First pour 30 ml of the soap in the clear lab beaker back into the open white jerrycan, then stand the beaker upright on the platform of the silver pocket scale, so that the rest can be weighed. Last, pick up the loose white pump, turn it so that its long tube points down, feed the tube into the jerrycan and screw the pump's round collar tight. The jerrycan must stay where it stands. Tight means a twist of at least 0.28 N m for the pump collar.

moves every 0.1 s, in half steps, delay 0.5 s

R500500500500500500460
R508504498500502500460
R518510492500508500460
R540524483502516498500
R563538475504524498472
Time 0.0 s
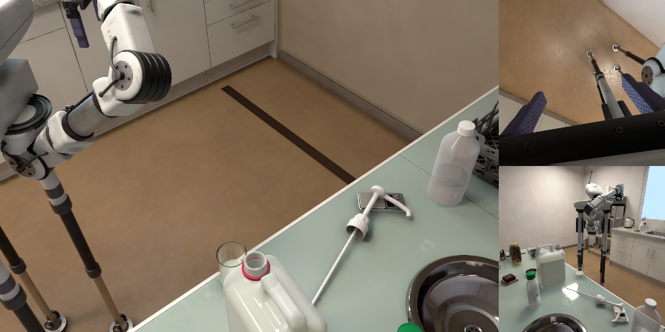C544 R403643511500600500486500401110e443629444

R581548468504532498500
R591554464502536496500
R595556462502536496500e484532412
R595556462504536496500e472524409
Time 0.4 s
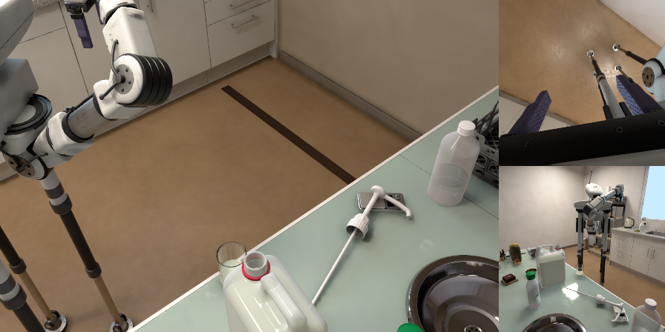C544 R408646510501600500480501402082e444632440

R595554460504538496500e476532424
R595556462504538496500e466518431
R595556462504538496500e465512437
R595554462504536494500e477522450
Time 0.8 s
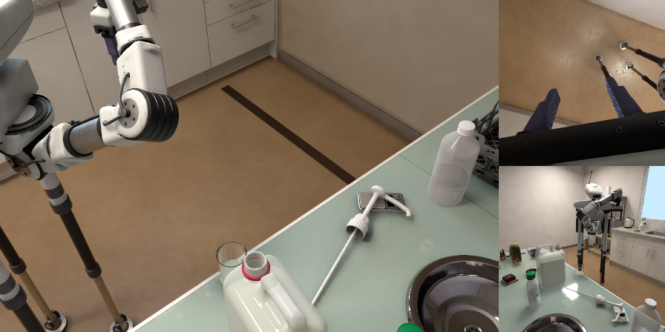C544 R424656503503600502459503409068e446640429

R597554462504536494500
R597556462504538496500
R595556462504538496500
R595556462504538496500
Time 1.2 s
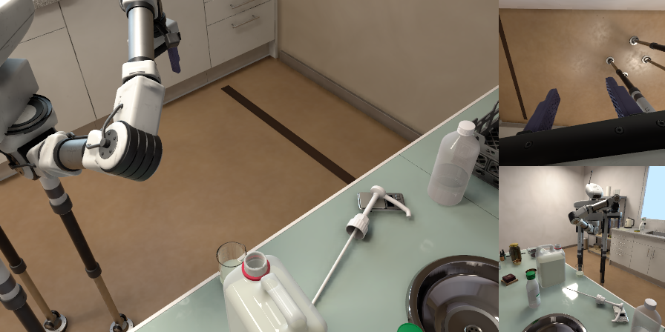C544 R447670493506600504433507426068e438646408

R597556462504538496500
R597556462504536496500
R597554462504536494500
R597554462504538494500
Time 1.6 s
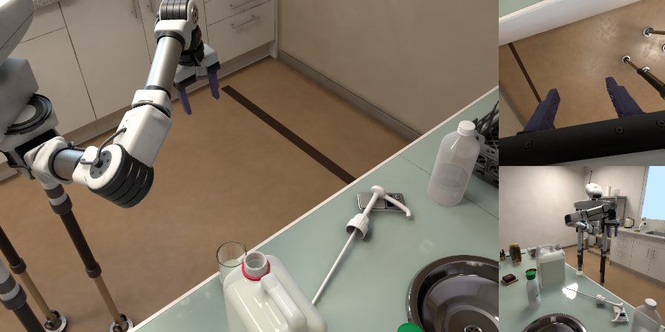C544 R466681486510599504417510445068e436651402

R597556462504538496500
R597556464504538496500
R597556464504538494500
R597554464504538494500
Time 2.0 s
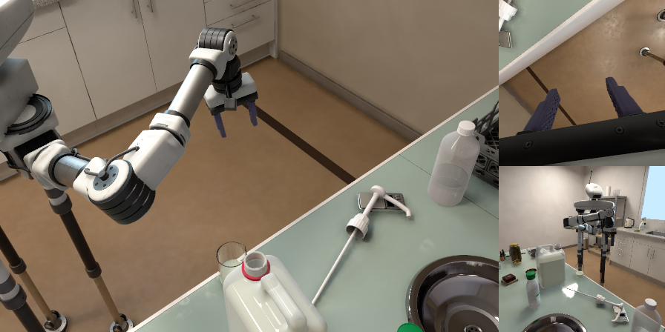C544 R489695476514599504405514474068e436659399

R597554464504536496500
R597556464504536496500
R597556462504538494500
R597554462504538494500
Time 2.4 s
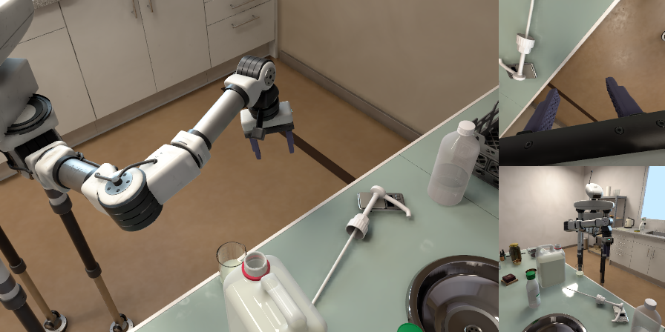C544 R510707467517599502402517503068e439665400

R593552466504536496500
R587550470504534496500
R570538476504526496500
R546524485502516496500
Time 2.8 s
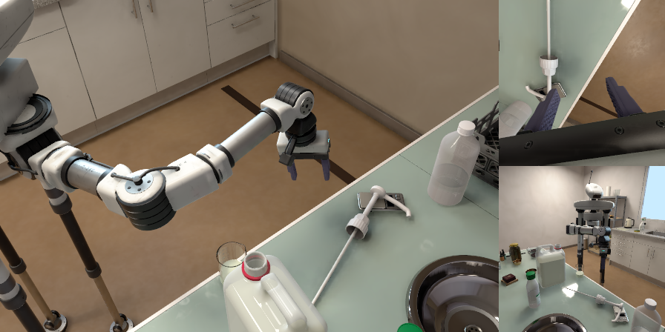C544 R531720458520598499407519530068e445671407

R526510493500510496500
R510502502500504498500
hold
R500500502
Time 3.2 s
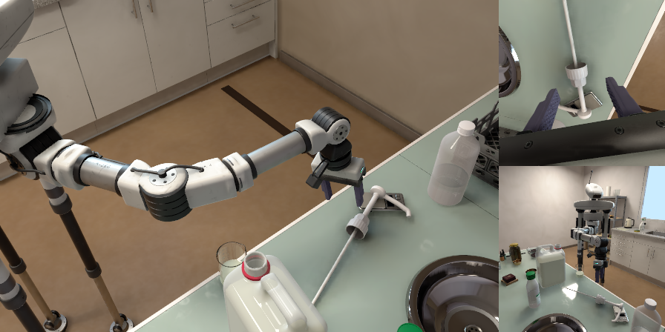C544 R548730450521598497417519552068e452677417

hold
R502504502
R502512502
R502526504
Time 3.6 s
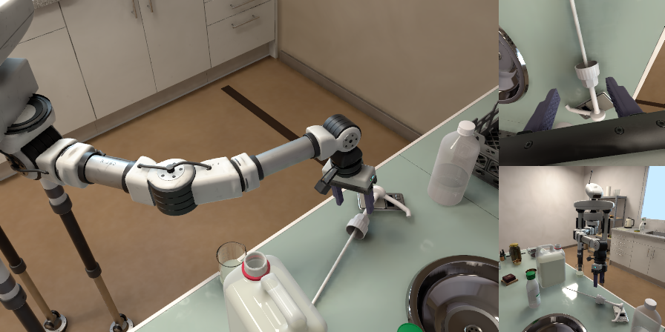C544 R551732449522597496419520556068e454678420

R504542506
R506552506
R508558506
R508554504
R508548504
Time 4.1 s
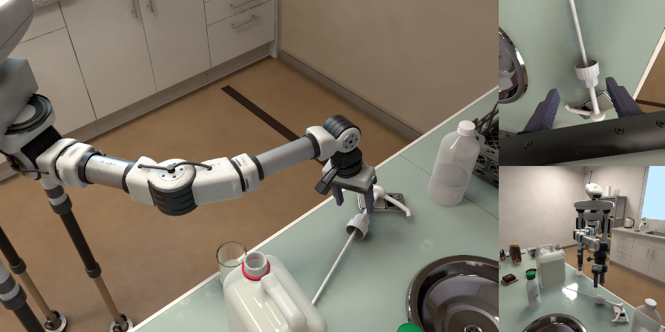C544 R552733449522597496419521556068e454679420

R508542500
R510542500
R508536498
R506526500
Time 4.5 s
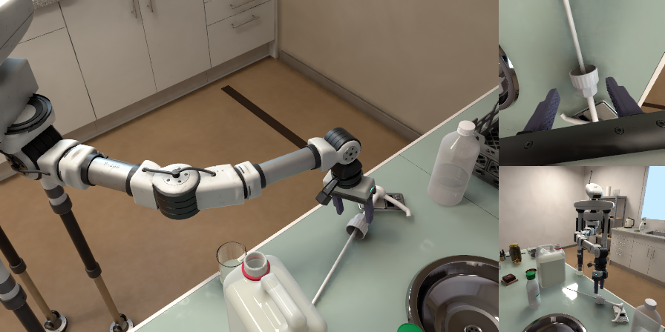C544 R553745451522597496419520556068e455685423

R504514500
hold
hold
R500498500500500500491
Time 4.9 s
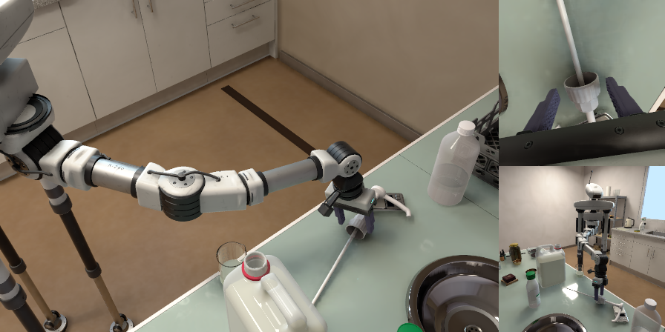C544 R555754451522597496419520555068e456689426

hold
hold
R500500500500500500491
hold
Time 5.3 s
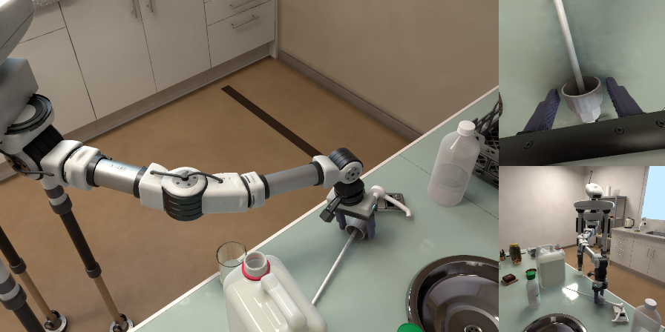C544 R556757451522597496419521555068e457691427

R500500500500500500491
hold
R500500500500500500491
hold
hold
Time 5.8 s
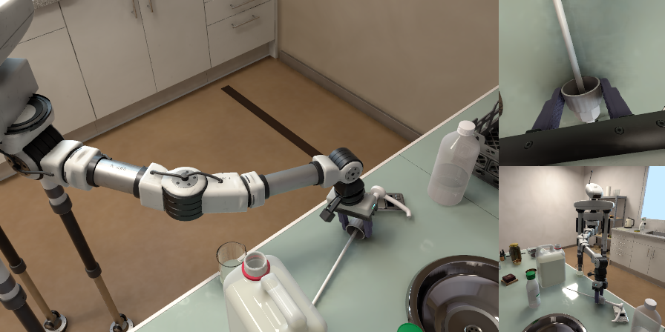C544 R556757451522597496419520555051e457691427

R500490500
R500480500
R498466496500498498500
R494462488498494498500
R485472468496486500500
R479486450492476502500
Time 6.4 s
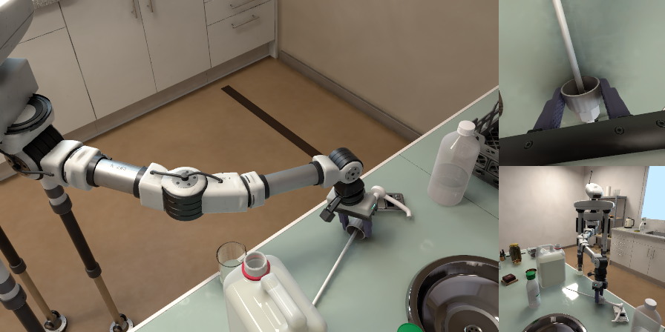C544 R556757451522597496419520555050e457690427

R477496442490472502500e475504451
R475500441490472500500e473502447
R475504443490472500500e471498449
R479508446490474500500e475502459
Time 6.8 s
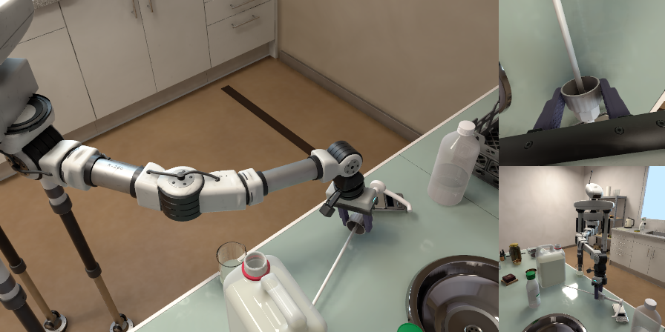C544 R555750449523597496418522552050e456687424

R485518462494482500500
R492526478496490500500
R496526490
R498522496
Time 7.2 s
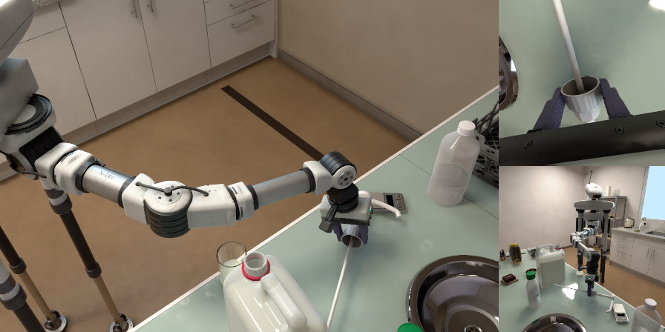C544 R549750435524597493408525530050e449687411

R500512500
R500504500
hold
hold
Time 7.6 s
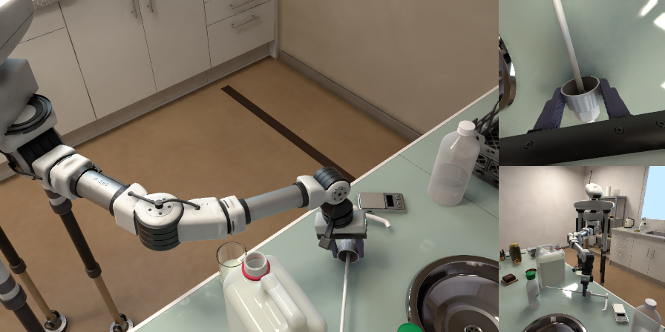C544 R547754429524597492405525520050e447688407

R500502500
R500506500
R500510500
R500512500
R500500500
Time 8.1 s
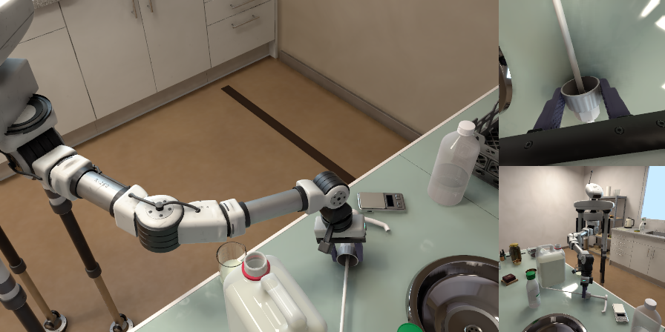C544 R546756429524597492405525520050e446690407

hold
hold
hold
hold
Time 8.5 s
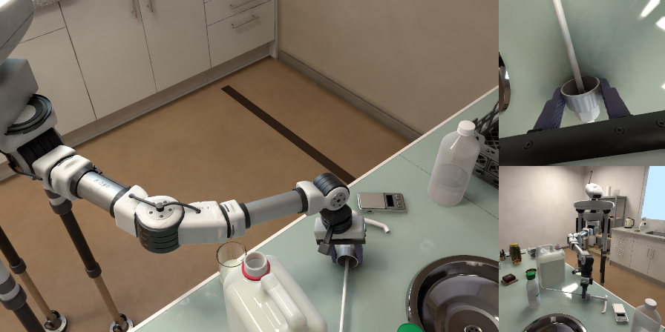C544 R546757429525597492405526520050e446690407

hold
R500500500500500500518
hold
hold
hold
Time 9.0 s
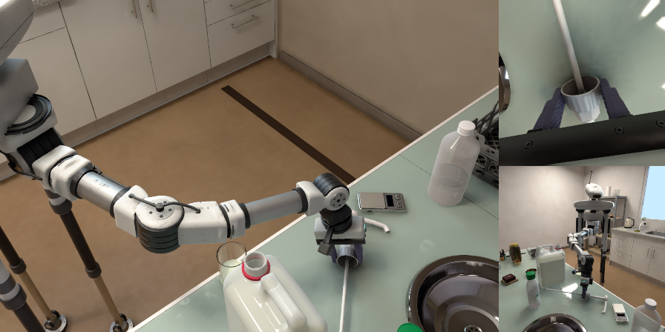C544 R546757429524597492405525520050e446690407

hold
R498492500
R496478502
R490452504
R480424506500502502540
R464416507504518502540
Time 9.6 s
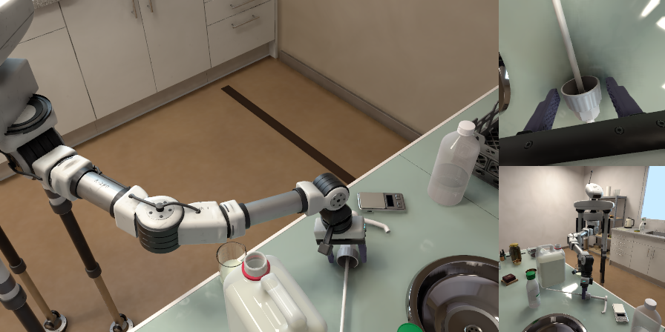C544 R546757429524597492405525520068e446690407

R448428507508542504540
R440448505510558506540
R440462505510564506534
R440472503506568504500
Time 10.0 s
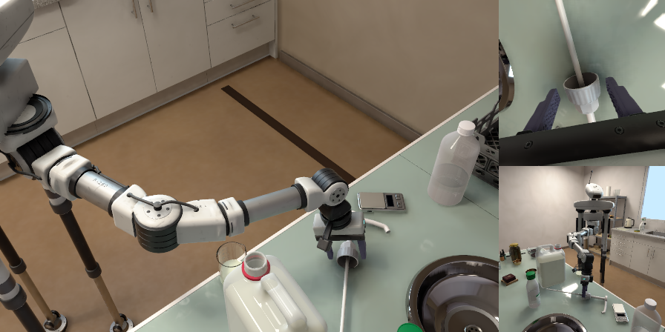C544 R545752429524597492405525520068e446687406

R440476501504570500500
R440478503500568496500
R440480501498568494500
R442482499496568488500e473488477
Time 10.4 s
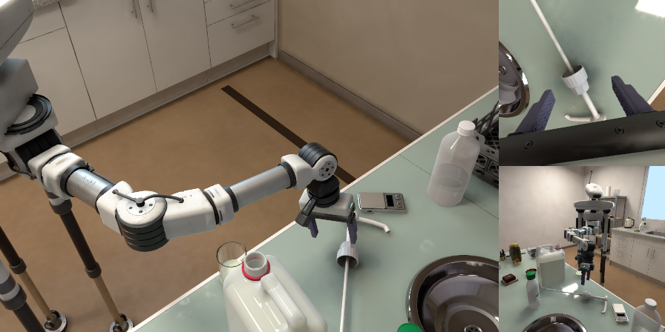C544 R535736431520598491414522546091e441679400

R444486495494566484500
R446490493492564478500
R446492491487560474500
R446496487487558468500
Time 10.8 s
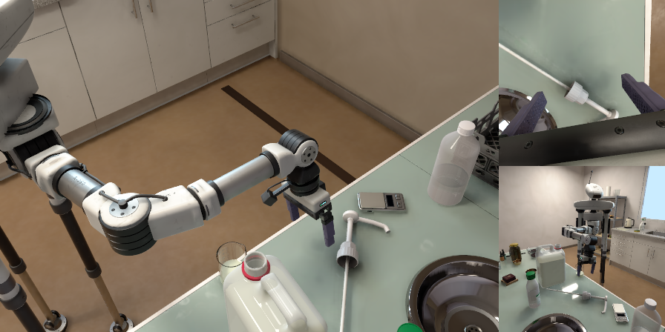C544 R520730432515598484453521586110e434673393

R448498483485556462500
R446500479485552458500e476496483
R443500477483546454500e478474490
R443504471483542450500e478460494
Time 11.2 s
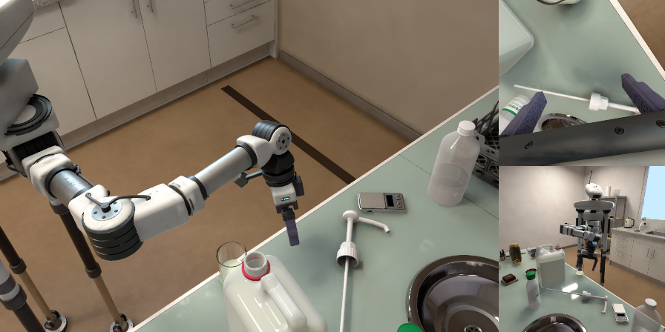C544 R508727430518594470503530596110e429670389

R445504465483536446500e478470492
R451508461485528444500e480472494
R461512463489520446500e482482492
R473512471495510458500
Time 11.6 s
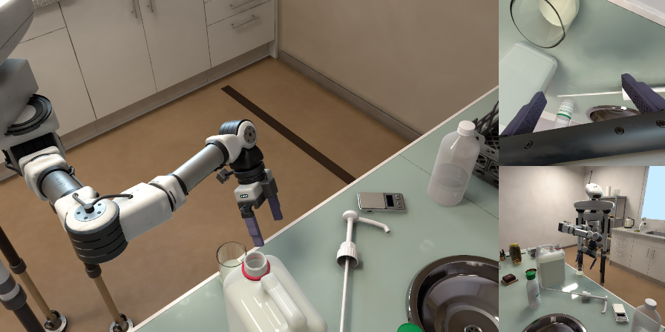C544 R496727427529582451548531582110e423666385

R484510482499504472500
R492506492500502486500
R496504498
hold
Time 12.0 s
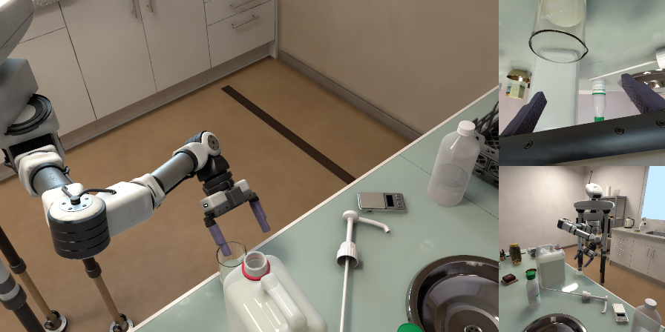C544 R485728419545560434576514564110e418660383

R500500500500500500500
hold
R500506502e504496502
R498516504e512494510
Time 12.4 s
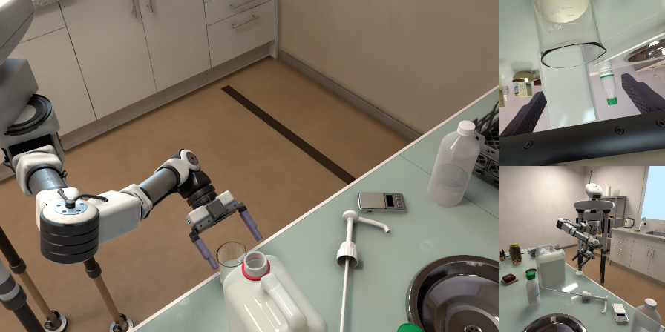C544 R482729416553550432579500561110e416662382

R496532508e524492517
R492550512e532510517
R492558512
R494558508
R496556504
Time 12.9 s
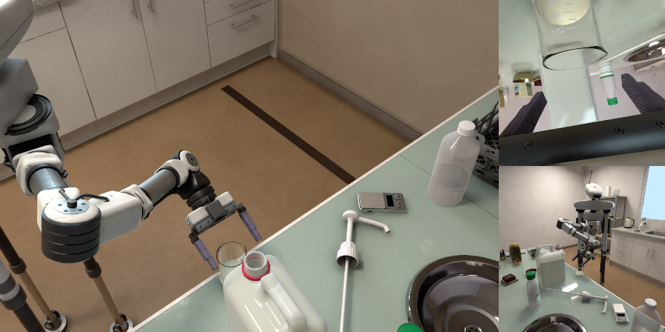C544 R481731416553550432579500561110e417661383

R498554502
R500546500
R500534500
R500520500
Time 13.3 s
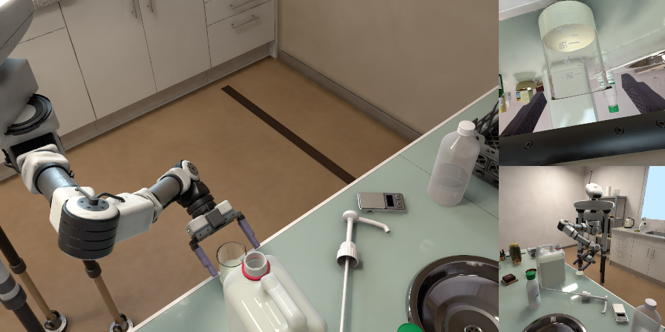C544 R480743418553550432579500561110e424667385

hold
hold
R500498500500500500495
hold
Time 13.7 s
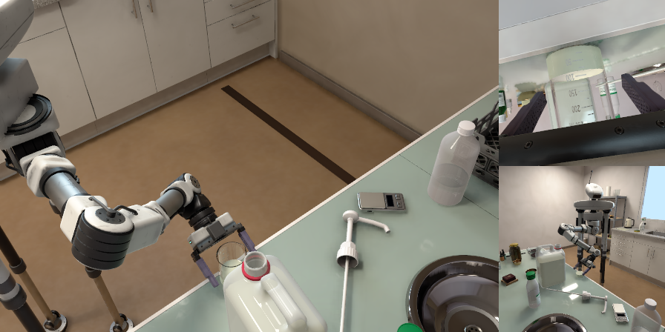C544 R480752419553550432579500561110e426673386

R500500500
R500500500500500500495
hold
R500500500500500500495
hold
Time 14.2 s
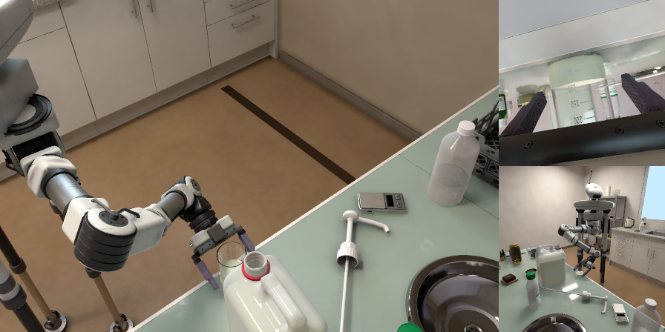C544 R480753419553550432579500561110e427675386

R500500500500500500495
hold
R500500500500500500495
hold
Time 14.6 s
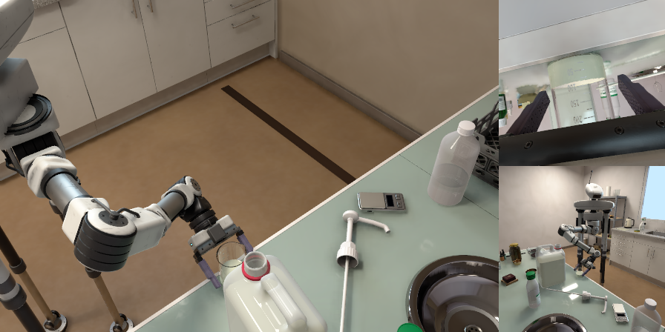C544 R480753419553550432579500561095e427675386

R500500500500500500495
hold
R500500500500500500495
hold
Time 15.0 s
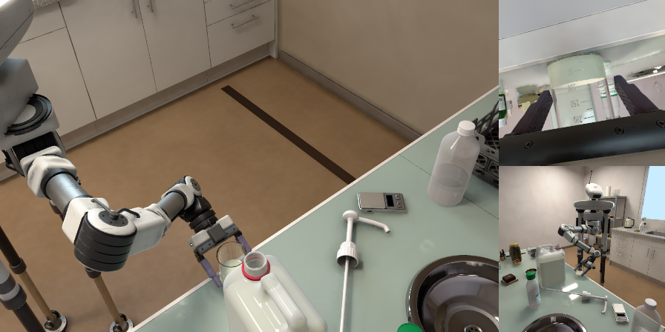C544 R480753419553550432579500561085e427675386

R500500500500500500495
hold
R500500500500500500495
hold
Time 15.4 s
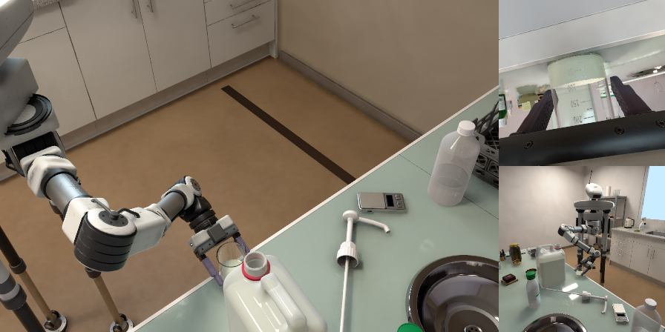C544 R480753419553550432579500561075e427675386

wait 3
R500488500
R500472500
R498446498e484456494
R498422496e476440495
R498408490e460430487
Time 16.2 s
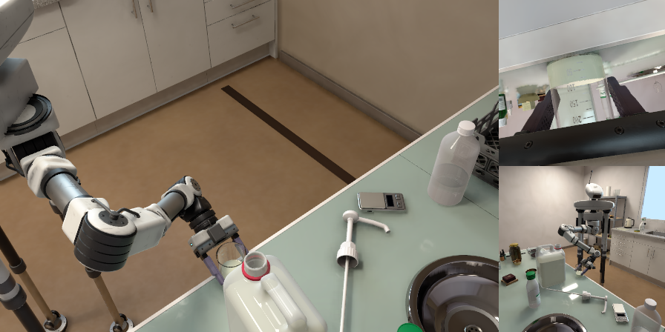C544 R480753419553550432579500561072e427675386

R496404480e446428483
R493402474e436426485
R491402472e428434484
R491404470e421466474
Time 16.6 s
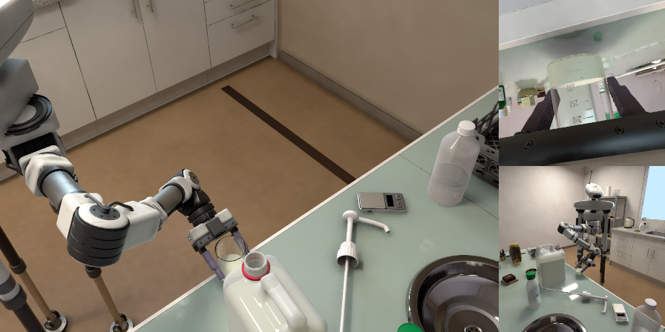C544 R480745418553550432579500561072e425670386

R491406466e417480472
R489408460e413496468
R487412454500498498500e407496474
R483422446500496498500e401510474
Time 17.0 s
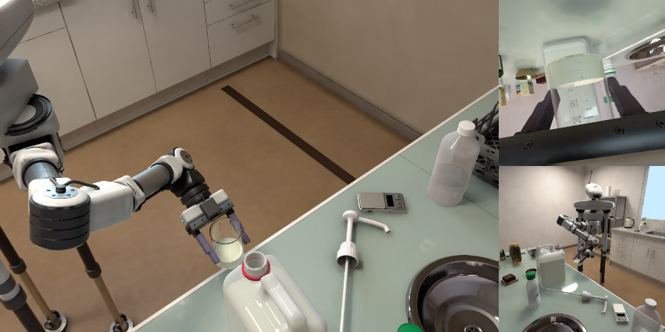C544 R478721413553551432579500561072e410651382

R477430436498496500500e397524474
R472446425498496500500
R470460419500494498500
R466474415500492498500
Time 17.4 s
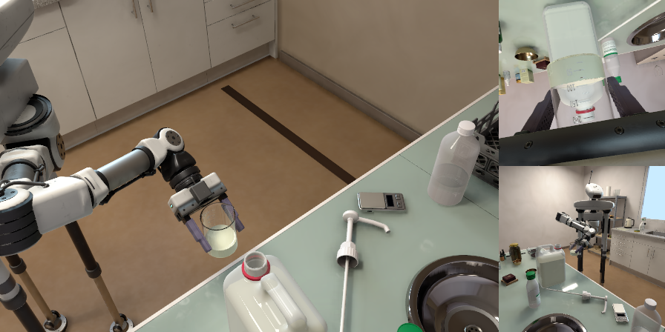C544 R476701405553551432579500562072e391649376

R464486411500492500500
R466496413500492500500e394534512
R470502423500492500500e412530516
R477504444498494500500e440524513
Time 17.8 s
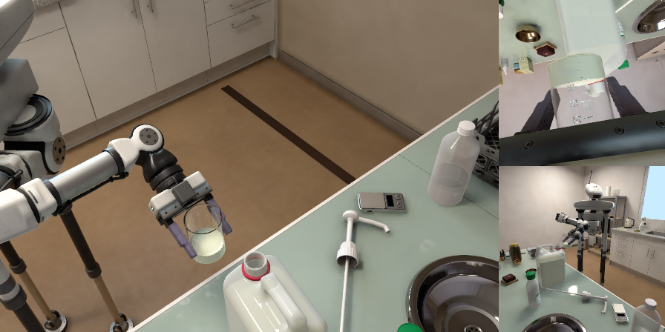C544 R470689389556550434576500565072e367654372

R485502466e468514509
R494500486e488504504
hold
hold
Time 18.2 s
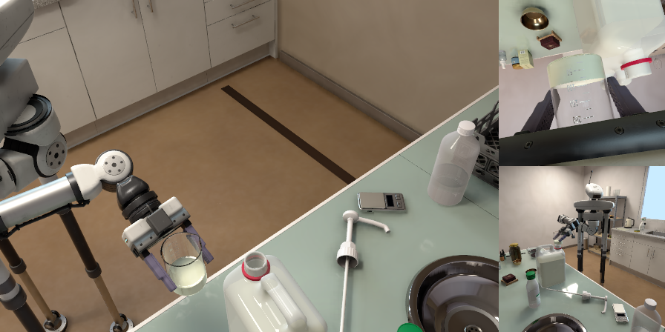C544 R464688373560551438572500569072e348659373

R504498500498500502500
R508496500494500506500
R516494500486500514500
R522492502480500520500
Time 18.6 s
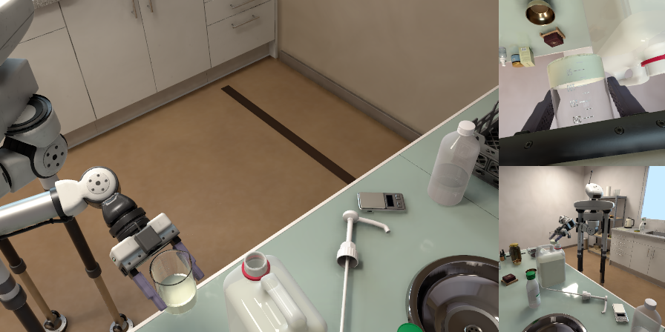C544 R461688366561550438571500570072e339663375

R526490501477500525500e560454497
R528488499477500527500e566476491
R528486499475500527500e570486490
R528486499475500527500e570494490
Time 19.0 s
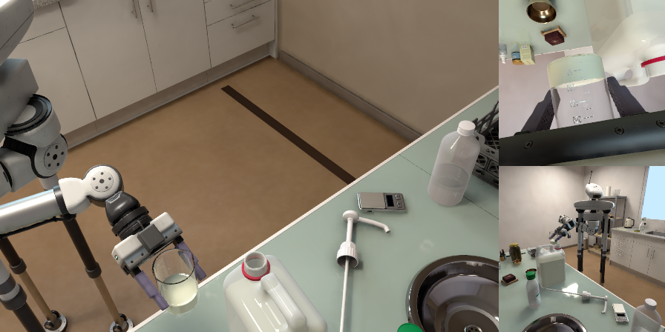C544 R462688366559550437571505570072e341661375

R528486501475500527500e568496493
R530486501475500527500e568500495
R530488499475500527500e564486503
R528486499475500527500e558468513
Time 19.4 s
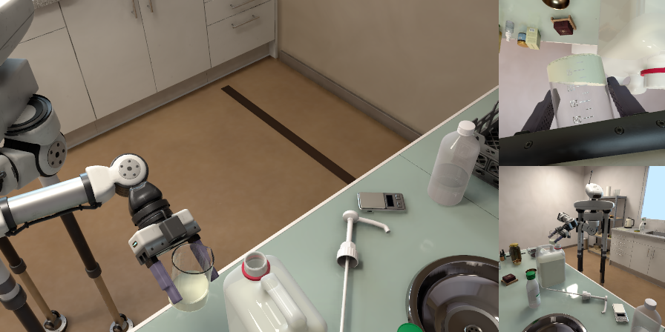C544 R468686366550549428567530567072e354653374

R528486501475500529500e558472515
R526486501475500527500e554494507
R522488502477500525500e546496507
R514492500480500522500
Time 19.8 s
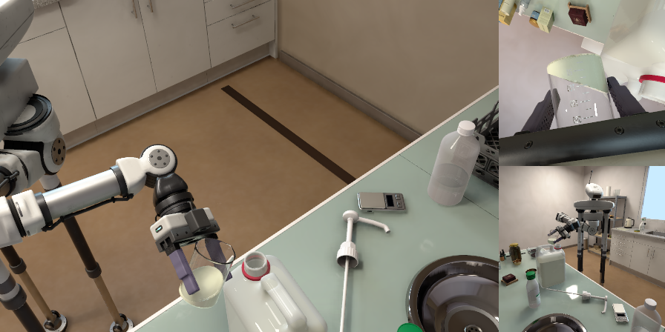C544 R474683366540543419558556559072e369652372

R506494500480500520500
R500494502480500520500
R500494500482500520500e518494506
R500494500484500518500e516510498
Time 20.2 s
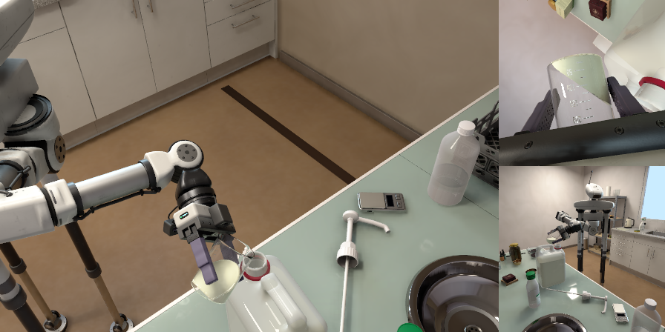C544 R481680366531533411543579544072e384648375

R500492500484500516500
R502488502484500514500
R502486504484500514500
R502486502486500516500
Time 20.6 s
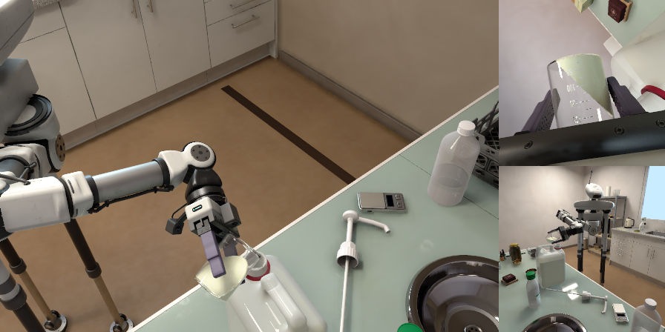C544 R482678366527525407529590532072e389644378

R502490502490500512500
R500492502492500508500
hold
hold
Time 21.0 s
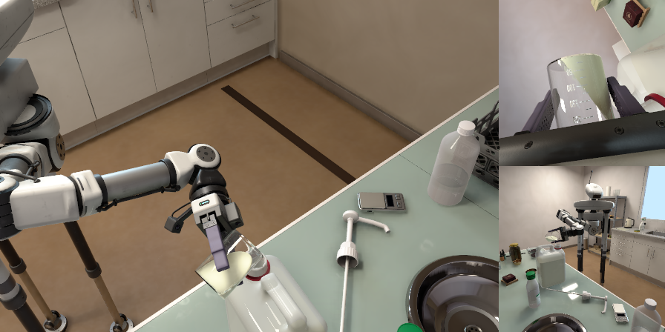C544 R482677366525518405520595523072e391643379

hold
hold
hold
hold
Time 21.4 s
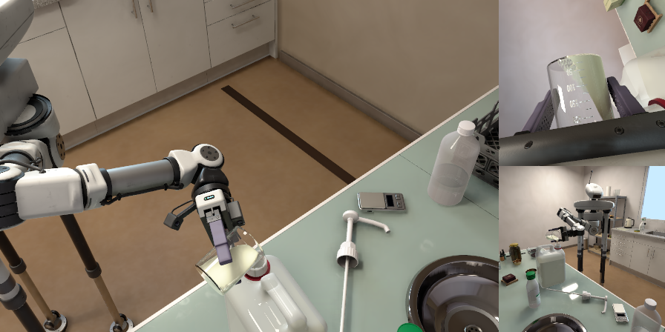C544 R482675366523512404511598515072e394640381

hold
hold
hold
hold
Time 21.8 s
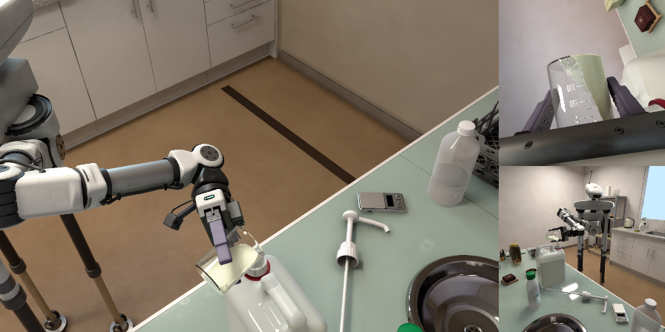C544 R482675366523513404511598515072e393640381

hold
hold
hold
hold
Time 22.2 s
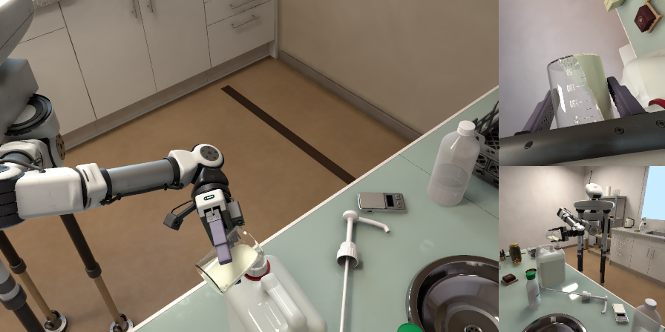C544 R482675366523513404511598516072e393640381

hold
hold
hold
hold
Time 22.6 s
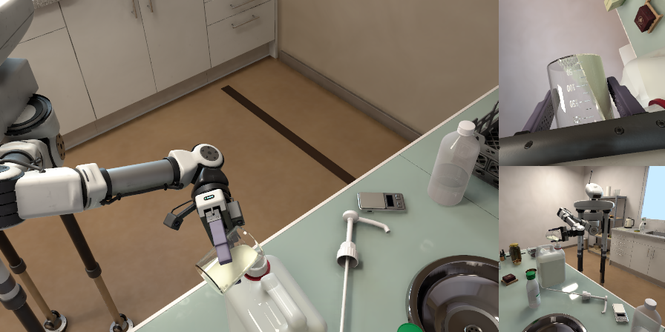C544 R482675366523513404511598516072e393640381

hold
hold
hold
hold
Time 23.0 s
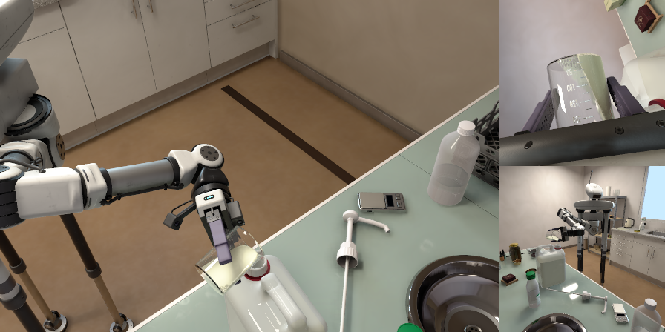C544 R482675366523513404511598516072e393640381

hold
hold
hold
hold
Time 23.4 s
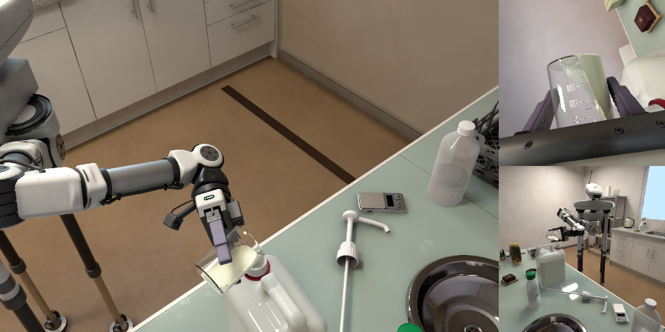C544 R482675366523513404511598516072e393640381

hold
hold
hold
hold
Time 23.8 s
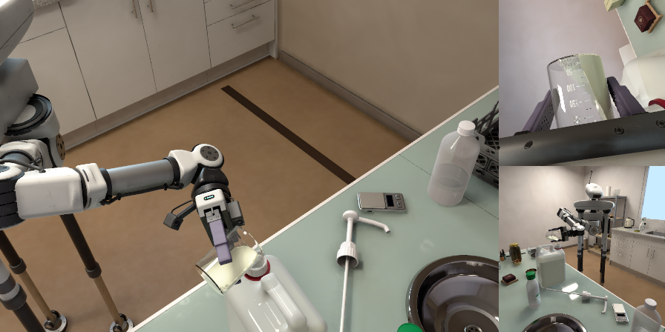C544 R482675366523513404511598516072e393640381

hold
hold
hold
hold
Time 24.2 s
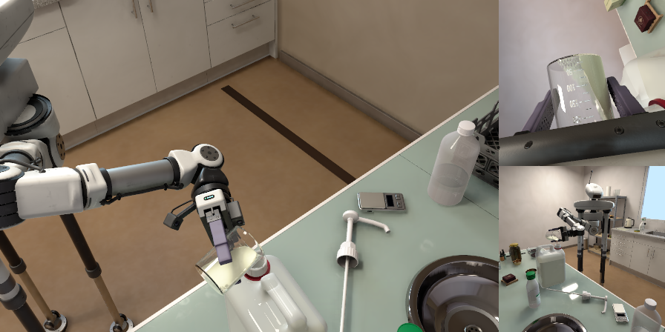C544 R482675366523513404511598516072e393640381

hold
hold
hold
hold
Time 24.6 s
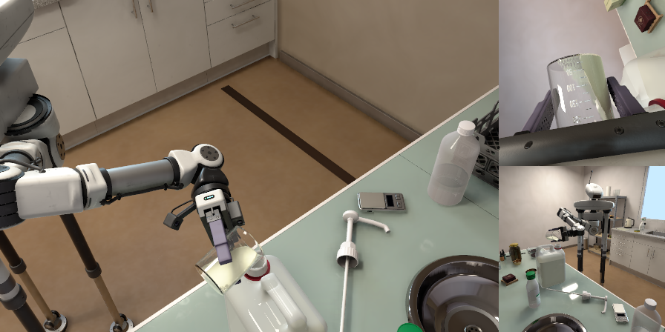C544 R482675366523513404511598516072e393640381

hold
hold
hold
hold
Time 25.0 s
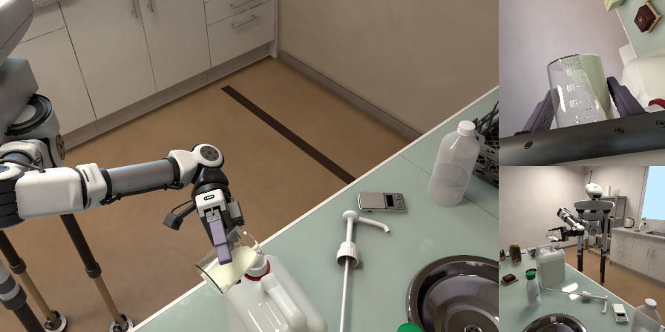C544 R482675366523513404511598516072e393640381

R500498500498500502500
R502498500496500504500
R502498502
R500498502
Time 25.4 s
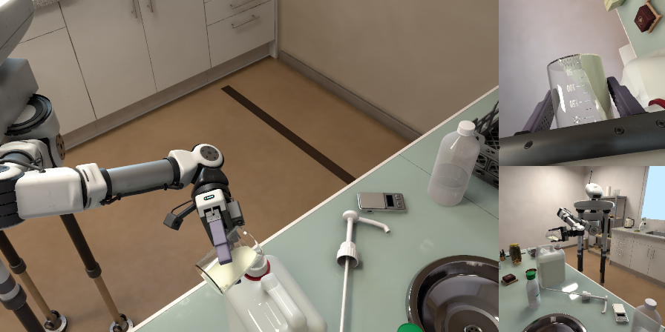C544 R482675366523513404511598516072e393640381

hold
hold
hold
hold
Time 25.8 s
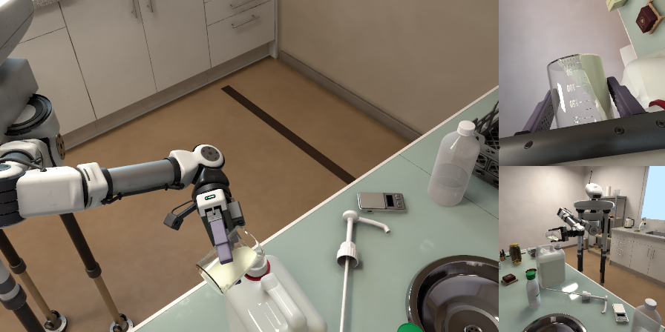C544 R482675366523511403510599514072e394639382

hold
hold
hold
hold
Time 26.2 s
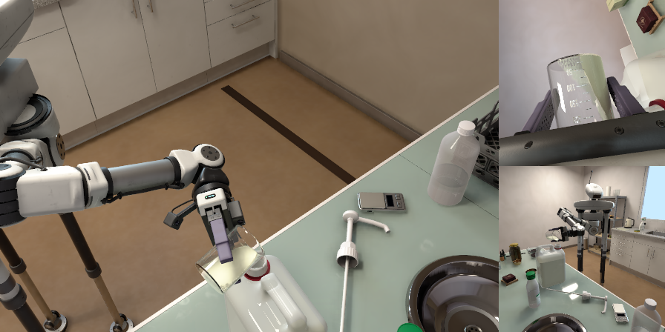C544 R482674367523511403510599514072e394639382

hold
hold
hold
hold
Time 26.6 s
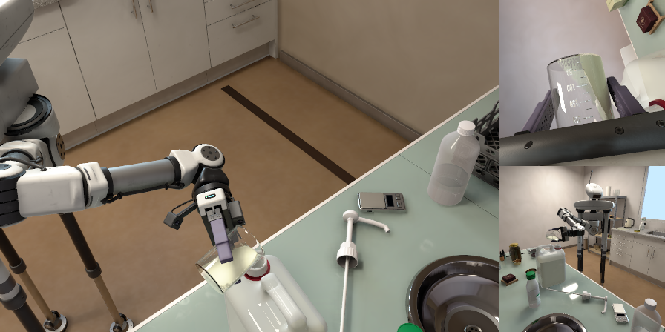C544 R482674367523511403510599514072e394639382

hold
hold
hold
hold
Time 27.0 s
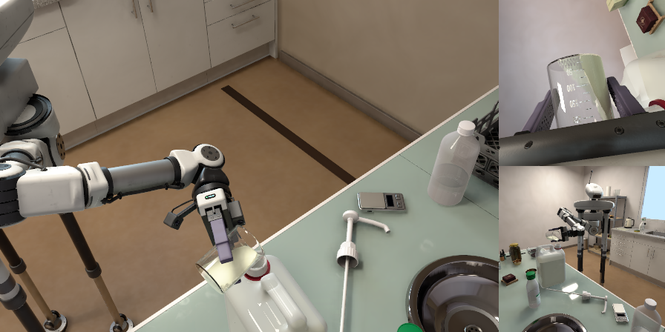C544 R482674367523511403510599514072e394639382

hold
hold
hold
hold
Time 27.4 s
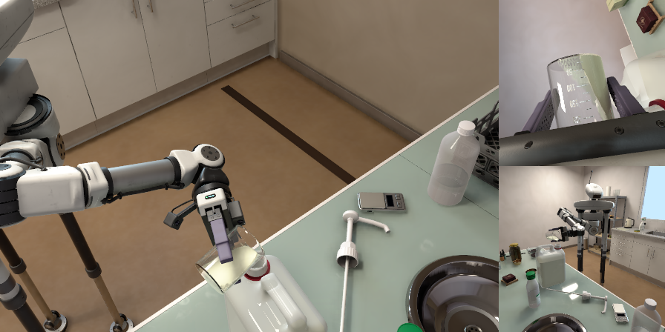C544 R482674367523511403510599514072e394639382

hold
hold
R500500500
R500502500504500496500
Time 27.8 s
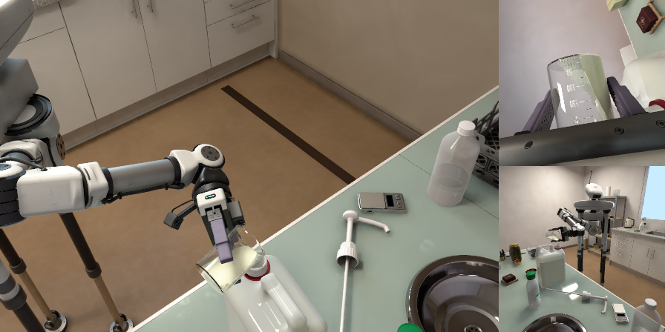C544 R482674367523511403510599514072e394639382

R498506498508500492500
R498512498514500484500
R498518498520500478500
R498522496523500475500
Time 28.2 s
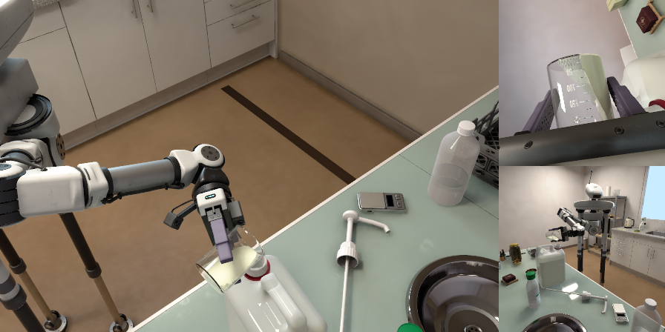C544 R482674367523511403510599514072e394639382

R496522496525500473500
R498514498525500471500
R500508500525500471500
R500502502525500471500
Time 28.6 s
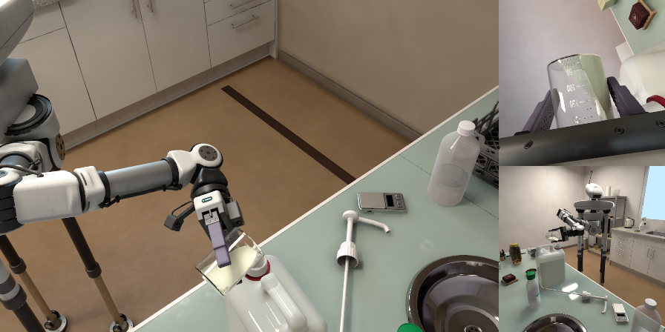C544 R482677366524517404519596522072e393641380

R502500502525500471500
R502498502525500473500
R500496500525498473500
R500496500525500471500
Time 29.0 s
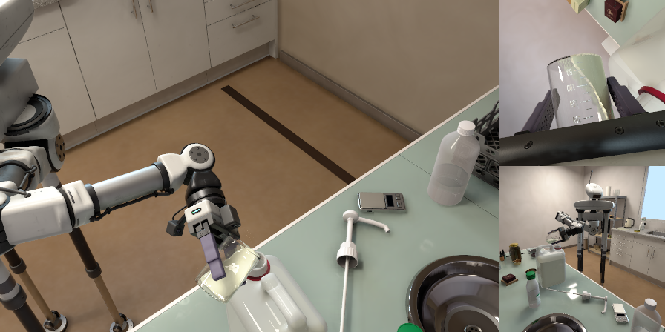C544 R482680366529529409537584539072e388649375

R500496500525500471500
R500496500525500473500
R498496498525500473500
R496500496525500471500
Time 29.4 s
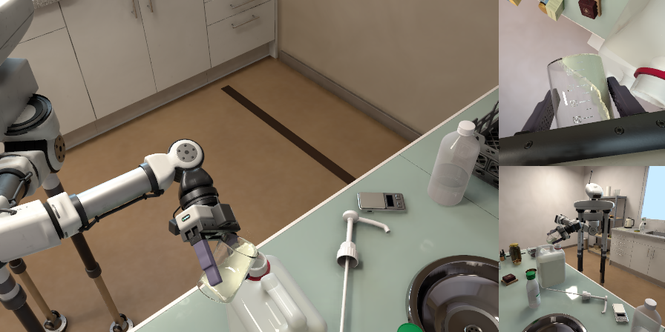C544 R482680366538541417555562556072e381658371

R492504492525500471500
R490504492525500473500
R490502498523500475500
R494488520520498478500
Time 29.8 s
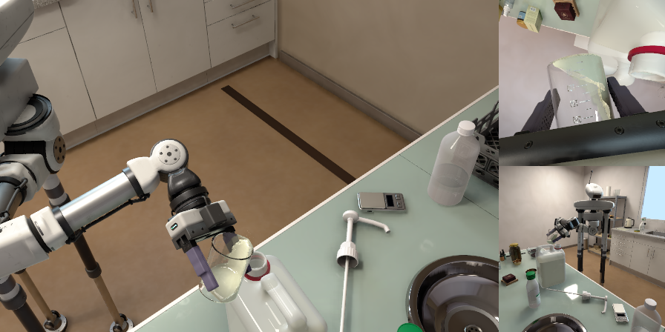C544 R482680366547548426565538566072e376667368

R499472542514496484500
R505456568508494492500
R512450582502492498500
R520458590500492500500
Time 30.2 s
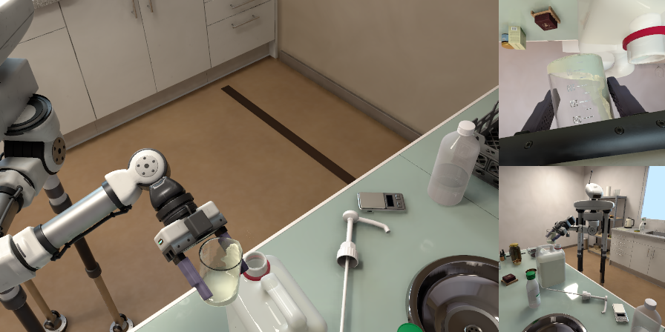C544 R480680365556550434570513570072e370676367

R530474589500492500500
R544500581500492500500
R556524573500490500500
R563544563500492500500
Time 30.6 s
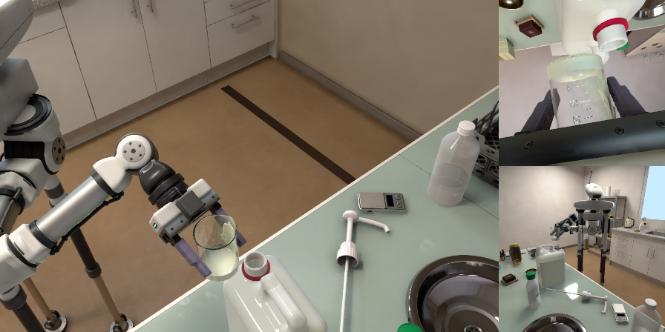C544 R480673376563550441568500573072e371679367

R567556557500492500500
R567560555500492500500
R565560553500492500500
R565560553500492500500
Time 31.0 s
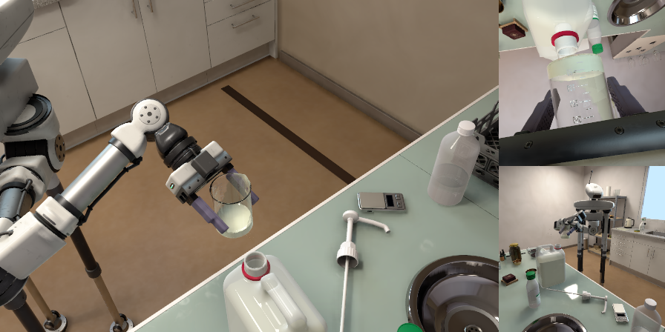C544 R490671396567550446563500578072e389671369

R565560553500492500500
R565560553500492500500
R565560553500492500500
R565560553502492500500
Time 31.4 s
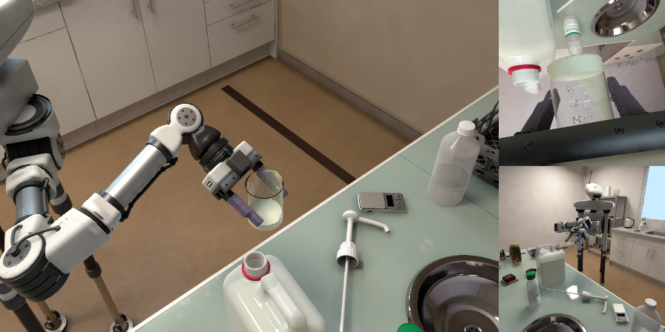C544 R505684408570550449559500581072e404675373

R565560553502492498500
R567558553500492498500
R567558553500492500500
R565560553500494500500
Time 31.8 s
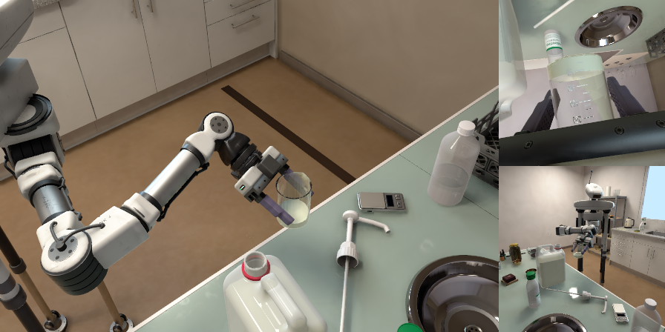C544 R517696418572550453555500584072e414678378

R565560553500494500500
R565558553500492500500
R565558553500492500500e545506551
R561556549500492498500e543492551
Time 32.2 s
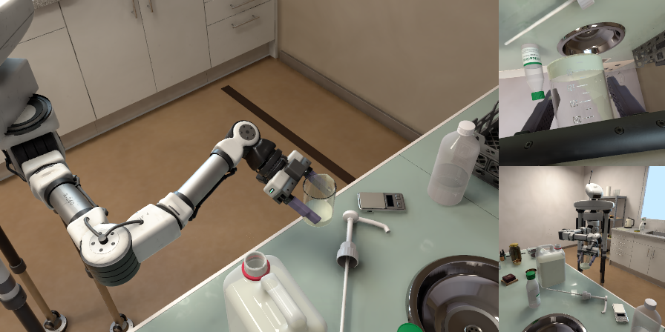C544 R534711431575550458549500587072e430686388

R555548545502494500500e537500549
R541534531502494500500
R524522519
R512508508
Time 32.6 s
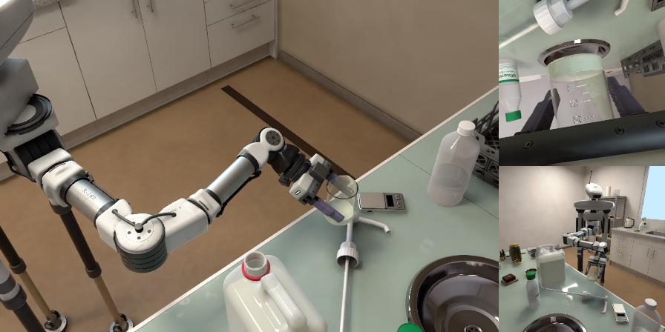C544 R546723441577550461545500589072e438691397

hold
hold
hold
hold
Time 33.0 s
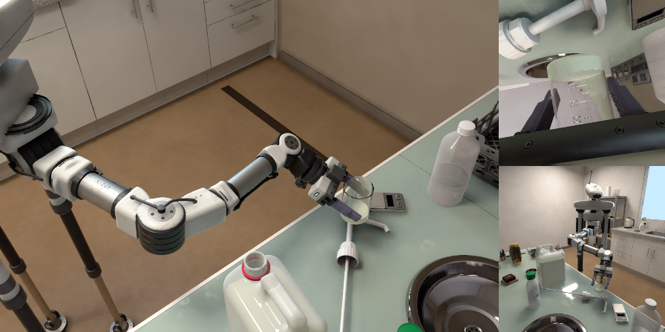C544 R558733450579550465541500591072e447692408

hold
hold
hold
hold
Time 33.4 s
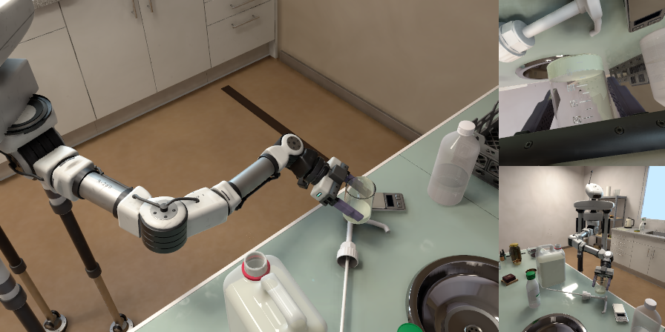C544 R558733450579550465541500591072e447693409

hold
hold
hold
hold
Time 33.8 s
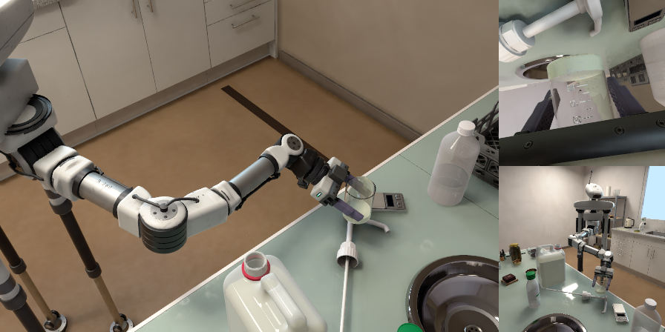C544 R558733450579550465541500591072e447693409

hold
hold
hold
hold
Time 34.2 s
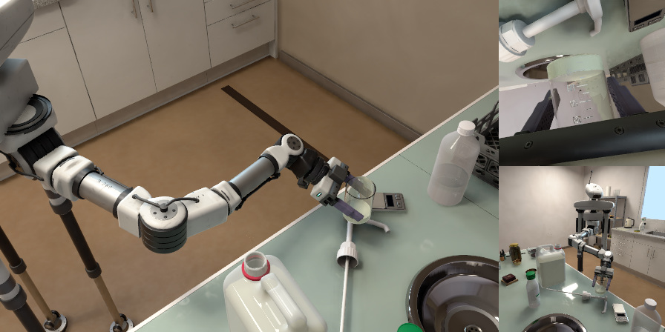C544 R558733450579550465541500591072e447693409

hold
hold
hold
hold
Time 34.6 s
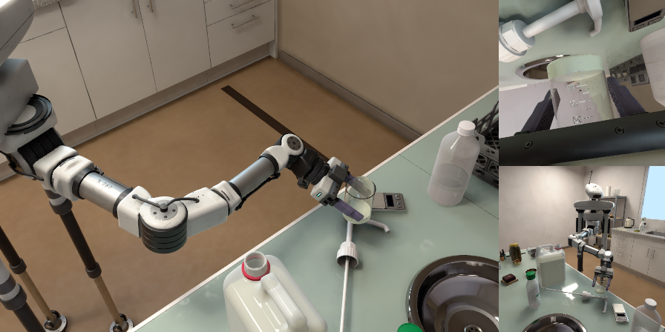C544 R558733450579550465541500591072e447693409

hold
R504502510
R512504522e514486522
R525508539e529476545
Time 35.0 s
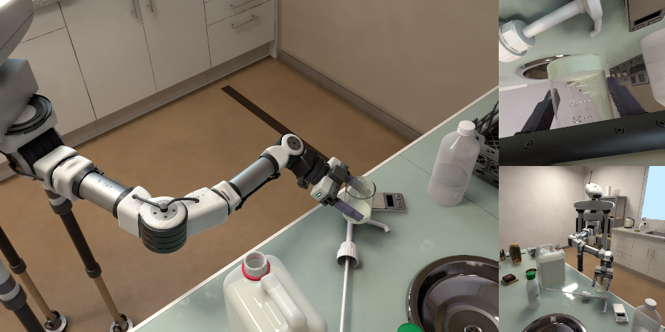C544 R558733450579550465541500591072e447693409

R535508555e535488563
R542512569e536490575
R544514573e538488587
R541518567e528500581
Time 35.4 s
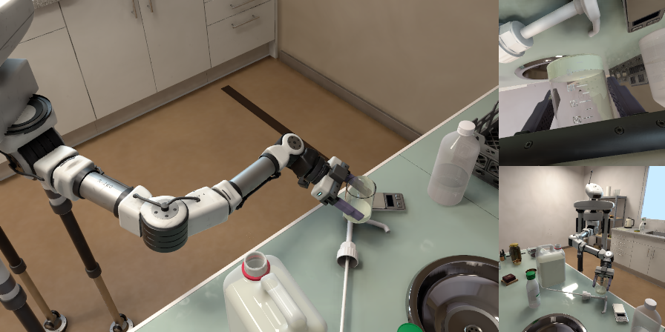C544 R559734453579550465541500591072e449692411

R535524555e522514576
R523534538e513512556
R513538524e507504538
R504536510e502508520
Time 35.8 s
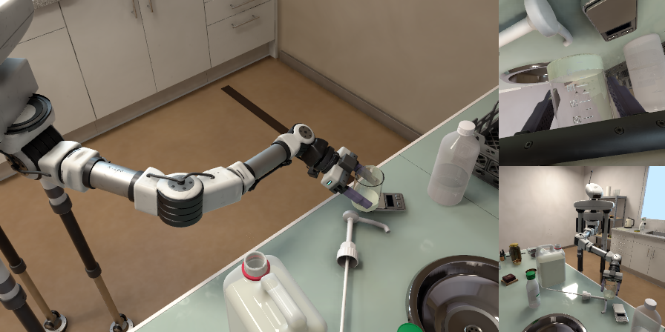C544 R568737466579550464541500591072e457689427

R502526502e502508512
R500514500
R500504500
hold
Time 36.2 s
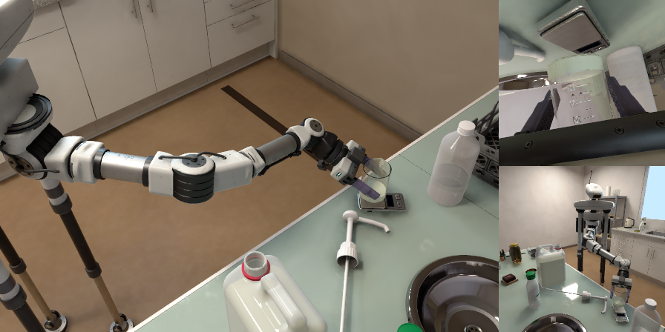C544 R574742475579550464541500591072e460691438

hold
hold
R500502500
R500506500
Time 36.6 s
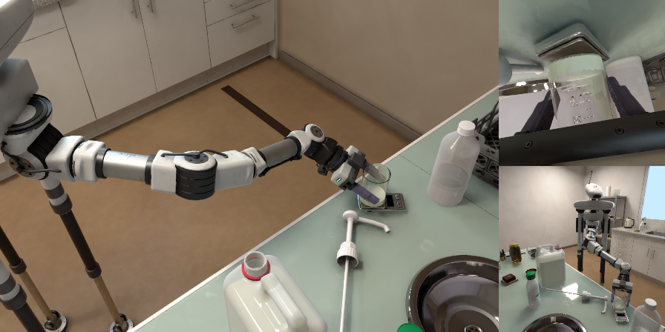C544 R574747476579550465541500591072e460692442

R500510500
R500510500
R500510500
R498510500
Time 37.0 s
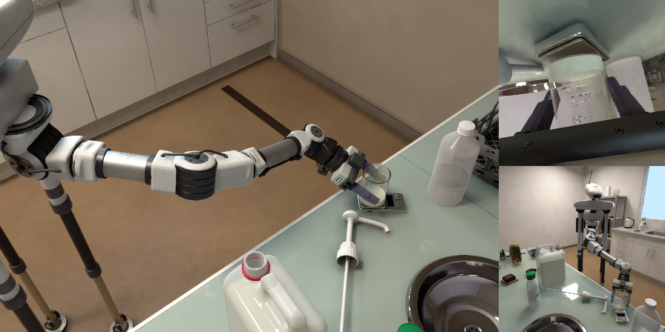C544 R574747476579550465541500591072e460692442

R498500500
hold
hold
hold
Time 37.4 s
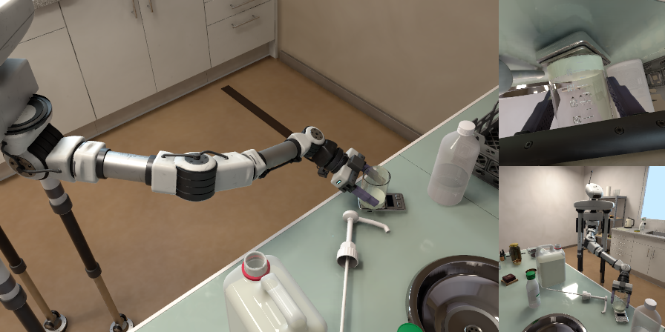C544 R574749475579550465541500591072e460693442

hold
hold
hold
hold
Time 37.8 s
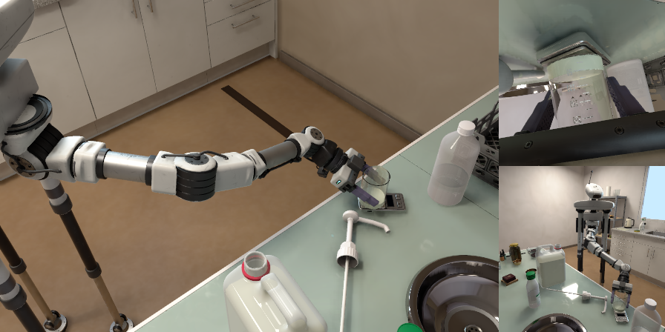C544 R574749475579550465541500591072e460693442

hold
hold
hold
R500500500500500500524
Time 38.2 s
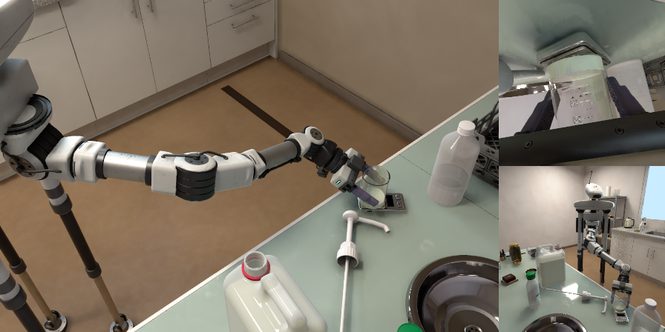C544 R574749475579550465541500591072e460693442

hold
hold
hold
hold
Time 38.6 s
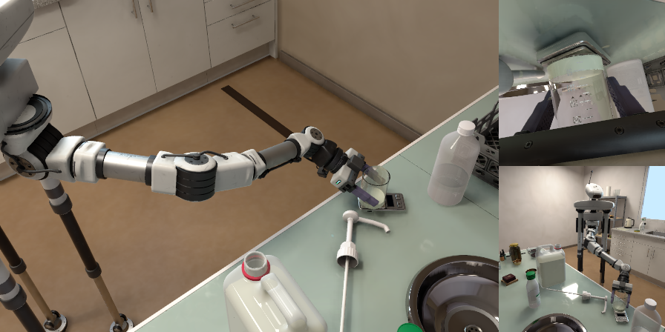C544 R574749475579550465541500591072e460693442

hold
hold
hold
R496496502
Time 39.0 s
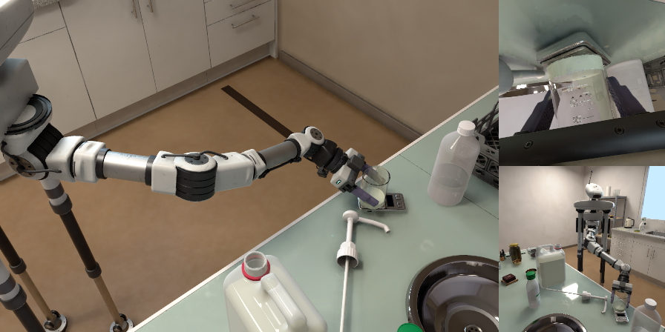C544 R574749475579550465541500591087e460693442

R486488508
R468476515
R448462521502498502500
R444462519512488508500
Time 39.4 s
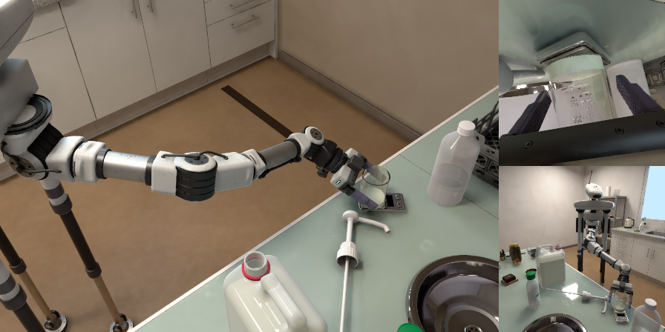C544 R574749475579550465541500591096e460693442

R454476509526474517500
R466490501533458523500
R472494499530448521500
R474492497526442515500
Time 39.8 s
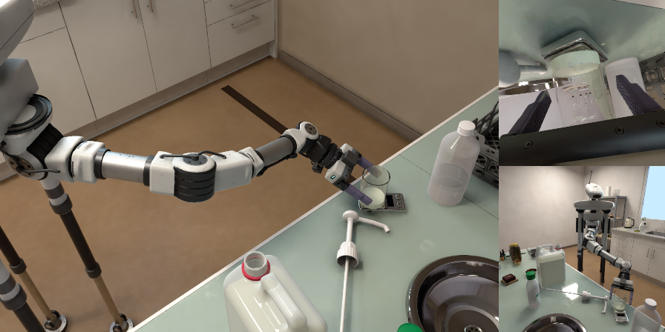C544 R569745478579550465541500591096e460691440

R474490495524440505500
R478488486522444494500e454498429
R480488478520452484500e455502437
R481488464523464475500e449522437
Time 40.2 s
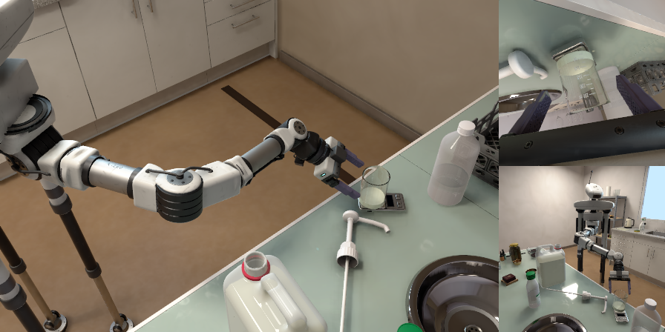C544 R559741480576566499515484598096e452686417

R481494446529476469500e439542435
R476498430539494467500e421578434
R468500427549510473500e403630444
R463494437558518481500e401640464
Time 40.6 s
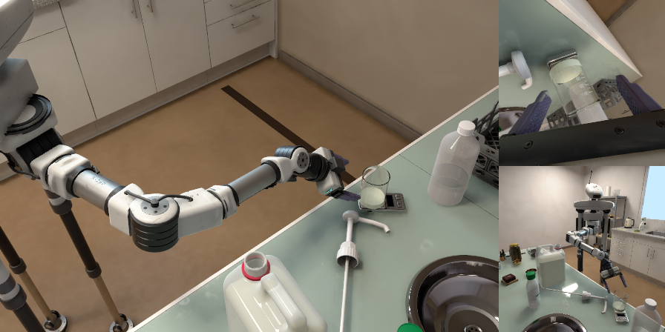C544 R553739477569561539475470592096e442686401

R463484451562522487500
R467472467562522493500
R471462477562520495500e440590515
R484450480562522495500e462556513
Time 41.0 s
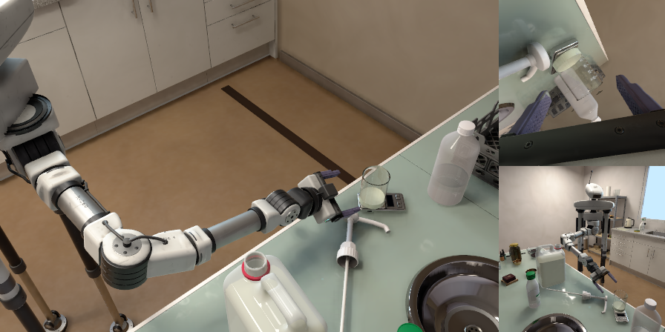C544 R549738466575535556460456581096e431695390

R496444482560524495500e490520506
R514452482550528499500
R529470475536534505500
R539490469522538516500
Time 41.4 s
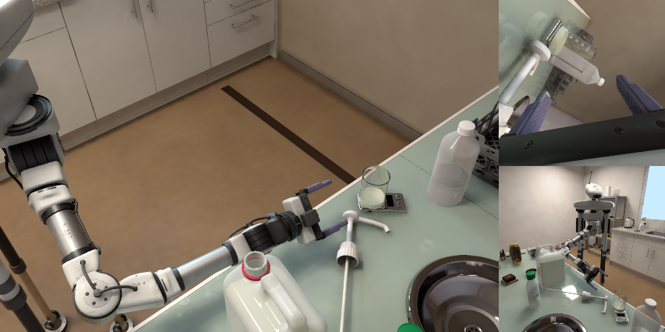C544 R541732456587500550468424556096e409725386

R543508463513538524500
R539518461507538532500
R531522459503538538500
R521522464503536542500
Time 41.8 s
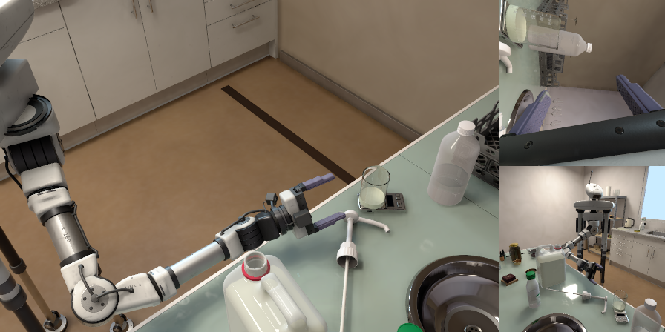C544 R543722451595484527476408530096e412723386

R509522468507534546500
R497520474511530548500
R488518482515528550500
R484516486519526554500
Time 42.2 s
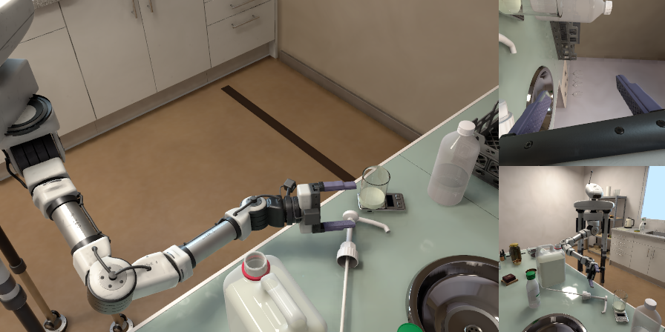C544 R551725442600505498506404527096e424707387

R480512488521524556500e531440523
R482508488523522558495
R484502488523520560500
R486500488523516562500
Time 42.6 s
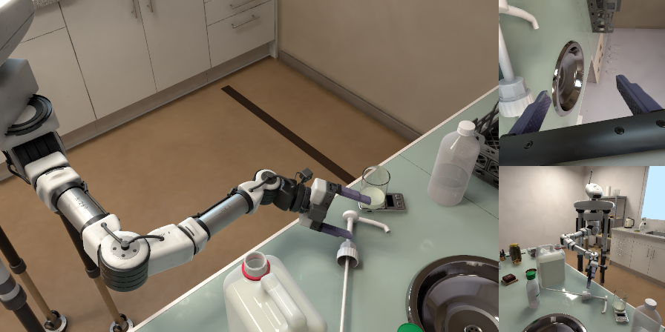C544 R551729436589540477543411515096e432693391

R488500488525510561500
R490500490525504555495
R488502492525500549500
R488502496521498538495e531494547
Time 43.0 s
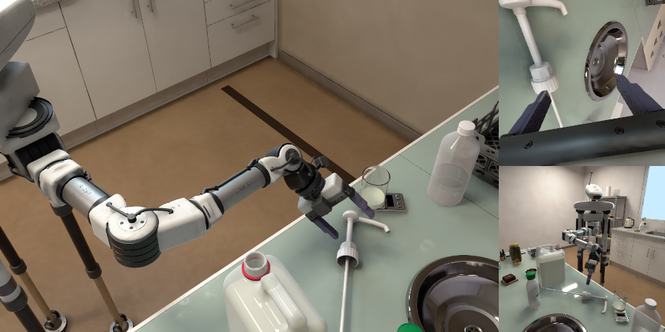C544 R548731433564572473573432495096e437684395

R490502498515498524500
R494502498508498512495
hold
R500500500500500500495
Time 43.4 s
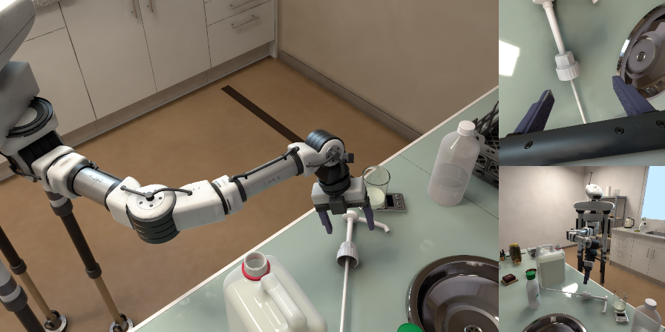C544 R545731431521597488595477480086e448681409

R500498500
R500498498500500500497
hold
hold
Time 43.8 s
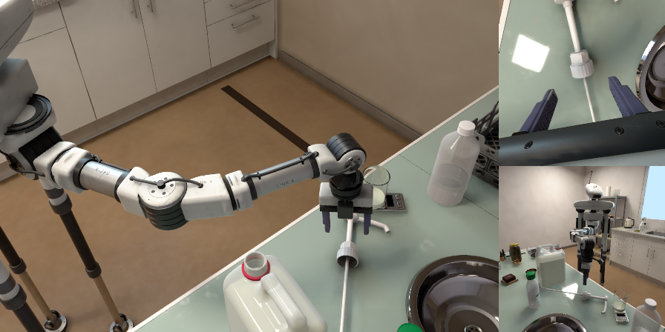C544 R544731431509599496598490480076e450680413

R502508500
R502518500
R504536500498502500500
R506550500
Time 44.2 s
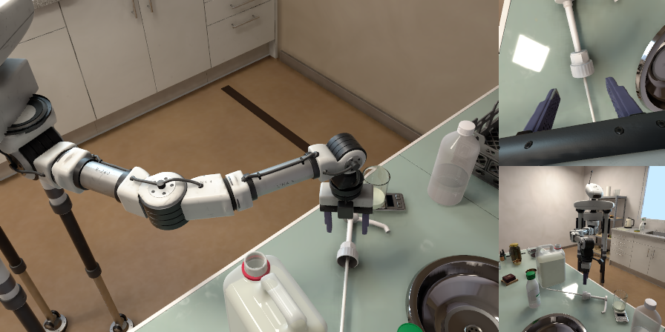C544 R544731430509599496598490480068e450680413

R508560500500502500500
R506562498500502500500
R506556496
R506546496498502498500e500516504
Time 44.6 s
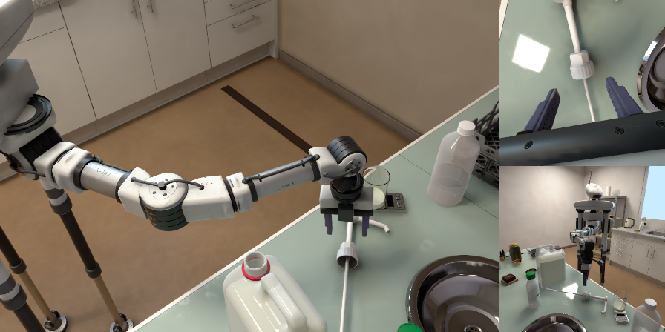C544 R544735430509599495597490480068e451682414

R504542498
R504540498500500500500
R504534498
R502522500
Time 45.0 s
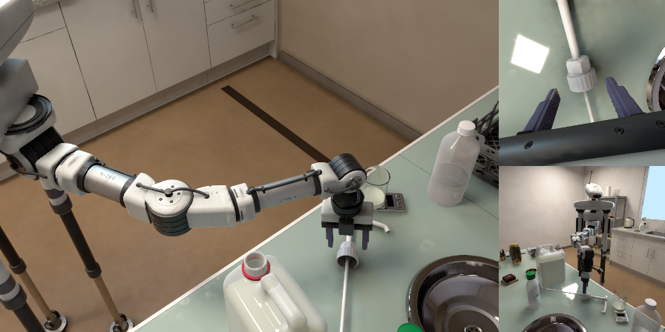C544 R546748430509599495597490479068e452689416

R500510500
hold
hold
R500500498500500500491
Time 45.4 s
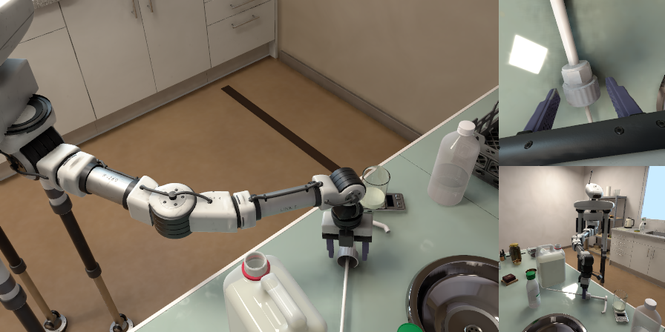C544 R546756430509599494597490478068e452692417

hold
hold
hold
hold
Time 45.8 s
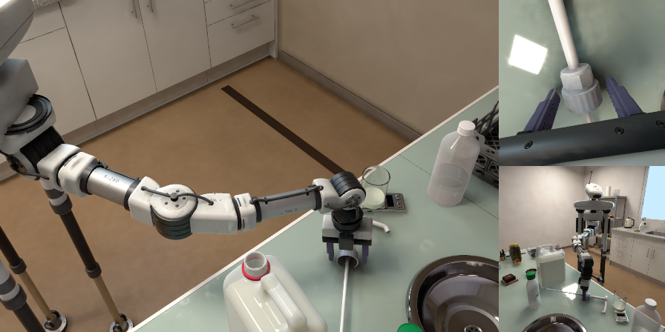C544 R546758430509599494597490479068e452693417

R500500502500500500491
hold
R500500500500500500491
hold
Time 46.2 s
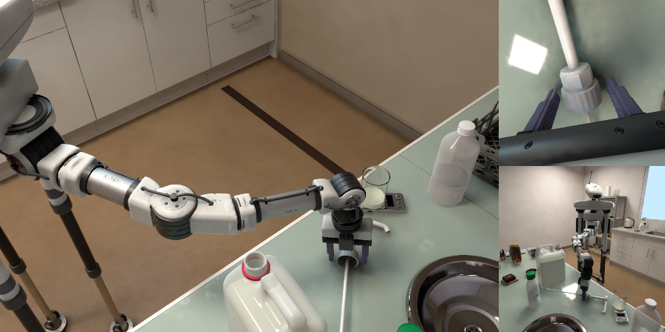C544 R546758429509599494597490479064e452693417

hold
hold
hold
hold
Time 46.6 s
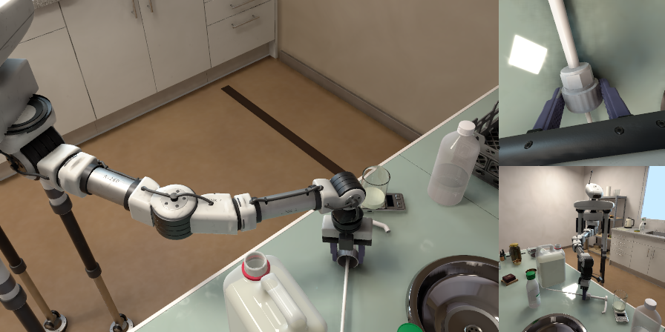C544 R546758430509599494597490479050e452693417

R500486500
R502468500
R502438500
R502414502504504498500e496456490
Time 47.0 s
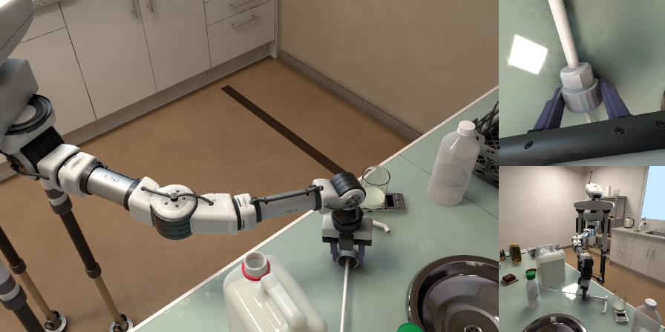C544 R546758429509599494597490479050e452693417

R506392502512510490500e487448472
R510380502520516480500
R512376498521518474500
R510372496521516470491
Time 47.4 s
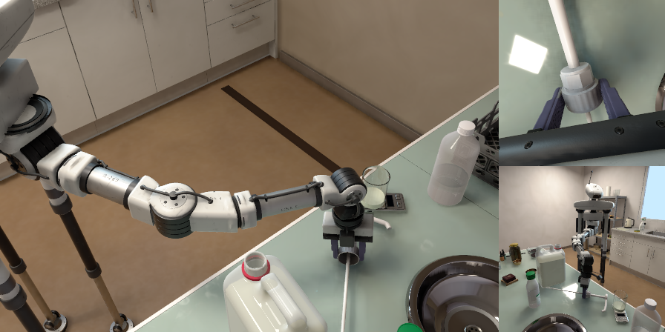C544 R547753429509599494597489478050e452692417

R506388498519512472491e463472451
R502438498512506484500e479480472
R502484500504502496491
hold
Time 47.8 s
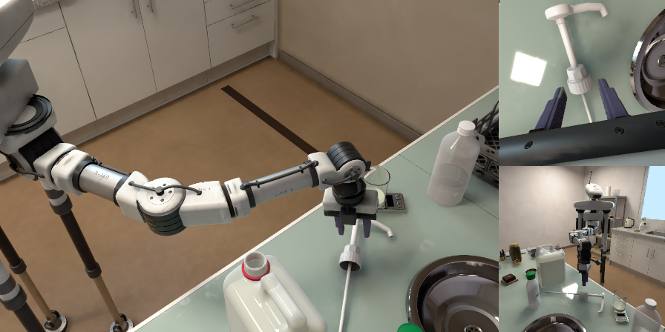C544 R548729430520598503593482468042e449682411

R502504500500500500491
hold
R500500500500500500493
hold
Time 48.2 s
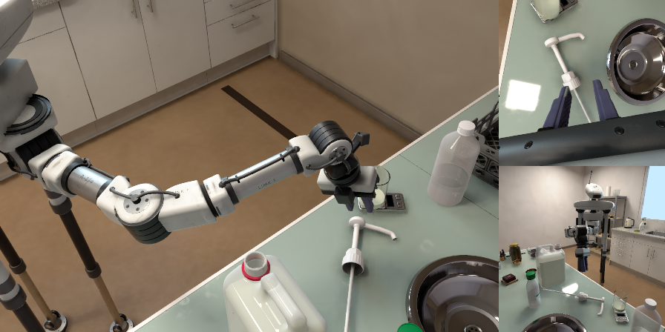C544 R549710429536593511587471459026e443676402

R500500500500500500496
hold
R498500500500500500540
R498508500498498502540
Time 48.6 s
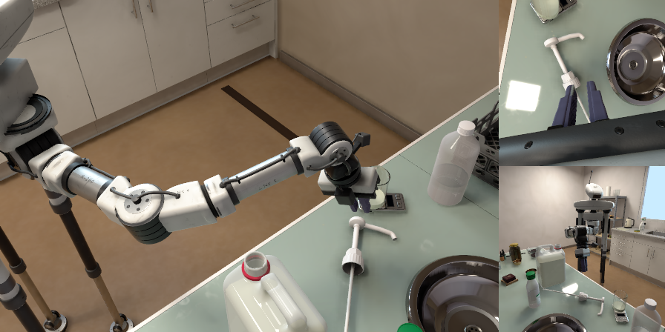C544 R550711429536593511587471459009e443676402

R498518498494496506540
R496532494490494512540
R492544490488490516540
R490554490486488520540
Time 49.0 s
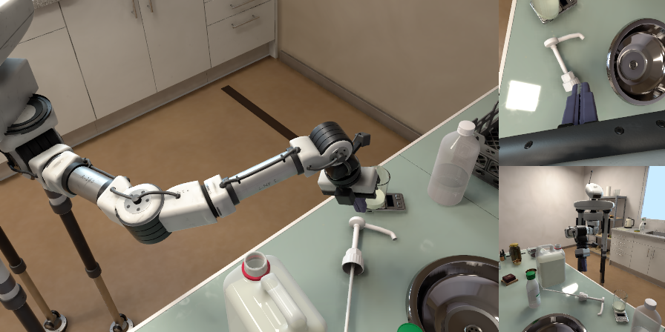C544 R549711429536593511587471459000e443676402

R488560490482486522532
R490556492482488520500
R490548492486490516500
R494532492490492512500
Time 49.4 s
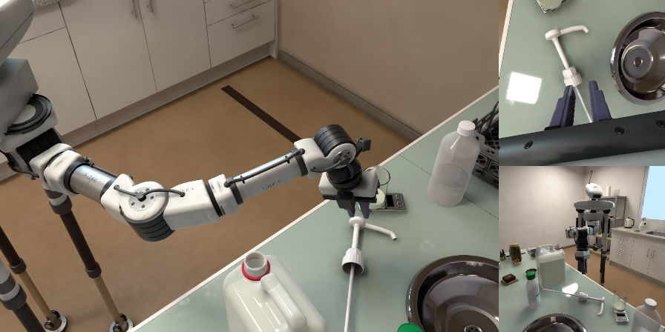C544 R548717428528596507591476465036e445678405

R496518496494496508500
R498508500
hold
R500500498
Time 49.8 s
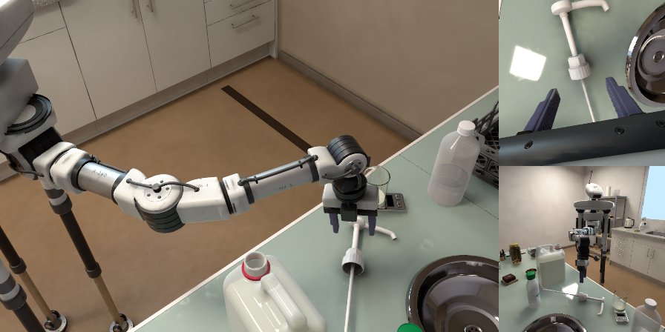C544 R546728426514599498596486475068e449679411

hold
hold
R502508500
R504520500e502502504
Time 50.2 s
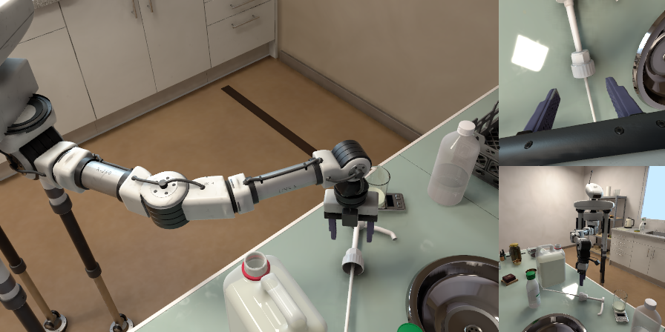C544 R545732426510599495597490478068e451681414

R506536498
R508548498498502500500
R508558498498504500500
R508562498
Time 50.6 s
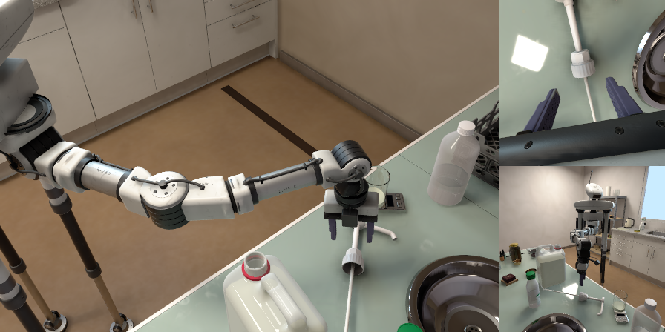C544 R546732425510599495597489478068e451681414

R508556498
R506548498
R504542498
R504540498
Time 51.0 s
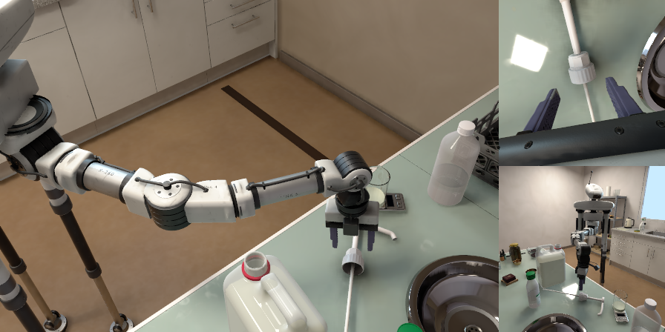C544 R547742425509599494597489477068e452685416

R504532498
R502522498
R500508498500502500500
hold
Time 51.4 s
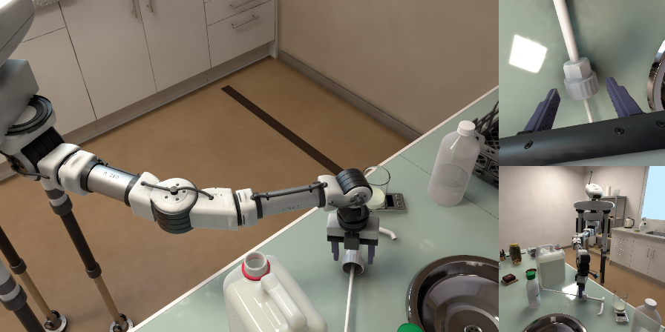C544 R548753424509599494597489476068e453691419

hold
R500500500500500500460
R500500500500500500460
R500500500500500500460
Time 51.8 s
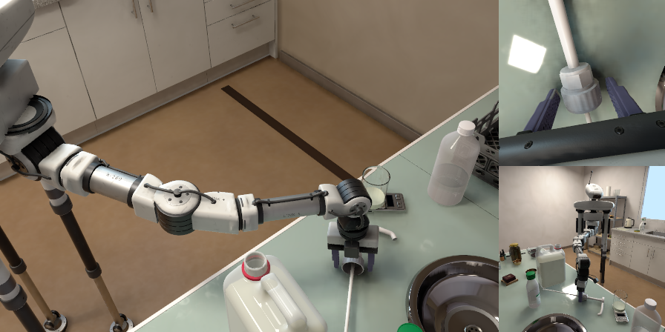C544 R549758424509599494597489476068e454694420

R500500500500500500460
R500500500500500500460
R500500500500500500490
R500500500500500500490
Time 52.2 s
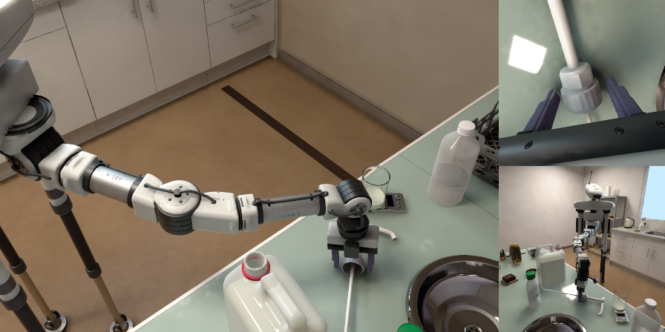C544 R549758424509599494596489476064e454694420

R500500500500500500490
hold
hold
hold
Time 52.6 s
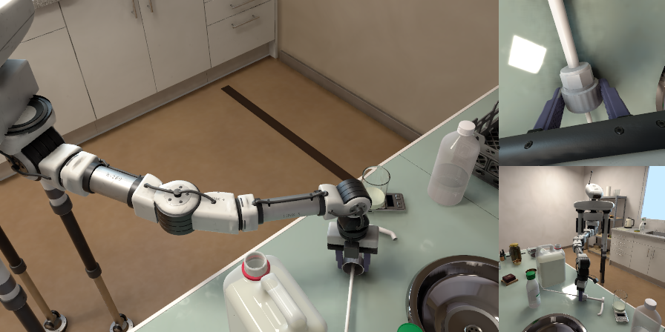C544 R549758424509599494596489476050e454694420

hold
hold
hold
R500488500e500486498
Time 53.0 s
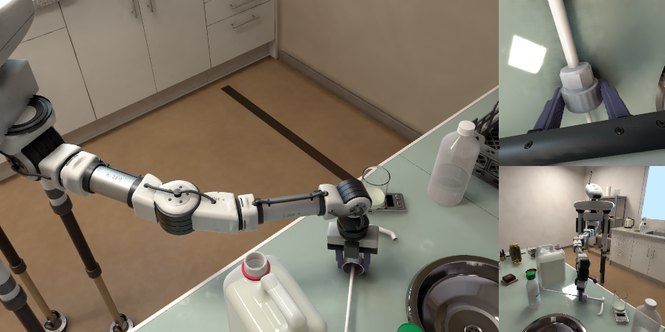C544 R549758424509599494596489476050e454694420

R500470500
R502438500
R502414502504502498500
R508390500512508488500
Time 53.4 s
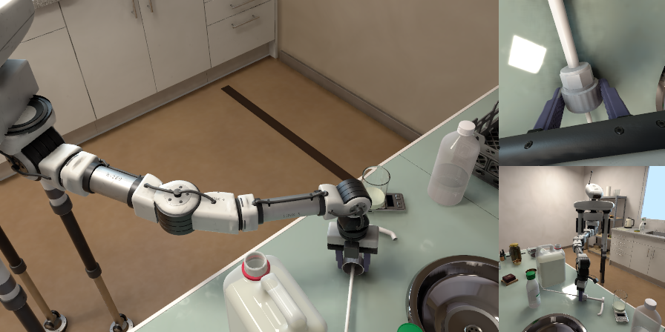C544 R549758424509599494596489476050e454694420

R512380500518512478500e475452449
R514372496521514472500e467452441
R516372496523514467500
R514372494523514463500
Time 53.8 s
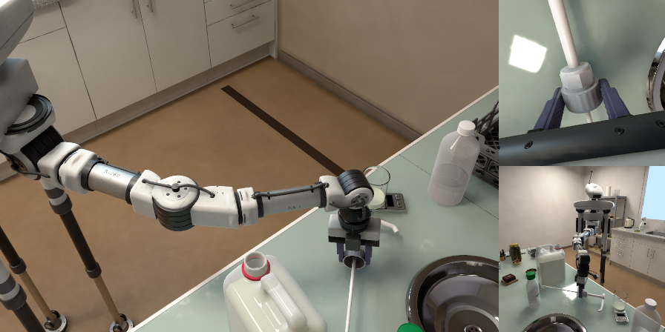C544 R549746424510599495596489475050e453687419

R510372492519514464500
R504370492519518464500e455472449
R502370496521522466500e457470457
R498370496525524467500e459474463
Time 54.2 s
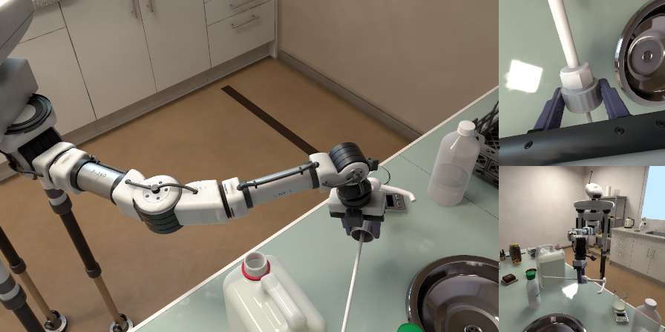C544 R552722424527596505591477465050e449679410

R494370494527526467500e463478467
R488372488527528469500e461480469
R480372482529528471500e461480471
R469378475529528471500e455482467
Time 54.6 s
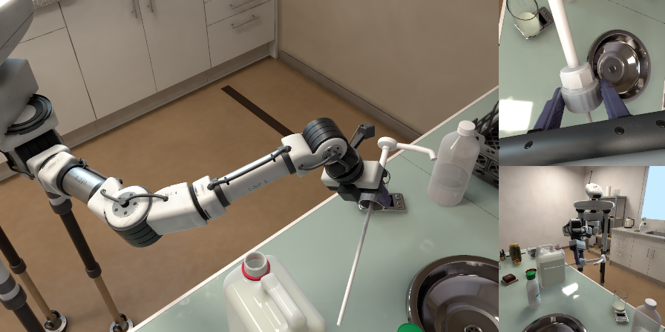C544 R554694422553584514576460449050e439674398

R457384467529530469500e445486461
R447392455527530467500e437496457
R437402447527528465500e433508455
R427414440527526459500e425530452
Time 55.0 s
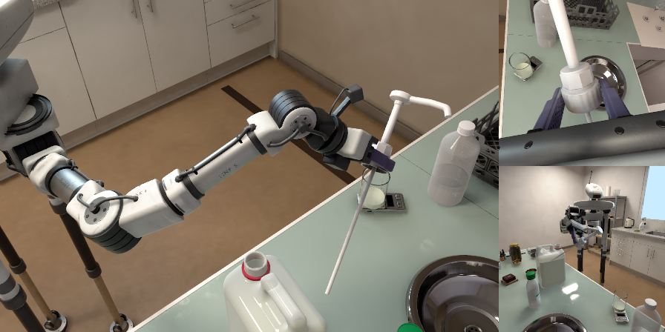C544 R551662420576563515550458424050e429667389

R419426434527524453500e421552452
R410436432525520451500e423572458
R405444434525518453500e429578468
R401454434523518463500e433566475
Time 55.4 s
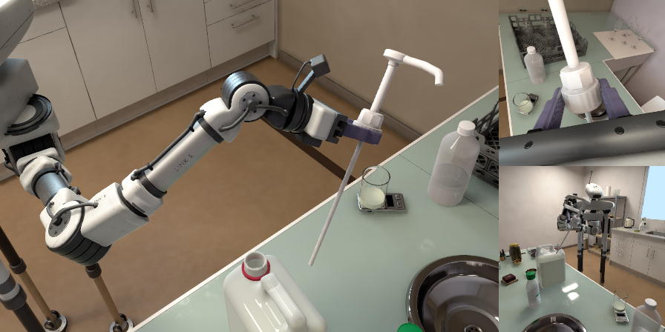C544 R541641412590543509525465410050e419665383

R401460436519518476500
R407470442518520490500
R417478452516520502500
R441488465512516508500e462480493
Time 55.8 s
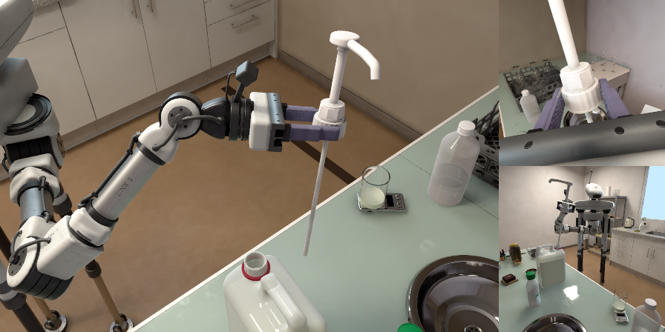C544 R520623396600504496497483402050e399679371

R466496481508510508500e474476497
R486500492
R496500498500502502500
hold
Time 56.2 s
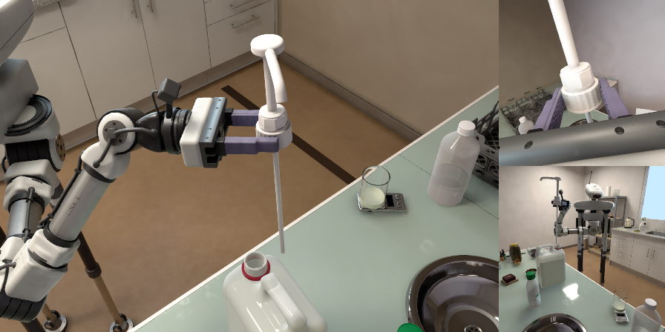C544 R499616384598495482481497402050e387685368

hold
R498510502
R496522502
R498532500
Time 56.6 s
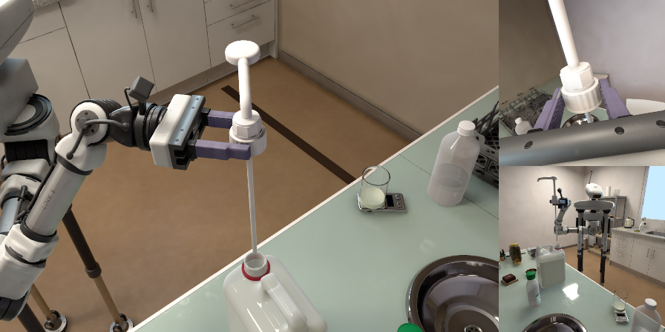C544 R494616381597499477477500403050e383682368

R500540502
R500546502
R500550500e488538502
R500562498e484550504
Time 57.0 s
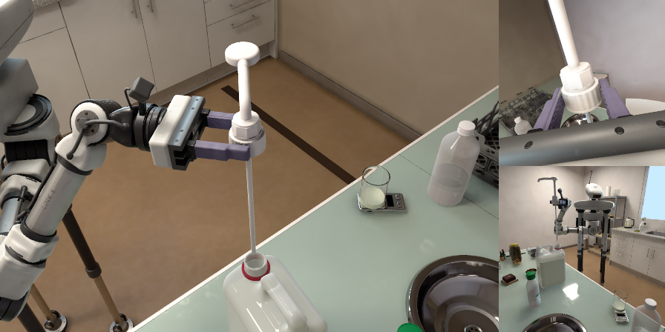C544 R494618382597500477477500403050e382684367

R500576498e482562508
R502588498e480574512
R502594498e480580518
R500596500e481582524
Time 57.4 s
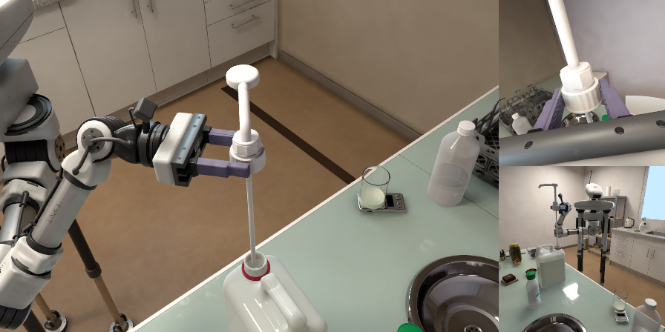C544 R494627382597500477477500403050e381692368

R500594500e479580528
R502596498e477580533
R502594498e479578538
R500588500e477572541
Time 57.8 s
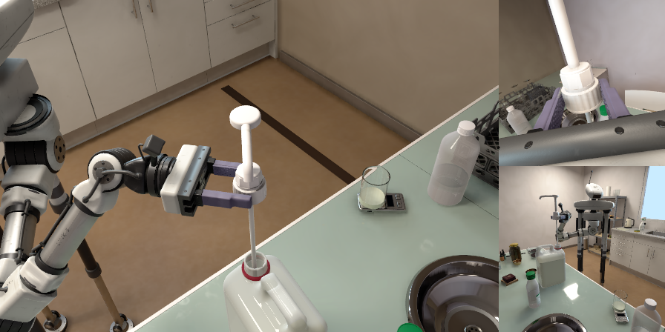C544 R494643382597499477477500403050e377704369

R500578500e479560538
R500556498
R500534500
R500516500
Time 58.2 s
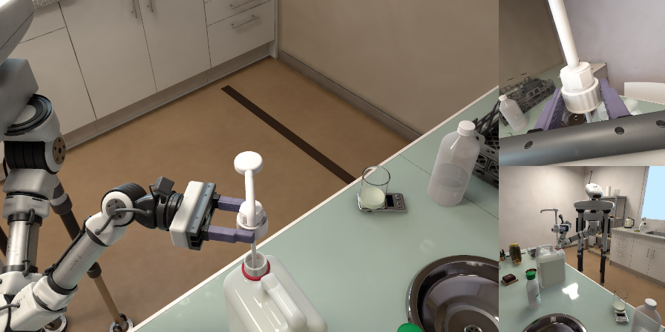C544 R494667382597499477477500403050e371726378

hold
hold
hold
hold
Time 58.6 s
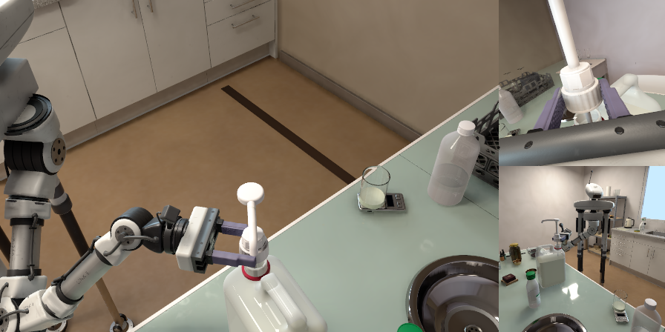C544 R494679382597499477477500403050e368737385

hold
R500500500500500500506
R500504500
R502510502
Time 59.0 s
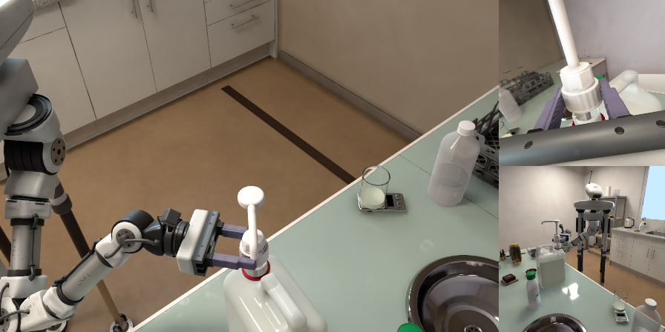C544 R494680382597500477477500403050e368737385

R502516502
R500520502
R500524500
R500524500
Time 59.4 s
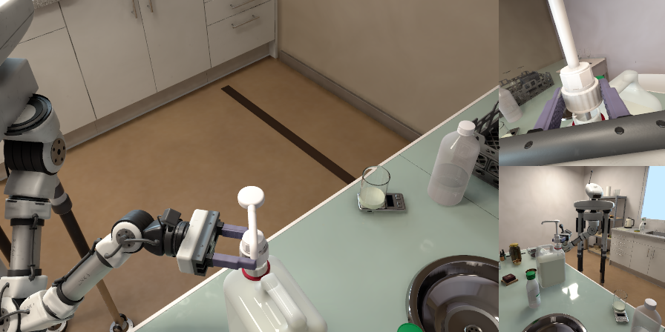C544 R494680382597500477477500403050e368737385

R500520500
R500514500
R500512500
R500508500
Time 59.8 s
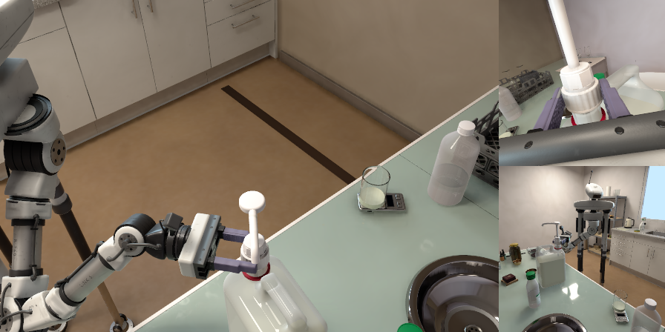C544 R494684382597499477477500403050e367741388

R500504500
hold
hold
R500502498500512502500e516508506
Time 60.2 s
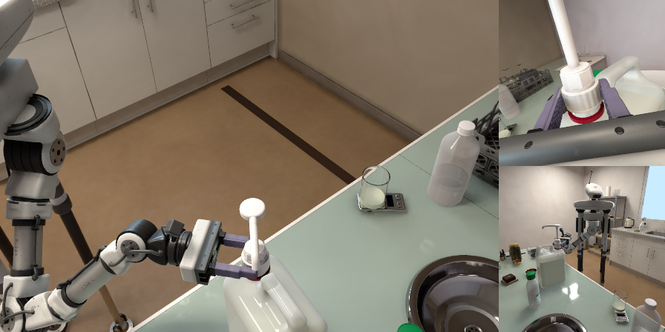C544 R494688382597500477477500403050e366743390

R502502498500526502500
R502502496500542502500
R502504494500554502500
R500504494500562502500e595512528
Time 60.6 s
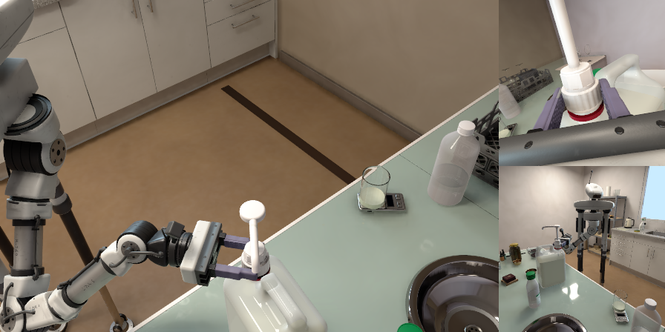C544 R494688382597499477477500403050e366744390

R500504492500566502500
R498506492500566502500
R498506494500566502500e600468506
R496506494500566502500
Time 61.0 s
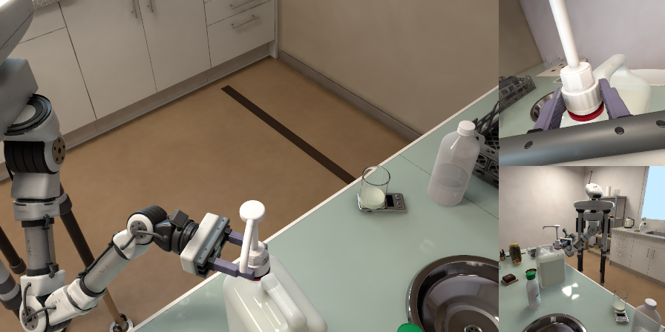C544 R494688381586500449449500414050e379750397

R496506494502566502500e598462522
R494506494502566500500e597476546
R494506496502566500500e591484562
R494508496502566500500e585482566
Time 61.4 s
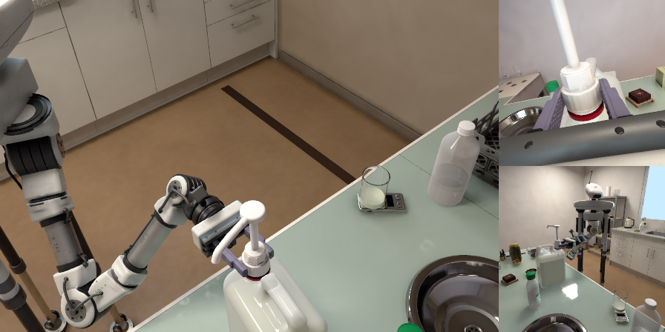C544 R493688381557500418418500443050e396749400

R494508498502562500500e576482572
R496508498502548500500e557488567
R496508498504532500500e539494553
R498510498504516500500e519498532
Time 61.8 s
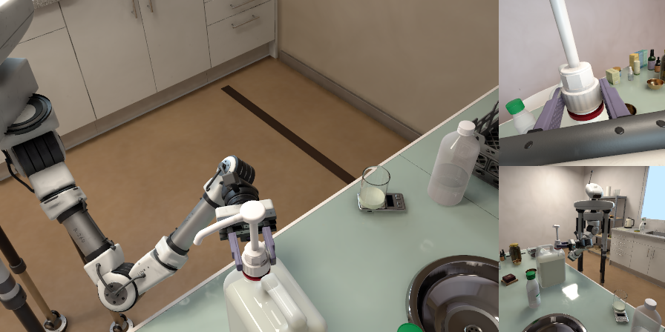C544 R492688380511499401401500489050e417742405

hold
R498510498504502500500
hold
R502502500500500500500
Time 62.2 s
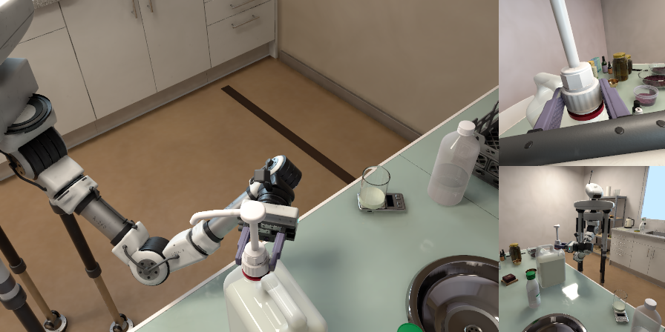C544 R491688380469499405405500531050e435738422

hold
hold
hold
R500500500
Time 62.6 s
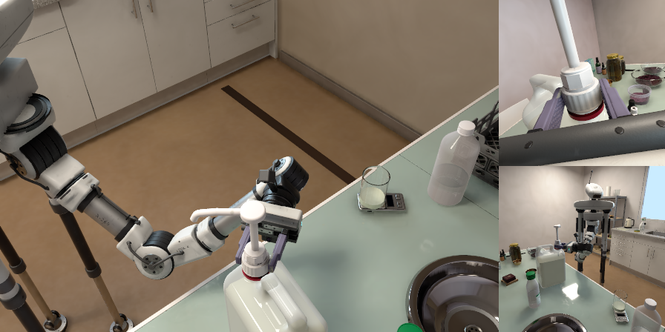C544 R491688380467499405405500533050e435737423

hold
hold
hold
R500500500500500500511
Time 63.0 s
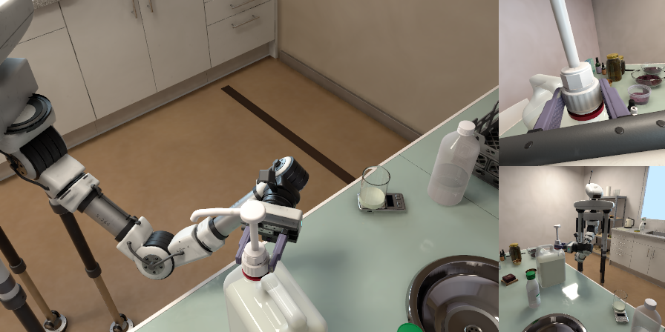C544 R491688380467499406406500533050e435737423

hold
hold
hold
hold
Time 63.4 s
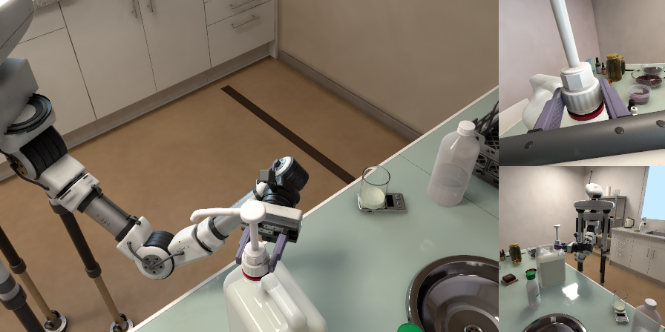C544 R491688380467499406405500533050e435737423

hold
hold
R502500500502492500500e496512512
R504498500504476500500e485532528
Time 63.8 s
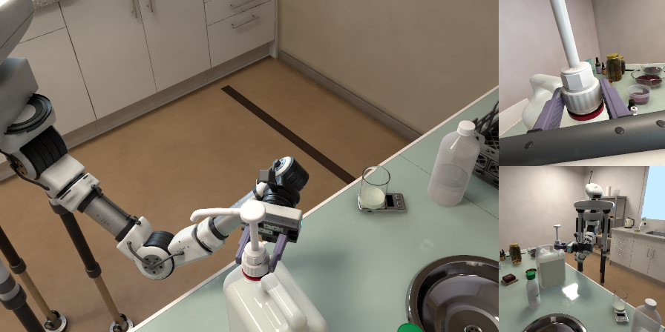C544 R491688380467499406405500533058e435737423

R506498500502452500500e459562537
R508500500500428500500
R506500498500412500500
R506500500500408500500
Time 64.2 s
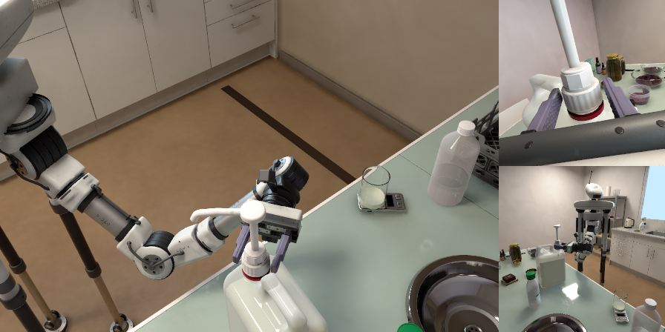C544 R491688380468499405405500532061e435737423

R504498504498412498500
R504498506498420498500
R504498506500428498500
R504500506500432498500
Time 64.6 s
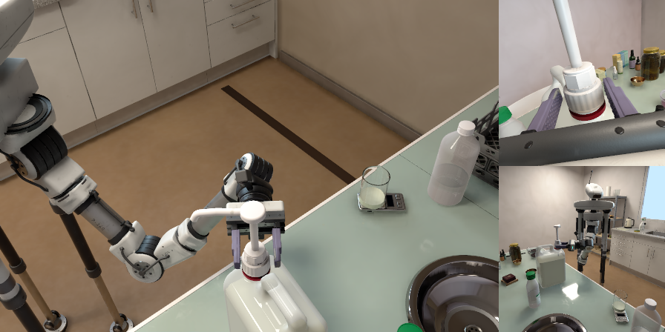C544 R493688380519501402402499481061e421753430

R504500504500434500500
R502500504500438500500
R502500504500448500500e471494463
R502502502500462500496
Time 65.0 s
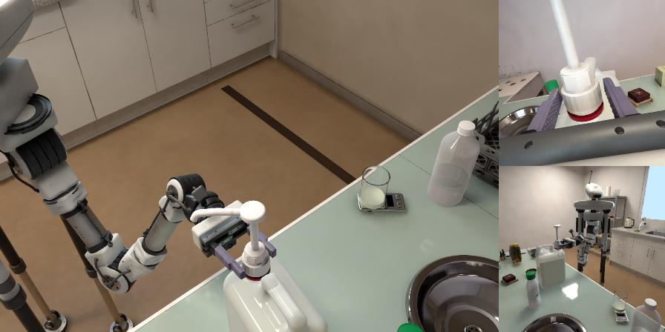C544 R494688381571501430430500429061e403763430

R502502502500478500500
R502502500
hold
hold
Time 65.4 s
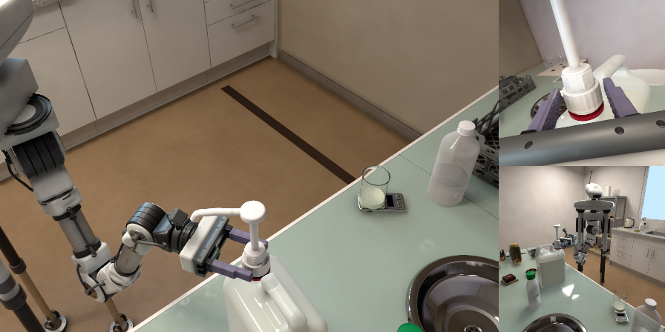C544 R494688382593500464464500407061e396764426

R500500500500500500496
hold
R500500500500500500496
hold
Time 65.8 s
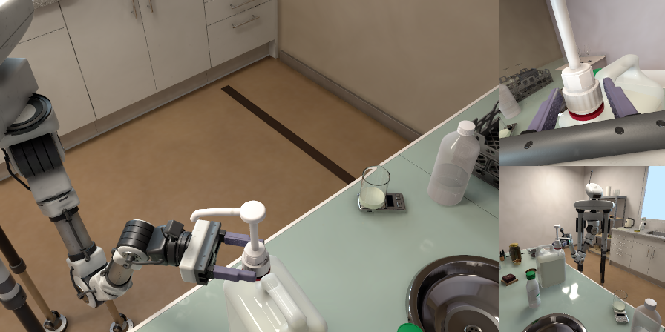C544 R494688382597500477477500403057e394763422

R500502500500500500496
hold
hold
R500502500500502502500
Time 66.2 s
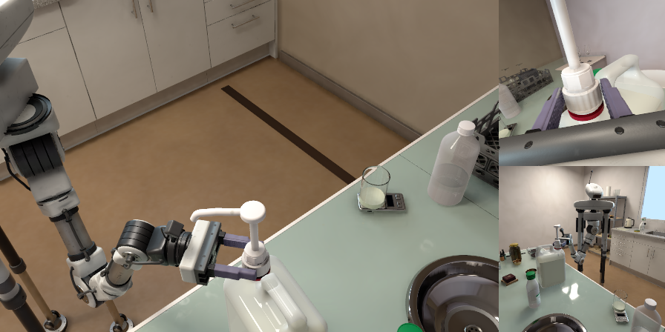C544 R494688382597500477477500403050e394763422

R500502498502512502500
R502502498502526502500
R502502496502544502500
R502504496500556500500
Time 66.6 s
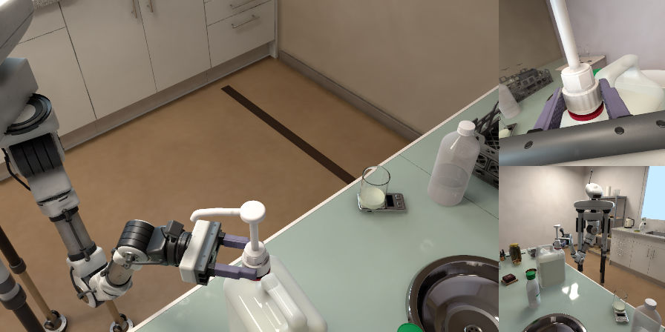C544 R494688382597500477477500403050e394763422

R502504494500562500500
R500504494502564502500
R500504494502564502500
R500504494502564502500e562472499
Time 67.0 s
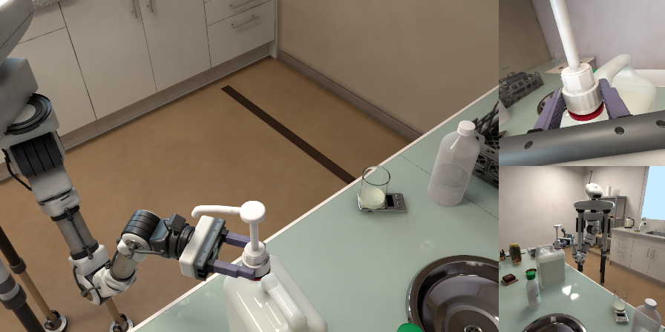C544 R494688382591500458458500409050e396764426

R498504494502566500500
R498502494500566500500
R498502494502566500500
R496502494502564500500
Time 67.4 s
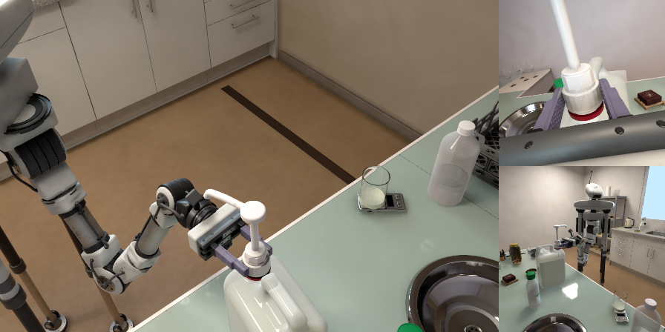C544 R494688381565500424424500435050e403763431

R496502496502564500500
R496502496502560500500e568444513
R498500498502546500500e553458525
R498500498502528500500e535472523
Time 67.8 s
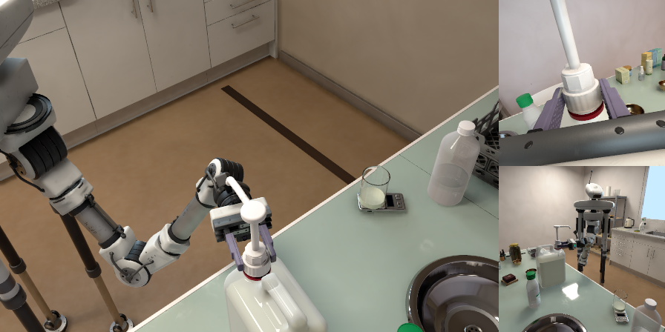C544 R492688381515500401401500485050e422753431

R500500498502514500500
hold
hold
hold
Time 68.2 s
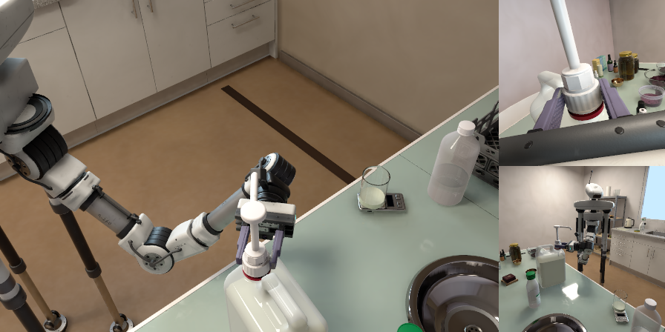C544 R492688381472499404404500528050e436742433

hold
hold
R500500498500498500511
hold
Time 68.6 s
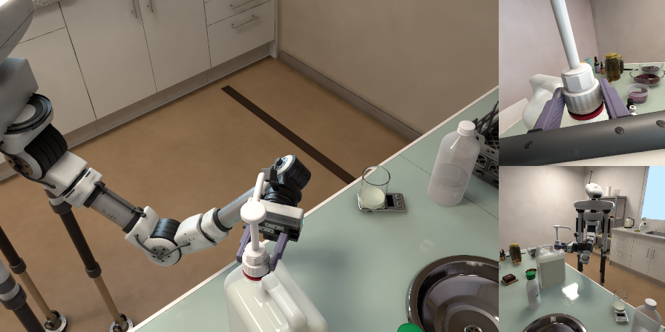C544 R492688381466500406406500534050e438740435

hold
hold
R502502500500498500500
R502500500500486500500e490518518
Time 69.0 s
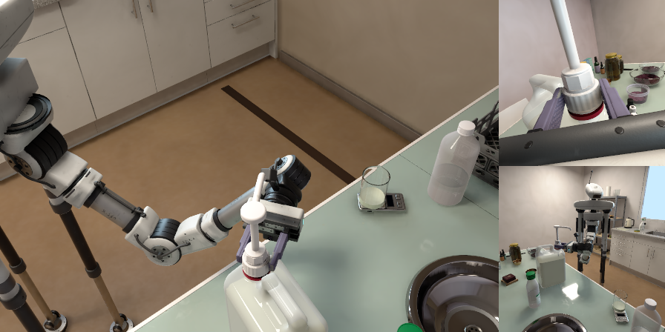C544 R492688381466500406406500534050e438740435

R504500500500468500500
R506500498502444500500
R506502498500422500500
R506502500500410500500
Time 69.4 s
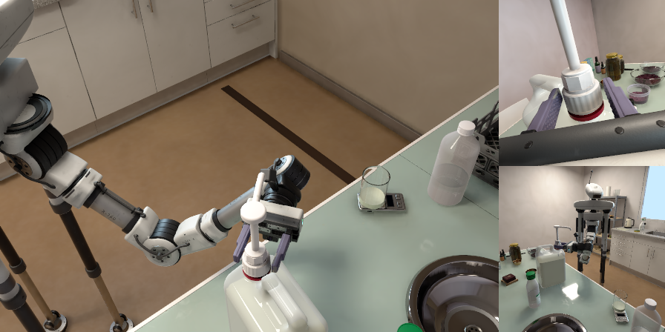C544 R491688381467500406406500533061e438740434

R506500502500408500500
R504496504498416498500
R504498506498426498500
R504500506500430498500
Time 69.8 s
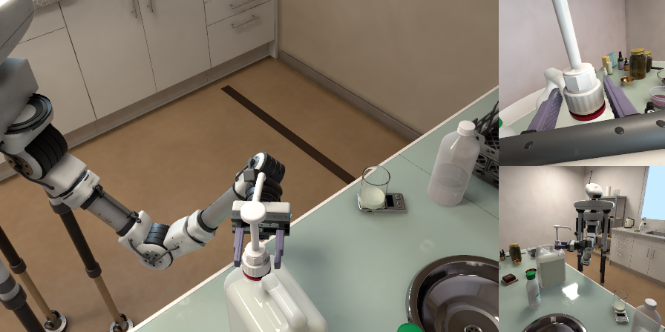C544 R493688380507501400400500493061e426752438

R504500504500432498500
R502500504500434500500
R502502504500440500500
R502500504500450500500
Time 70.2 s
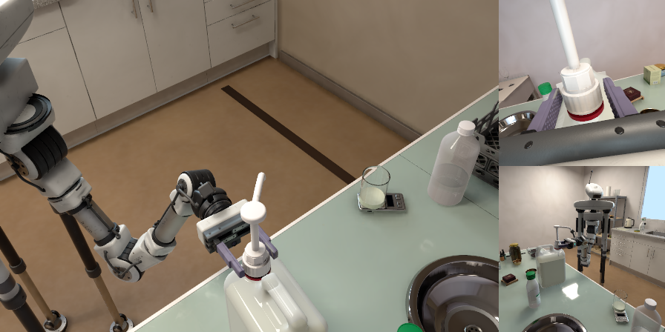C544 R494688381559500419419500441061e411762438

R502500502502464500496
hold
hold
hold
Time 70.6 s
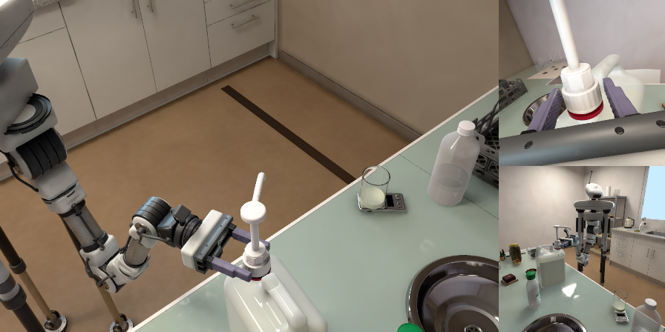C544 R494688382590500457457500410061e401765433

R500500502500500500496
hold
R500500500500500500496
hold
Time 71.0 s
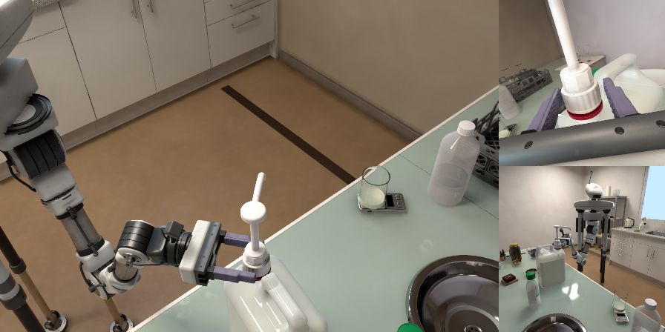C544 R494688382597500476476500403058e399764428

R502500500500500500496
hold
R502502498500504500500
R502502498500514500500
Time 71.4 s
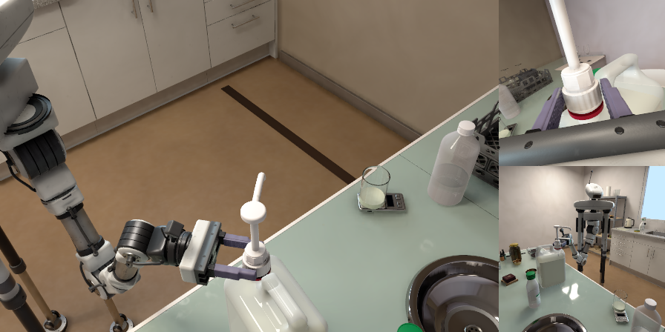C544 R494688382597500476476500403051e399764428

R502502496500530502500
R502502496500548502500
R502504494500560502500
R502504494500564502500
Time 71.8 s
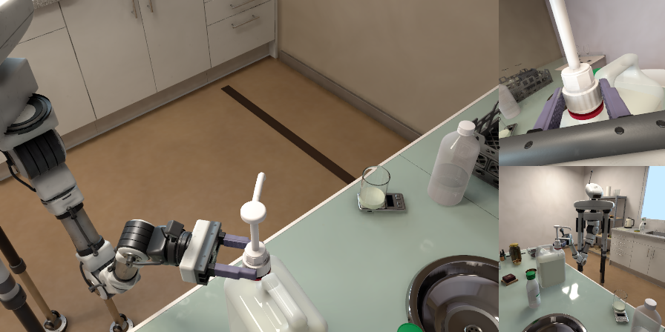C544 R494688382597500476476500403051e399764428

R502504492500564502500
R500504492500564502500
R500504492500566502500
R498504492500566502500
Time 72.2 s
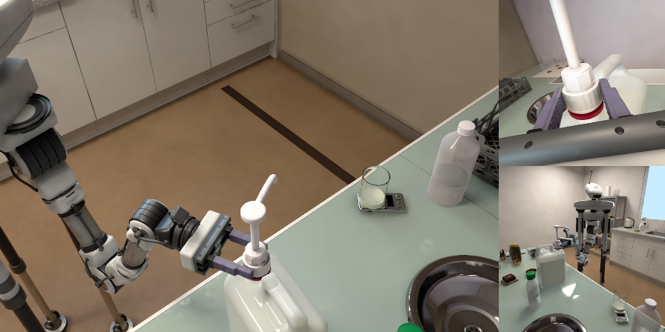C544 R494688382587500450450500413051e401765432

R498504494502566502500
R498502494502566502500e570452492
R498502494502564500500
R496502494502562500500
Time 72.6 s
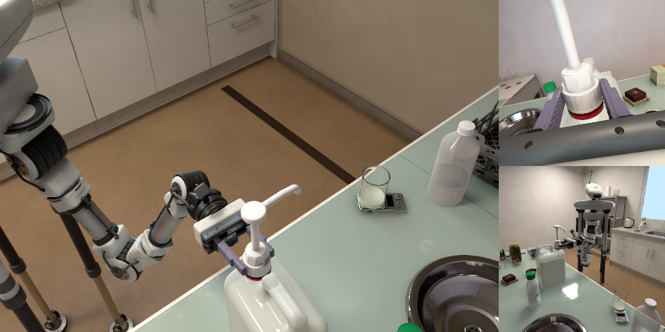C544 R493688381547500412412500453051e413761440

R496502496502556500500
R498500496502542500500
R498500498502524500500e528472505
R500500498500510500500
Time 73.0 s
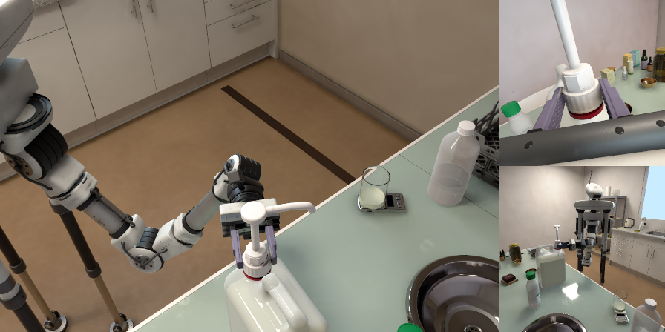C544 R492688381505500400400500495051e424754440

hold
hold
hold
hold
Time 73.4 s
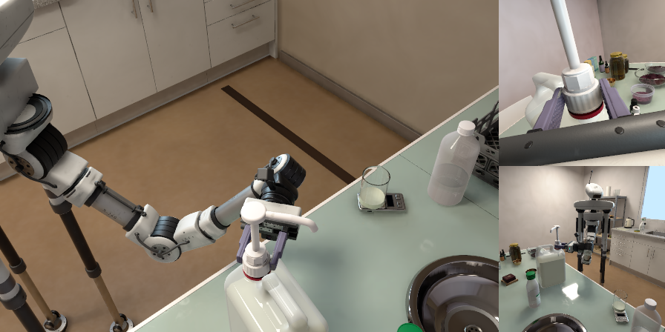C544 R492688381468500405405500532050e438742439

hold
R500500498500500500511
hold
hold
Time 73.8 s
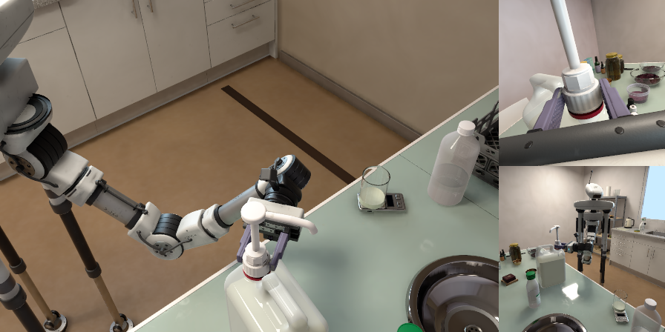C544 R492688381466500406406500534050e438741439

hold
hold
R502500498500488500500
R504500498500472500500
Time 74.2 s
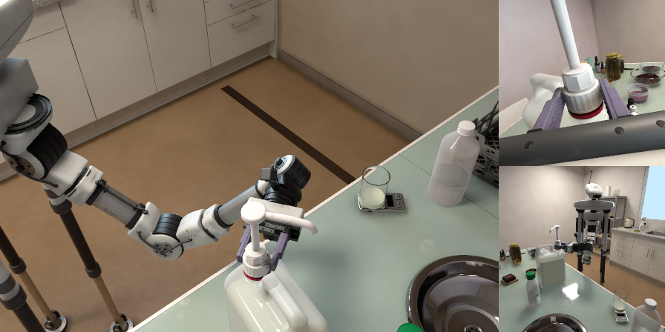C544 R492688381466500406406500534050e438741439

R504502498500448500500
R506502498500426500500
R506502500500414500500
R506500502500412500500
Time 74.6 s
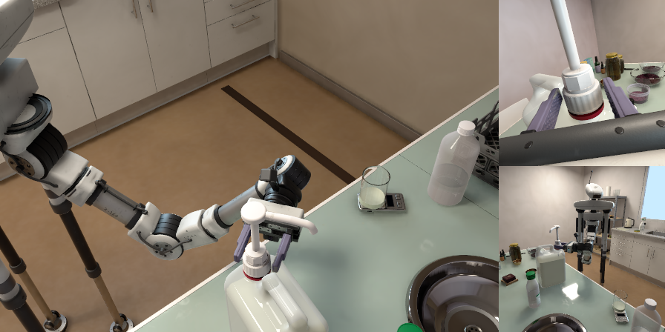C544 R492688381467500405405500533061e438741439

R504498504500416498500
R504498504500426498500
R504500504500432498500
R504500504500434500500
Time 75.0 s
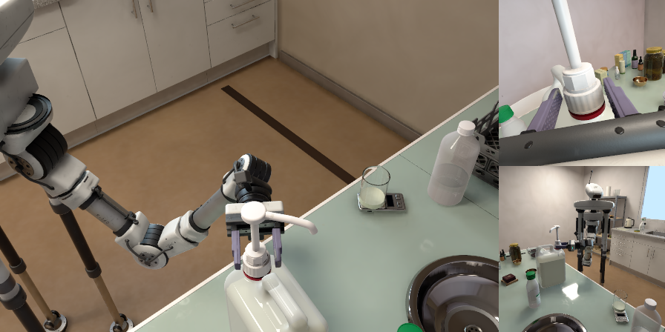C544 R493689380511501401401500489061e427752441

R502500506500436500500
R502500506500436500500
R502502504500446500500
R502502502500458500496
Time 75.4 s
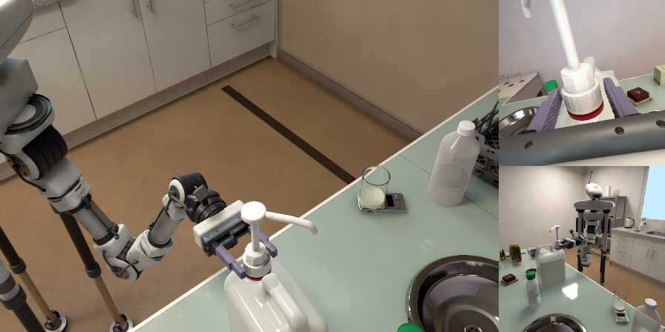C544 R494688381565501424424500435061e410763440

R502502500502474500500
hold
R500500500500498500500
R500500500500500500496
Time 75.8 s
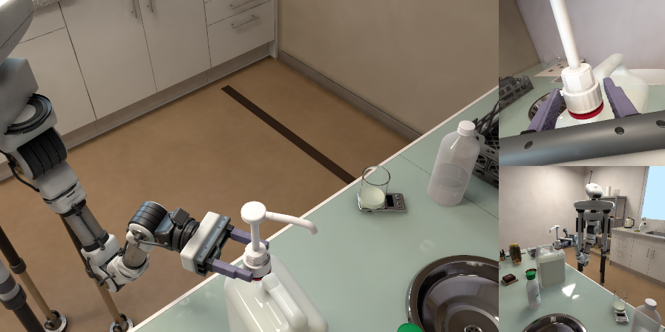C544 R494688382594500466466500406061e401765432

hold
R502500500500500500496
hold
R500500500500500500496
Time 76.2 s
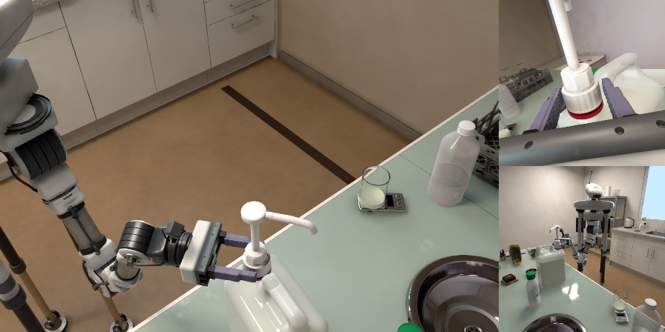C544 R494689382597500477477500403057e400764429

hold
R500500500500502500500
R500500498500510500500
R502502498500522500500
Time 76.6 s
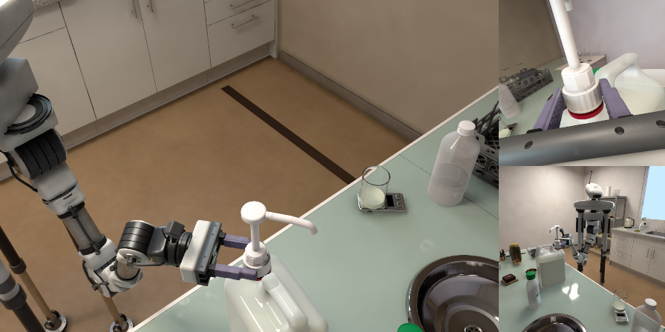C544 R494688382597500477477500403051e400764429

R502502496500540502500
R502502494500554502500
R502504494500562502500
R502504494500564502500
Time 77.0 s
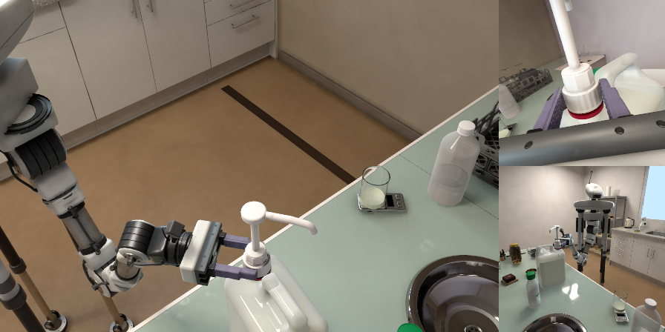C544 R494688382597500474474500403051e400764430

R500504492500564502500e544484517
R500504492500564502500
R500504492500566502500
R498504494502566502500
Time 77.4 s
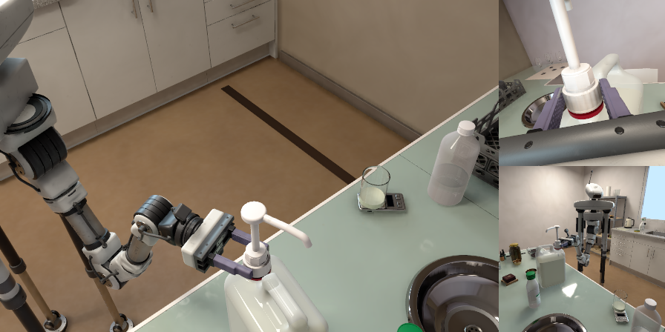C544 R494688382580500440440500420051e404765437

R498502494502564502500
R498502494502564502500
R498502494502564502500
R498502496502562500500
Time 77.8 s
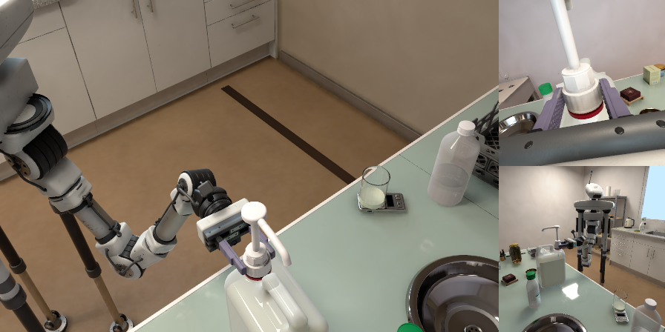C544 R493688381547500412412500453051e411762440

R498502498502548500500
R498500498502532500500
R500500498502516500500
hold
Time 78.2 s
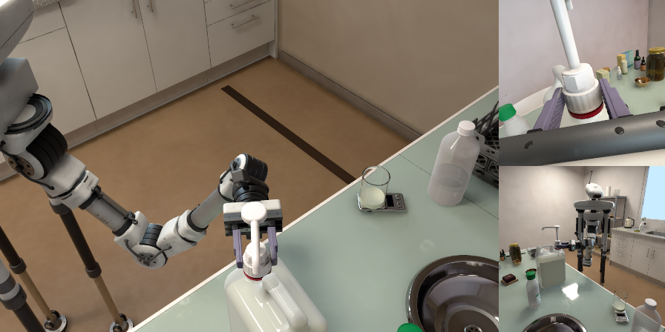C544 R492688381499500400400500501051e426753442

hold
R500500498500500500511
hold
hold
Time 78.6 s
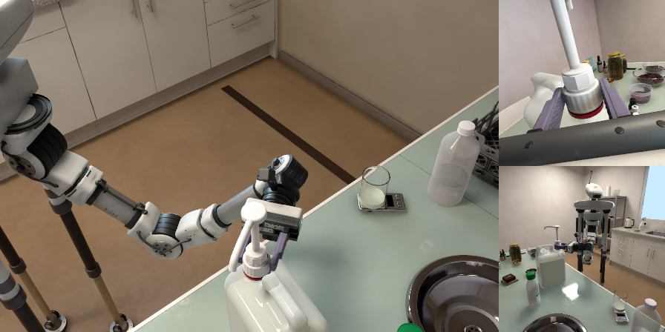C544 R492688381467500406406500533051e438742441

hold
hold
hold
R502500500500498500500
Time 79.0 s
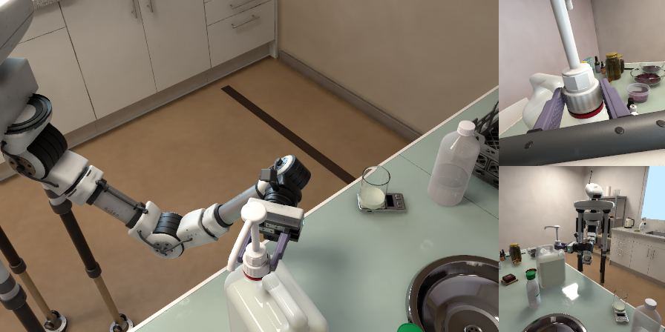C544 R492688381466500406406500534051e439741441

R502500500500486500500
R502500498500468500500
R504502496500444500500
R506502498500422500500
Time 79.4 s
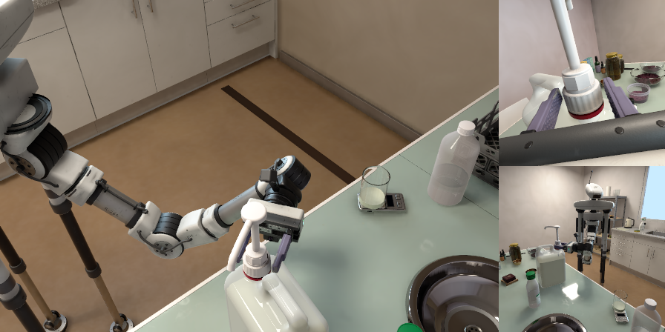C544 R492688381466500406406500534062e439741440

R506502500500412500500
R506500504500412500500
R504498504500418498500
R504498504500428498500
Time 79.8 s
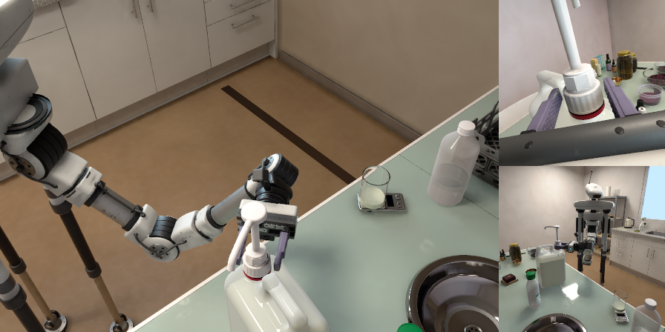C544 R493688380490500400400500510062e431749441

R504500506500432500500e443520473
R504500506500434500500
R504500504500436498500
R502502504500438498500
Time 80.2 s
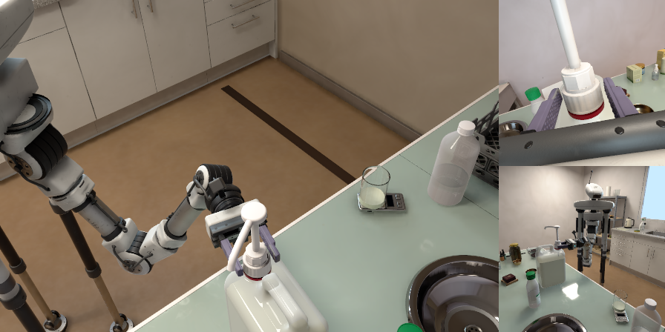C544 R494689381552501415415500448062e412762441

R502502504500448500500
R502500504500460500496
R502500502500478500500
hold
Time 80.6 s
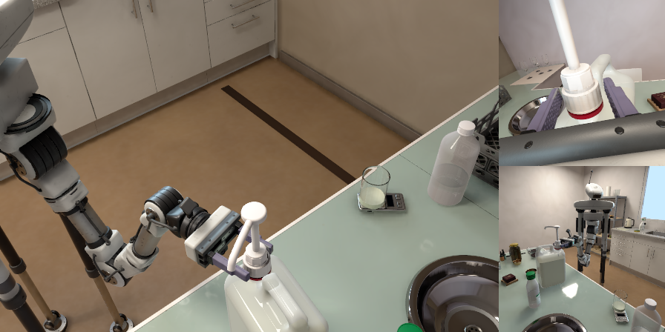C544 R494689382586500449449500414062e402765435

hold
R500502500502500502496
hold
R500500500500500500496
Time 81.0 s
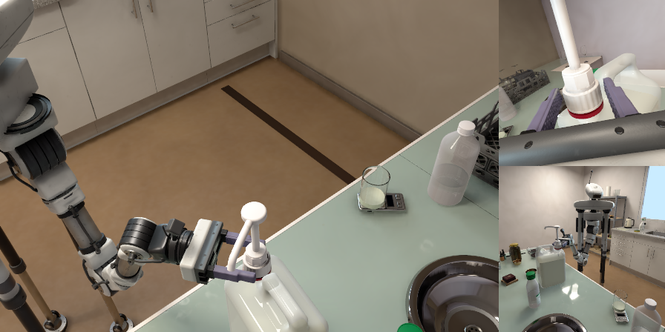C544 R494689382597499475475500403062e400764430

hold
R500500500500500500496
hold
R500500500500502500500
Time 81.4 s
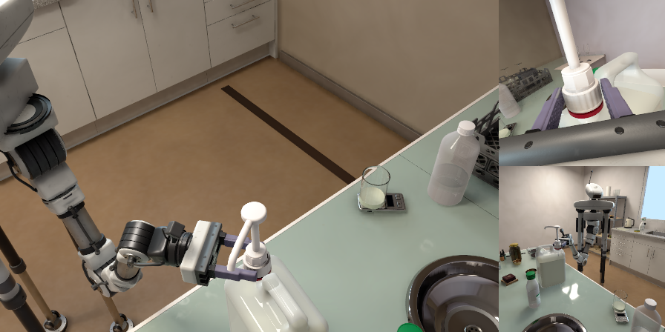C544 R494689382597500476476500403054e400764429

R502500498500512500500
R502500498500526500500
R502502496500542500500
R502502494500556502500
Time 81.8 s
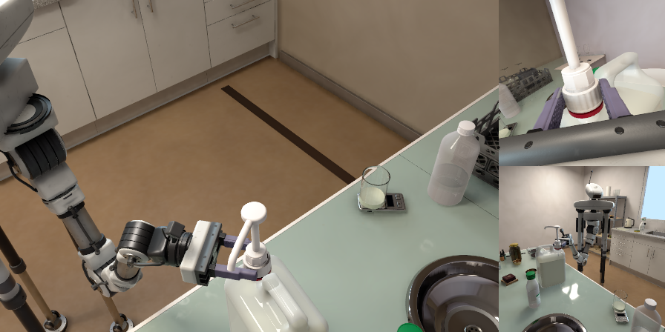C544 R494689382597500476476500403050e400764429

R502502494500564502500
R502502494500564500500
R500502492500564500500
R500502492500564502500
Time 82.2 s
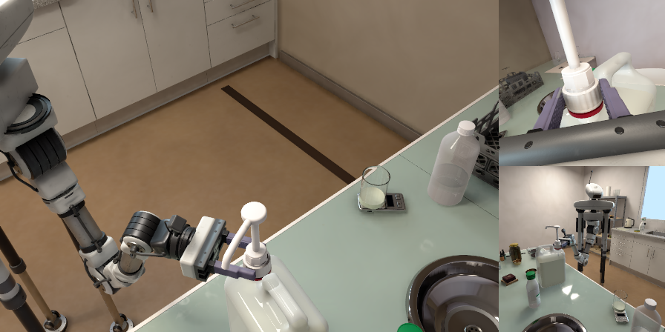C544 R494689382591500458458500409050e401765434

R498502492500566502500
R498502494502566500500e568462501
R496502494502566500500
R496500494502566500500
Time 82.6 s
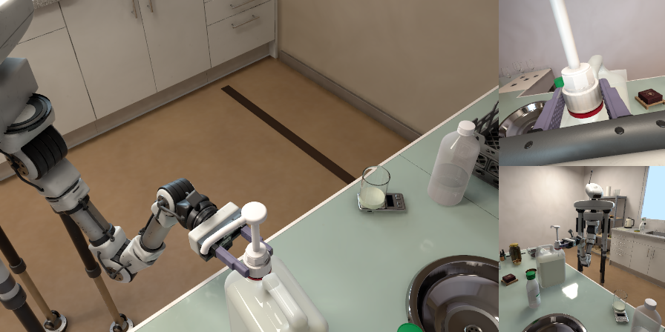C544 R494689381561500421421500439050e409764441

R496500494502564500500
R496500496502560500500
R496500498500546500500
R498498498500530500500
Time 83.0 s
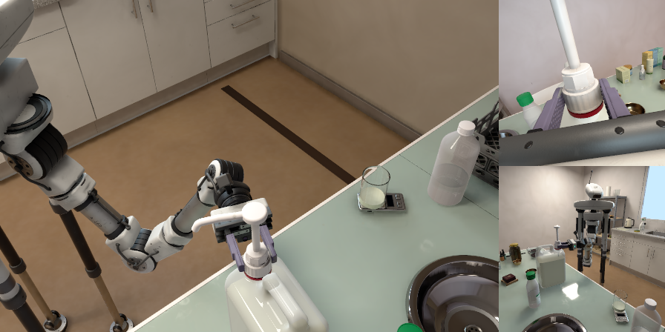C544 R493689381516500401401500484050e423756442

R498498498500514500500
hold
hold
R500498498500500500511
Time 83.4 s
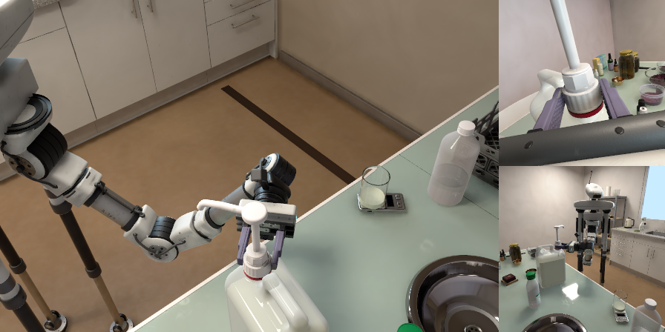C544 R492689381476500403403500524050e434746441

hold
hold
hold
hold
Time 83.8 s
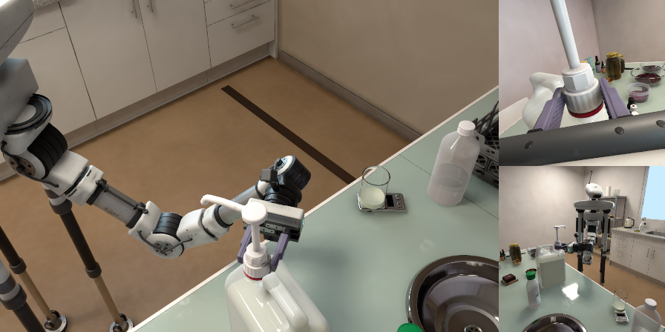C544 R492689381467500406406500533050e438742441

hold
R500500500500496500500
R502500500500484500500
R504500498502464500500
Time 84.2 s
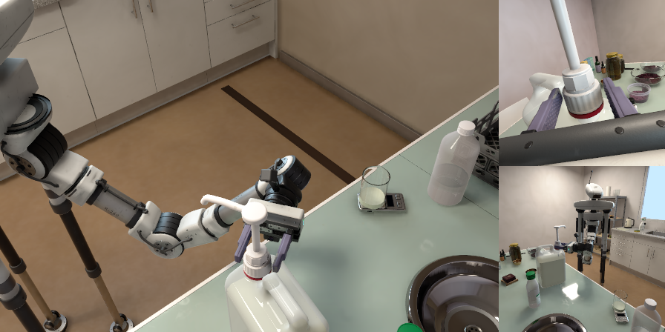C544 R492688381467500406406500533061e438741441

R506502496500438500500
R506502498500420500500
R506502502500412500500
R504500504498412500500
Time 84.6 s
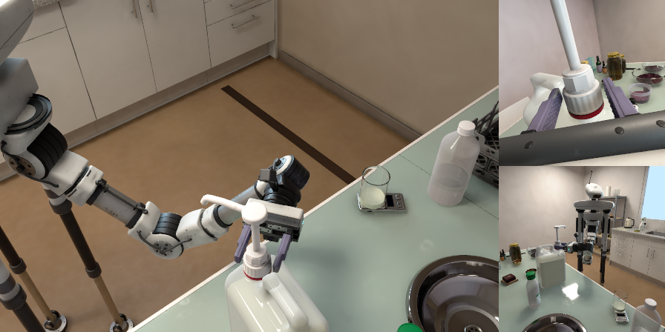C544 R492688381472500404404500528061e437743441

R502498504498420498500
R502498504500430498500
R504500504500434500500
R504502504500434500500
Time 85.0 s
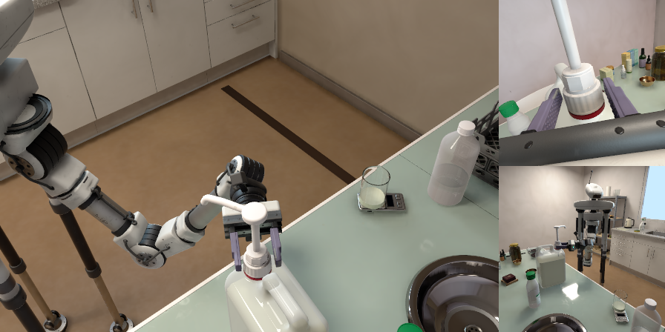C544 R494689380526501404404500474061e420758442

R504502504502436500500
R502502504502440500500
R502500504500450498500
R502500502500464500496
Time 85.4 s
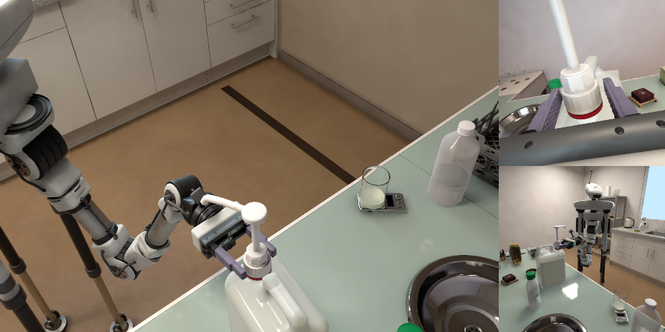C544 R494689381573500432432499427061e406765439

R502502502500480500500
hold
hold
hold
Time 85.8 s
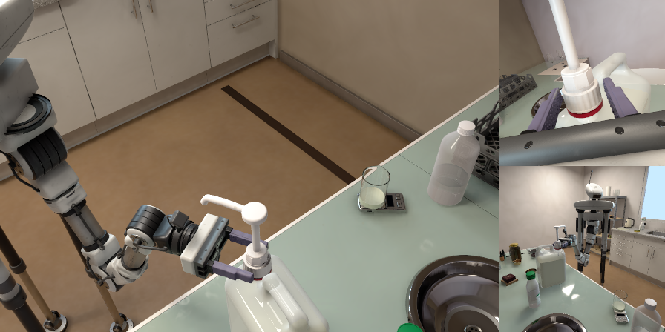C544 R494689382595500468468500405061e401765432

R500500500500500502496
hold
R500500500500500500496
hold
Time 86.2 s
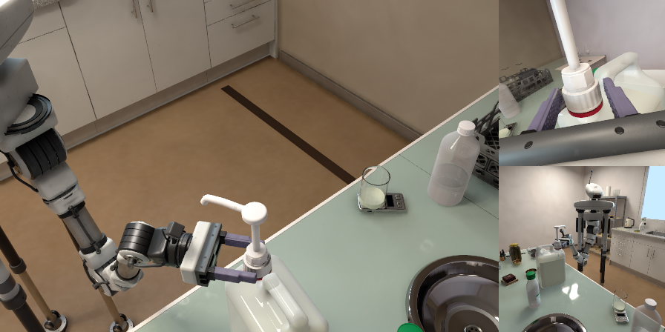C544 R494689382597499477477500403057e400764430

R500500498502500500496
hold
hold
R502500498500504500500
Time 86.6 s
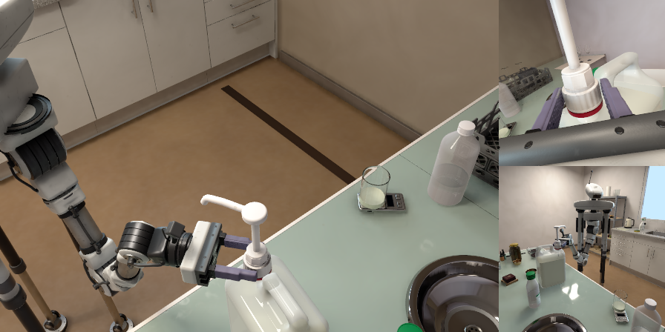C544 R494689383597500477477500403051e401764430

R502500498500512500500
R502500498502520500500
R502500496502532500500
R502502496500542500500
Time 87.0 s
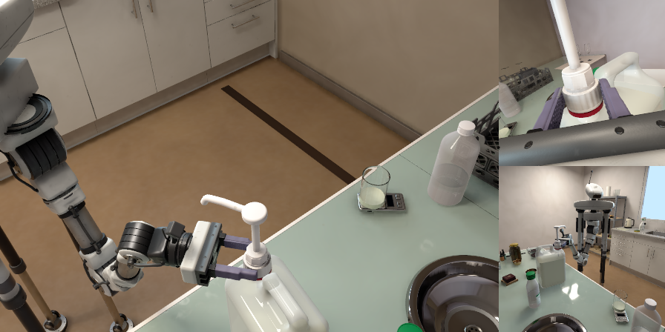C544 R494689383597500477477500403050e401764430

R502502494500544500500
R502502494500544500500e516498518
R502502494500544500500
R502502494502546500500
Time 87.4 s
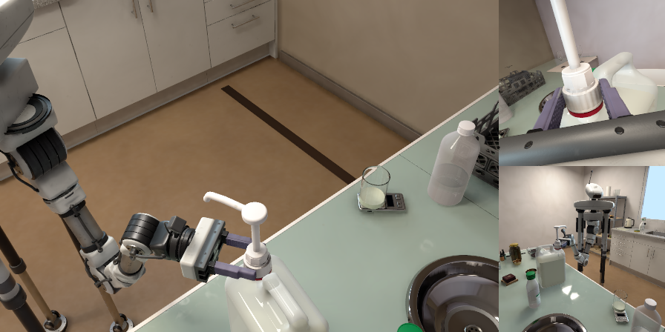C544 R494689382593500462462500407050e401765434

R502502494502546500500
R500502494500544500500
R500502492500544500500
R500502492502546500500
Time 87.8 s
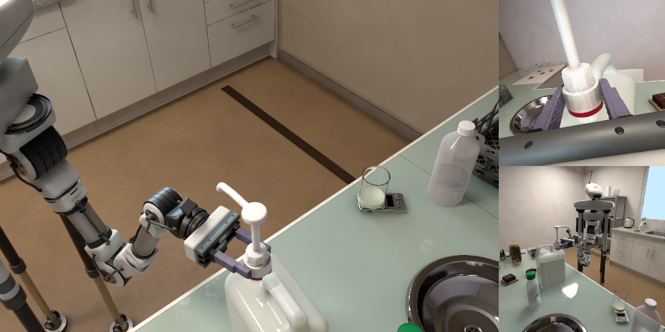C544 R494689382575500434434500425050e405765439

R498502494502548502500
R498502496502548502500
R498502496502546500500
R498500496500542500500
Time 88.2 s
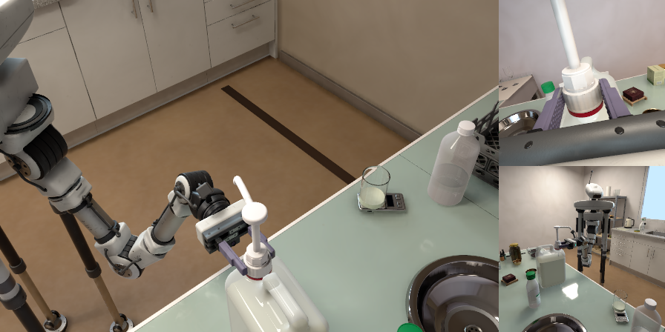C544 R494689381549499413413500451050e413762442

R498500498500532500500
R498500498500522500500
R498500500
hold
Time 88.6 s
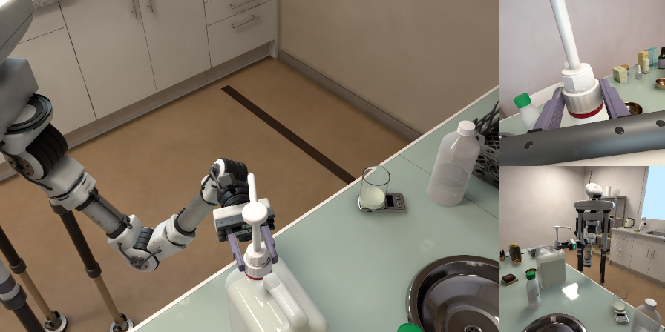C544 R493689381517500401401500483051e423756443

hold
hold
hold
hold
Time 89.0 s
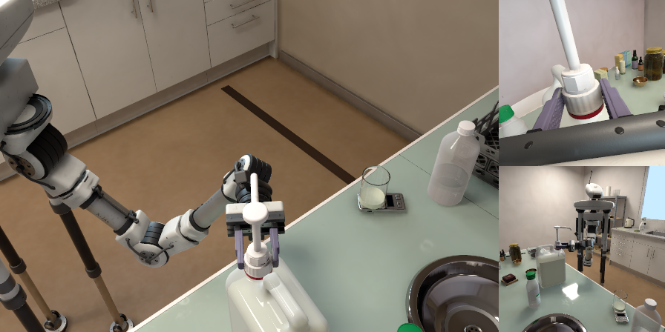C544 R493689381502500400400500498051e427753443

hold
R498500500502504500525
hold
R498500500500504500500
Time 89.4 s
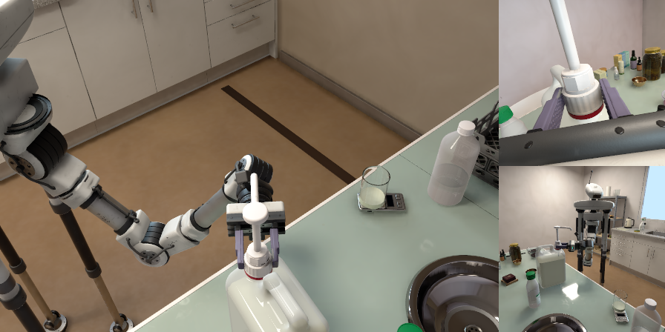C544 R493689381502500400400500498051e428752443

hold
hold
hold
R500500504
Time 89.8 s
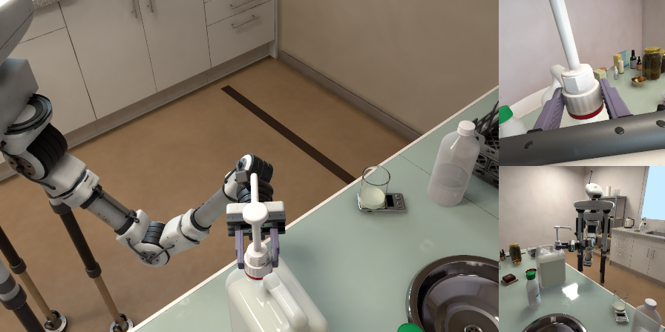C544 R493689381501500400400500499058e428752443

R500500514
R501500528
R499500548
R499496564500500500535
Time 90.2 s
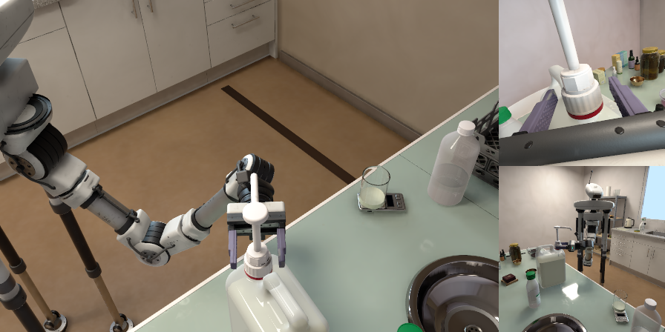C544 R493689381500500400400500500076e428752443

R500490574
R502486576
R502486570
R499488556
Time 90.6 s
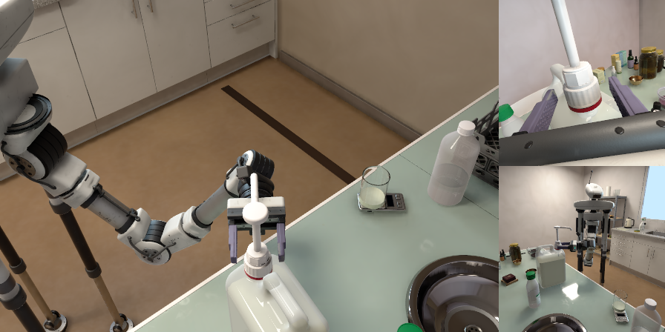C544 R493689385500500400400500500076e428752444

R499492538
R500496520
R500498508
hold
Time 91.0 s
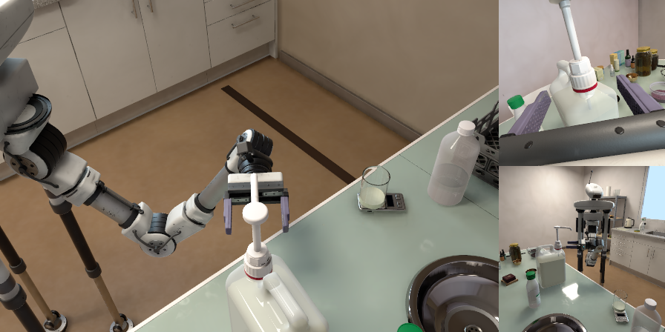C544 R493686403500500400400500500110e431751450

hold
hold
hold
hold
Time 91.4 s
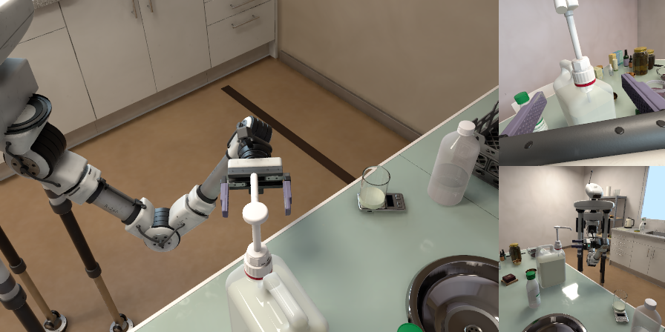C544 R493685408500500400400500500110e432750452

hold
hold
hold
hold
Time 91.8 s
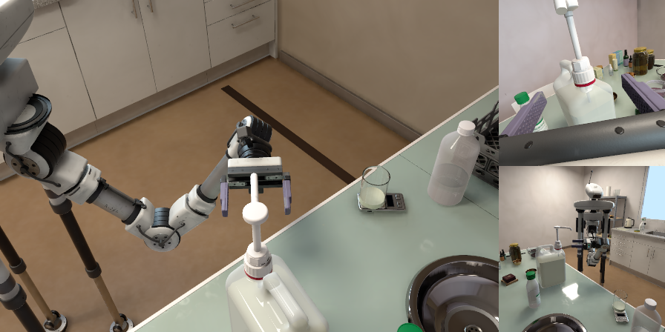C544 R493685408500500400400500500110e432750452

hold
hold
hold
hold
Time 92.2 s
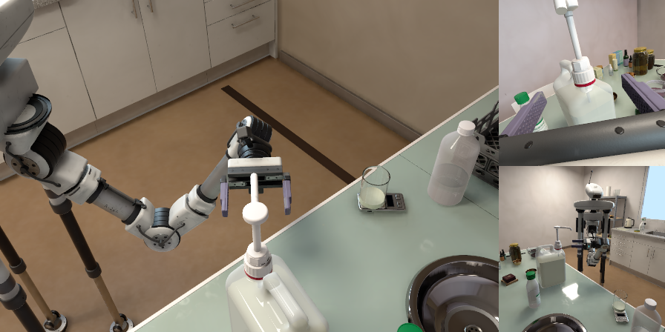C544 R493685408500500400400500500110e432750452

hold
hold
hold
hold
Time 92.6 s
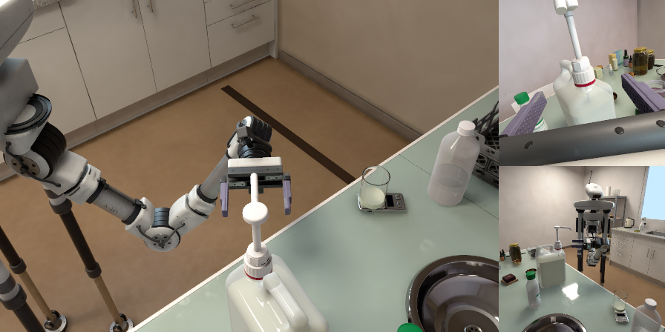C544 R493685408500500400400500500110e432750452

hold
hold
hold
hold
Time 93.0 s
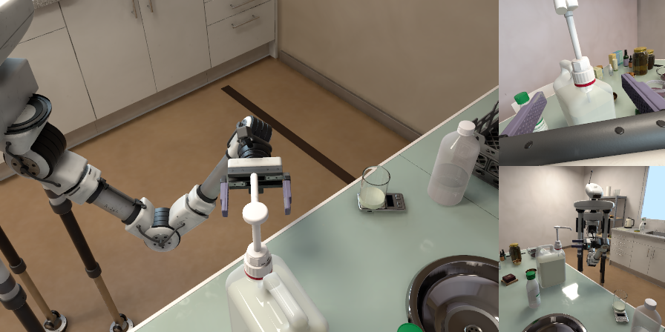C544 R493685408500500400400500500110e432750452

done
